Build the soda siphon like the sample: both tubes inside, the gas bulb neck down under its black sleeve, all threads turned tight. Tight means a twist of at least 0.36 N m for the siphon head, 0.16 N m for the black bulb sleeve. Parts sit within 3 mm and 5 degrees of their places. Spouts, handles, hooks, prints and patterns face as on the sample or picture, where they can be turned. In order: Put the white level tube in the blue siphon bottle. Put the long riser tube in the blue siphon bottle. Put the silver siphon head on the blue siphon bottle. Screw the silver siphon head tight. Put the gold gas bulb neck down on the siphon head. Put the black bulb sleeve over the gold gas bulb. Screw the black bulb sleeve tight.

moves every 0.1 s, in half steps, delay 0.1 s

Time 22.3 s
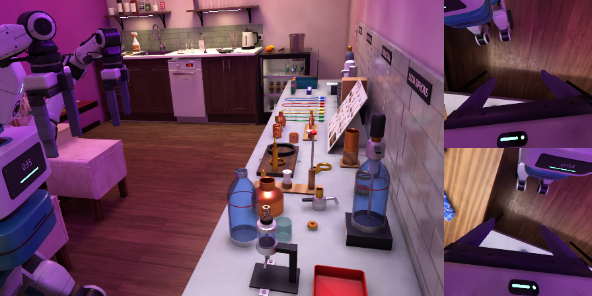C521 R403570445500600500500500600128e354530395 L410583540500600500499500600128e357542586

hold
R500496500 L500496500
R500488500e500488500 L500488500e500488500
R500476500e500472500 L500474500e500474500
R500464500e500462500 L500462500e500462500
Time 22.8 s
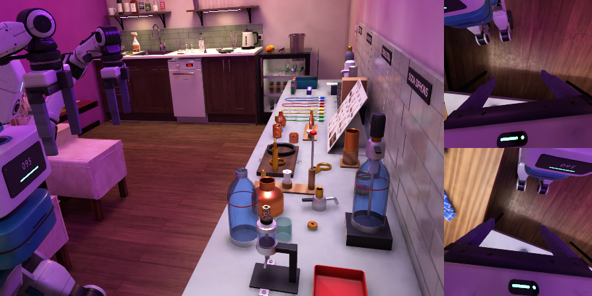C521 R403568445500600500500500600128e354529396 L410581540500600500499500600128e357541586

R500454500e501458503 L500454500e501458498
R500448500e502458505 L500448500e499454496
R500452500e501458503 L500454500e499456497
R500458500e500458500 L500460500e500458500
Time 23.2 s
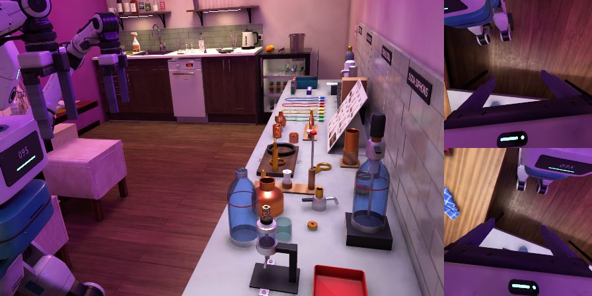C521 R403557445500600500500500600128e354520396 L410570540500600500499500600128e357532585

R500460500e500458500 L500460500e499460502
R500460500e500460500 L500460500e500460500
R500462500e501460498 L500462500e500462500
R500462500e501460498 L500462500e500460500
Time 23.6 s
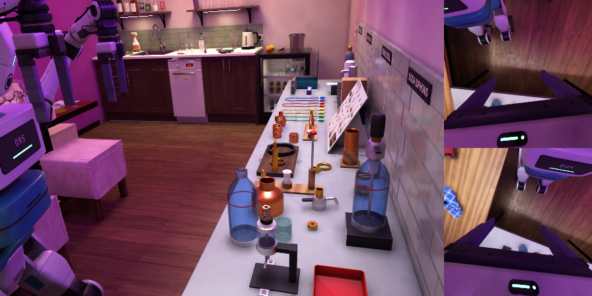C521 R403548445500600500500500600128e354511396 L410561540500600500499500600128e357523585

R500460500e500460500 L500460500e500460500
R500460500e500460500 L500460500e500460500
R500460500e500460500 L500460500e500460500
R500460500e500460500 L500460500e500460500
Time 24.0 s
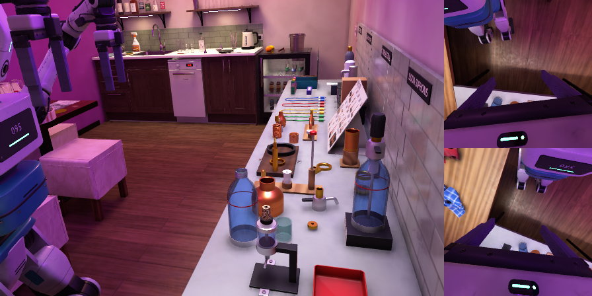C521 R403540445500600500500500600128e354502396 L410553540500600500499500600128e357514585

R500462500e500460500 L500460500e500460500
R500462500e500460500 L500460500e500460500
R500466500e499460497 L500466500e499462502
R500476500e498464495 L500476500e500468506
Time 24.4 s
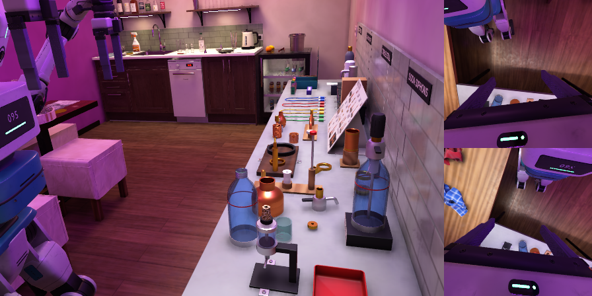C521 R403531445500600500500500600128e354493396 L410544540500600500499500600128e357506585

R500488500e499480496 Le501482504
L500498500
hold
hold
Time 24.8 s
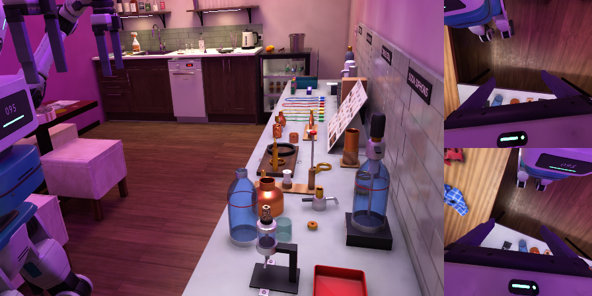C521 R403529445500600500500500600128e354489395 L410542540500600500499500600128e357501586

hold
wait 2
L500498506500496500500
L499498516499492497500
L495498526499488497500
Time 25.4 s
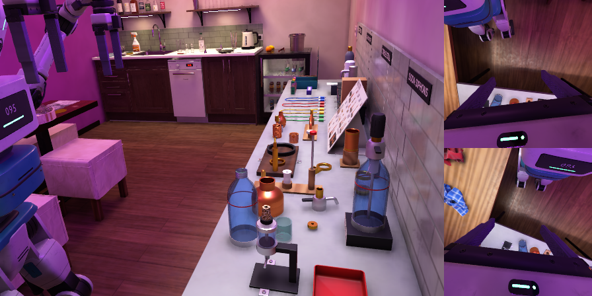C521 R403529445500600500500500600128e354489395 L410542541500600500498500600128e357501586

L492498535499484497500e475504517
L492496542497478497500e468504521
L490496549495474496500e461508527
L485500556495472496500e458514530
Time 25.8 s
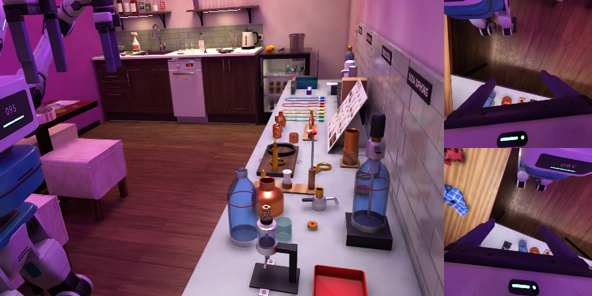C521 R403529445500600500500500600128e354489395 L408541549503600498484503599128e352503590

L482504559492468497500e455520533
L479508562491466497500e452526536
L476514564490464499500e451532538
L474520563487464500500e451538538
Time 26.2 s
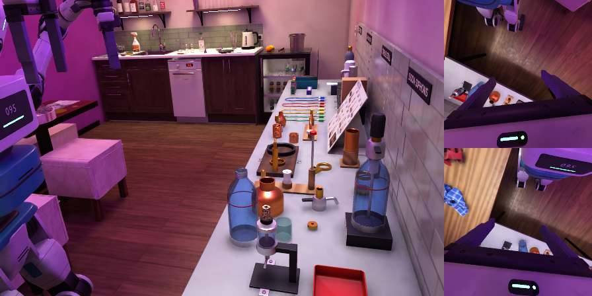C521 R403529445500600500500500600128e354489395 L404543562507599492460510591128e342507598

L474528559485464501500e453546539
L472536552482464502500e455554540
L473544542479466506500e459562539
L476550532477468507500e469570536
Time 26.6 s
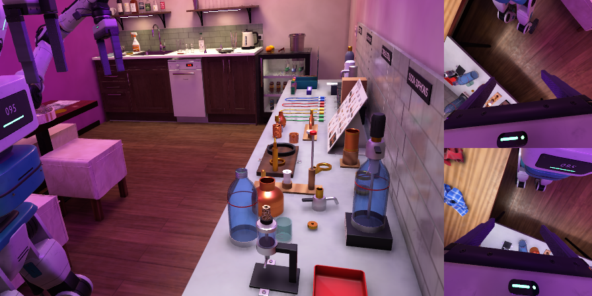C521 R403529445500600500500500600128e354489395 L399549574510598481437521575128e331518607

L481556519476470509500e476578534
L484560503475476511500e488580530
L490562486475482512500e500582525
L497562472476486515500e516582520
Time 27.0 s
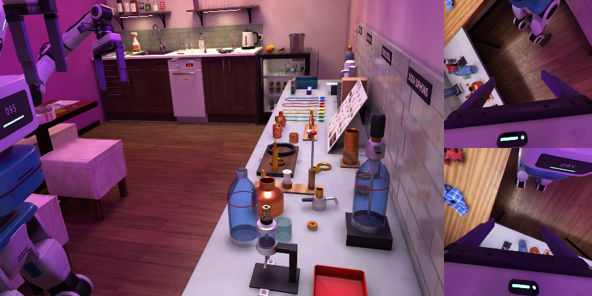C521 R403529445500600500500500600128e354489395 L395562576509593464422529556128e326535615

L502558458478490516500e526578515
L507552449480496514500e537574510
L514544448485500512500e544568502
Re501498498 L521538452490502509500e554556497
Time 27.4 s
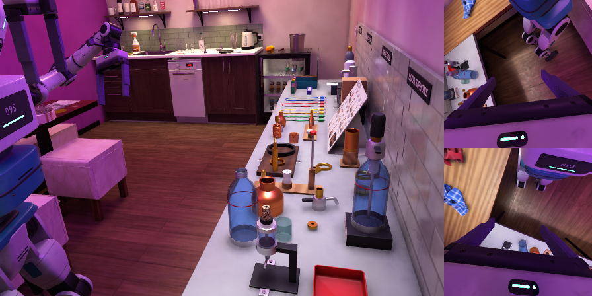C521 R403529445500600500500500600128e354489395 L396574567501587450416528546128e332553618

L528528455493504508500e559544495
L530520455498506506500e565534490
L533518454502508505500e563522488
L531514453506508502500e567506483
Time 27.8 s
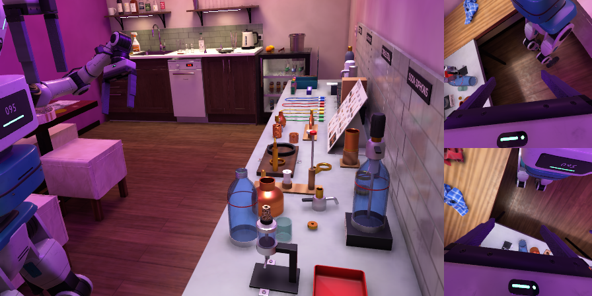C521 R403529445500600500500500600128e354489395 L401580557494585447416525548128e345563617

L531510453508508501500e563496481
L529508453513510500500e565490478
L526506454515510499500e561482476
L524504460518508498500e557472475
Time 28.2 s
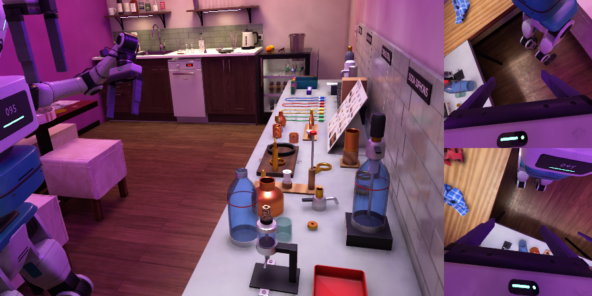C521 R403529445500600500500500600128e354489396 L408582546490589455420519556128e360563612

L522500465520506498500e553470474
Re501496498 L521496469520506496500e548464472
L520498473521506494500e541460472
L518496479522504493500e534462474
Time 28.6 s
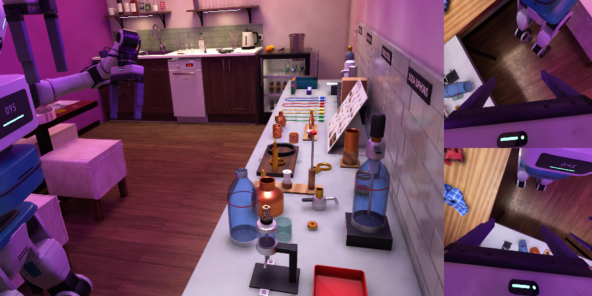C521 R403529445500600500500500600128e354488395 L413582539489595470423512563128e372556606

L517494482522502493500e527458476
L515494488522500493500e523458476
L513494492519500494500e518462479
L513492494517500493500e516464478
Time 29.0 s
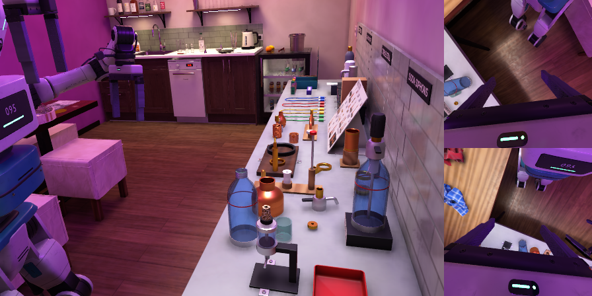C521 R403529445500600500500500600128e354489395 L416581535494599484424506565128e378547600

L512492496515500494500e510468482
L509494499513500494500e507474486
L508494501510500495500e506482489
L506496500508500496500e506484489
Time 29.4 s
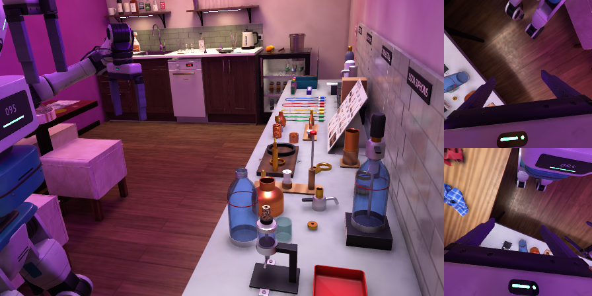C521 R403529445500600500500500600128e354489395 L418580535499600497424501565128e381540596

L504498499505500498500
hold
hold
hold
B505500505
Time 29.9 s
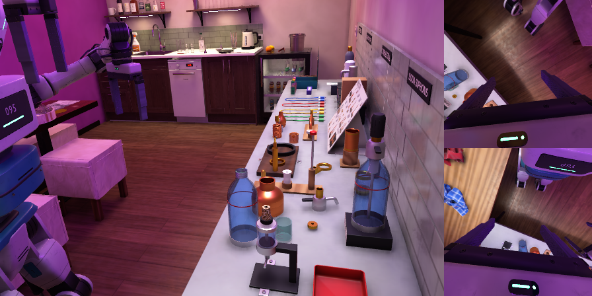C521 R403529445500600500500500600128e354489395 L419579534500600500424500565128e382538595

B514500513
B524500523
L503502503 B533501532
R504502501 B542502541
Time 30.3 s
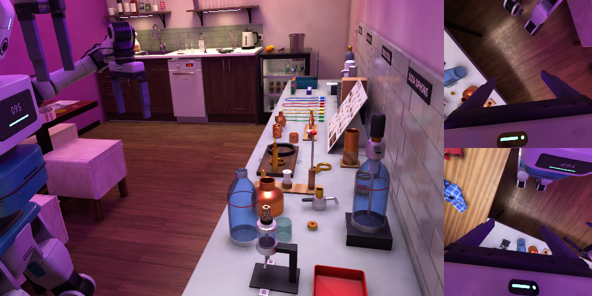C521 R409529448500600500497500600128e363489397 L422579538500600500422500563128e383538597

L501500503500498500500 B549502548
B555503554
L502502501 B560503559
R501500503 B565504563
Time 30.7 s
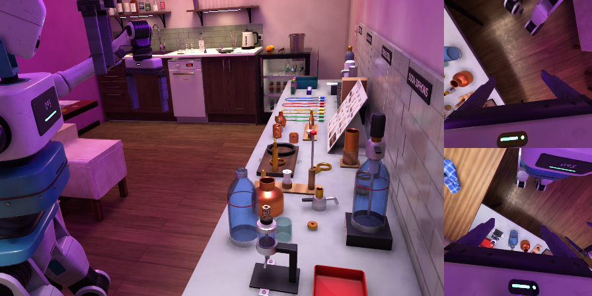C521 R434529463500600500482500598128e395489406 L434579554501600500414500550128e386538607

B567504565
B568504566
R499500502 B568504566
B566504565
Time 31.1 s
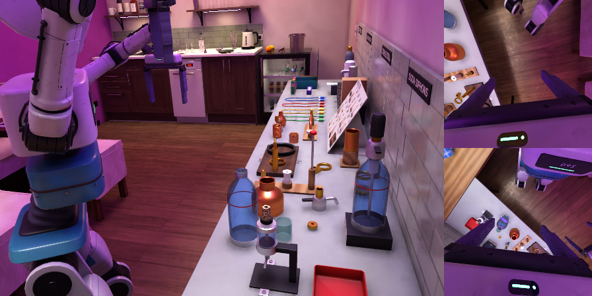C521 R464529490500600500464500593128e437489425 L446579579500600500405500532128e389538621

B562504562
B558504557
B552503551
B545502545
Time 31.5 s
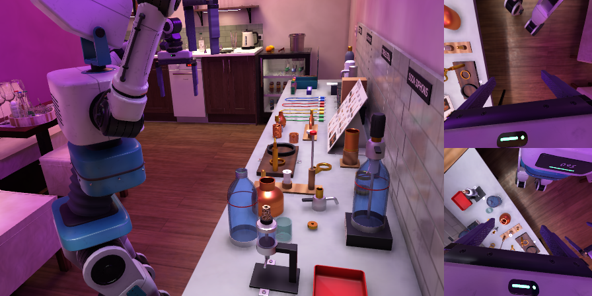C521 R487529520500600500447500585128e473489452 L453579604500600500401500514128e389538634

B537501537
B529500528
B520500519
B510500510
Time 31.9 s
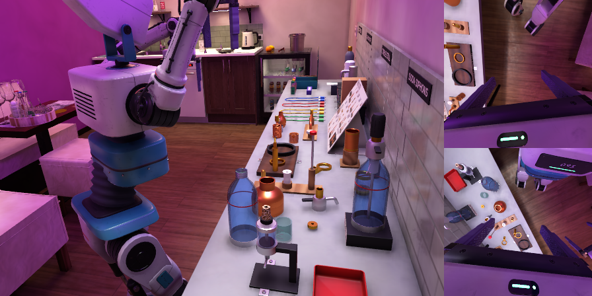C521 R499529541500600500437500578128e492489471 L455579620500600500400500502128e388538643

R498498495 L499498497 B503500500
R498498495 B500500491
B501500483
B504500475
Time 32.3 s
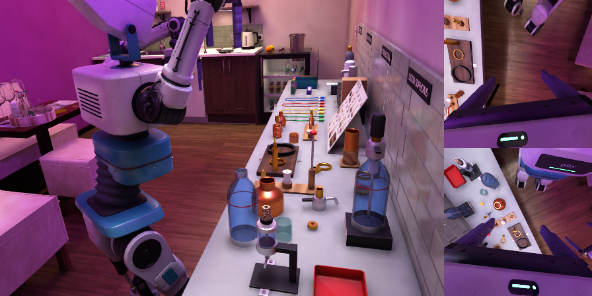C521 R500529543500600500437500577128e494489473 L456579622500600500400500502128e389538644

L504502501 B506500467
L504500499500502500500 B507500459
R501500498 B507500452
B508499446
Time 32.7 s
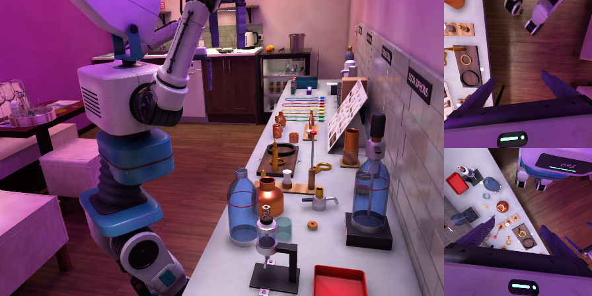C521 R504529535500600500444500583128e492489466 L468579618500600500401500512128e403538647

R501500498 B509499440
B510499434
B510500429
L501500498 B510500425
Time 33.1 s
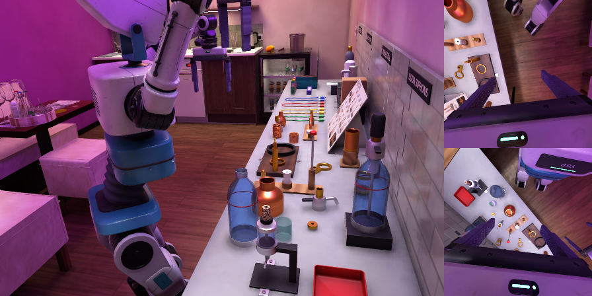C521 R510529520500600500460500592128e485489454 L489579608500600500405500530128e431538648

R498500499 B511499422
B512499420
B512499419
B512499418
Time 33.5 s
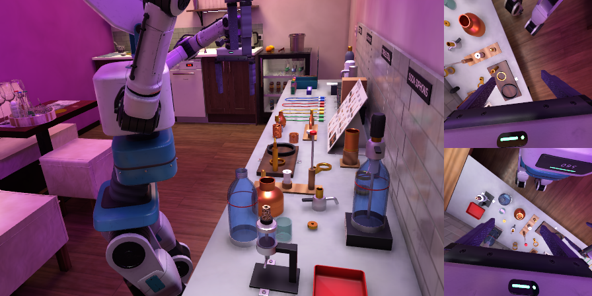C521 R512529499500600500483500599128e472489442 L513579590500600500414500551128e465538643

L500500500500500500500 B512499418
L500500500 B511499419
B511499421
B511499423
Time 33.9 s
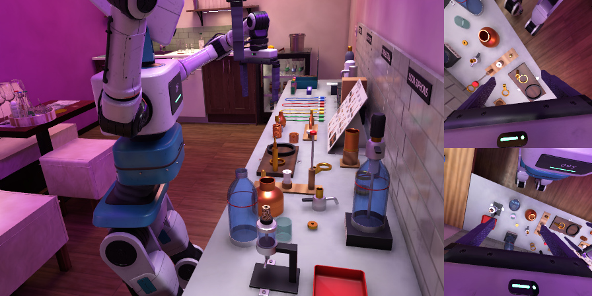C521 R510529478500600500508500600128e457489431 L533579565500600500430500571128e500538628

B511499427
B510500432
B509500437
B508500443
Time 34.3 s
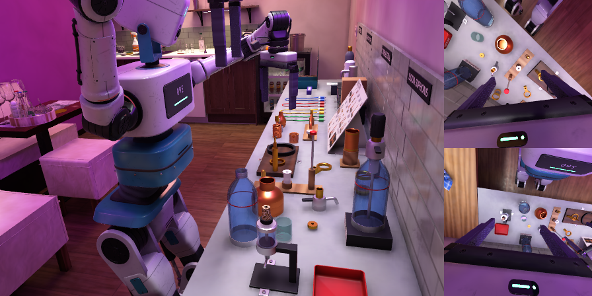C521 R503529459500600500530500595128e441489426 L545579539500600500447500585128e527538608

B507499449
L499500502 B506499456
B505500463
B504500471
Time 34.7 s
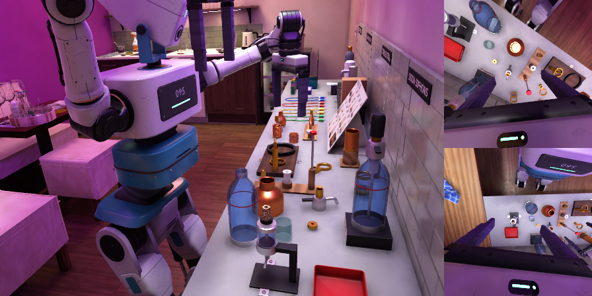C521 R495529447500600500545500589128e429489424 L549579520500600500461500592128e542538590

R501500503 B503500479
B502500487
R502500501 L499500502
hold
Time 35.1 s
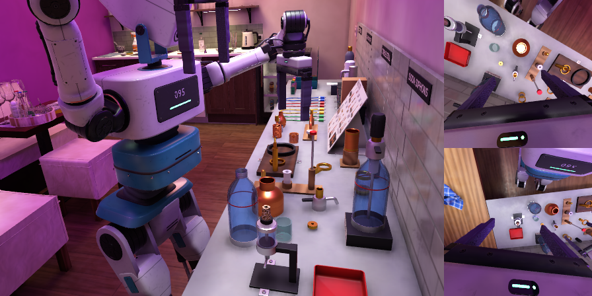C521 R491529443500600500551500586128e424489424 L550579512500600500468500595128e549538582

hold
hold
hold
R497514503504510506494e508506490 L501522515500502500460e492500523
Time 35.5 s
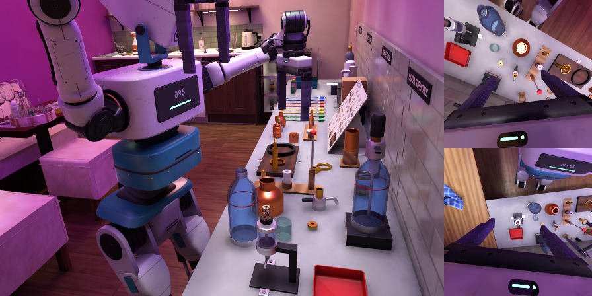C521 R492529443500600500551500586128e424489424 L550579512500600500468500595128e548538583

R496530507509522511500e516514478 L501548534500506500460e486510546
R494548511513536517500e522522465 L502570549500510500460e486530561
R490562516519548524500e521528458 L504582556500510500460e482542566
R491574520528556524500e511534449 L503586560500510500464
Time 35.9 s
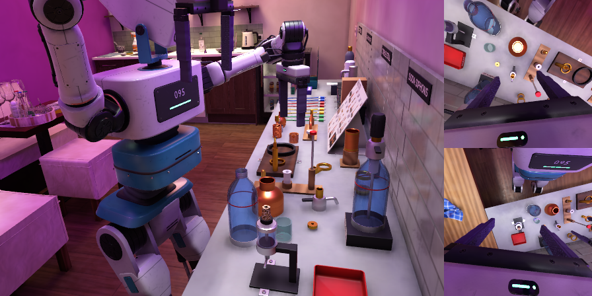C521 R491535444493600506564500577127e427492420 L551588518500600500472500596092e546541591

R492582523532562524500e500546437 L503586560500512500500
R492584523535566520500e486562423 L503586560500512500500
R497582522538566517500e468568421 L503588560500510500500
R500580523540566512500e451578420 L502586562500510500500
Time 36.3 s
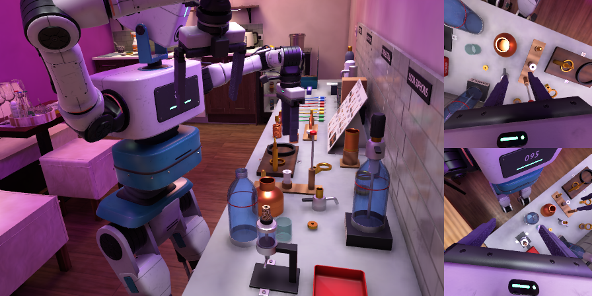C521 R489552449485593534591500541122e427502407 L552607531500600500480500598056e540550605

R502580524540566505500e433588424 L502586562502510501500
R506580521540566501500e418602432 L502584556502510501500
R509582518541566497500e406620441 L503578547500510500500
R511586517539564490500e398632457 L502564532
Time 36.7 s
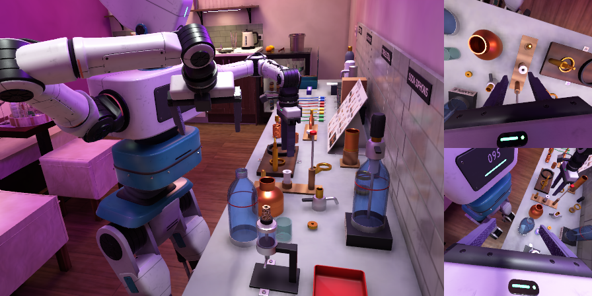C521 R490570454506577564600500491122e413521391 L552626544500600500488500599056e532557617

R512590515536560487500e396634477 L501548515501502498500
R513592511530554485500e408624496 L501530504
R514594509524548485500e423598510 L500516500
R512596508520538486500e447562512
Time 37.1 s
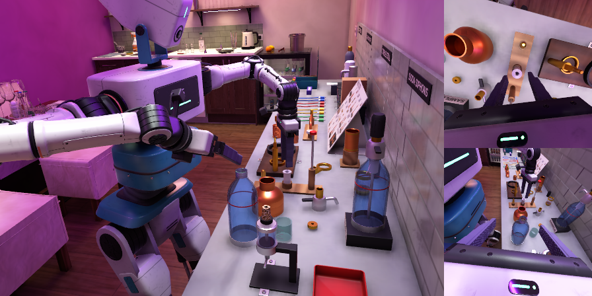C521 R492590457543556571586500449122e392549385 L553637549500600500491500600056e529559620

R510596508515528488500e479538506
R509594503507520492500e508524496 Le500500500
R509590503503512497500
R507572504
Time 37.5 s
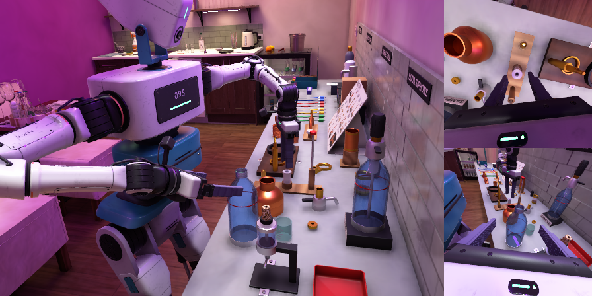C521 R494611459563543565572500430122e386559386 L553638549500600500491500600056e529559620

R506552502 L500502500
R502528501
R500512500
R501504498
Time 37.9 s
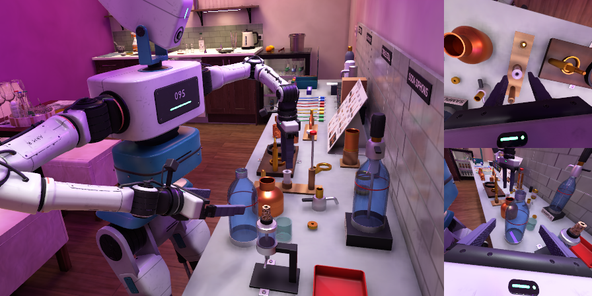C521 R495623460564542564571500429122e392562384 L553638549500600500490500600056e529559619

hold
hold
R517510518
R534520537
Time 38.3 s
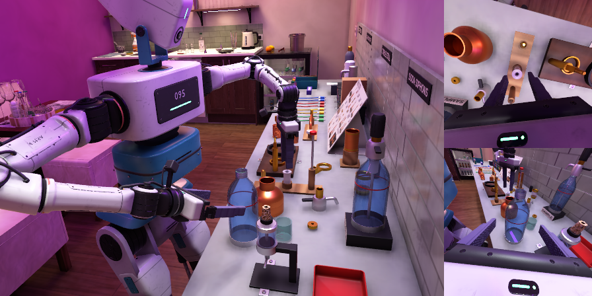C521 R496623460564542564570500429122e392562384 L553638549500600500491500600056e529559619

R543528546500502500500
R546530550 L500502500
R546528552 L501518498
R546528550 L501536496
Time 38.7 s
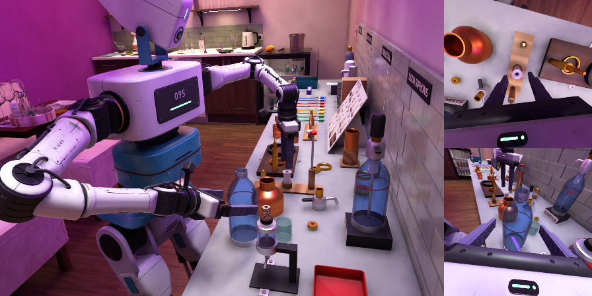C521 R505629471565542563570500429122e411566381 L553639549501600500490500600056e529559619

R538524543 L501540498499500502500
R530518531 L501534498
R516510516 L501520498
hold
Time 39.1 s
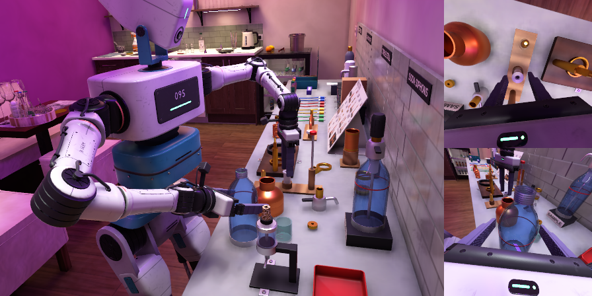C521 R513634479565542563570500429122e428570383 L553647548499600500491500600056e531561618

hold
R498500499500500500460 L500500500500500500469
R498500499500500500460 L500500500
R500500500500500500460
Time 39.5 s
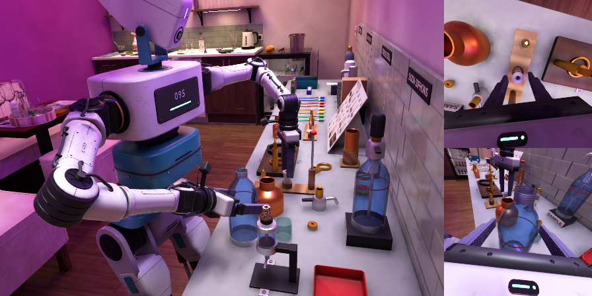C521 R513634479565542563570500428122e430570383 L553647548500600500490500600056e531561618

R500500500500500500464
hold
hold
L500494500
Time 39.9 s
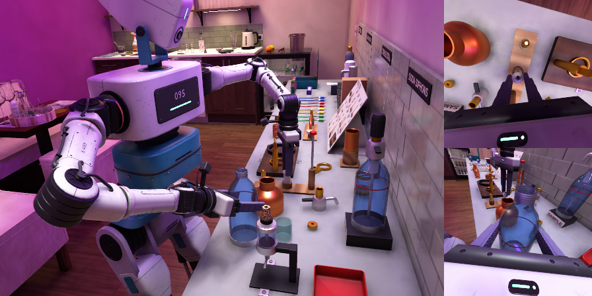C521 R513634479565542563570500428089e430571383 L553647548499600500490500600032e531561618

L500472500500500500490
L498448499
L498430495
L492422487500498500500
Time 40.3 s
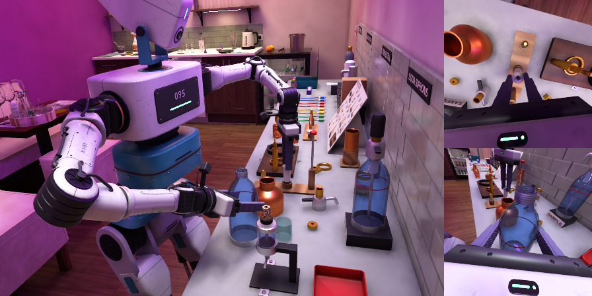C521 R513634479565542563570500428089e429571383 L553639548500600500491500600032e530560619

L478428465502492501500
L465436442502488501500
L459444427500486500500
L454448423499486502500
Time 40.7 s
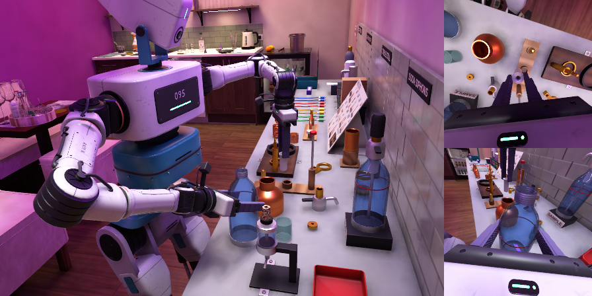C521 R513634479565542563570500428089e429571383 L547624539500600501484500599032e534557614

L453448421499486502500
L455450421500486500500
L454450423500486500500
L454448423497484501500
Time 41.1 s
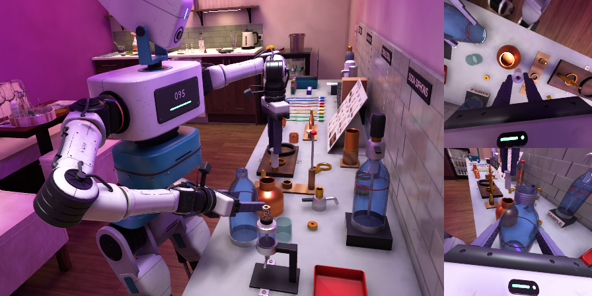C521 R513634479565542563570500428089e429571383 L537613522500600501474499596032e545552598

L455448421497484501500
L453450421499486502500
L453450421499486502500
L454448423498486499500
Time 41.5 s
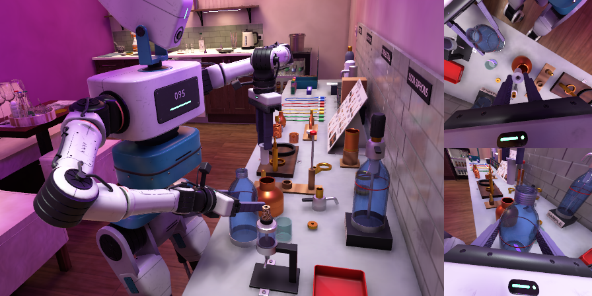C521 R513634479565542563570500428089e429571383 L526601505500600501463499593032e551544578

L454448423498486499500
L454450423500486500500
L457452426497486501500
L461458434497488501500e479460432
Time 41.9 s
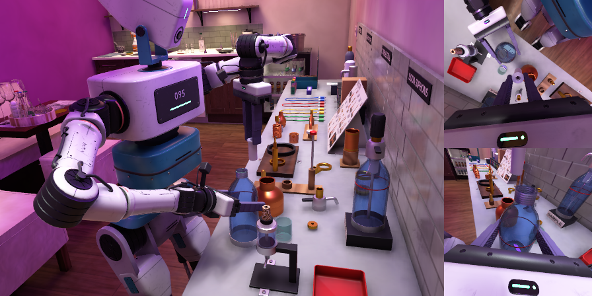C521 R513634479565542563570500428089e429571383 L516590488500600501453499588032e550535557

L472482452498490499500
L482504471498494499500
L494512487
L499508496
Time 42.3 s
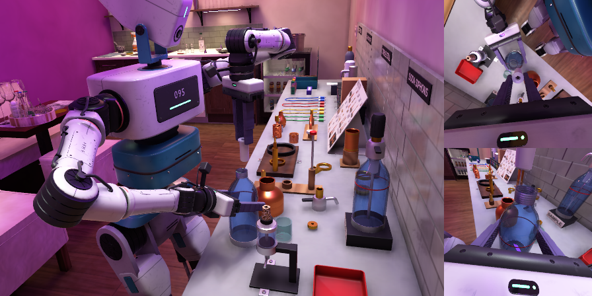C521 R513634479565542563570500428089e429571383 L511587479500600500448500585032e546529545

L500504500
hold
hold
hold
L492504487
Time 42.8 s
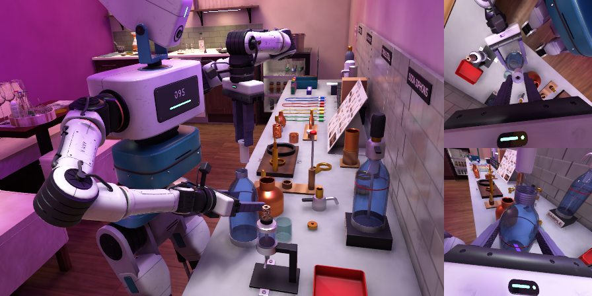C521 R513634479565542563570500428089e429571383 L511588479500600500448500585032e546530545

L486508474502500501500
L486512472
L490516480
L495520490
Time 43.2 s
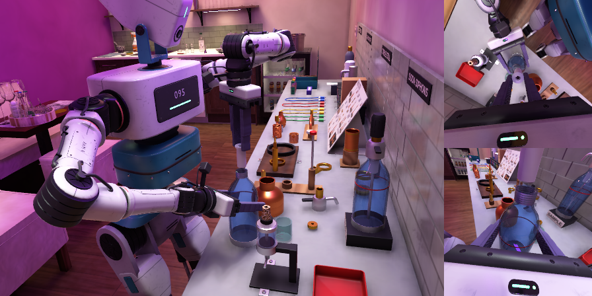C521 R513634479565542563570500428089e429570383 L508590474499600501448499585032e545530540

L499520497
L500512500
hold
hold
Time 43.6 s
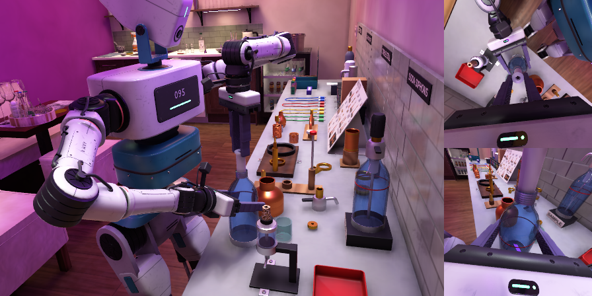C521 R513634479565542563570500428089e429570383 L508593474500600500448500585032e545532539

L500518500
L500534500
L499544502
L499546502
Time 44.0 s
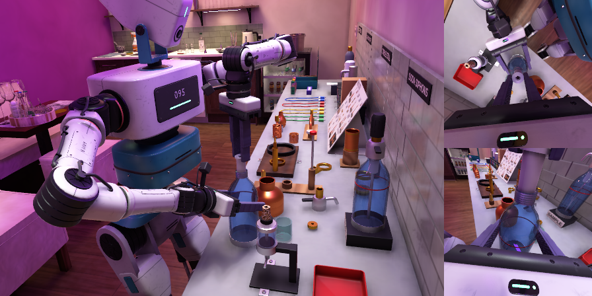C521 R513634479565542563570500428089e429570383 L508598474500600500448499585032e546534538

L499538502
L500528500502500501517
L498514499
L500504500500500500500
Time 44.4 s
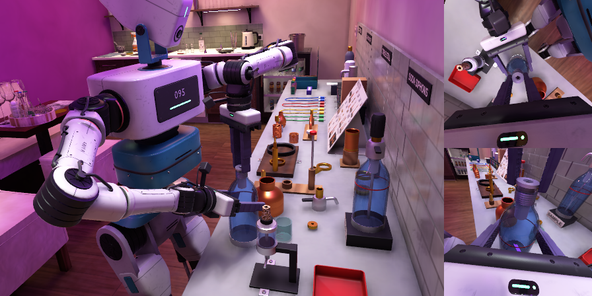C521 R513634479565542563570500428089e429570383 L508605474500600500448500585032e547538538

hold
hold
hold
L500496500
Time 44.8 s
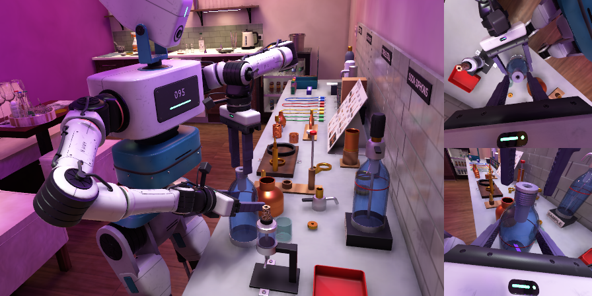C521 R513634479565542563570500428089e429570383 L508606474500600500448500585049e547538538

L501472503
L508450509
L531450532
L556466559e516488577
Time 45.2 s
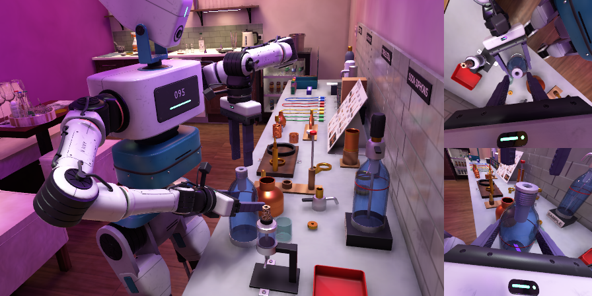C521 R513634479565542563570500428089e429570383 L508600474500600500448500585049e547536539

L570482574
L575492578
L575496578
L574496580
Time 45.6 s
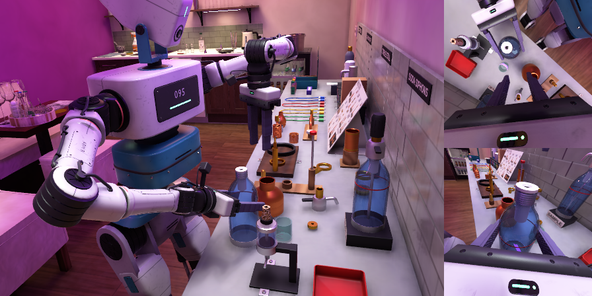C521 R513634479565542563570500428089e429570383 L525595491500600500448500585049e551536559

L574494580
L577494579
L577494579
L575494578e479510575
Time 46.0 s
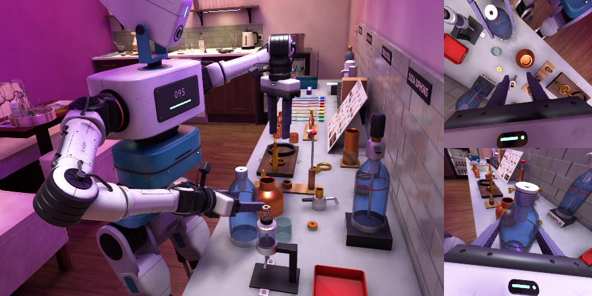C521 R513634479565542563570500428089e429570383 L541594508499600500448500585049e550541580

L575496578
L574496580
L576494581
L575494578
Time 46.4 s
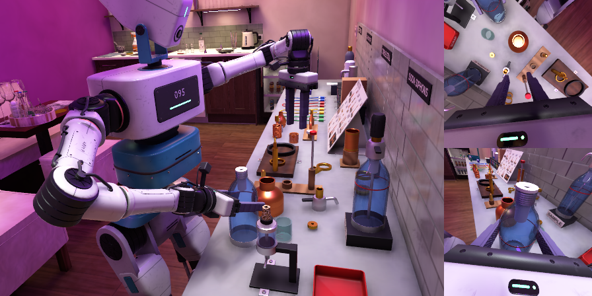C521 R513634479565542563570500428089e429570383 L558592526499600500448500585049e545544596

L572498575
L565504569
L545518547
L524530523
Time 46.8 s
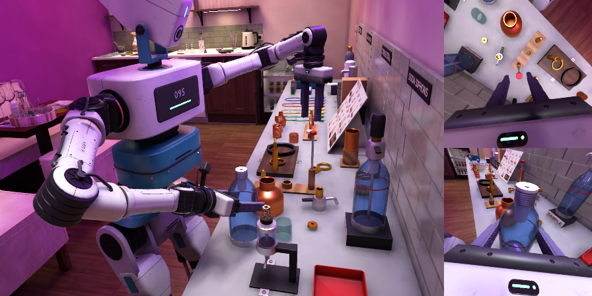C521 R513634479565542563570500428089e429570383 L573593541499600500448500585049e541548604

L508526507
L502516501
hold
hold
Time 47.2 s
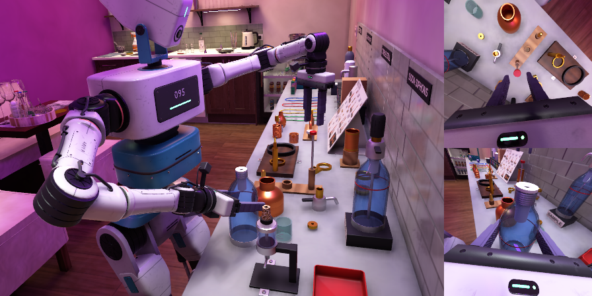C521 R513634479565542563570500428089e429570383 L575597543500600500448500585049e540550606

hold
L499522497
L499542497
L499546497e496504507
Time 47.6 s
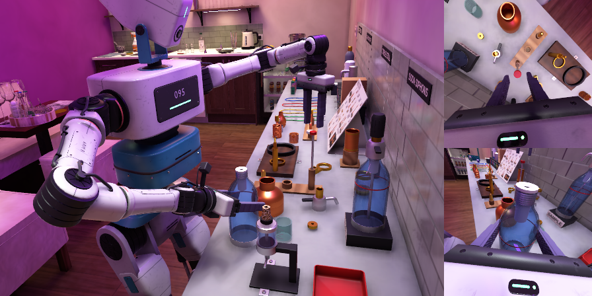C521 R513634479565542563570500428089e429570383 L574601542500600500448500585049e540550606

L499536496498500499500e496502507
L499520497
L500508500
hold
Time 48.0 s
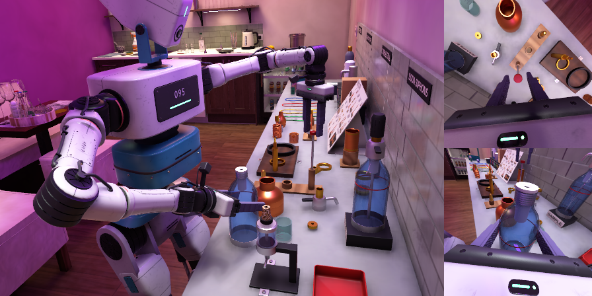C521 R513634479565542563570500428089e429570383 L574607542500600500448500585049e539551608

L500500500500500500466
hold
hold
hold
hold
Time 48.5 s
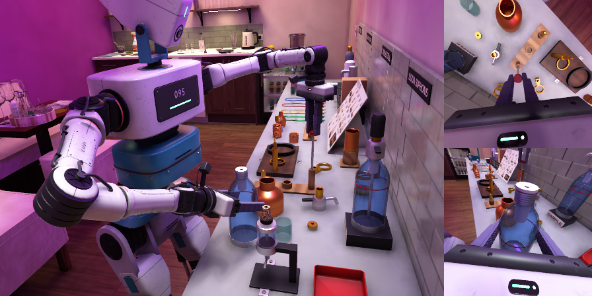C521 R513634479565542563570500428089e429570383 L574607542500600500448500585023e539552608

hold
L500496500
L500474500
L502450501
L500436500
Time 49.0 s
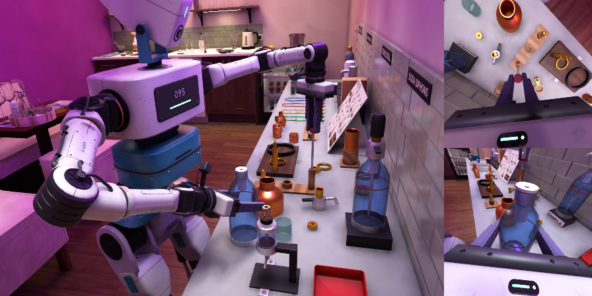C521 R513634479565542563570500428089e429570383 L574603542500600500448500585023e539551607

L501430498
L501430498
L500430500
L498430499e503468484
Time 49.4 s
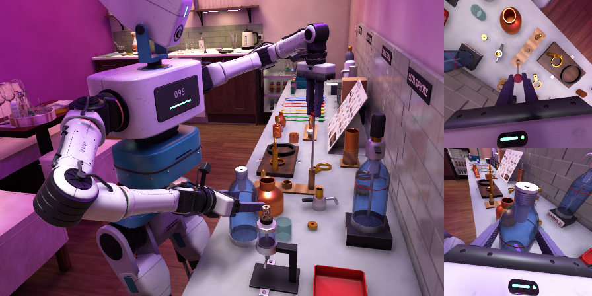C521 R513634479565542563570500428089e429570383 L574588542500600500448500585023e540547605

L494432494500498500500e499456485
L477438475500496500500e498446480
L457446454500496500500e495440477
L441456438500494500500e493436470
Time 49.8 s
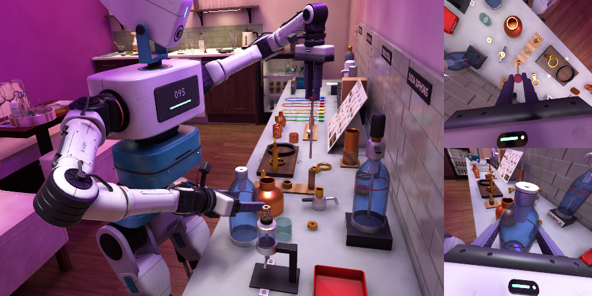C521 R513634479565542563570500428089e429570383 L571574538500600500446500584023e541538601

L433462431500492500500e496444463
L430464427500490500500e500452458
L430464426499492502500
L430464426499492502500
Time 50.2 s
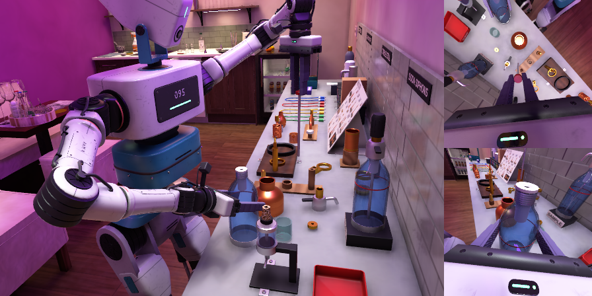C521 R513634479565542563570500428089e429570383 L556566523501600501441500581023e540526593

L430464426497492501500
L430464426497492501500
L430464427500492500500e486452436
L430464427500492500500e481452432
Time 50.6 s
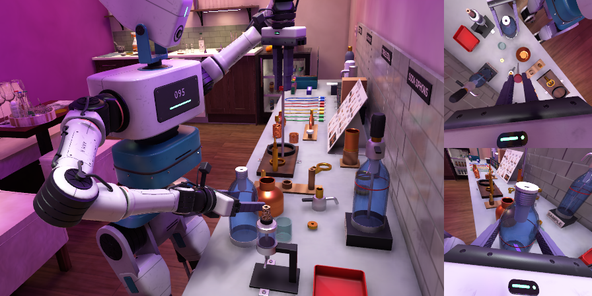C521 R513634479565542563570500428089e429571383 L540558507500600500436500577023e539517580

L430464426498490499500e477456431
L430466426497490501500e473460430
L432466428499492502500e468462428
L433466429500492500500
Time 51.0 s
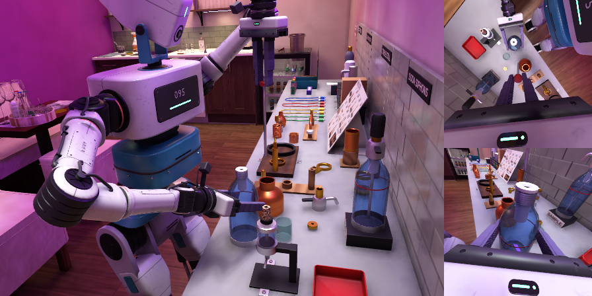C521 R513634479565542563570500428089e429571383 L525550491500600500431500572023e534506564

L438470434498492499500
L453486452
L472504471497498501500
L488512485499498502500
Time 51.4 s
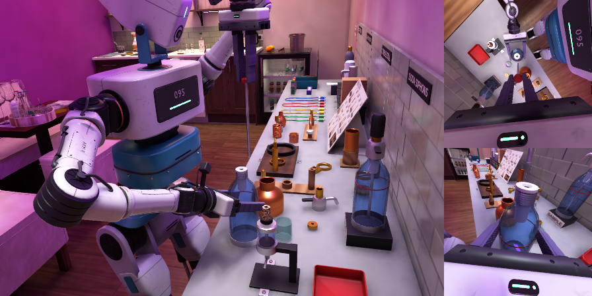C521 R513634479565542563570500428089e430571383 L513545480501600500428500569023e527500550

L498512495
hold
L501502503
hold
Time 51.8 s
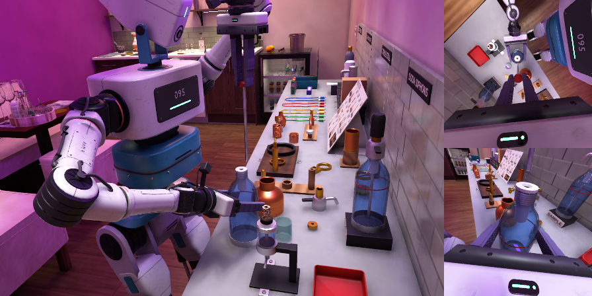C521 R513634479565542563570500428089e429571383 L512547478500600500427500568023e527501549

L500500500
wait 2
L489504488
L480508478
L479512476
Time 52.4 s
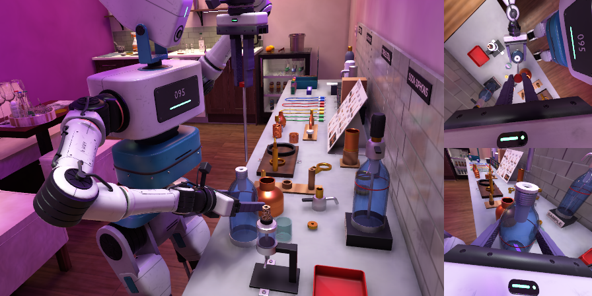C521 R513634479565542563570500428089e429571383 L511548477500600500427500568023e527501548

L485516482
L492518491
L498520499
hold
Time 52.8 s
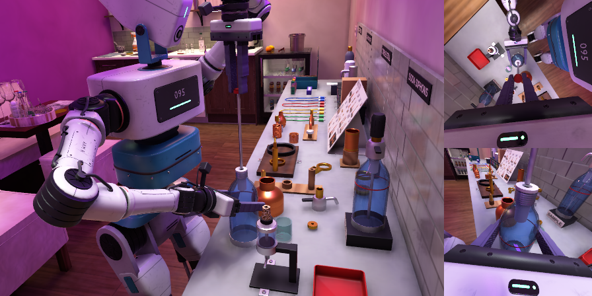C521 R513634479565542563570500428089e429571383 L508551474500600500427500568023e526501544

L502504501
hold
L500500500
L500504500
L500526500e503500503
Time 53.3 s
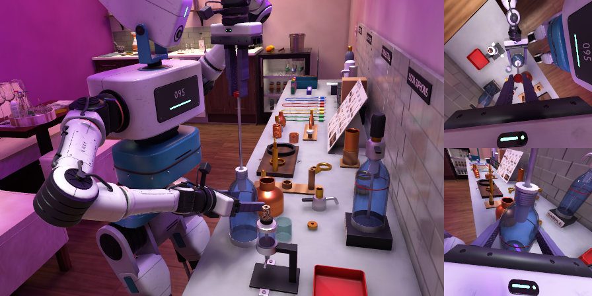C521 R513634479565542563570500428089e429570383 L508553474500600500427500568023e527502545

L500550500
L500564500
L500570500
L500572500
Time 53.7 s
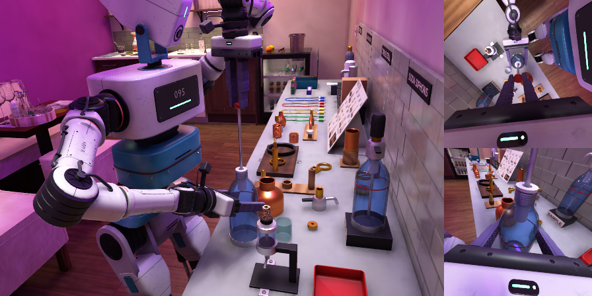C521 R513634479565542563570500428089e429570383 L508562474500600500427500569023e529503545

L500574500
L500574500
L500572500e513516494
L500572500
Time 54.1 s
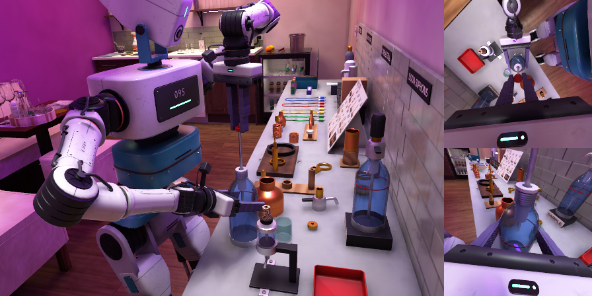C521 R513634479565542563570500428089e429570383 L508578474500600500427500569023e533509544

L500572500
L500574500
L500570500
L500558500
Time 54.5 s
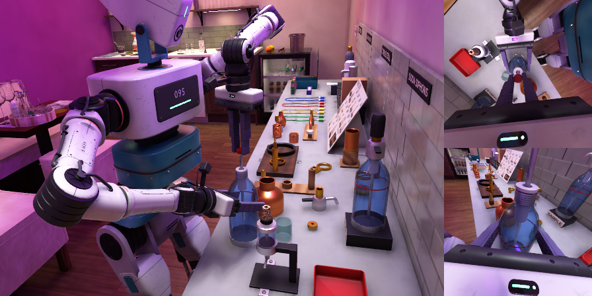C521 R513634479565542563570500428089e429570383 L508594474500600500427500569023e536513542

L500544500500500500517
L500524500
hold
hold
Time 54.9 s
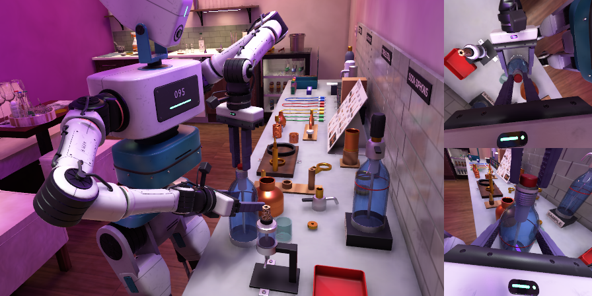C521 R513634479565542563570500428089e429570383 L508604474500600500427500569026e538517540

L500496500
L502472501
L507452504500506500508e490480518
L528466518500524500500e504494531
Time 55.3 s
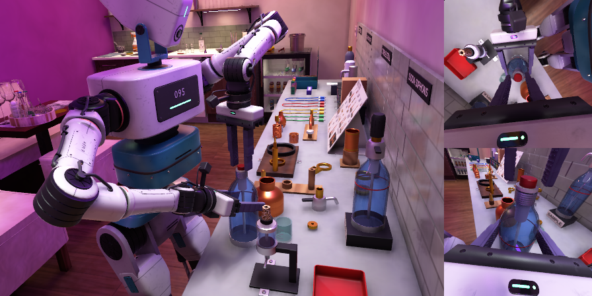C521 R513634479565542563570500428089e429570383 L508602474500600500427500569040e538516540

L551494530500542500500
L571524541500556500500
L579542548500566500500
L581550549501568498500
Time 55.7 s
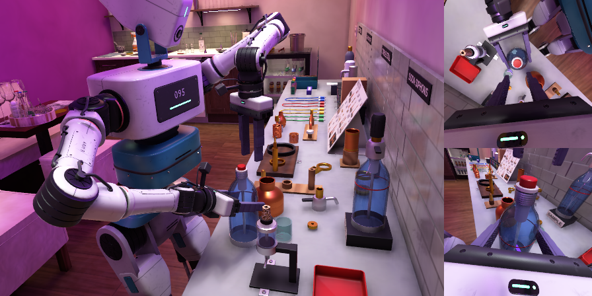C521 R513634479565542563570500428089e429570383 L518600479500600500449500586048e542519550

L583550549501568498500
L581550549500568500500e520544560
L583550549500568500500
L581550547501568498500
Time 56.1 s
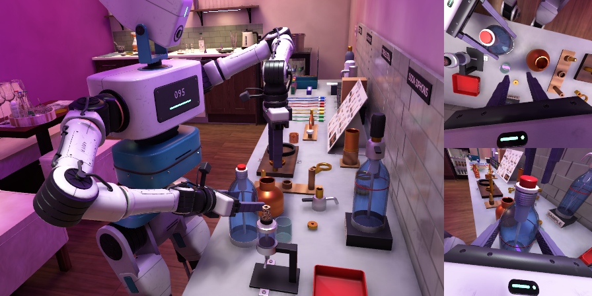C521 R513634479565542563570500428089e429570383 L536610490500600500498500600048e549531563

L581550549501568498500
L581548549501568498500
L581548549501568498500e501532540
L577546545500566500500e499528534
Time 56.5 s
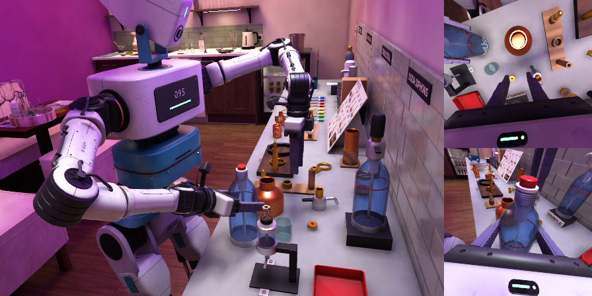C521 R513634479565542563570500428089e429570383 L554621500500600500547500588048e551541575

L572544542500562500500e499526527
L562542536501552498500
L548538527499540497500
L530538517499524497500
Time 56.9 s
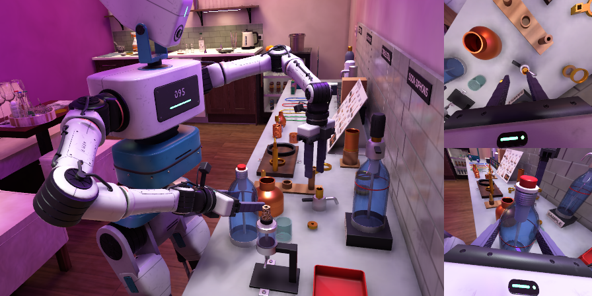C521 R513634479565542563570500428089e429570383 L569631509499600500581501559048e551547580

L514536509501512498500
L505526504
L503514499
hold
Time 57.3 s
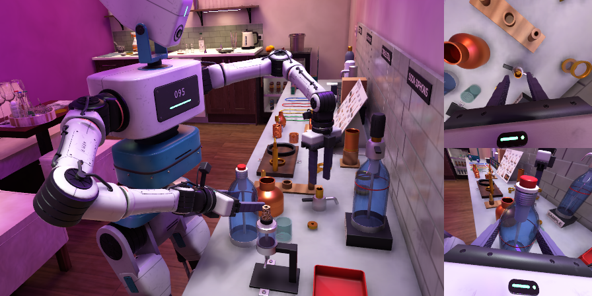C521 R513634479565542563570500428089e429570383 L573638512500600500587500549048e551550581

L498502499
hold
hold
hold
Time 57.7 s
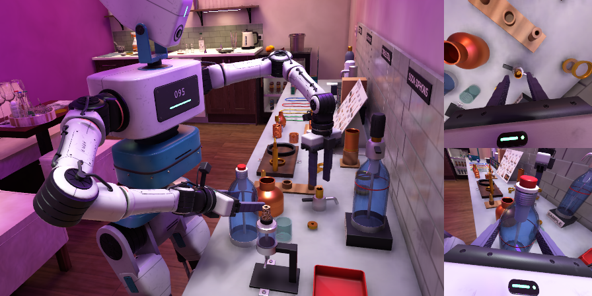C521 R513634479565542563570500428089e429570383 L573639512500600500587500549048e551551581

L500518500
L500534500
L500544500
L501544498
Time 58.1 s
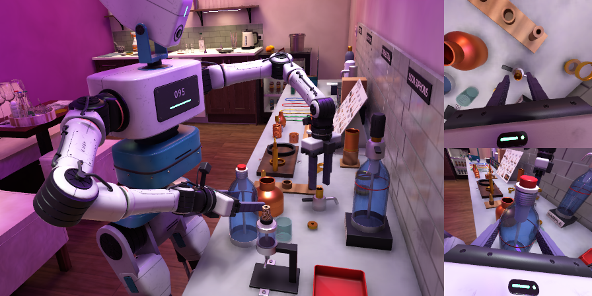C521 R513634479565542563570500428089e429570383 L573644512500600500587500549048e552553580

L501538498e503514492
L502530501500500500466e501504492
L500516500e501504496
L500504500e500504500
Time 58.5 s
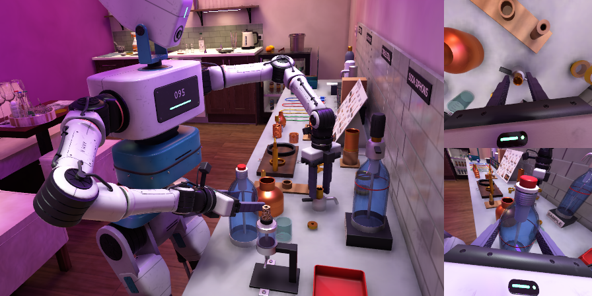C521 R513634479565542563570500428089e429570383 L574652512500600500587500549048e552555578

hold
hold
hold
L500494500
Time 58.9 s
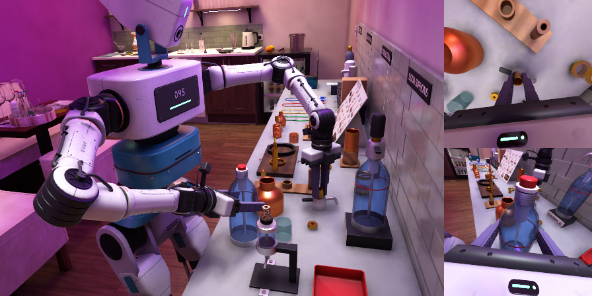C521 R513634479565542563570500428089e429570383 L574652511500600500587500549025e552556578

L500470500
L499442497
L489424490500492500500
L474418483500480500500e496464507
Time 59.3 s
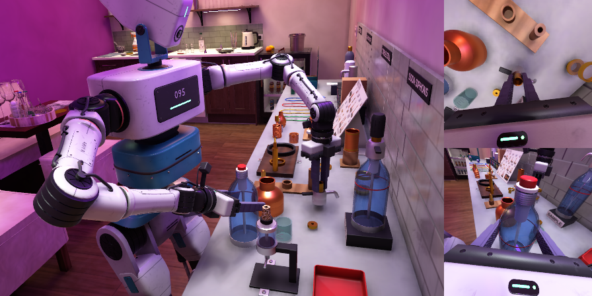C521 R513634479565542563570500428089e429570383 L573644511500600500587500549025e552554579

L454422474500464500500e496456492
L436426464499450502500
L428430458499444502500
L427430454500442500500
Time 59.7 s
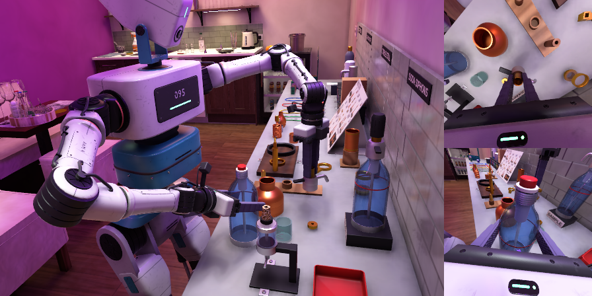C521 R513634479565542563570500428089e429570383 L564629506500600500572500569025e551545579

L426430456500442500500
L426428456499442502500
L426430456499442502500e489448458
L426430456499442502500e486444455
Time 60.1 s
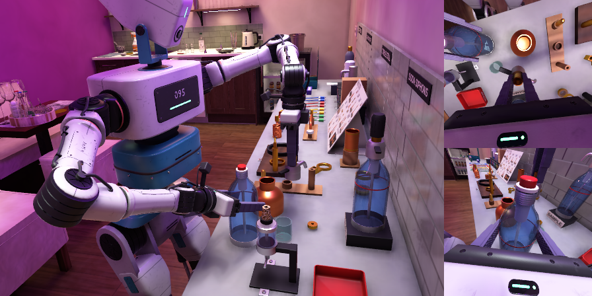C521 R513634479565542563570500428089e429571383 L546611495500600500531500595025e550536572

L426430456499442502500e482446454
L428430458500442500500e478446452
L429432459500442500500e472446452
L432434458499444502500e467446453
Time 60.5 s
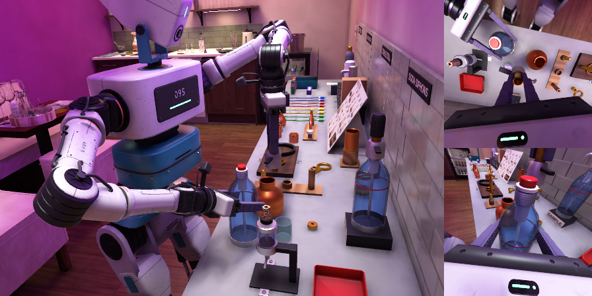C521 R513634479565542563570500428089e429571383 L530596486501600500488500599025e546524561

L439442462499452502500
L449452470500460500500
L467478480500472500500
L479502487498482499500
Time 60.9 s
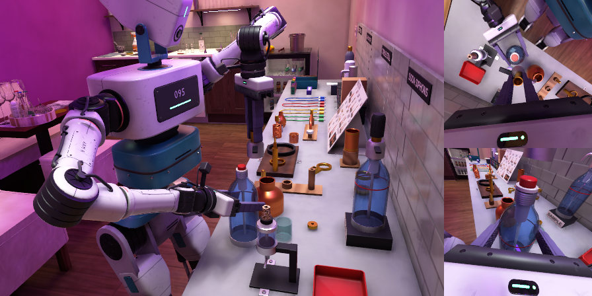C521 R513634479565542563570500428089e429571383 L517585479501600500456500590025e539514552

L492510493
L498506499499498502500
L500504500
L500502500500500500500
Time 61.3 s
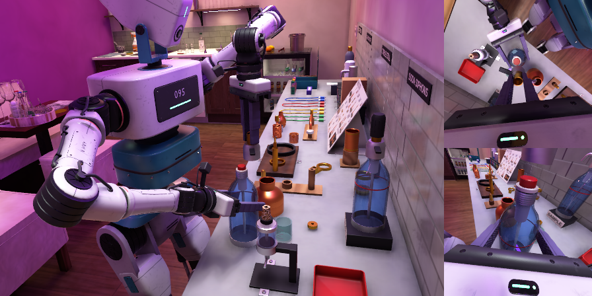C521 R513634479565542563570500428089e429571383 L515587478500600500451500587025e538513550

hold
hold
L484500490
L468504483
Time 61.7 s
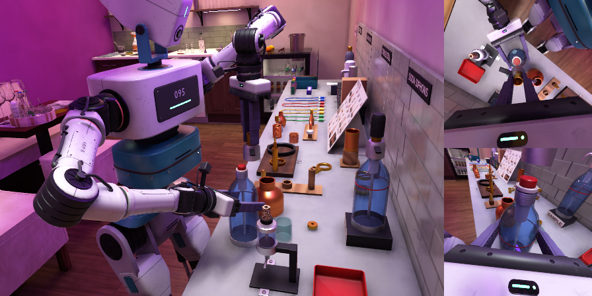C521 R513634479565542563570500428089e429570383 L515587478500600500451500587025e538513550

L465508480
L470512483
L482518490
L493524496
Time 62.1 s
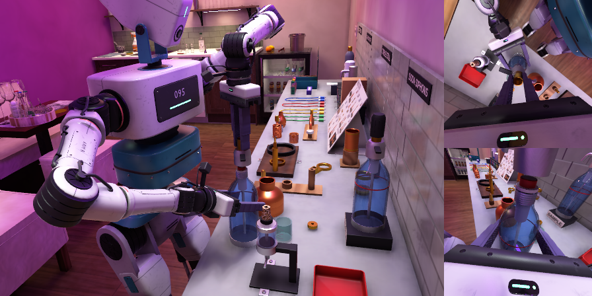C521 R513634479565542563570500428089e429570383 L508589474500600500451500587025e536512544

L500526500
L500522500
L500512500
hold
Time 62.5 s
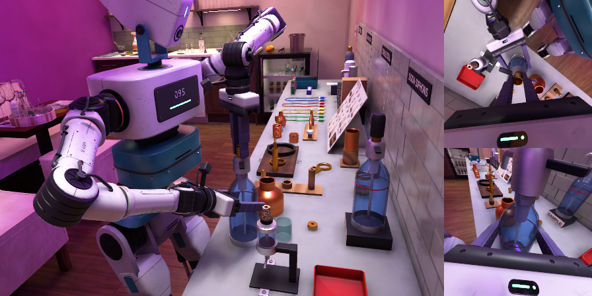C521 R513634479565542563570500428089e429570383 L508595474500600500451500587025e537514542

hold
L500500500500546500500e506510500
L500500500500592500500
L502500501500608500500
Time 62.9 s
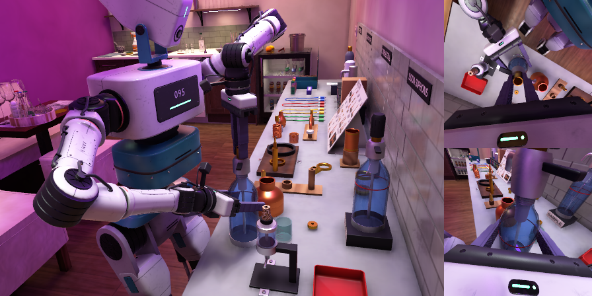C521 R513634479565542563570500428089e429571383 L508595474500600500473500596025e537515542

L502500501500610500500e518530498
L502500501500610500500
L500500500500610500500
L500500500500610500500e515530494
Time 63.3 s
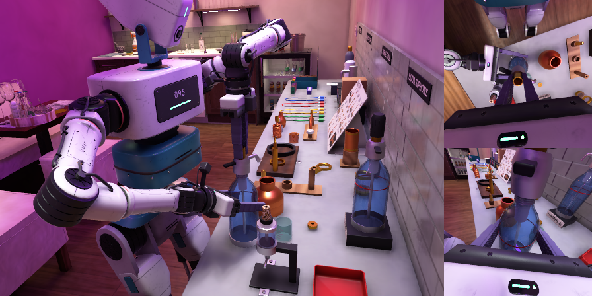C521 R513634479565542563570500428089e429570383 L508595474500600500552500586025e542522541

L500500500500610500500
L500500500500610500500e510526495
L500500500500610500500
L500500500500612500500
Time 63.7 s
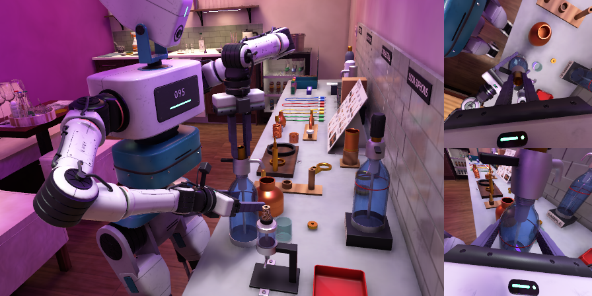C521 R513634479565542563570500428089e429571383 L508595474500600500598500520025e544529540

L500500500500612500500e508526494
L500500500500610500500
L500500500500610500500e506522496
L500500500500610500500
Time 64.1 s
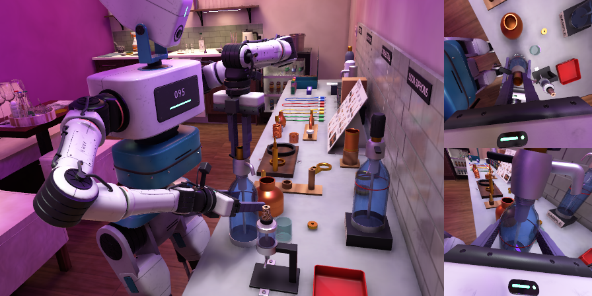C521 R513634479565542563570500428089e429571383 L508595474500600500580500441025e546535538

L500500500500610500500
L500500500500610500500e504520495
L500500500500610500500
L499500502500610500500
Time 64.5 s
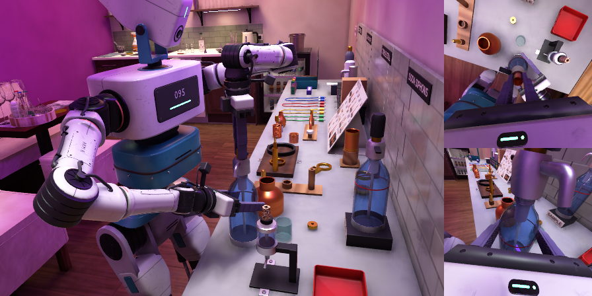C521 R513634479565542563570500428089e429571383 L508595473500600500511500401025e547540537

L499500502500610500500e502518494
L499500502500612500500e499494502
L500500500500612500500e499488504
L500500500500610500500
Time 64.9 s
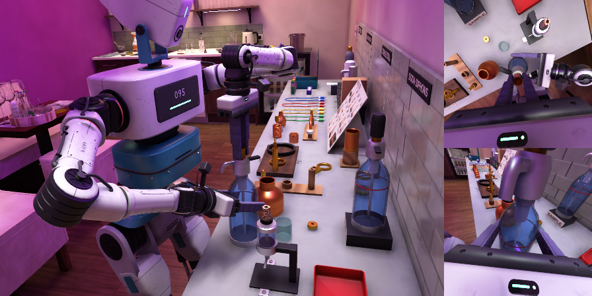C521 R513634479565542563570500428089e429570383 L508595473500600500434500425025e547542536

L500500500500610500500e500500500
L499500502500610500500e499494502
L501500503500606500500e500502500
L502500501500588500500
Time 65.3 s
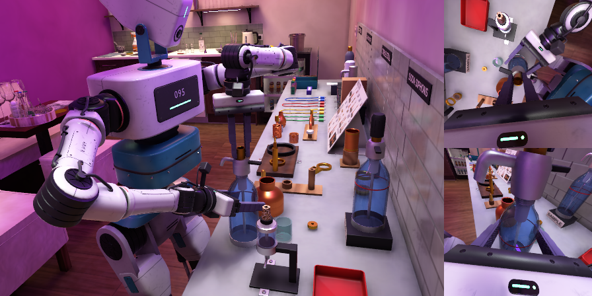C521 R513634479565542563570500428089e429570383 L508595473500600500400500498025e547542536

L500502500500564500512
L500502500500534500500
L500502500500512500500
hold
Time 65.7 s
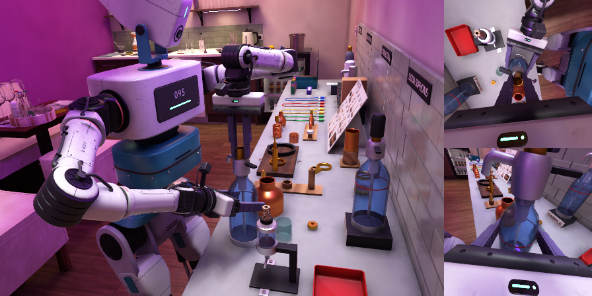C521 R513634479565542563570500428089e429570383 L508595473500600500407500537025e548544536

hold
L500500500500500500500
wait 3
L500498500500456500500e499486504
L500498500500412500500
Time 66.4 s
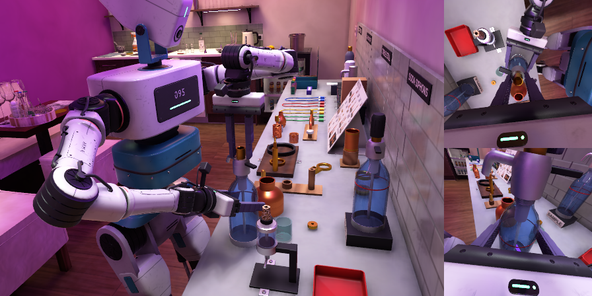C521 R513634479565542563570500428089e429571383 L508595474500600500407500537037e548544536

L500498500500394500500
L500498500500394500500e496478505
L500500500500394500500
L500500500500394500500e496476507
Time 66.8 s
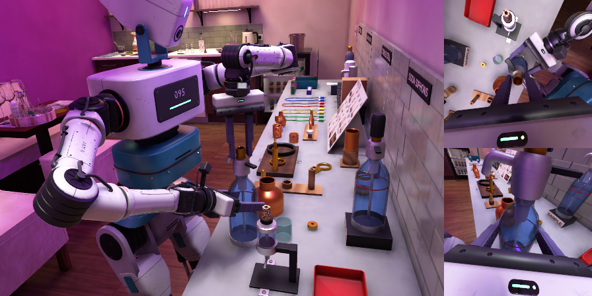C521 R513634479565542563570500428089e429571383 L508595474500600500406500467037e547540537

L500500500500394500500
L502498501500394500500
L500500500500394500500e495474509
L500500500500394500500
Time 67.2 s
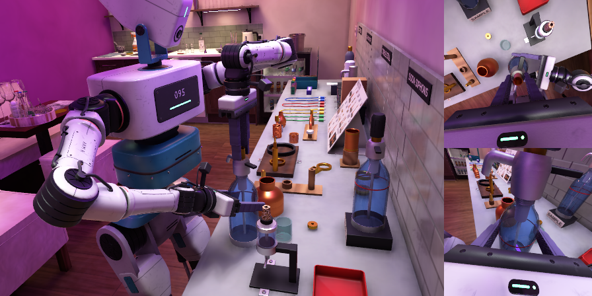C521 R513634479565542563570500428089e429570383 L508595474500600500458500409037e546535538

L500500500500394500500
L500500500500394500500e492474506
L500500500500394500500
L498498499500396500500e489470507
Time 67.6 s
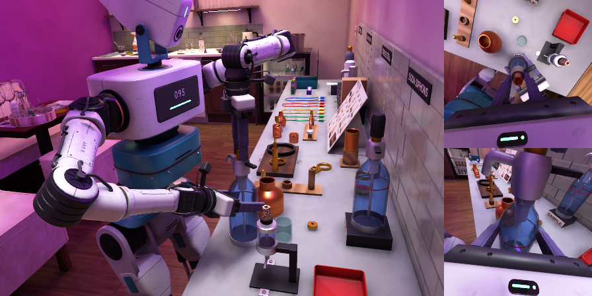C521 R513634479565542563570500428089e429570383 L508595474500600500536500407037e545530539

L500500500500396500500
L500500500499394502500
L500500500499394502500e487472506
L500500500502394501500
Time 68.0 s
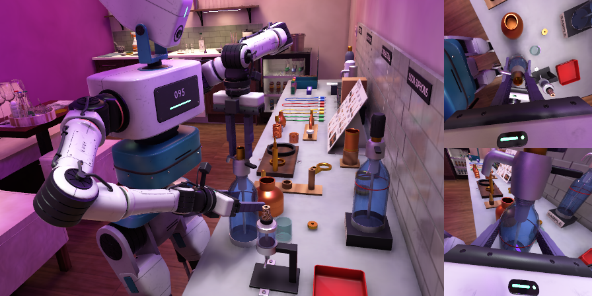C521 R513634479565542563570500428089e429570383 L508595473500600500592500460037e542524541

L500500500502394501500e482466504
L500500500500394500500
L500498500500394500500
L500500500500394500500e478468503
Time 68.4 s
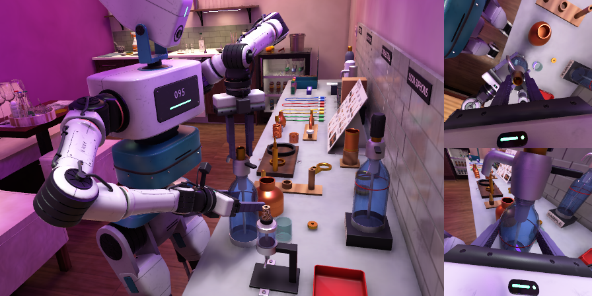C521 R513634479565542563570500428089e429570383 L508595474500600500593500538037e539517542

L500500500500394500500
L500500500500394500500e473464504
L500500500500396500500
L500498500500396500500
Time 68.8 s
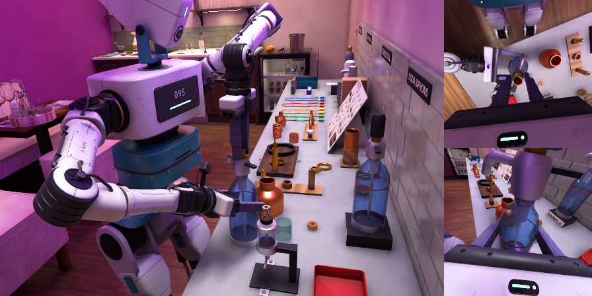C521 R513634479565542563570500428089e429570383 L508595474500600500537500593037e533510542

L498498499500394500500e466464501
L500500500500394500500
L500500500500394500500e460466499
L500500500500398500500
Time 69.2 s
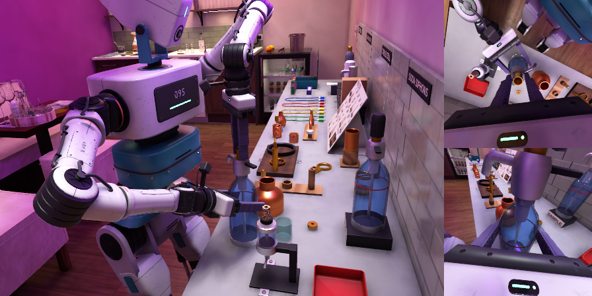C521 R513634479565542563570500428089e429570383 L508595474500600500460500592037e526502542

L500498500500416500500
L500500500500440500477e473480497
L500500500500468500500
L500500500500490500500
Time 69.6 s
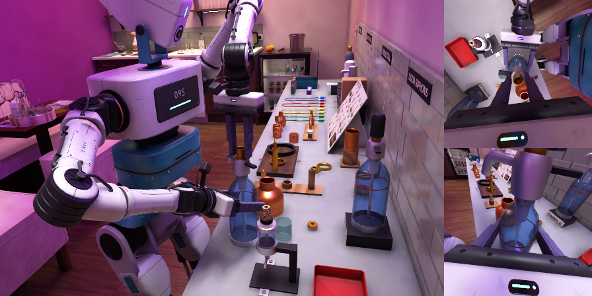C521 R513634479565542563570500428089e429571383 L508595474500600500414500550037e519497541

hold
hold
L500500500500500500500
hold
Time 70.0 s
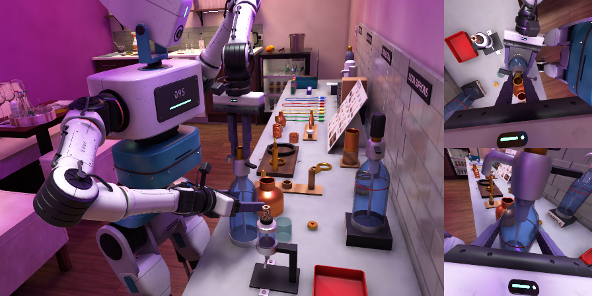C521 R513634479565542563570500428089e429570383 L508595474500600500411500546024e518496541

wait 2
L500500500500544500500
L500500500500588500500e538526507
L500502500499606502500
L500502500499606502500e542534506
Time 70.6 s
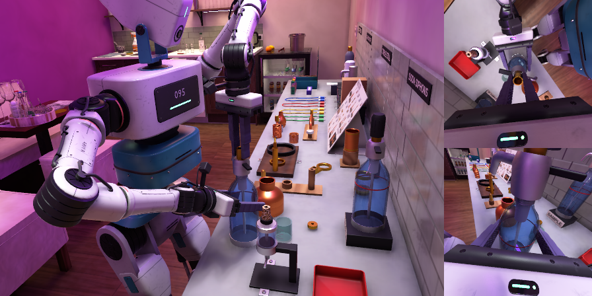C521 R513634479565542563570500428089e429570383 L508595474501600500430500572024e522499541

L500502500499606502500
L500502500500606500500
L500502500500606500500e532534500
L500502500500606500500
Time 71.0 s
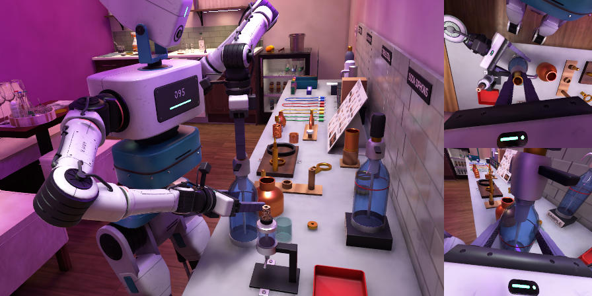C521 R513634479565542563570500428089e429570383 L508595474500600500513500599024e531507542

L500502500500604500500e525532500
L500502500500604500500
L499502502500606500500e524532498
L499502502500606500500
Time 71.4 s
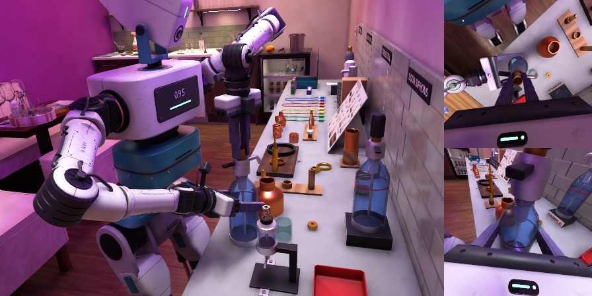C521 R513634479565542563570500428089e429570383 L508595473500600500580500560024e537514542

L499502502500606500500e520532498
L500502500500606500500
L500502500500606500500e516530497
L500502500500606500500
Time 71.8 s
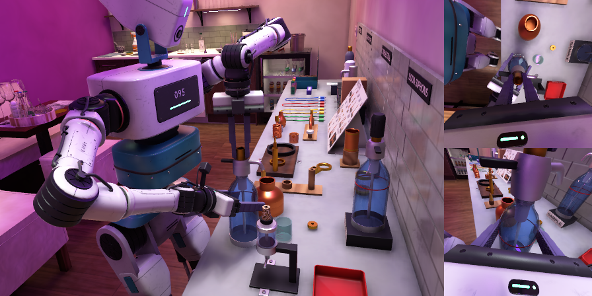C521 R513634479565542563570500428089e429570383 L508595473500600500599500485024e541521541

L501502503500606500500e512528496
L501502503500606500500
L501502503500606500500e510526495
L500502500500606500500
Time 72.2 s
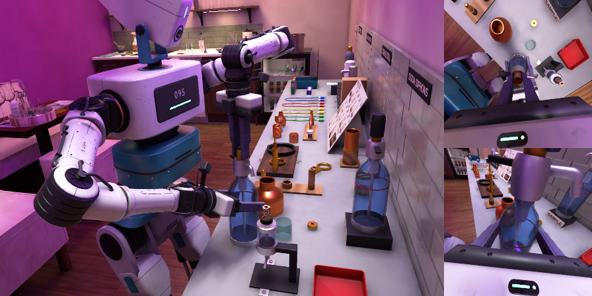C521 R513634479565542563570500428089e430570383 L508595474500600500558500419024e544528540

L500502500500606500500
L500502500500606500500e506522494
L502502501500606500500
L502502501500606500500
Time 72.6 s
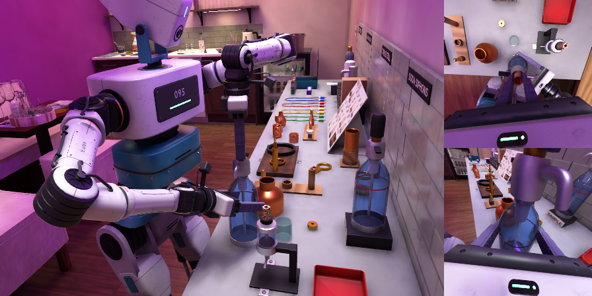C521 R513634479565542563570500428089e429571383 L508595474500600500483500402024e546533539

L502502501500606500500e504520495
L500502500500606500500
L500502500500606500500
L500502500500606500500
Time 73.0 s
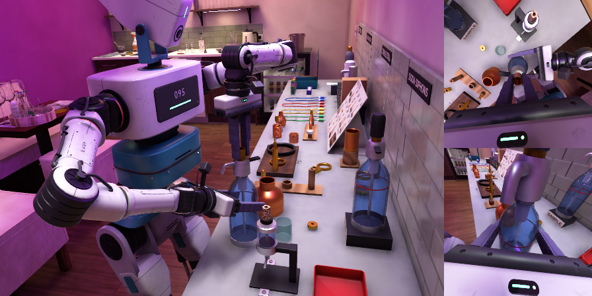C521 R513634479565542563570500428089e429570383 L508595474500600500417500444024e547538537

L502502501500606500500e502518494
L502502501500602500500
L500502500500584500500
L500502500500560500513
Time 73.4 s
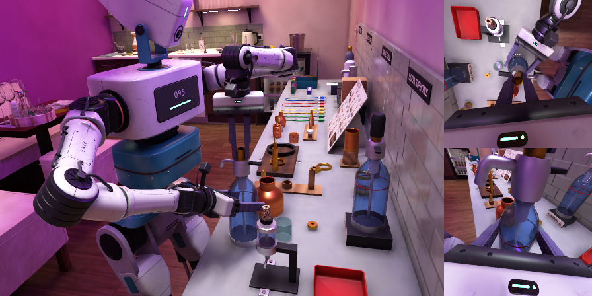C521 R513634479565542563570500428089e429571383 L508596474500600500401500517024e547543536

L500502500500534500500
hold
L500502500500502500500
hold
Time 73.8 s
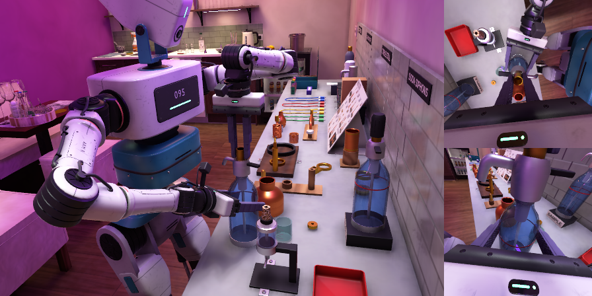C521 R513634479565542563570500428089e429571383 L508596474500600500407500537035e548545535

hold
hold
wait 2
L500500500500456500500e499486504
L500500500500412500500
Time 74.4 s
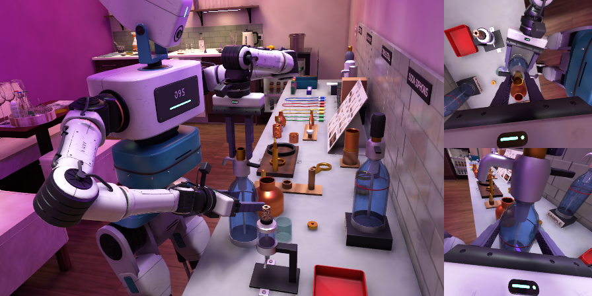C521 R513634479565542563570500428089e429570383 L508596474500600500406500534037e548545535

L500500500500396500500
L500500500500396500500e496478505
L500500500500394500500
L502498501500394500500
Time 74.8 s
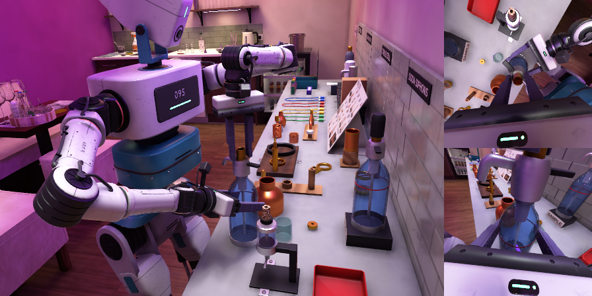C521 R513634479565542563570500428089e429570383 L508596474500600500409500458037e547540537

L500500500500396500500e497480508
L500500500500396500500
L500500500500394500500e494474506
L500500500500394500500
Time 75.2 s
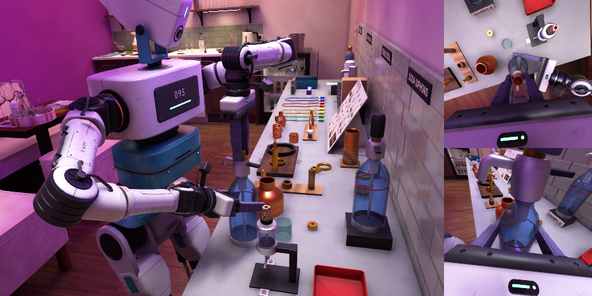C521 R513634479565542563570500428089e429570383 L508596474500600500466500406037e546536538

L500500500500396500500
L500500500500396500500e492474506
L500500500500396500500
L500500500500394500500
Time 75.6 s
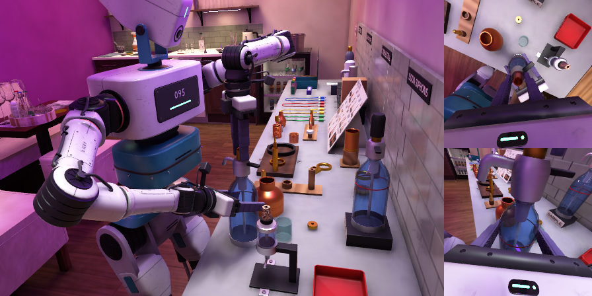C521 R513634479565542563570500428089e429570383 L508596474500600500543500410037e545531539

L500500500502394501500e490472505
L500498500500396500500
L500500500500396500500e487470506
L500500500500394500500
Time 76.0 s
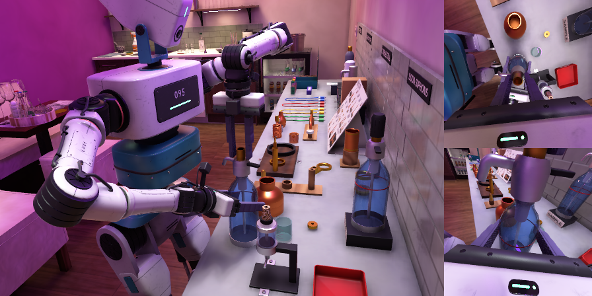C521 R513634479565542563570500428089e429570383 L508596474500600500594500467037e543525540

L501500498500394500500e485470506
L500500500499396502500
L500500500500396500500e482468504
L500500500500396500500
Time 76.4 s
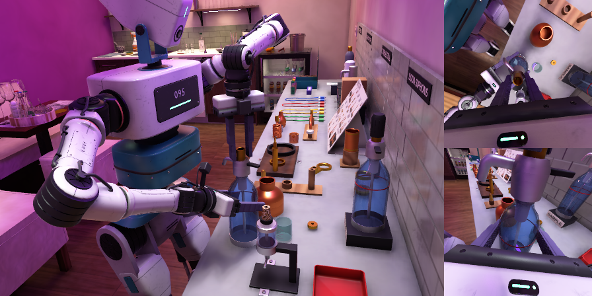C521 R513634479565542563570500428089e429570383 L508596474500600500590500544037e540519541

L500498500500396500500e478466503
L500500500500394500500
L500500500500394500500e472466501
L500500500499396502500
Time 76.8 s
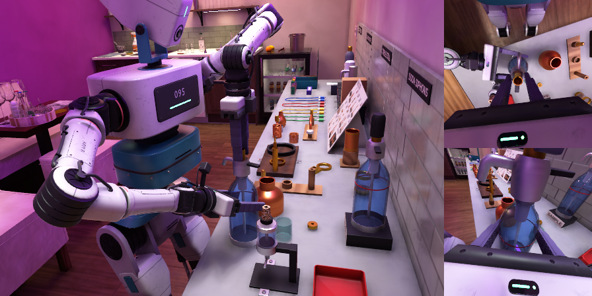C521 R513634479565542563570500428089e429571383 L508596474501600500541500591037e535511542

L500498500499396502500e470466502
L498500499500396500500
L498500499500396500500
L500500500500398500500e461468497
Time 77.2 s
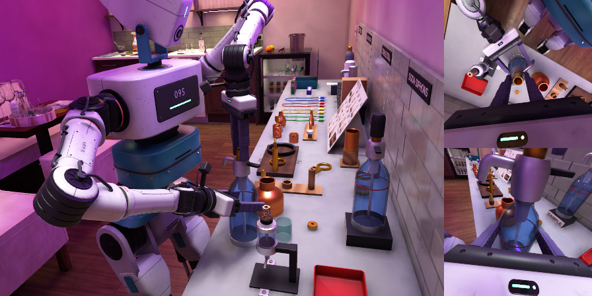C521 R513634479565542563570500428089e429570383 L508596473500600500456500590037e528504542

L502500501500416500500
L500498500500440500477
L500500500500468500500
hold
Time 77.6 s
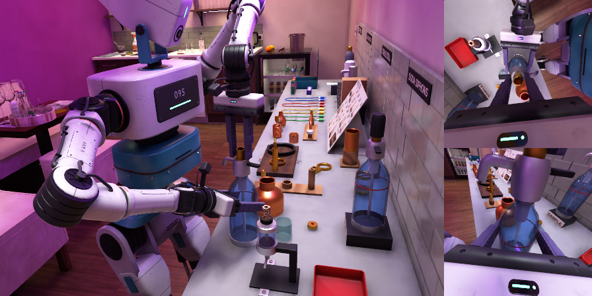C521 R513634479565542563570500428089e429570383 L508596474500600500415500552036e521498541

hold
L500500500500500500500
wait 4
L500500500500544500500e516512501
L500500500500588500500
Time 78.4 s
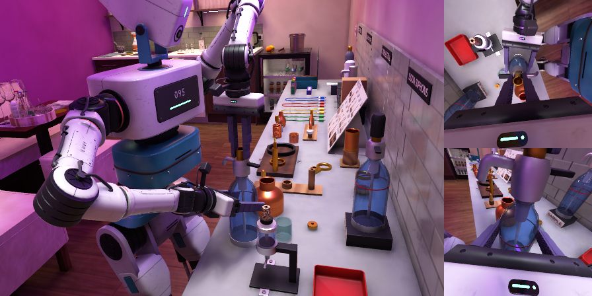C521 R513634479565542563570500428089e429570383 L508596474500600500414500551024e521498541

L500502500500604500500e540532505
L500502500500604500500
L500502500500606500500e537534502
L500502500499606502500
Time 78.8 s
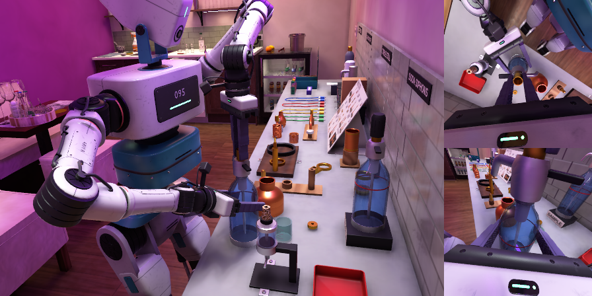C521 R513634479565542563570500428089e429570383 L508596474501600500468500595024e528504542

L500502500499604502500e531534502
L500502500500604500500
L500502500500604500500
L500502500500604500500e523534500
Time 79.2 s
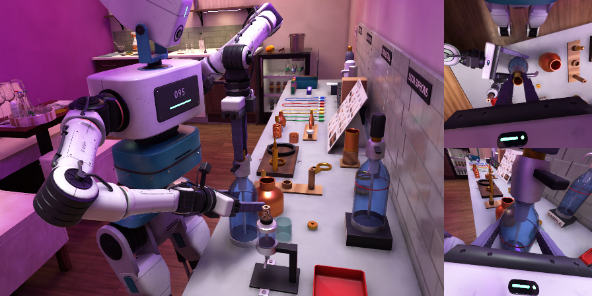C521 R513634479565542563570500428089e429570383 L508596474500600500545500589024e535512542

L500502500500606500500
L500502500500606500500e520530498
L500502500500604500500
L500502500500604500500
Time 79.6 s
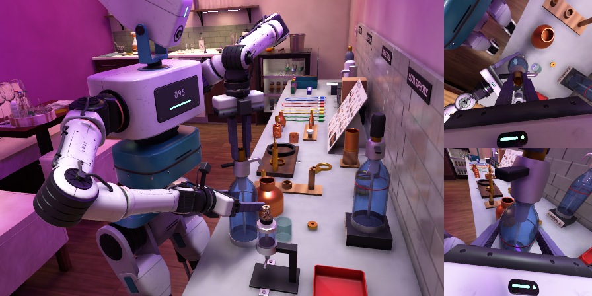C521 R513634479565542563570500428089e429570383 L508596474500600500595500531024e540519541

L500502500500606500500e514528496
L500502500500606500500
L500502500500604500500
L500502500500604500500e510526495
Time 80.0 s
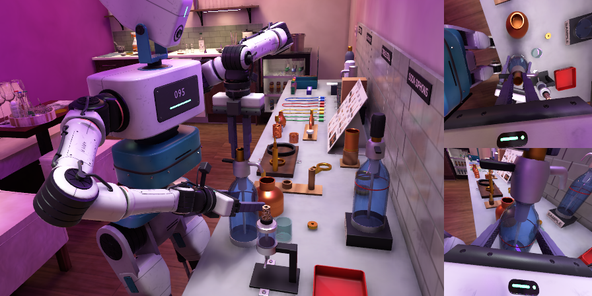C521 R513634479565542563570500428089e429570383 L508596474500600500589500454024e543526540

L500502500500606500500
L500502500500606500500
L500502500500604500500e506522494
L500502500500604500500
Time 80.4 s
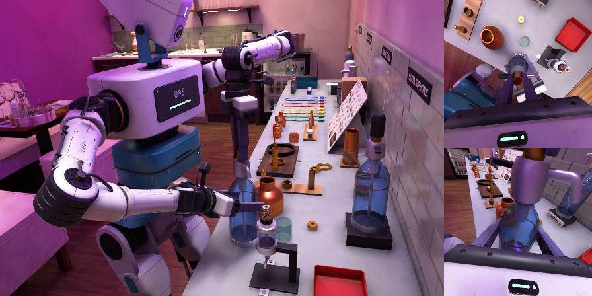C521 R513634479565542563570500428089e429570383 L508596474500600500530500405024e545532539

L500502500500606500500
L500502500500606500500e506524496
L500502500500606500500
L500502500500604500500e504520495
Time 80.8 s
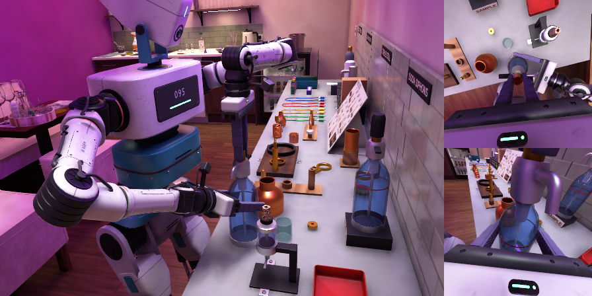C521 R513634479565542563570500428089e429570383 L508596473500600500453500412024e547537538

L500502500500604500500
L499502502500606500500
L499502502500606500500e503518497
L500502500500602500500
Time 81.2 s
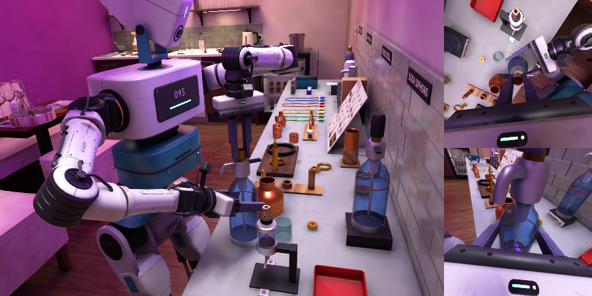C521 R513634479565542563570500428089e429570383 L508596473500600500404500471024e547542536

L500502500500584500500
L502502501500560500513
L500502500500532500500
L500502500500512500500
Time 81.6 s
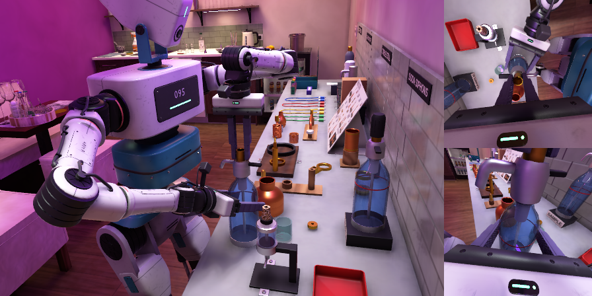C521 R513634479565542563570500428089e429570383 L508596473500600500405500532024e548545535

hold
hold
hold
hold
L502500501500454500531e498482506
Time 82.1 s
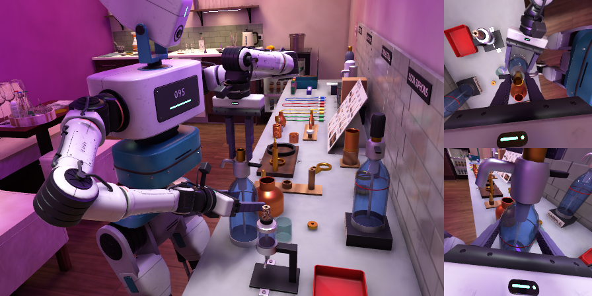C521 R513634479565542563570500428089e429570383 L508597473500600500407500537037e548545535

L500500500500410500500
L500498500500392500500
L500500500500392500500
L500500500500392500500e497478508
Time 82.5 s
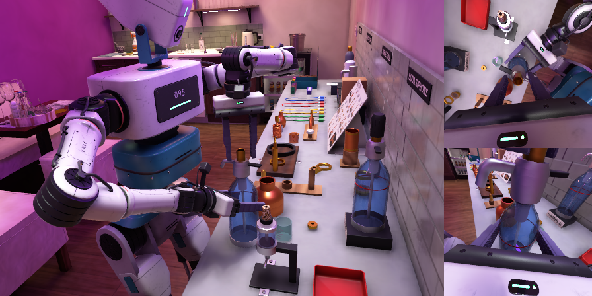C521 R513634479565542563570500428089e429570383 L508597474500600500403500475066e547542536

L500500500500392500500
L500500500500390500500
L500500500500392500500e496476507
L500500500500392500500
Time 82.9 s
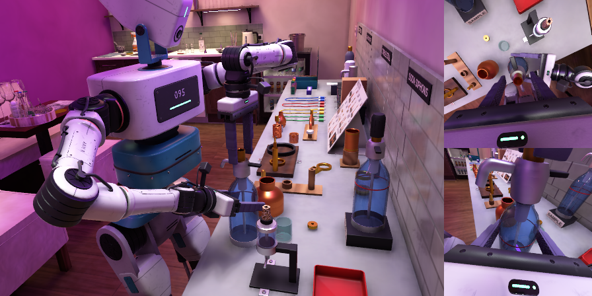C521 R513634479565542563570500428089e429570383 L508597474500600500452500412068e547538537

L499500502500392500500
L500500500500392500500e494476506
L500500500500392500500
L500498500500392500500e492472506
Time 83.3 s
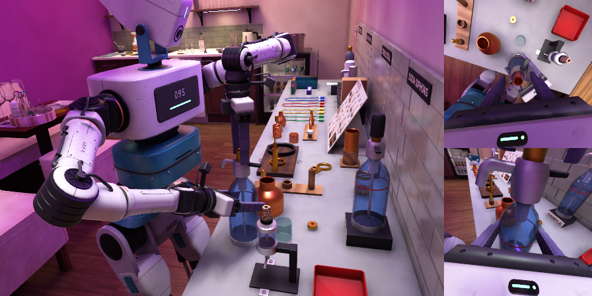C521 R513634479565542563570500428089e429570383 L508597474500600500521500402068e546532539

L500500500500392500500
L500500500500392500500e490472505
L500500500500392500500
L500500500499392502500e485470506
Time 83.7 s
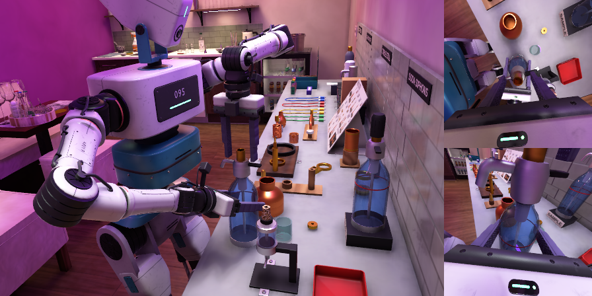C521 R513634479565542563570500428089e429570383 L508597474500600500590499457068e544527540

L500500500499392502500
L500498500502392501500
L500500500502396501500e483470501
L500510500500424500500
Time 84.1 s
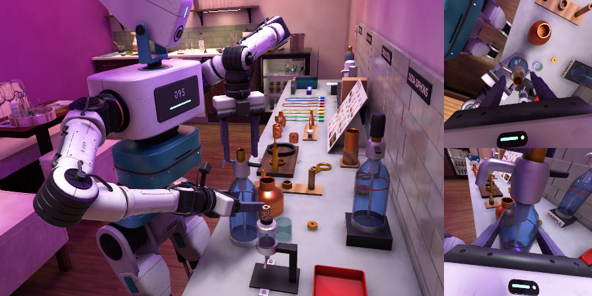C521 R513634479565542563570500428089e429570383 L508597474500600500596500527068e541521541

L499518502500456500500
L500522500500468500500
L501524498500468500500
L500526500500466500500
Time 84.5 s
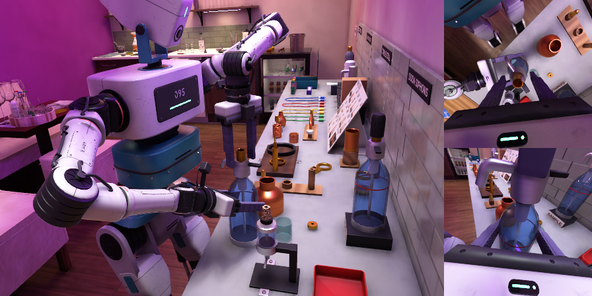C521 R513634479565542563570500428089e429570383 L508600474500600500574500567068e539518541

L500526500500468500500e495496496
L500522500500474500500
L500514500500480500500
L500508500500488500500
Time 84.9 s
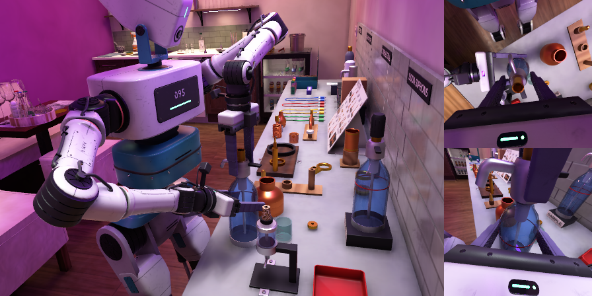C521 R513634479565542563570500428089e429570383 L508605474500600500559500581068e538518539

hold
hold
L500500500500502500470
hold
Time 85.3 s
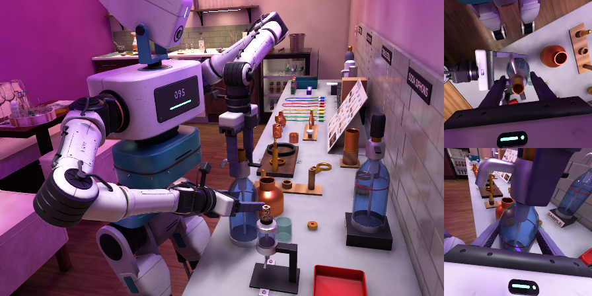C521 R513634479565542563570500428089e429570383 L508606474500600500555500584068e538518539

hold
hold
hold
hold
L500500500500506500500
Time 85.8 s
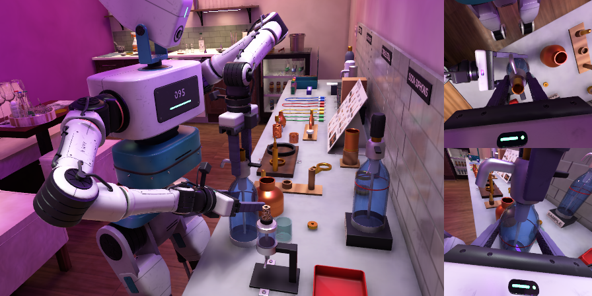C521 R513634479565542563570500428089e429570383 L508606474500600500555500583047e538518539

L500500500500540500500
L500500500500578500500e516520503
L500500500499594502500
L500500500499598502500
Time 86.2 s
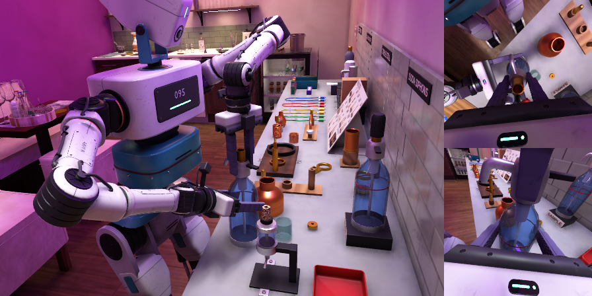C521 R513634479565542563570500428089e429570383 L508606474500600500583500556047e540520539

L500500500499598502500e514524503
L500500500499598502500
L500500500499598502500
L500500500499594502500e512524502
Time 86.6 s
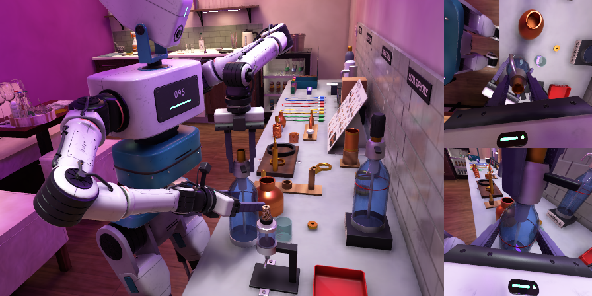C521 R513634479565542563570500428089e430570383 L508606473500600500599500486047e543526539

L499500502499576502500
L498500499500558500500
L498500499500534500500
hold
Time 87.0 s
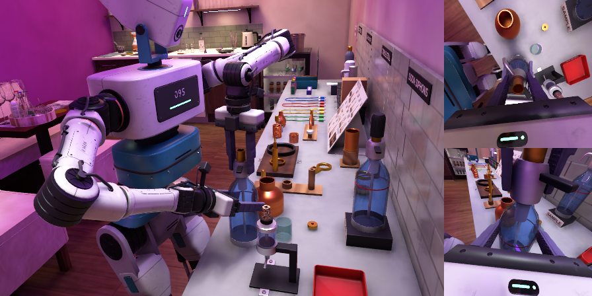C521 R513634479566542563569500428089e430570383 L508606474500600500580500440048e544530539

hold
L500500500499510502500
L500500500499516502500
L502500501500518500500
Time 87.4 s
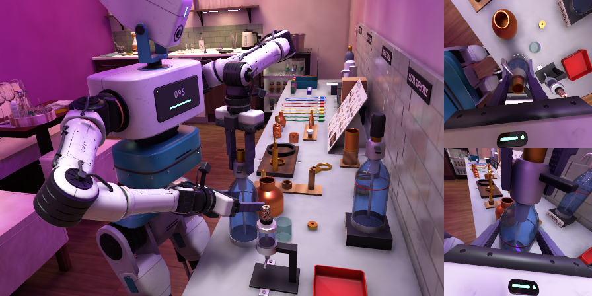C521 R513634479565542563569500428089e429570383 L508606473500600500576500435047e545531539

L500500500500518500500
L500500500500516500500
L500500500500520500500
L500500500500520500500
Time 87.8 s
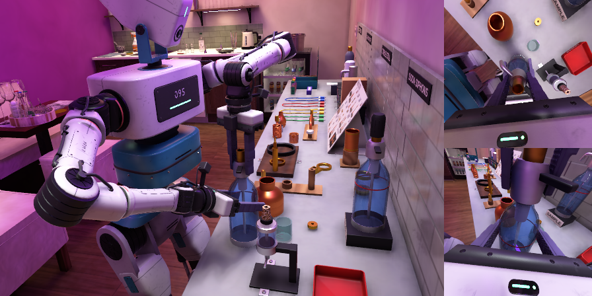C521 R513634479566542562569500427089e430570383 L508606474500600500569500428047e545532539

L498500499500520500500
L500500500500516500500
R500500500500500500500 L500500500500494500500
hold
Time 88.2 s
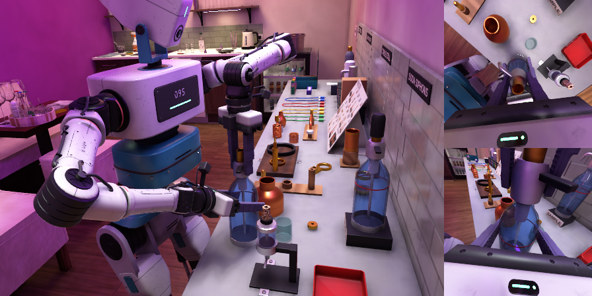C521 R513634479566542562569500427089e429570383 L508606474500600500561500421048e546533539

hold
hold
hold
L500500500500506500500
L500500500500514500500
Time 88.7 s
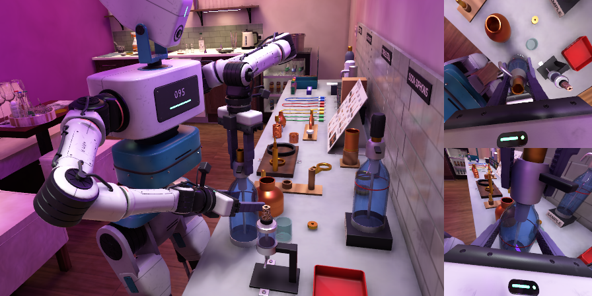C521 R513634479566542563569500428089e429570383 L508606474500600500564500423048e546532539

L500500500500520500500
L500500500500522500500
L500500500500520500500
L500500500500518500500
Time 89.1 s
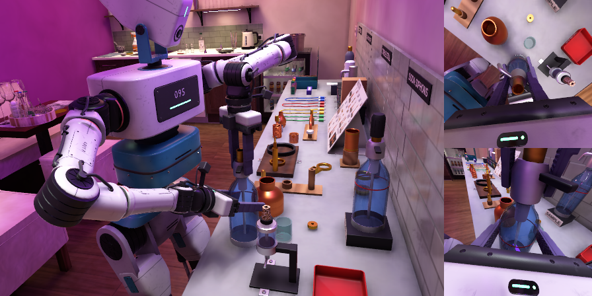C521 R513634479567542561568500426089e430570383 L508606474500600500555500416048e546533539

L500500500500512500500
L500500500500508500500
L500500500500506500500
L500500500500506500500
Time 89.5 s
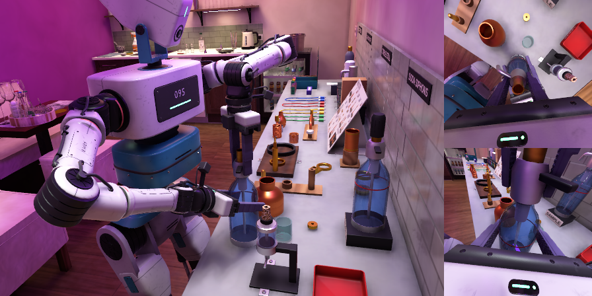C521 R513634479567542562568500427089e430570383 L508606474500600500548500413048e546534539

L500500500500506500500
L500500500500508500500
L500500500500510500500
L500500500500512500500
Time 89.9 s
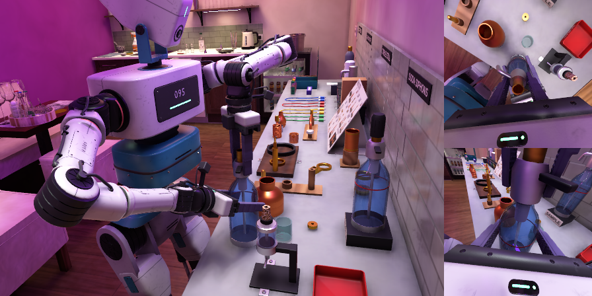C521 R513634479567542561567500426089e430570383 L508606474500600500546500411048e546534539

hold
L500500500500508500500
L500500500500508500500
L500500500500508500500
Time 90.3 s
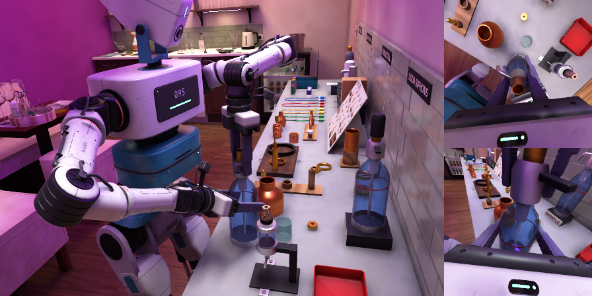C521 R514634479567542561567500426089e430571383 L508606473500600500544500410048e546535539

L500500500500508500500
L500500500500508500500
hold
hold
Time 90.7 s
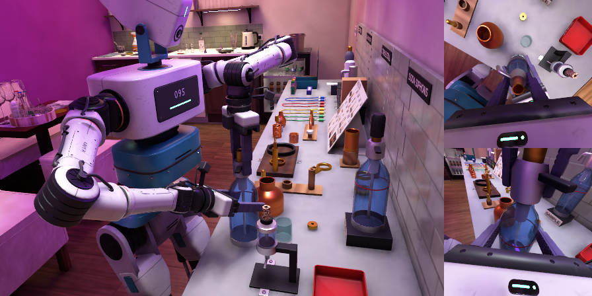C521 R514634479567542561567500426089e430571383 L508606473500600500542500409048e546535539

L500500500500496500520
L500496500500488500500
L500472500500490500500e493478502
L500442500e488464504
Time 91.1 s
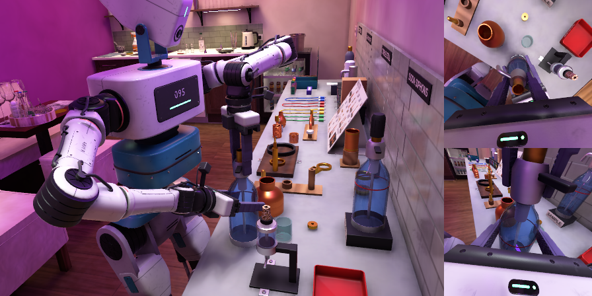C521 R513634479565542563570500428089e429570383 L508606474500600500546500411049e546535539

L497420501
L501418503502498501474
L507430517503488499500
L510454537501478496500
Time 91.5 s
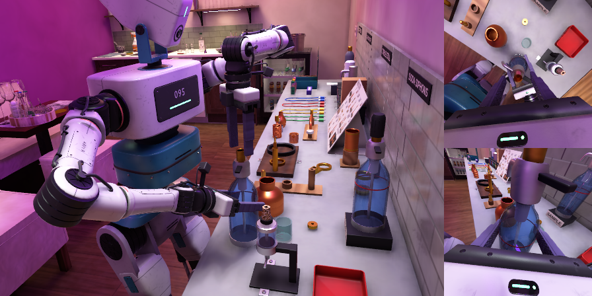C521 R513634479566542562569500428089e429571383 L508589474500600500549500413068e544527540

L517498563504464495500e507486555
L525538580506454496500e513500568
L527558589506448496500e517510575
L526560591506446496500e515514575
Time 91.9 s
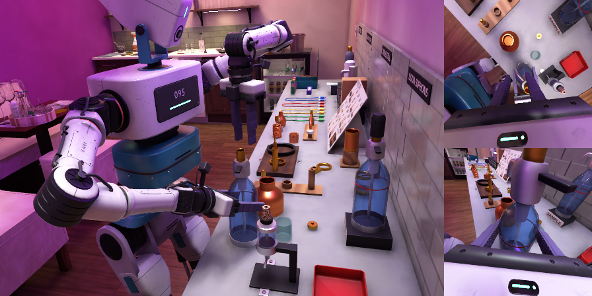C521 R513634479566542562569500427089e430570383 L513591489503600503572500430042e545524551

L526558591508448496500e511518573
L526558591510448497500e507522572
L526558591510448497500
L524556591509448499500
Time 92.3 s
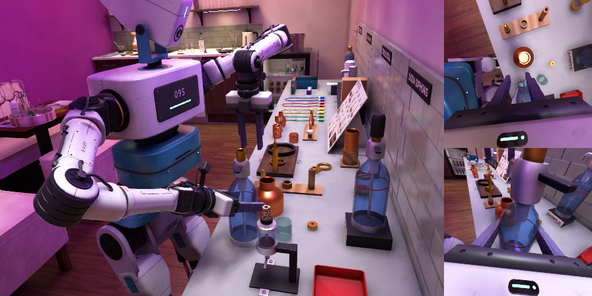C521 R513634479566542562569500427089e429570383 L519604509504599509593500464042e548528568

L524556591509448499500
L524556591509448499500
L524556591511448499500e484538585
L524558591510448501500e474540588
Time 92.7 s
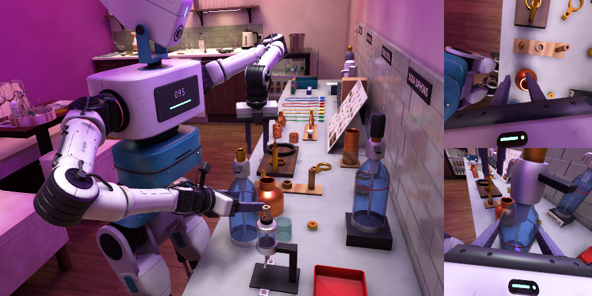C521 R513634479566542562569500427089e430570383 L524616528499599516600500503042e547537586

L522556590508448501500
L520554585508450501500
L517550573508456501500
L515548560506466502500
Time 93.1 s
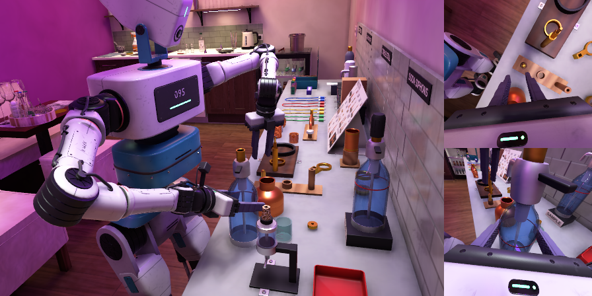C521 R513634479566542562569500427089e429570383 L529628547491598519591501541042e540547606

L510544539504478501500
L504540518503490499500
L502528505
L502516501
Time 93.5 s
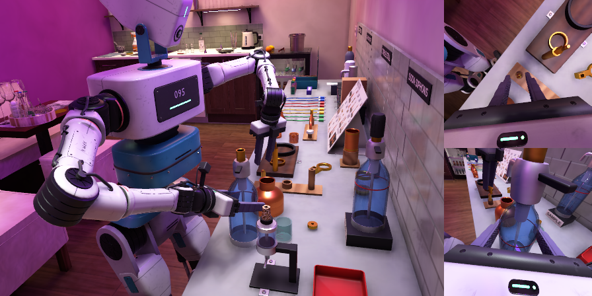C521 R513634479566542562569500427089e430570383 L531638554487597520584500554042e534553614

L503506499500500500500
L501502498
hold
hold
hold
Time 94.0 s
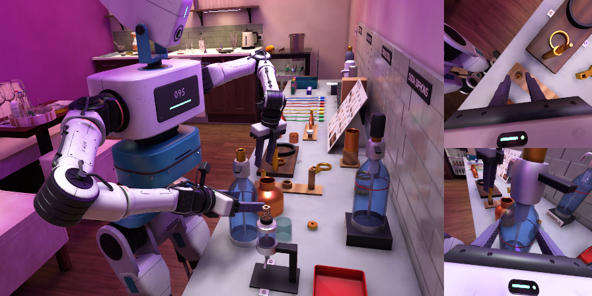C521 R513634479566542562569500427089e430570383 L531639554487597520584500554042e535553613

L500516500
L500532500
L499540502
L501542503
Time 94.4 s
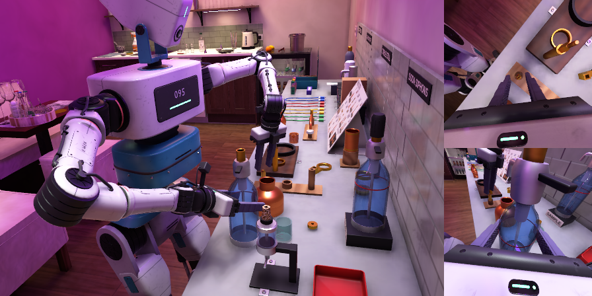C521 R513634479566542562569500427089e430570383 L531644554487597520585500553042e536554612

L502536501
L500528500500500500468
L500516500
hold
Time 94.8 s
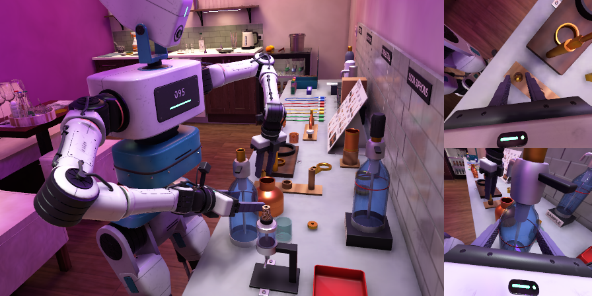C521 R513634479566542562569500427089e430570383 L531650555487597520585500553042e537556610

L500500500
hold
hold
hold
hold
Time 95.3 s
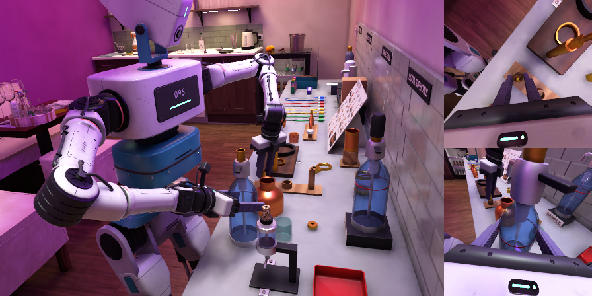C521 R513634479566542562569500427089e430570383 L531651555487597520584500554021e538556610

L500496500
L500472500
L501444498
L499424491500496500500
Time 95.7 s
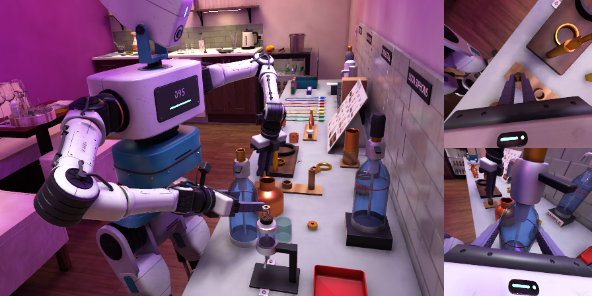C521 R513634479566542562569500427089e430570383 L531649555487597520584500554017e537556611

L494416481502488501500
L487420458502474501500
L481426432502460501500
L477428418499452502500
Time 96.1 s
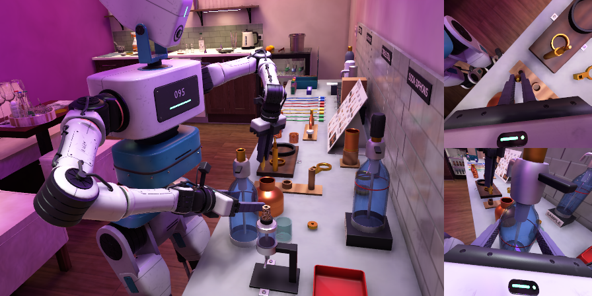C521 R513634479566542562569500427089e429570383 L529631550486597519579499562017e537551611

L474430415499448502500
L477430414499448502500e526456443
L477432414499448502500e519450443
L477432414500448500500
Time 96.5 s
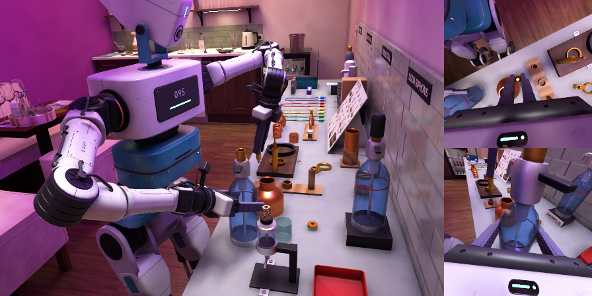C521 R513634479566542562569500427089e430570383 L524616532479597513550499586017e544543598

L477430414498448499500
L477430414498448499500
L479432413499448502500
L479432413499448502500e494448443
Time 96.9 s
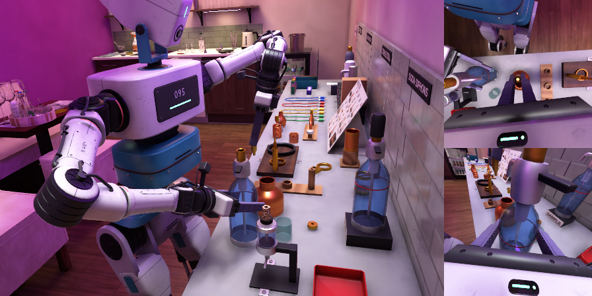C521 R513634479566542562569500427089e429571383 L519601513477597504514499599017e546532585

L478430414497448501500e486444447
L478430414498448499500e482446447
L482434418498450499500e478450446
L483442427500456500500e478456452
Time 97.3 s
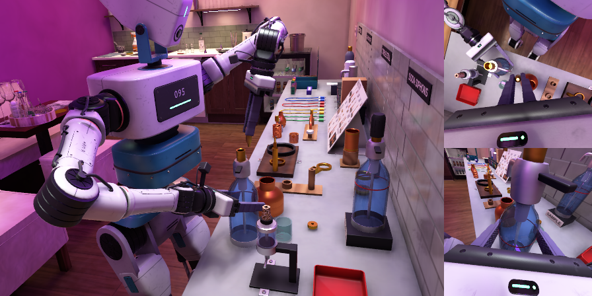C521 R513634479566542562569500427089e429571383 L514585494477597494475500597017e543520572

L485450438500462500500e478462459
L490474454498472499500e484476471
L495496471497482501500e493490483
L498508487
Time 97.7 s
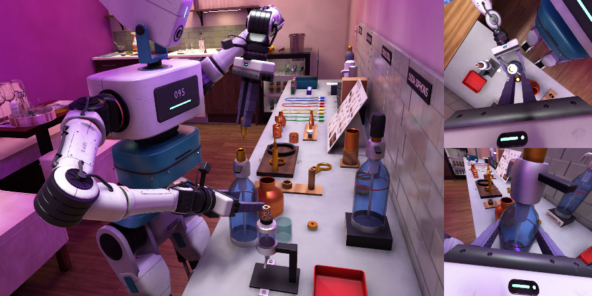C521 R513634479566542562569500427089e430570383 L510575481480597488448500586017e539512563

L499510496
hold
hold
L499502502
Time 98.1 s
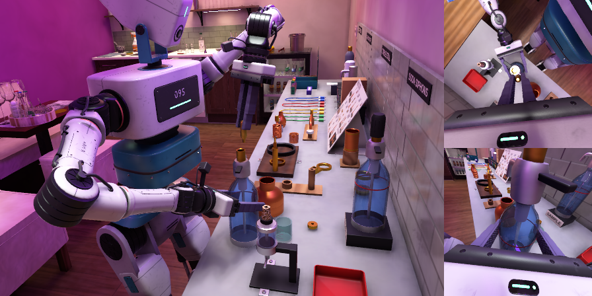C521 R513634479566542562569500427089e430570383 L510577479479597487445500584017e539512562

hold
L500500500
hold
L499500496
L492506480501500498500
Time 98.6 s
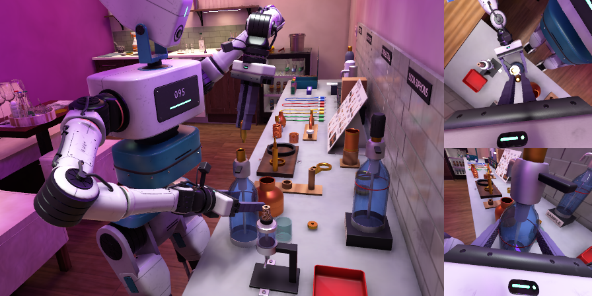C521 R513634479566542562569500427088e430570383 L510577479479597487446500584017e539512562

L484512467
L486522472
L494530487
L499532497
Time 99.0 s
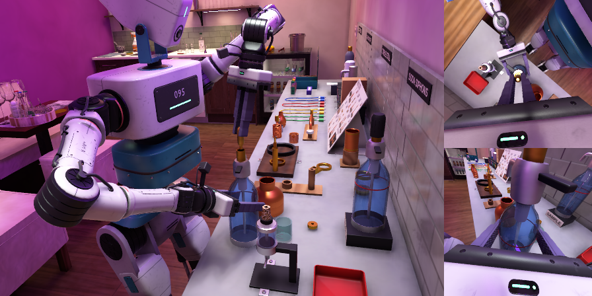C521 R513634479566542562569500427088e430570383 L507581473480597487446500584017e539512556

L500530500
L500518500
hold
hold
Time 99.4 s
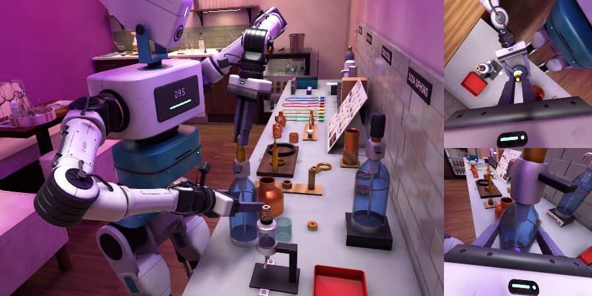C521 R513634479566542562569500427088e430570383 L507586473480597487446500584017e540514555

L500504500
L500510500500500500517
hold
hold
L500500500
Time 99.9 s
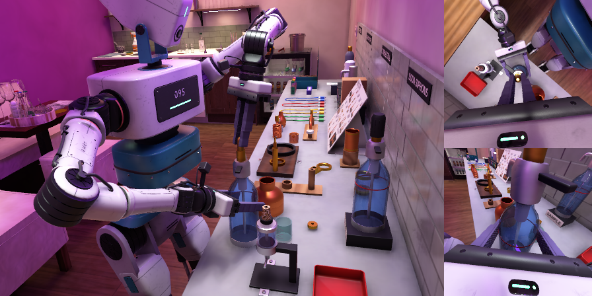C521 R513634479566542562569500427088e430570383 L507587473480597487446500584017e540515555

hold
hold
L502496501
L500472500e490486503
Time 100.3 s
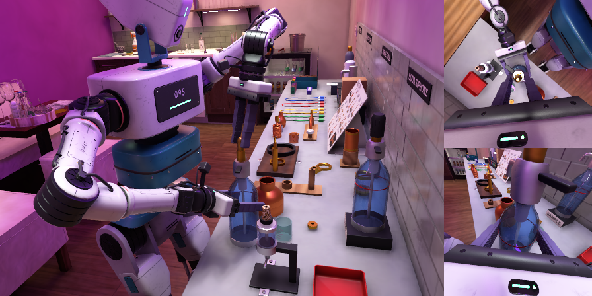C521 R513634479566542562569500427088e430570383 L507587473480597487446500584034e540515555

L504448501500500500524e485478507
L517442512501502498500
L535454527504506495500
L559488543504508493500
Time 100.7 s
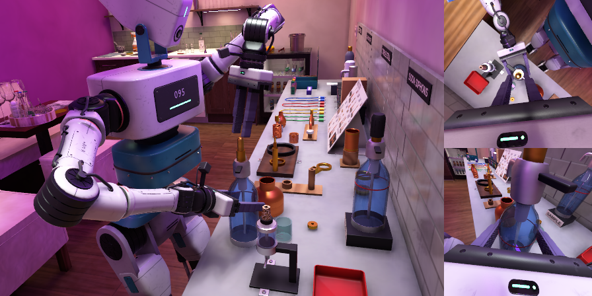C521 R513634479566542562569500427088e430570383 L509578474480597487446500584034e538511557

L577524554505510491500
L584542558508512490500
L584544558508512490500e514524541
L584542558506512489500e510522544
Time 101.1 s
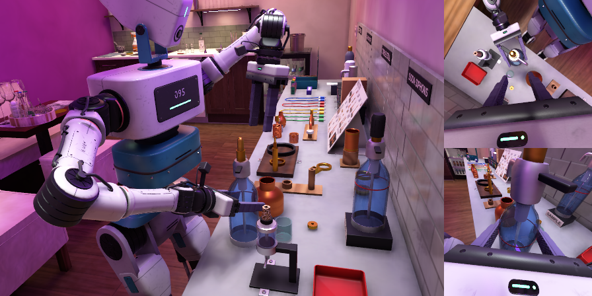C521 R513634479566542562569500427088e429570383 L524580485486599492453500588058e541516565

L585542561506512487500e510526544
L586542559506510487500e509528541
L584540558506510489500e505526540
L584540558504512489500e504526539
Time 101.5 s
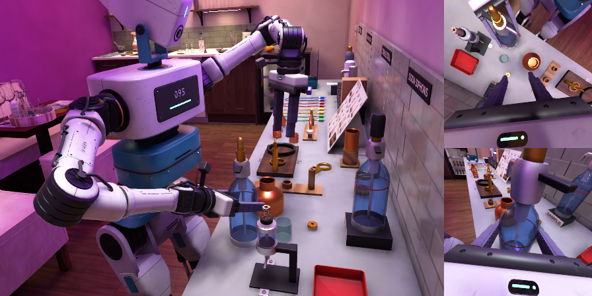C521 R513634479566542562569500427088e429570383 L543589498493600497460500592058e544522575

L586540559505512487500
L586540559505512487500
L584540556505512487500
L584540556504512489500
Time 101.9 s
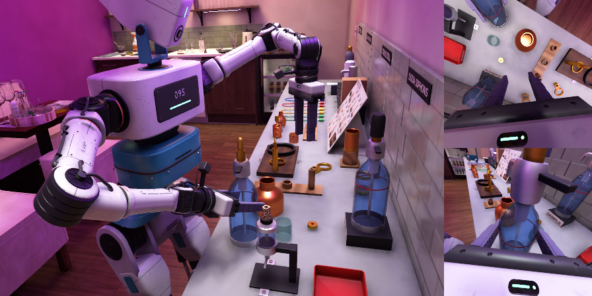C521 R513634479566542562569500427088e430570383 L562598510501600500469500595058e545528584

L584540556504510489500e499522529
L584542558505510487500e497520527
L584540556503512486500e498522525
L584540556502512488500e498526525
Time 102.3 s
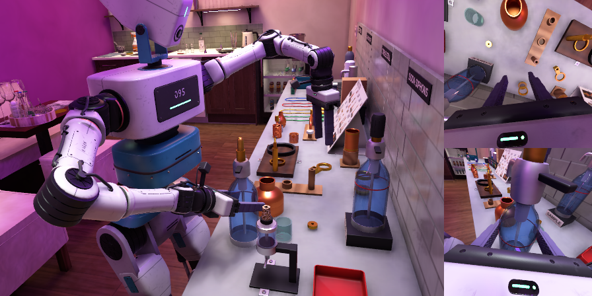C521 R513634479566542562569500427088e429570383 L580607522510599502477500597058e545534590

L586540557502512488500e497522520
L584540558503512486500
L584538556503510486500
L584540556503510486500
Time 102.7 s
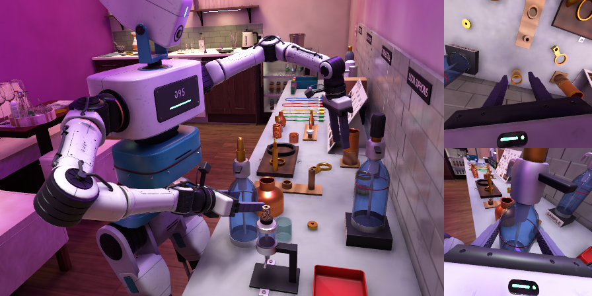C521 R513634479566542562569500427088e430570383 L599616535519598502486500599058e544539595

L587540555500512487500
L585538554500512487500
L584538556501512485500e504520499
L584538556501512485500
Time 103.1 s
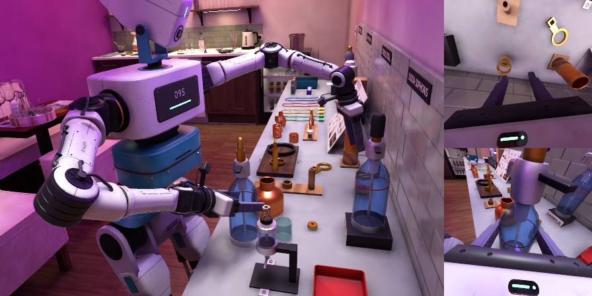C521 R513634479566542562569500427088e429570383 L618625547527596501495500600058e545545596

L585538554500510487500
L579540548500510487500
L571540541499510489500
L546540526499506491500
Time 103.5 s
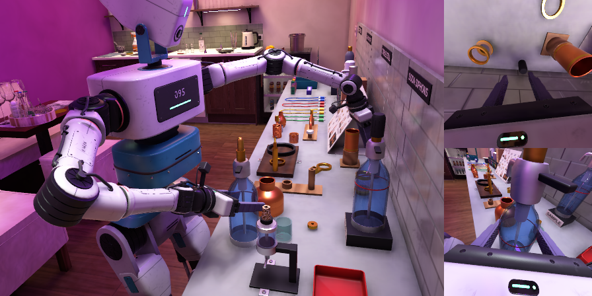C521 R513634479566542562569500427088e430570383 L636634559536593499504500600058e547552594

L521538512
L508526501
L503516499
hold
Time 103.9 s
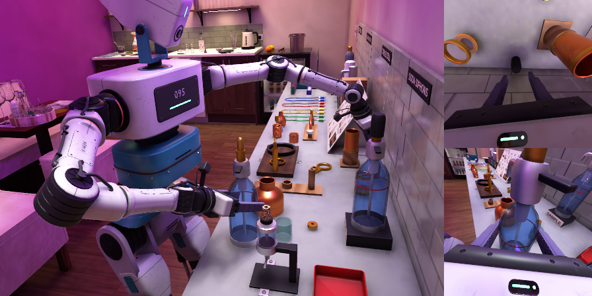C521 R513634479566542562569500427088e430570383 L642641563539592498506500600058e549557590

L501502498
hold
hold
hold
L501512496500512500500
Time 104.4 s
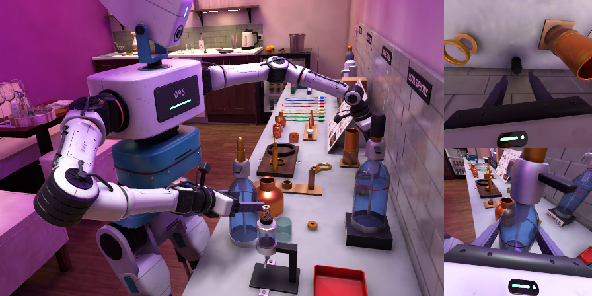C521 R513634479566542562569500427088e430570383 L642642563539592497506500600058e549558590

L504528495500524500500
L503544497500520500500
L503550499500512500500
L500548500e506522481
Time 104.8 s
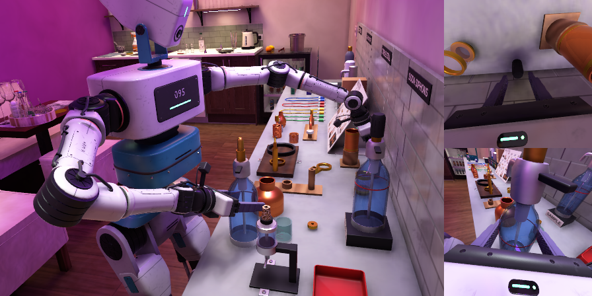C521 R513634479566542562569500427088e429570383 L643649562538592492519500598058e549562589

L500540500
L500524500
hold
hold
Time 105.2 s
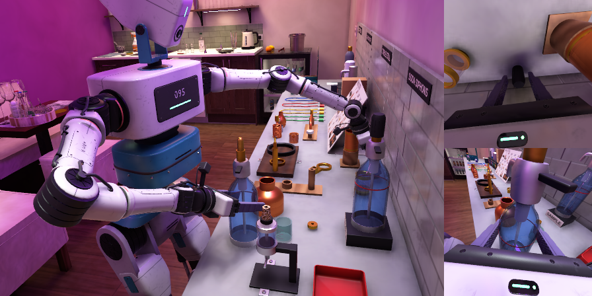C521 R513634479566542562569500427088e429570383 L643656562538592492520500598058e550566586

L500498500500500500466
hold
hold
hold
hold
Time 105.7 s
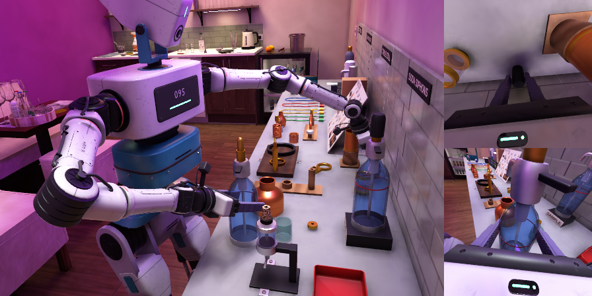C521 R513634479566542562569500427088e429570383 L643656562538592492520500598033e550566586

hold
L500496500
L500472500
L499446497
L486428491500498500500
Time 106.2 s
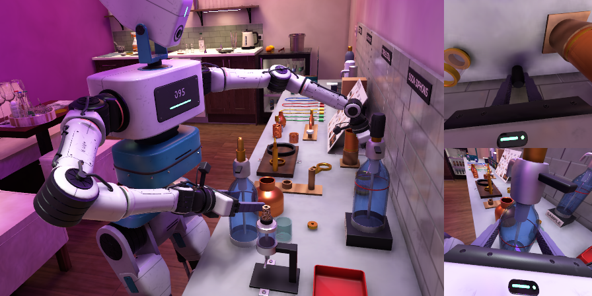C521 R513634479566542562569500427088e429570383 L643654562539592492520500598033e550564587

L469426479499494502500
L446436465499490502500
L429448453500488500500
L421454448500486500500
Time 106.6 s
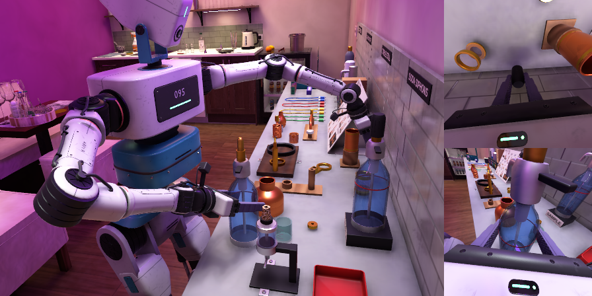C521 R513634479566542562569500427088e429571383 L636639557539592493516500599033e546555595

L419454445499486502500
L419454445501486503500
L419454445501486503500
L419454445499486502500
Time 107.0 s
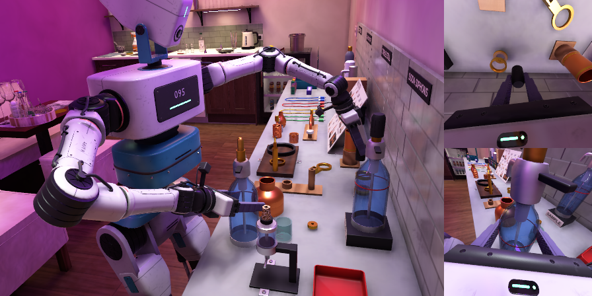C521 R513634479566542562569500427088e429571383 L619628546540592498505500600033e543549602

L419454445499486502500
L419454445499486502500
L419454445499486502500e506466475
L419454445499486502500e509464467
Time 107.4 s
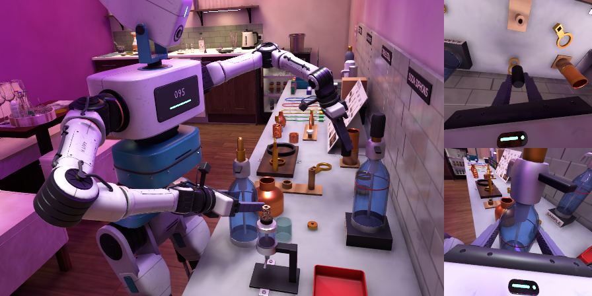C521 R513634479566542562569500427088e429571383 L601618535540592502495500600033e542545601

L419454445501486503500e512464458
L419454445501486503500
L419454445499486502500
L419454445499486502500
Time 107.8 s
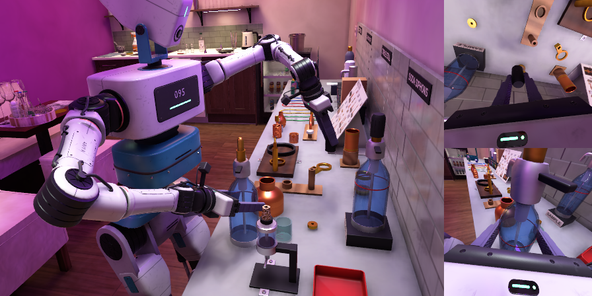C521 R513634479566542562569500427088e430571383 L586609525539592506485500599033e545536593

L419454445499486502500
L419452445499484502500e498446432
L421452448499486502500e490440429
L421454448499486502500e487448428
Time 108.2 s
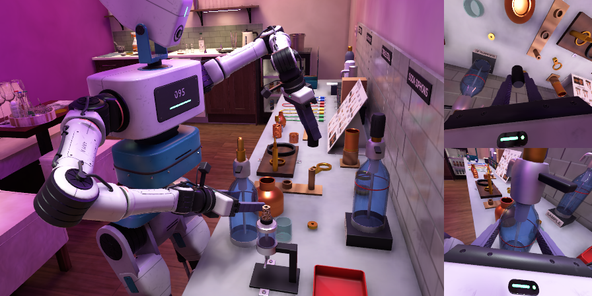C521 R513634479566542562569500427088e429571383 L566597512538592510473500596033e546527579

L421454448499486502500e485456425
L421454446500486500500e480458423
L419452445500486500500e474458421
L419452447499486502500e469462424
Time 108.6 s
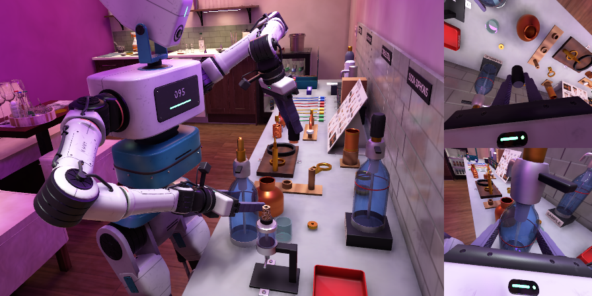C521 R513634479566542562569500427088e430571383 L548587500537592515463500593033e542516563

L421454448499486502500e464464426
L421454448500486500500e451458428
L421454446500486500500e434448433
L424454449499486502500e427450441
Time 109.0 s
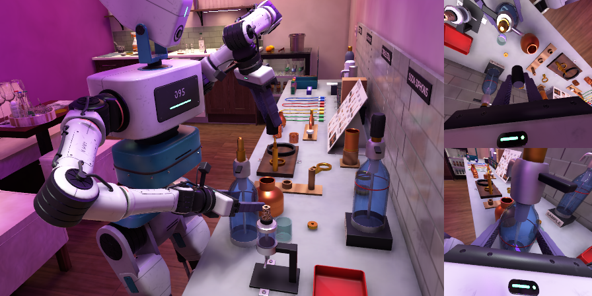C521 R513634479566542562569500427088e429571383 L531577489535592519453500588033e533508547

L431460453499488502500e428458450
L448480465498492499500e441470463
L467500478498494499500e464484475
L485510489
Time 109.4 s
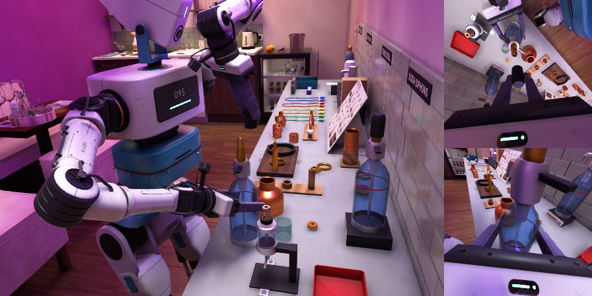C521 R513634479566542562569500427088e430570383 L516569479533592522445500584033e518498535

L497510497
L502508501
hold
hold
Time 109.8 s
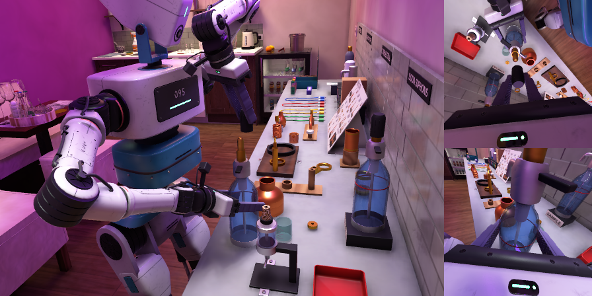C521 R513634479566542562569500427088e429571383 L514571478532592522444500583033e516498534

L500500500
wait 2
L483504488
L469510479
L472520482
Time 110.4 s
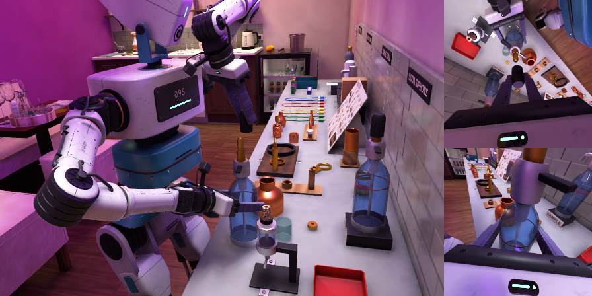C521 R513634479566542562569500427088e429570383 L514571478532592522444500583033e516498533

L486528491
L495532496
L498532499
L500532500
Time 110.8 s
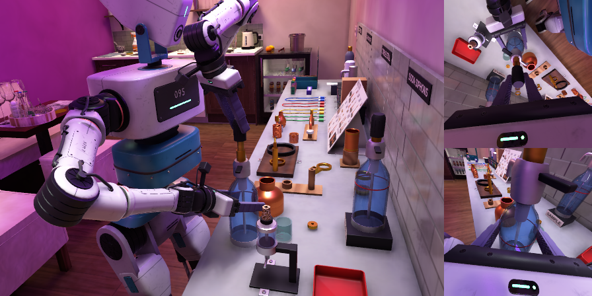C521 R513634479566542562569500427088e430570383 L509577474532592522444500583033e515500528

L500532500
L500532500
L500528500
L500518500
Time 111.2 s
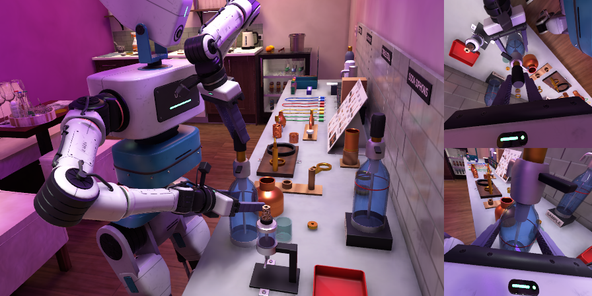C521 R513634479566542562569500427088e430570383 L509584474533592522444500583033e516502526

hold
hold
hold
L497502501502500501515
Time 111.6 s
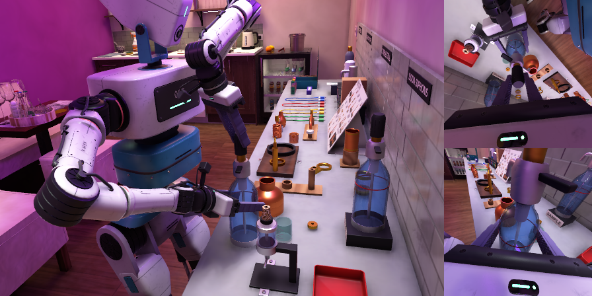C521 R513634479566542562569500427088e430570383 L509586474533592522444500583033e516502526

hold
hold
hold
hold
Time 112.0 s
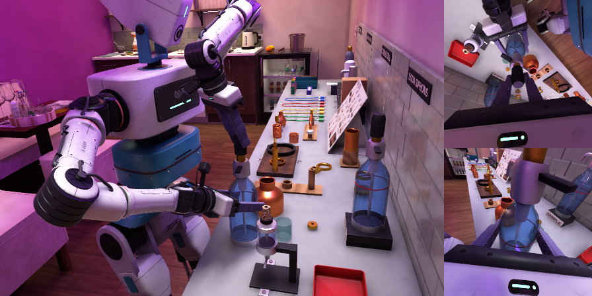C521 R513634479566542562569500427088e430570383 L509586474533592522444500583045e516502526

hold
hold
hold
L500498500496500507500e507496515
L499498497487500519500
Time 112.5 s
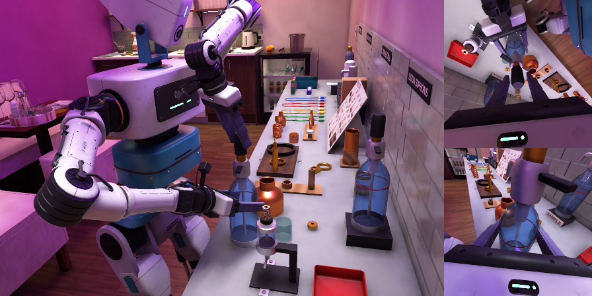C521 R513634479566542562569500427088e430570383 L508586474532592522444499583048e516503525

L499498497481500525500
L498500499480500529500
L496500499480500529500
L498500499480498529500
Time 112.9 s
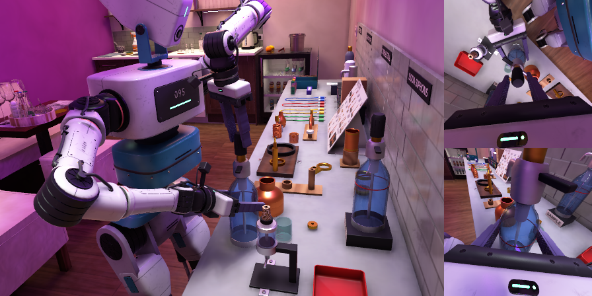C521 R513634479566542562569500427088e430570383 L508586474513599509444500583048e525504535

L498500499484488522500
L499500497492472510500
L499500497499464504500
L498500499500468500500
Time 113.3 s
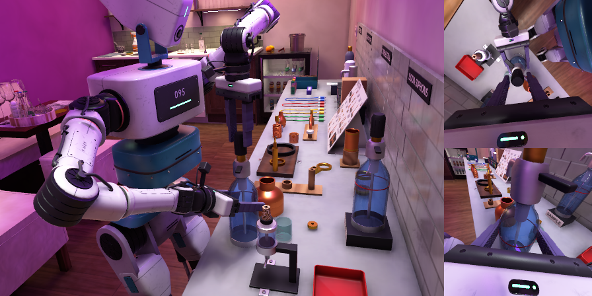C521 R513634479566542562569500427088e429570383 L508586474500600500433500575048e532508544

L502500501500480500476e489488501
L502500501500490500500
L500500500
hold
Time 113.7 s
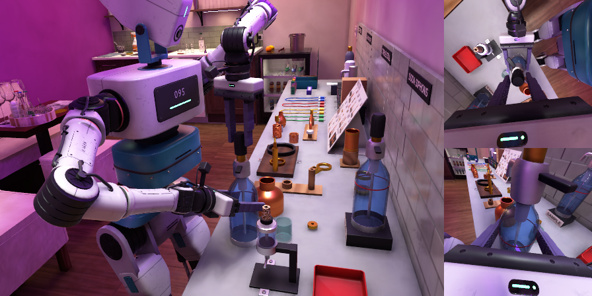C521 R513634479566542562569500427088e430570383 L508586474500600500424500565034e531506544

hold
hold
hold
L499500502500546500500
L499502502500592500500
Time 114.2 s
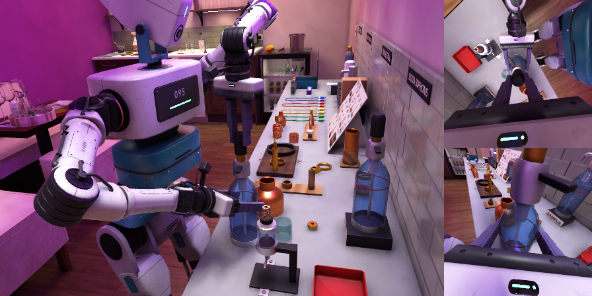C521 R513634479566542562569500427088e430570383 L508586474500600500427500568033e531506545

L500502500500608500500e526534492
L500502500500608500500
L500502500500610500500
L500502500500610500500e522534493
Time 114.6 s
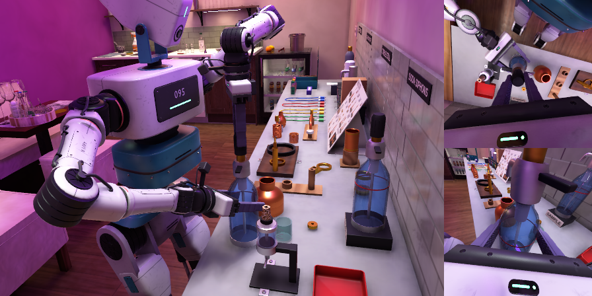C521 R513634479566542562569500427088e429570383 L508586474500600500498500600033e536513543

L500502500500610500500
L499502502500610500500
L499502502500610500500e515530493
L500502500500610500500
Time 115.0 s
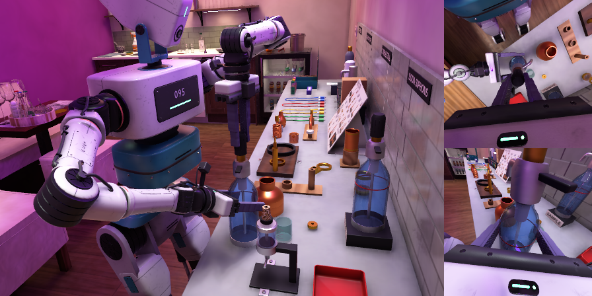C521 R513634479566542562569500427088e430570383 L508586474500600500572500569033e541520541

L500502500500608500500
L500502500500608500500e511530491
L499502502500610500500
L499502502500610500500
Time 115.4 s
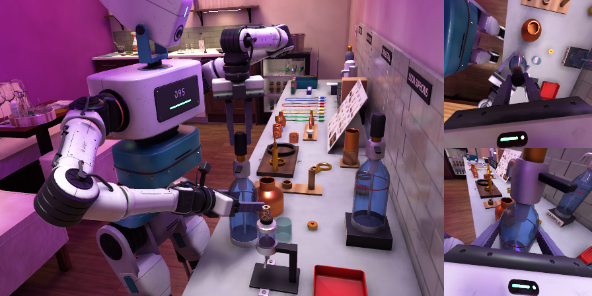C521 R513634479566542562569500427088e430570383 L508586474500600500600500494033e543527539

L499502502500610500500e509528492
L500502500500610500500
L500502500500610500500e506524494
L500502500500610500500e503508499
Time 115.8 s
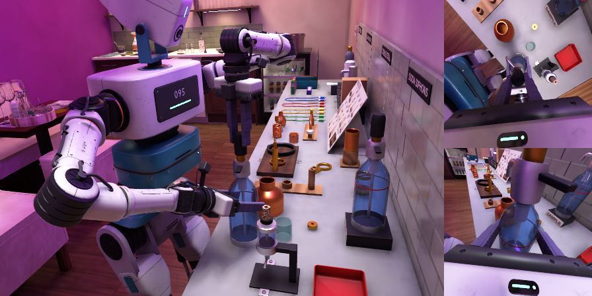C521 R513634479566542562569500427088e430570383 L508586474500600499563499423033e545533538

L499502502500608500500e499498502
L499502502500608500500
L499502502500610500500e500500500
L500502500502610501500e500496500
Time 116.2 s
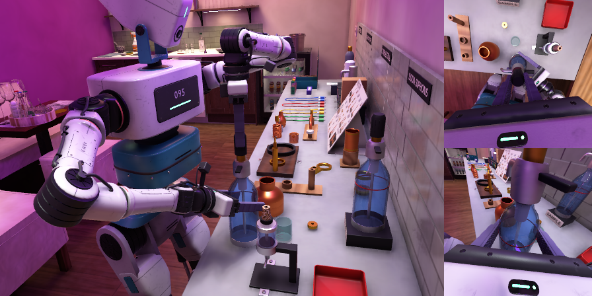C521 R513634479566542562569500427088e430571383 L508586474500600499497499400033e546535537

L500502500500610500500e499496502
L499502502500610500500e499498502
L499502502500610500500
L500502500500610500500e500500500
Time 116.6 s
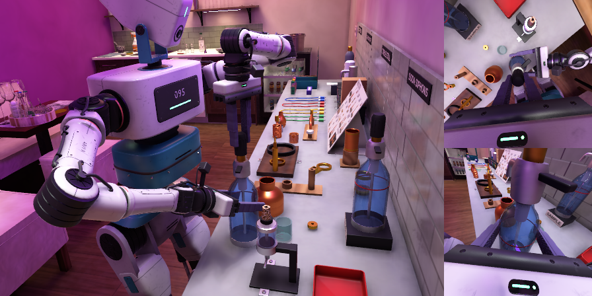C521 R513634479566542562569500427088e429571383 L508586474500600500425500434033e545534537

L500502500502610501500e499496502
L499502502500606500500
L499502502500586500500
L500502500500562500513e502512494
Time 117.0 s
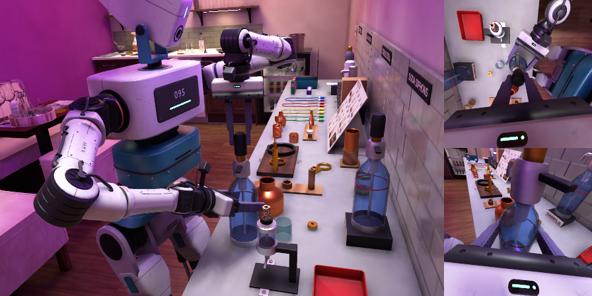C521 R513634479566542562569500427088e430570383 L508586474500600500402500518033e546535537

L500502500502536501500
hold
L499502502500502500500
L500500500
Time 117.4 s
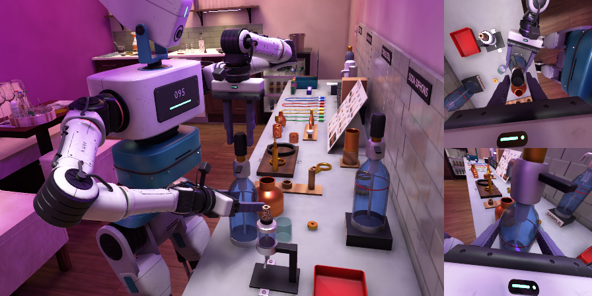C521 R513634479566542562569500427088e429571383 L508586474500600501408500539046e546537536

hold
hold
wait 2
L500500500500456500500
L500500500500412500500e497480508
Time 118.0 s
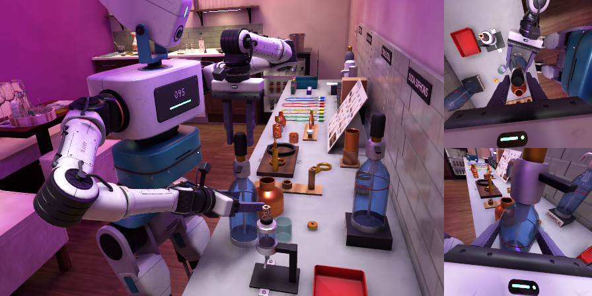C521 R513634479566542562569500427088e429570383 L508586474500600500408500539046e546537536

L500500500500396500500
L500500500500396500500e494474511
L500500500500396500500
L500498500500396500500
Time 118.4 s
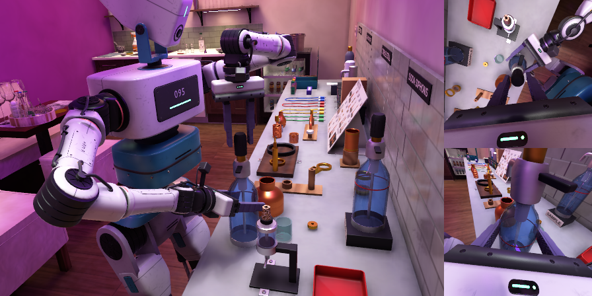C521 R513634479566542562569500427088e429571383 L508586474500600500405500469046e545533537

L500498500500396500500e492472510
L500500500500396500500
L500500500500396500500e490470511
L500500500500396500500
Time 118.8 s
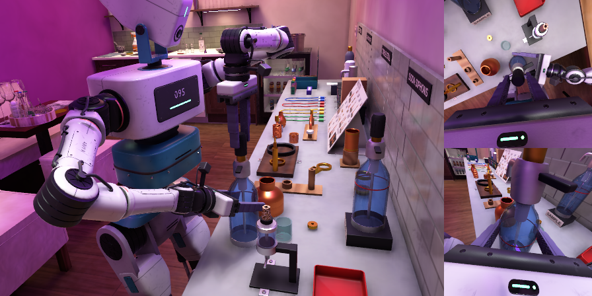C521 R513634479566542562569500427088e429571383 L508586474500600500454500411046e544527539

L500500500500394500500e489470509
L500500500500394500500
L500500500500396500500e484470509
L500500500500396500500
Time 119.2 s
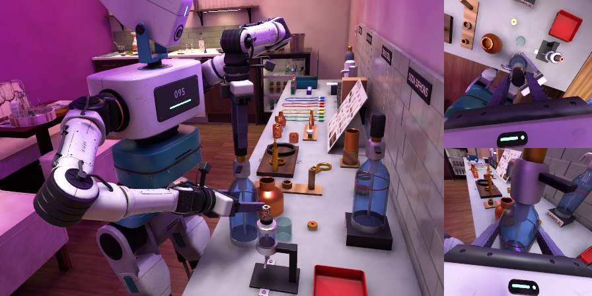C521 R513634479566542562569500427088e429570383 L508586474500600500531500405046e541521541

L500500500500396500500e481468506
L500500500500396500500
L500500500500396500500e479466506
L500500500500396500500
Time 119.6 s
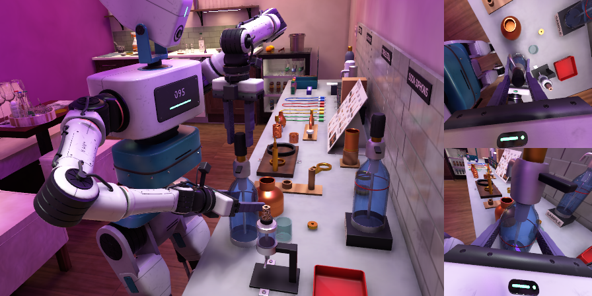C521 R513634479566542562569500427088e430570383 L508586474500600500589499455046e537514543

L500498500500396500500e473466506
L500500500499396502500
L500500500499396502500e469466504
L500500500502396501500
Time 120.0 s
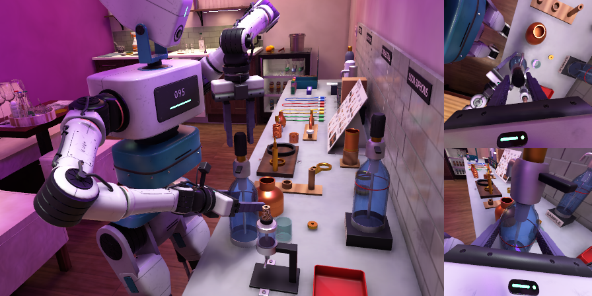C521 R513634479566542562569500427088e430570383 L508586474500600500595500531046e532507544

L500498500502396501500e464466500
L500500500500396500500
L500500500500396500500
L500500500500396500500e485488501
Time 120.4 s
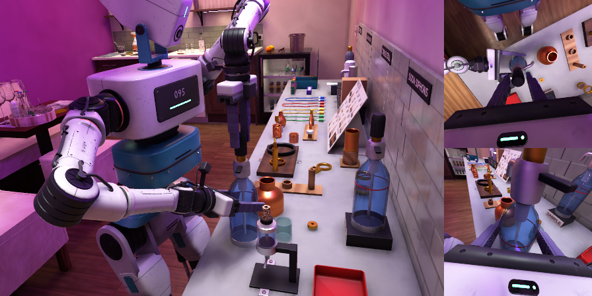C521 R513634479566542562569500427088e430570383 L508586474500600500545500589046e524499544

L500500500500396500500e497496501
L499500502500396500500e501500503
L499500502500396500500
L500500500500396500500
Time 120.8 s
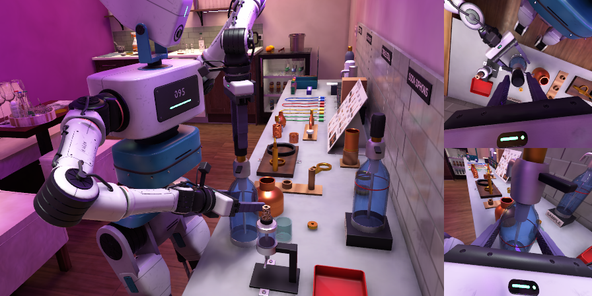C521 R513634479566542562569500427088e429570383 L508586474500600500468500595046e522498544

L501498498500396500500e471480499
L500498500500400500500e477486499
L500500500500418500500
L500500500500440500478e458478494
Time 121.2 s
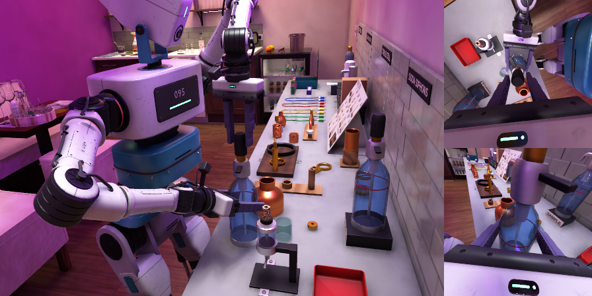C521 R513634479566542562569500427088e430570383 L508586474500600500411500546046e516494544

L500500500500466500500
Le480490497
hold
hold
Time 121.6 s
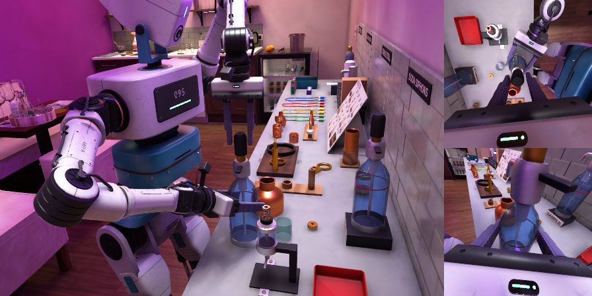C521 R513634479566542562569500427088e430570383 L508586474500600500402500518034e510491543

L498500499500500500500
hold
hold
L499502502500546500500e544522507
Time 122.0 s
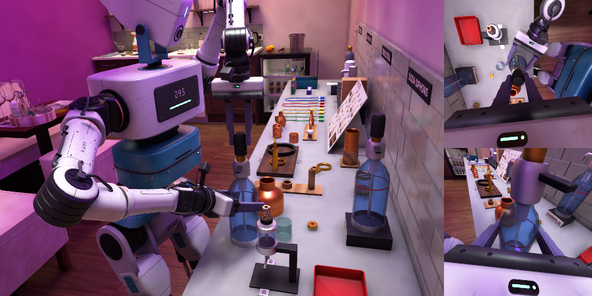C521 R513634479566542562569500427088e429571383 L508586474500600500402500518033e509490543

L499502502500592500500
L502502501499610502500
L500502500499610502500
L498502499500610500500e544534500
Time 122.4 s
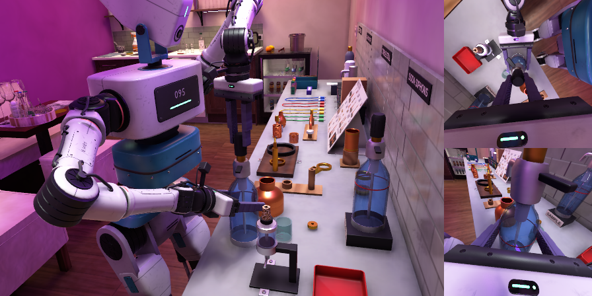C521 R513634479566542562569500427088e429570383 L508586474500600500433500574033e520496544

L500502500500610500500
L500502500499612502500e539536498
L499502502499612502500
L497502501500610500500
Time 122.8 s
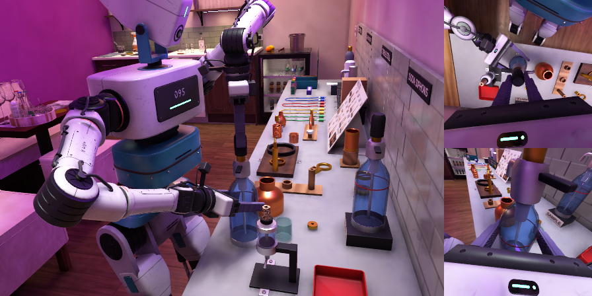C521 R513634479566542562569500427088e429570383 L508586474500600500509500600033e529504544

L499502502500610500500e529536495
L500502500500610500500
L500502500500610500500e523534493
L500502500502610501500
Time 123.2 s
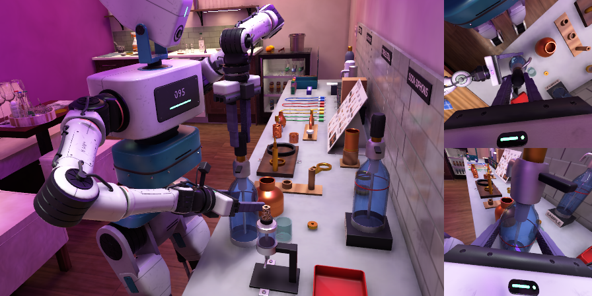C521 R513634479566542562569500427088e429570383 L508586474501600500580500560033e536512543

L499502502500610500500e522534493
L499502502500610500500
L499502502500610500500e515530493
L500502500500610500500e510522495
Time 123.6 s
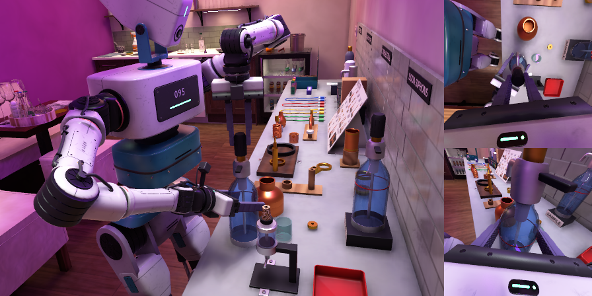C521 R513634479566542562569500427088e430570383 L508586474500600499598499482033e540519542

L500502500500610500500e508518494
L499502502500612500500
L499502502500612500500e511530491
L499502502500610500500
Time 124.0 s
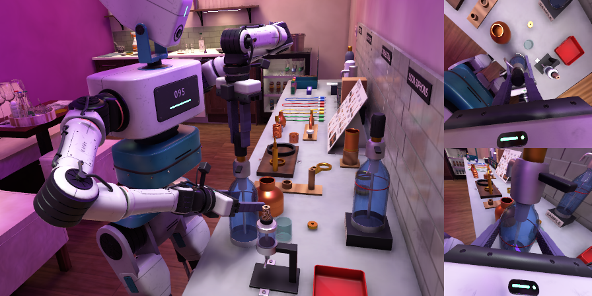C521 R513634479566542562569500427088e429571383 L508586474500600499553499415033e543525540

L500502500500610500500e510528491
L500502500500610500500
L500502500500610500500
L499502502500612500500e507528492
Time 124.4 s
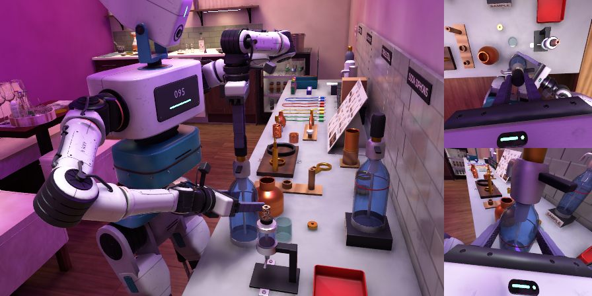C521 R513634479566542562569500427088e429571383 L508586474500600500473500404033e545531538

L499502502500612500500
L499502502500610500500e503510499
L500502500500610500500e499492504
L500502500500610500500e499492504
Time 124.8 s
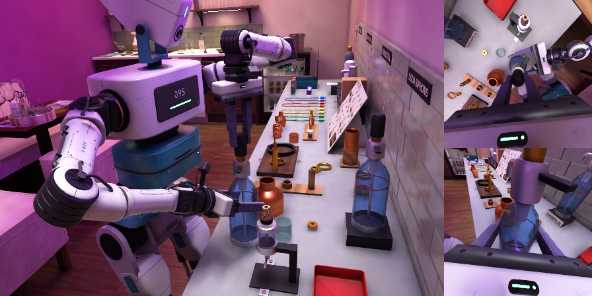C521 R513634479566542562569500427088e429571383 L508586474500600500411500455033e546535537

L500502500500606500500
L499502502500588500500e504516495
L499502502500564500513
L499502502500536500500
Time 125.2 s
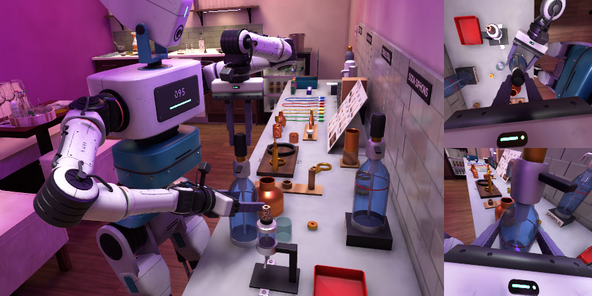C521 R513634479566542562569500427088e429571383 L508586474500600500403500524033e546536536

L500502500
hold
L500500500500500500500
L500500500
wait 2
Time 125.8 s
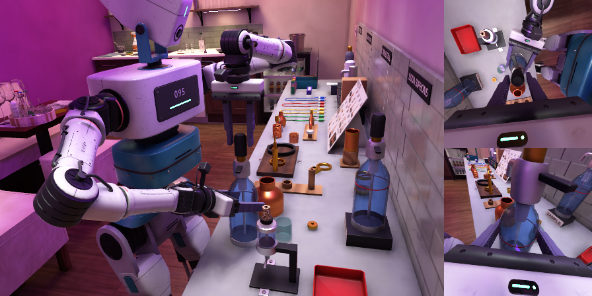C521 R513634479566542562569500427088e429571383 L508587474500600500406500534046e546537536

hold
L500500500500454500500
L500500500500408500500e495476509
L500500500500390500500
L500498500500390500500e494472511
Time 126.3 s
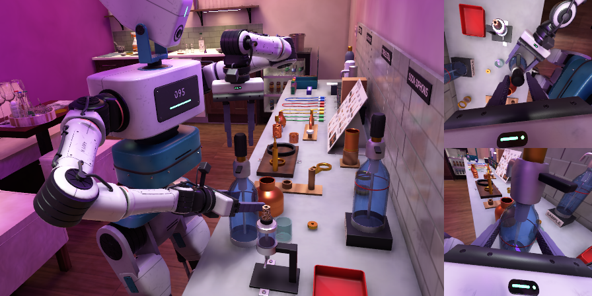C521 R513634479566542562569500427088e429570383 L508587474500600500400500491046e546535537

L500498500500390500500
L500500500500390500500e492472510
L500500500500390500500
L500500500500388500500e490470511
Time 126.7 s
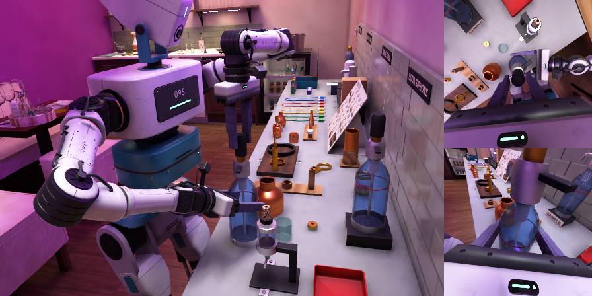C521 R513634479566542562569500427088e429570383 L508587474500600500439500420046e544529539

L500500500500388500500
L500500500500390500500e488470511
L500500500500390500500
L500500500500390500500e486468510
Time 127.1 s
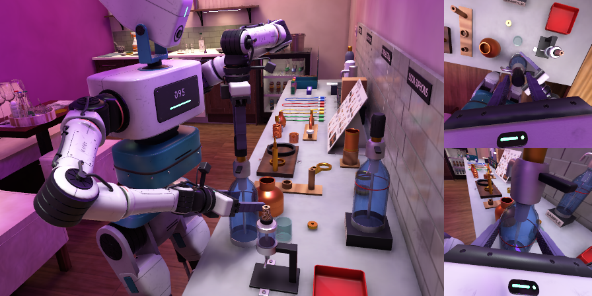C521 R513634479566542562569500427088e430570383 L508587474500600500518500402046e542523541

L500500500500390500500
L500498500500390500500e480466508
L500500500500390500500
L500500500500390500500e477464507
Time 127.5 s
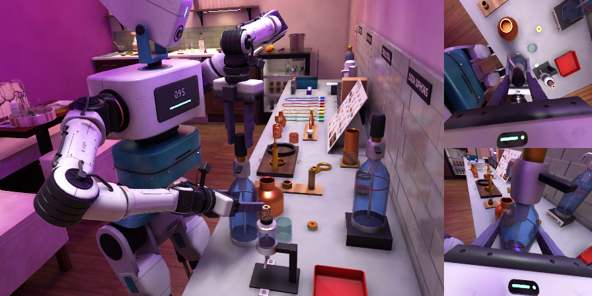C521 R513634479566542562569500427088e430570383 L508587474500600500585500447046e538516543

L500500500500390500500
L500498500500390500500e473464506
L500500500499390502500
L500500500499390502500e467464504
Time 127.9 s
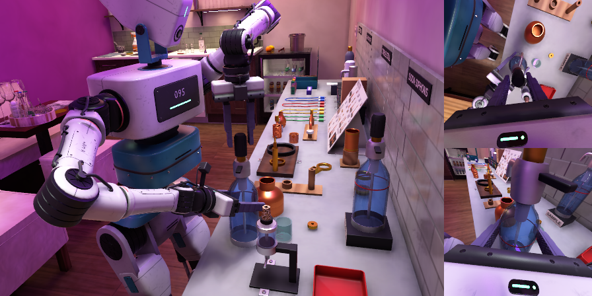C521 R513634479566542562569500427088e429570383 L508587474501600500596500527046e533508544

L499500502502390501500
L500498500500390500500e460464499
L500500500500390500500
L500500500500390500500e475480500
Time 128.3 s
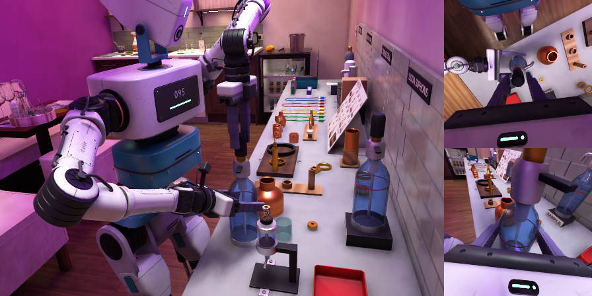C521 R513634479566542562569500427088e429571383 L508587474500600500545500589046e525501544

L500500500500390500500e490492499
L500500500500390500500e500500500
L500500500500390500500e494496500
L500500500500390500500
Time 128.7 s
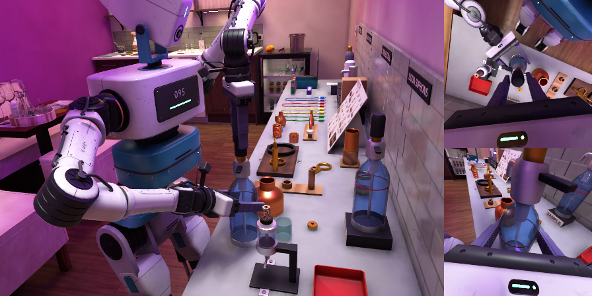C521 R513634479566542562569500427088e429570383 L508587474500600500464500593046e522498544

L498500499500390500500
L500500500500394500500e453470497
L500500500500412500500
L500498500500438500478e465480497
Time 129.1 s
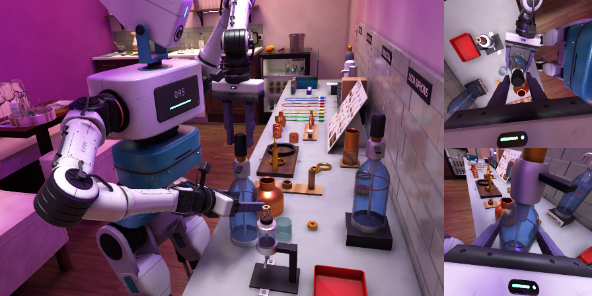C521 R513634479566542562569500427088e429570383 L508587474500600501412500547046e515493544

L500500500500466500500
L500500500
hold
hold
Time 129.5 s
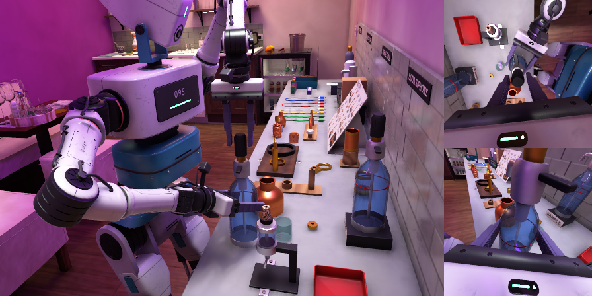C521 R513634479566542562569500427088e430570383 L508587474500600501402500518036e510491543

hold
hold
hold
L497500501500544500500e538520507
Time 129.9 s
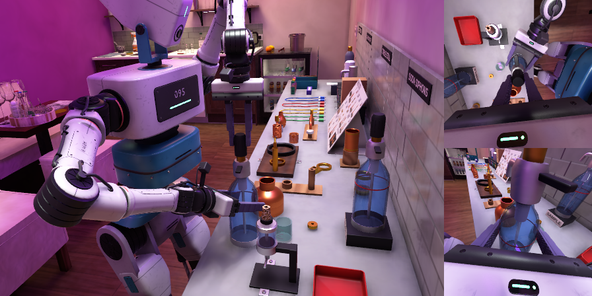C521 R513634479566542562569500427088e430570383 L508587474500600500402500519033e510491543

L499500502500586500500
L502500501499602502500
L502500501499604502500
L500500500500604500500e542532502
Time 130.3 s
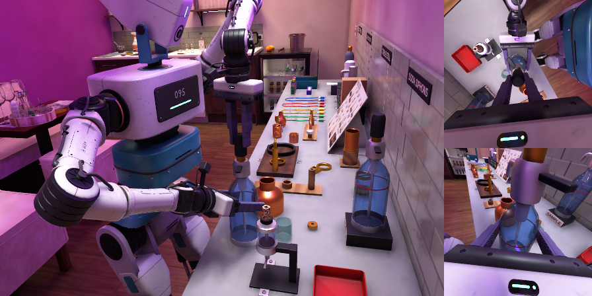C521 R513634479566542562569500427088e430570383 L508587474500600500430500572033e520496544

L500500500500604500500
L500500500499604502500e536532500
L500500500499604502500
L497500501500604500500
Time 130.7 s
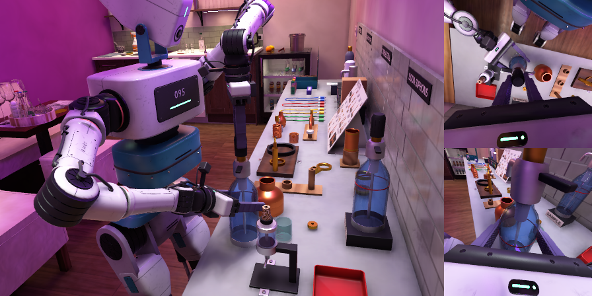C521 R513634479566542562569500427088e430570383 L508587474500600500501500600033e528503544

L499500502500604500500e528534497
L500500500499604502500
L500500500500606500500e523532493
L500502500500606500500
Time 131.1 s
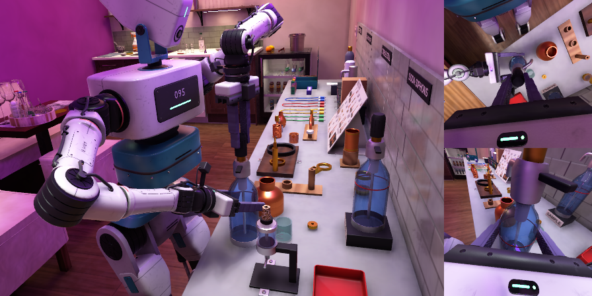C521 R513634479566542562569500427088e430570383 L508587474501600500572500570033e535511544

L499500502500604500500e521530494
L499500502500604500500
L500502500500604500500e515530493
L500502500500604500500
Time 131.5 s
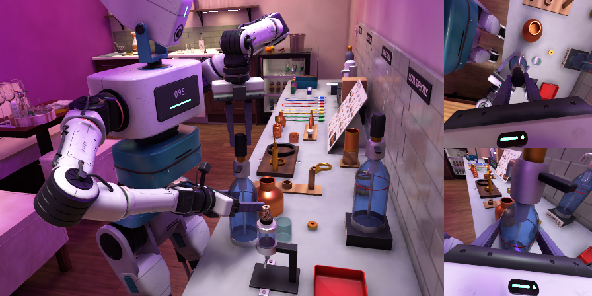C521 R513634479566542562569500427088e430570383 L508587474500600499600500498033e540518542

L499502502500604500500e511524493
L499502502500604500500e508516496
L499502502500606500500
L500502500500606500500e510526491
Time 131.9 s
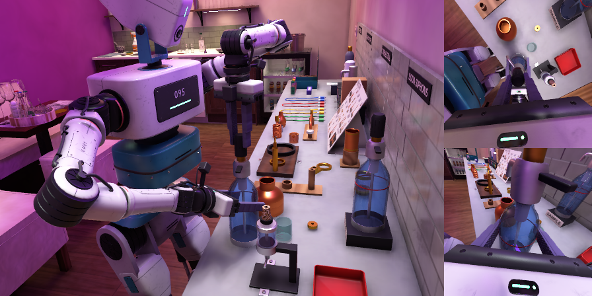C521 R513634479566542562569500427088e430570383 L508587474500600499570499428033e542523541

L500502500500604500500
L499502502500604500500
L499502502500606500500e508526490
L499502502500606500500
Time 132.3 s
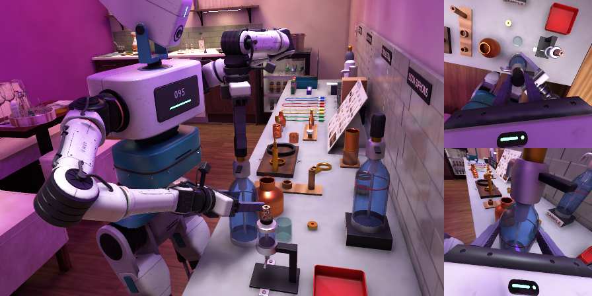C521 R513634479566542562569500427088e430571383 L508587474500600499508499400033e544529539

L500502500500604500500
L500502500500604500500e505524491
L500502500500600500500
L499502502500582500500e501508496
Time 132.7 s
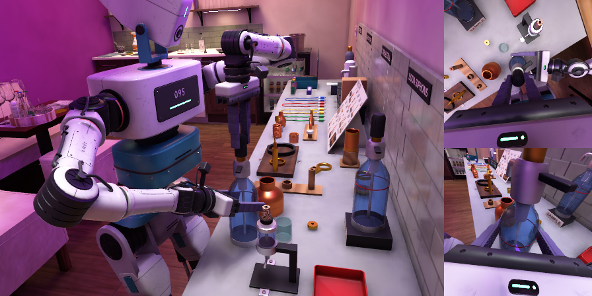C521 R513634479566542562569500427088e429571383 L508587474500600500428500431033e546535537

L499502502500560500513
L499502502500534500500e499498502
hold
L500502500502502501500
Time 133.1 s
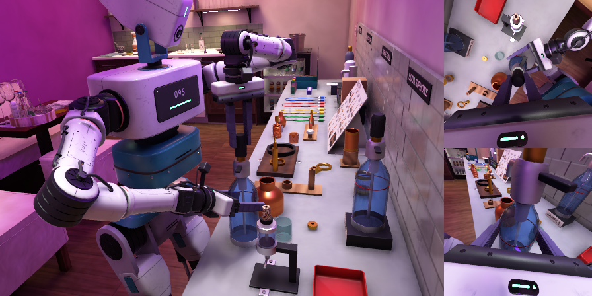C521 R513634479566542562569500427088e430571383 L508587474500600500407500462033e546536537

hold
hold
hold
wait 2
L500498500498466499500
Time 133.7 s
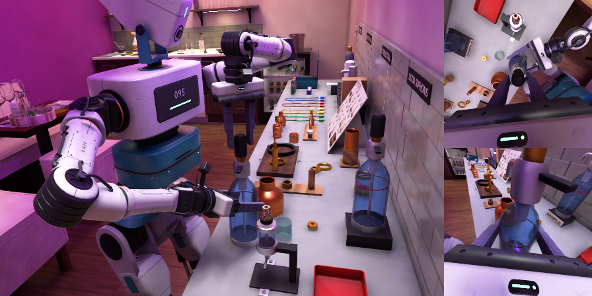C521 R513634479566542562569500427088e429571383 L508587474500600501407500462046e546536536

L500500500498434499500
L500500500500434500500
L500500500502452501500e496484505
L500500500500474500500
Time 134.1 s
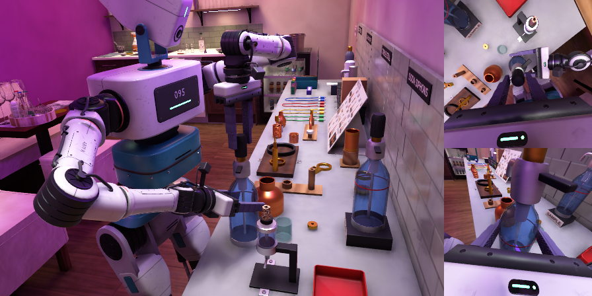C521 R513634479566542562569500427088e429571383 L508587474500600500429500429046e546534537

hold
hold
L500500500500500500478
hold
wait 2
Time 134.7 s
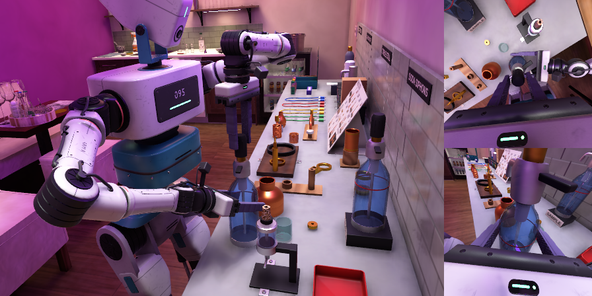C521 R513634479566542562569500427088e430570383 L508587474500600500435500424046e545532538

hold
hold
L500500500500508500500
L500500500500542500500
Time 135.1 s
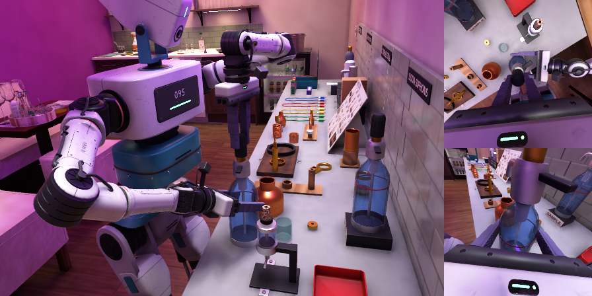C521 R513634479566542562569500427088e430570383 L508587474500600500435500424033e545532538

L500500500500580500500
L500500500500598500500e504514495
L500500500500596500500e499494502
L500500500500580500500
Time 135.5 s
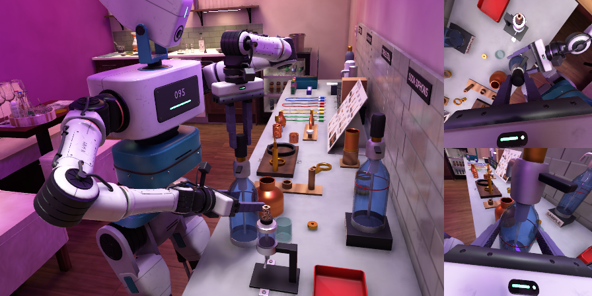C521 R513634479566542562568500427088e429570383 L508587474500600500407500464033e546536537

L500500500500558500500e501504498
L499500502500532500500
hold
hold
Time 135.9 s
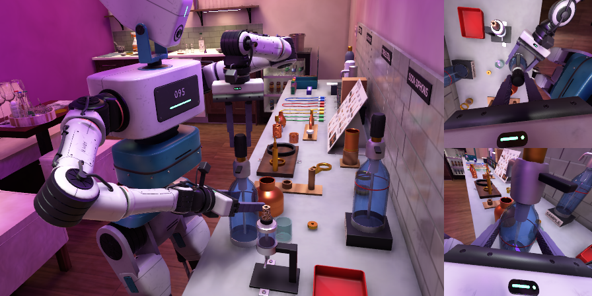C521 R513634479567542561568500427088e430570383 L508587474500600500400500506033e546535537

R500500500500498500534 L500500500500504500519
hold
hold
hold
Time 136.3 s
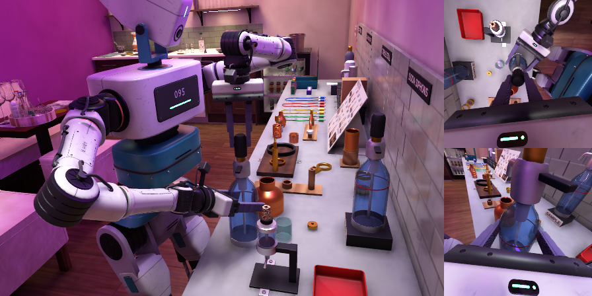C521 R513634479567542561568500426100e430571383 L508587474500600500400500508043e546535537

R500500500
hold
R498498499 L500496500
R486490487 L500476500
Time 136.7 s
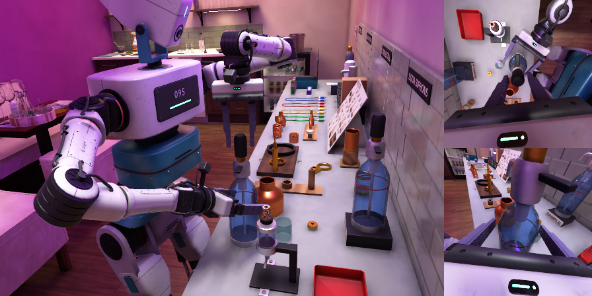C521 R513634479566542562568500427122e429570383 L508587474500600500400500509052e546535537

R469480473 L500450500
R456474462 L497434503502498501500
R452470456 L495428509500492500500e485456507
R450468453 L488436528500480500500e483440530
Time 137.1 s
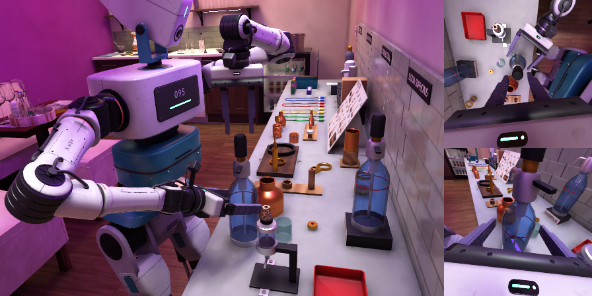C521 R506630472566542562568500427122e419567382 L507576474500600500400500507052e544531536

R450468453 L481450549500468500500e486440548
R452468456 L478466552500464500500e492460548
R455470459 L482478547500468500500e495476539
R465476467 L486486535502476501500e497484527
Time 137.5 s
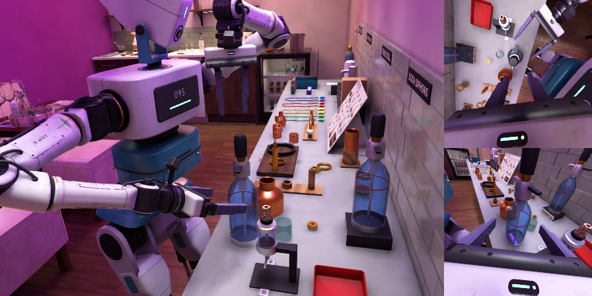C521 R495623462566542562568500427122e397561383 L504566484500600499401500485052e542520545

R474484476 L492490525502482501500
R484492484 L495494513
R492496491 L497496508
hold
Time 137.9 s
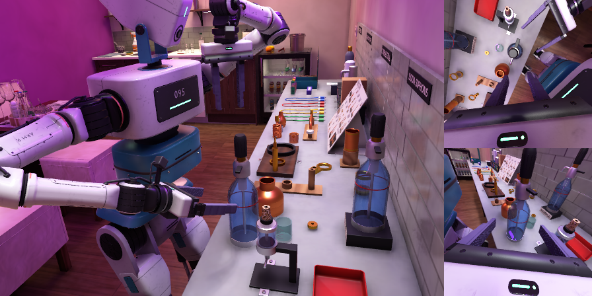C521 R490619458566542562568500427122e383560388 L502564488500600500403500474052e541518549

hold
hold
hold
hold
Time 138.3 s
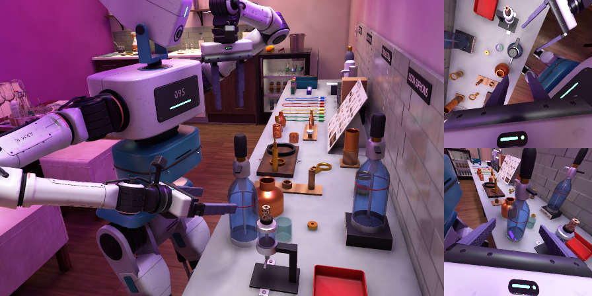C521 R490619457566542562568500427122e382560388 L502564489500600500403500474052e541517549

hold
hold
hold
hold
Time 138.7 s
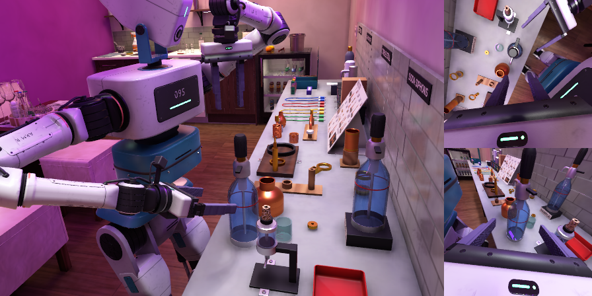C521 R490619457566542562568500427122e382560388 L502564489500600500403500474052e541517549

done
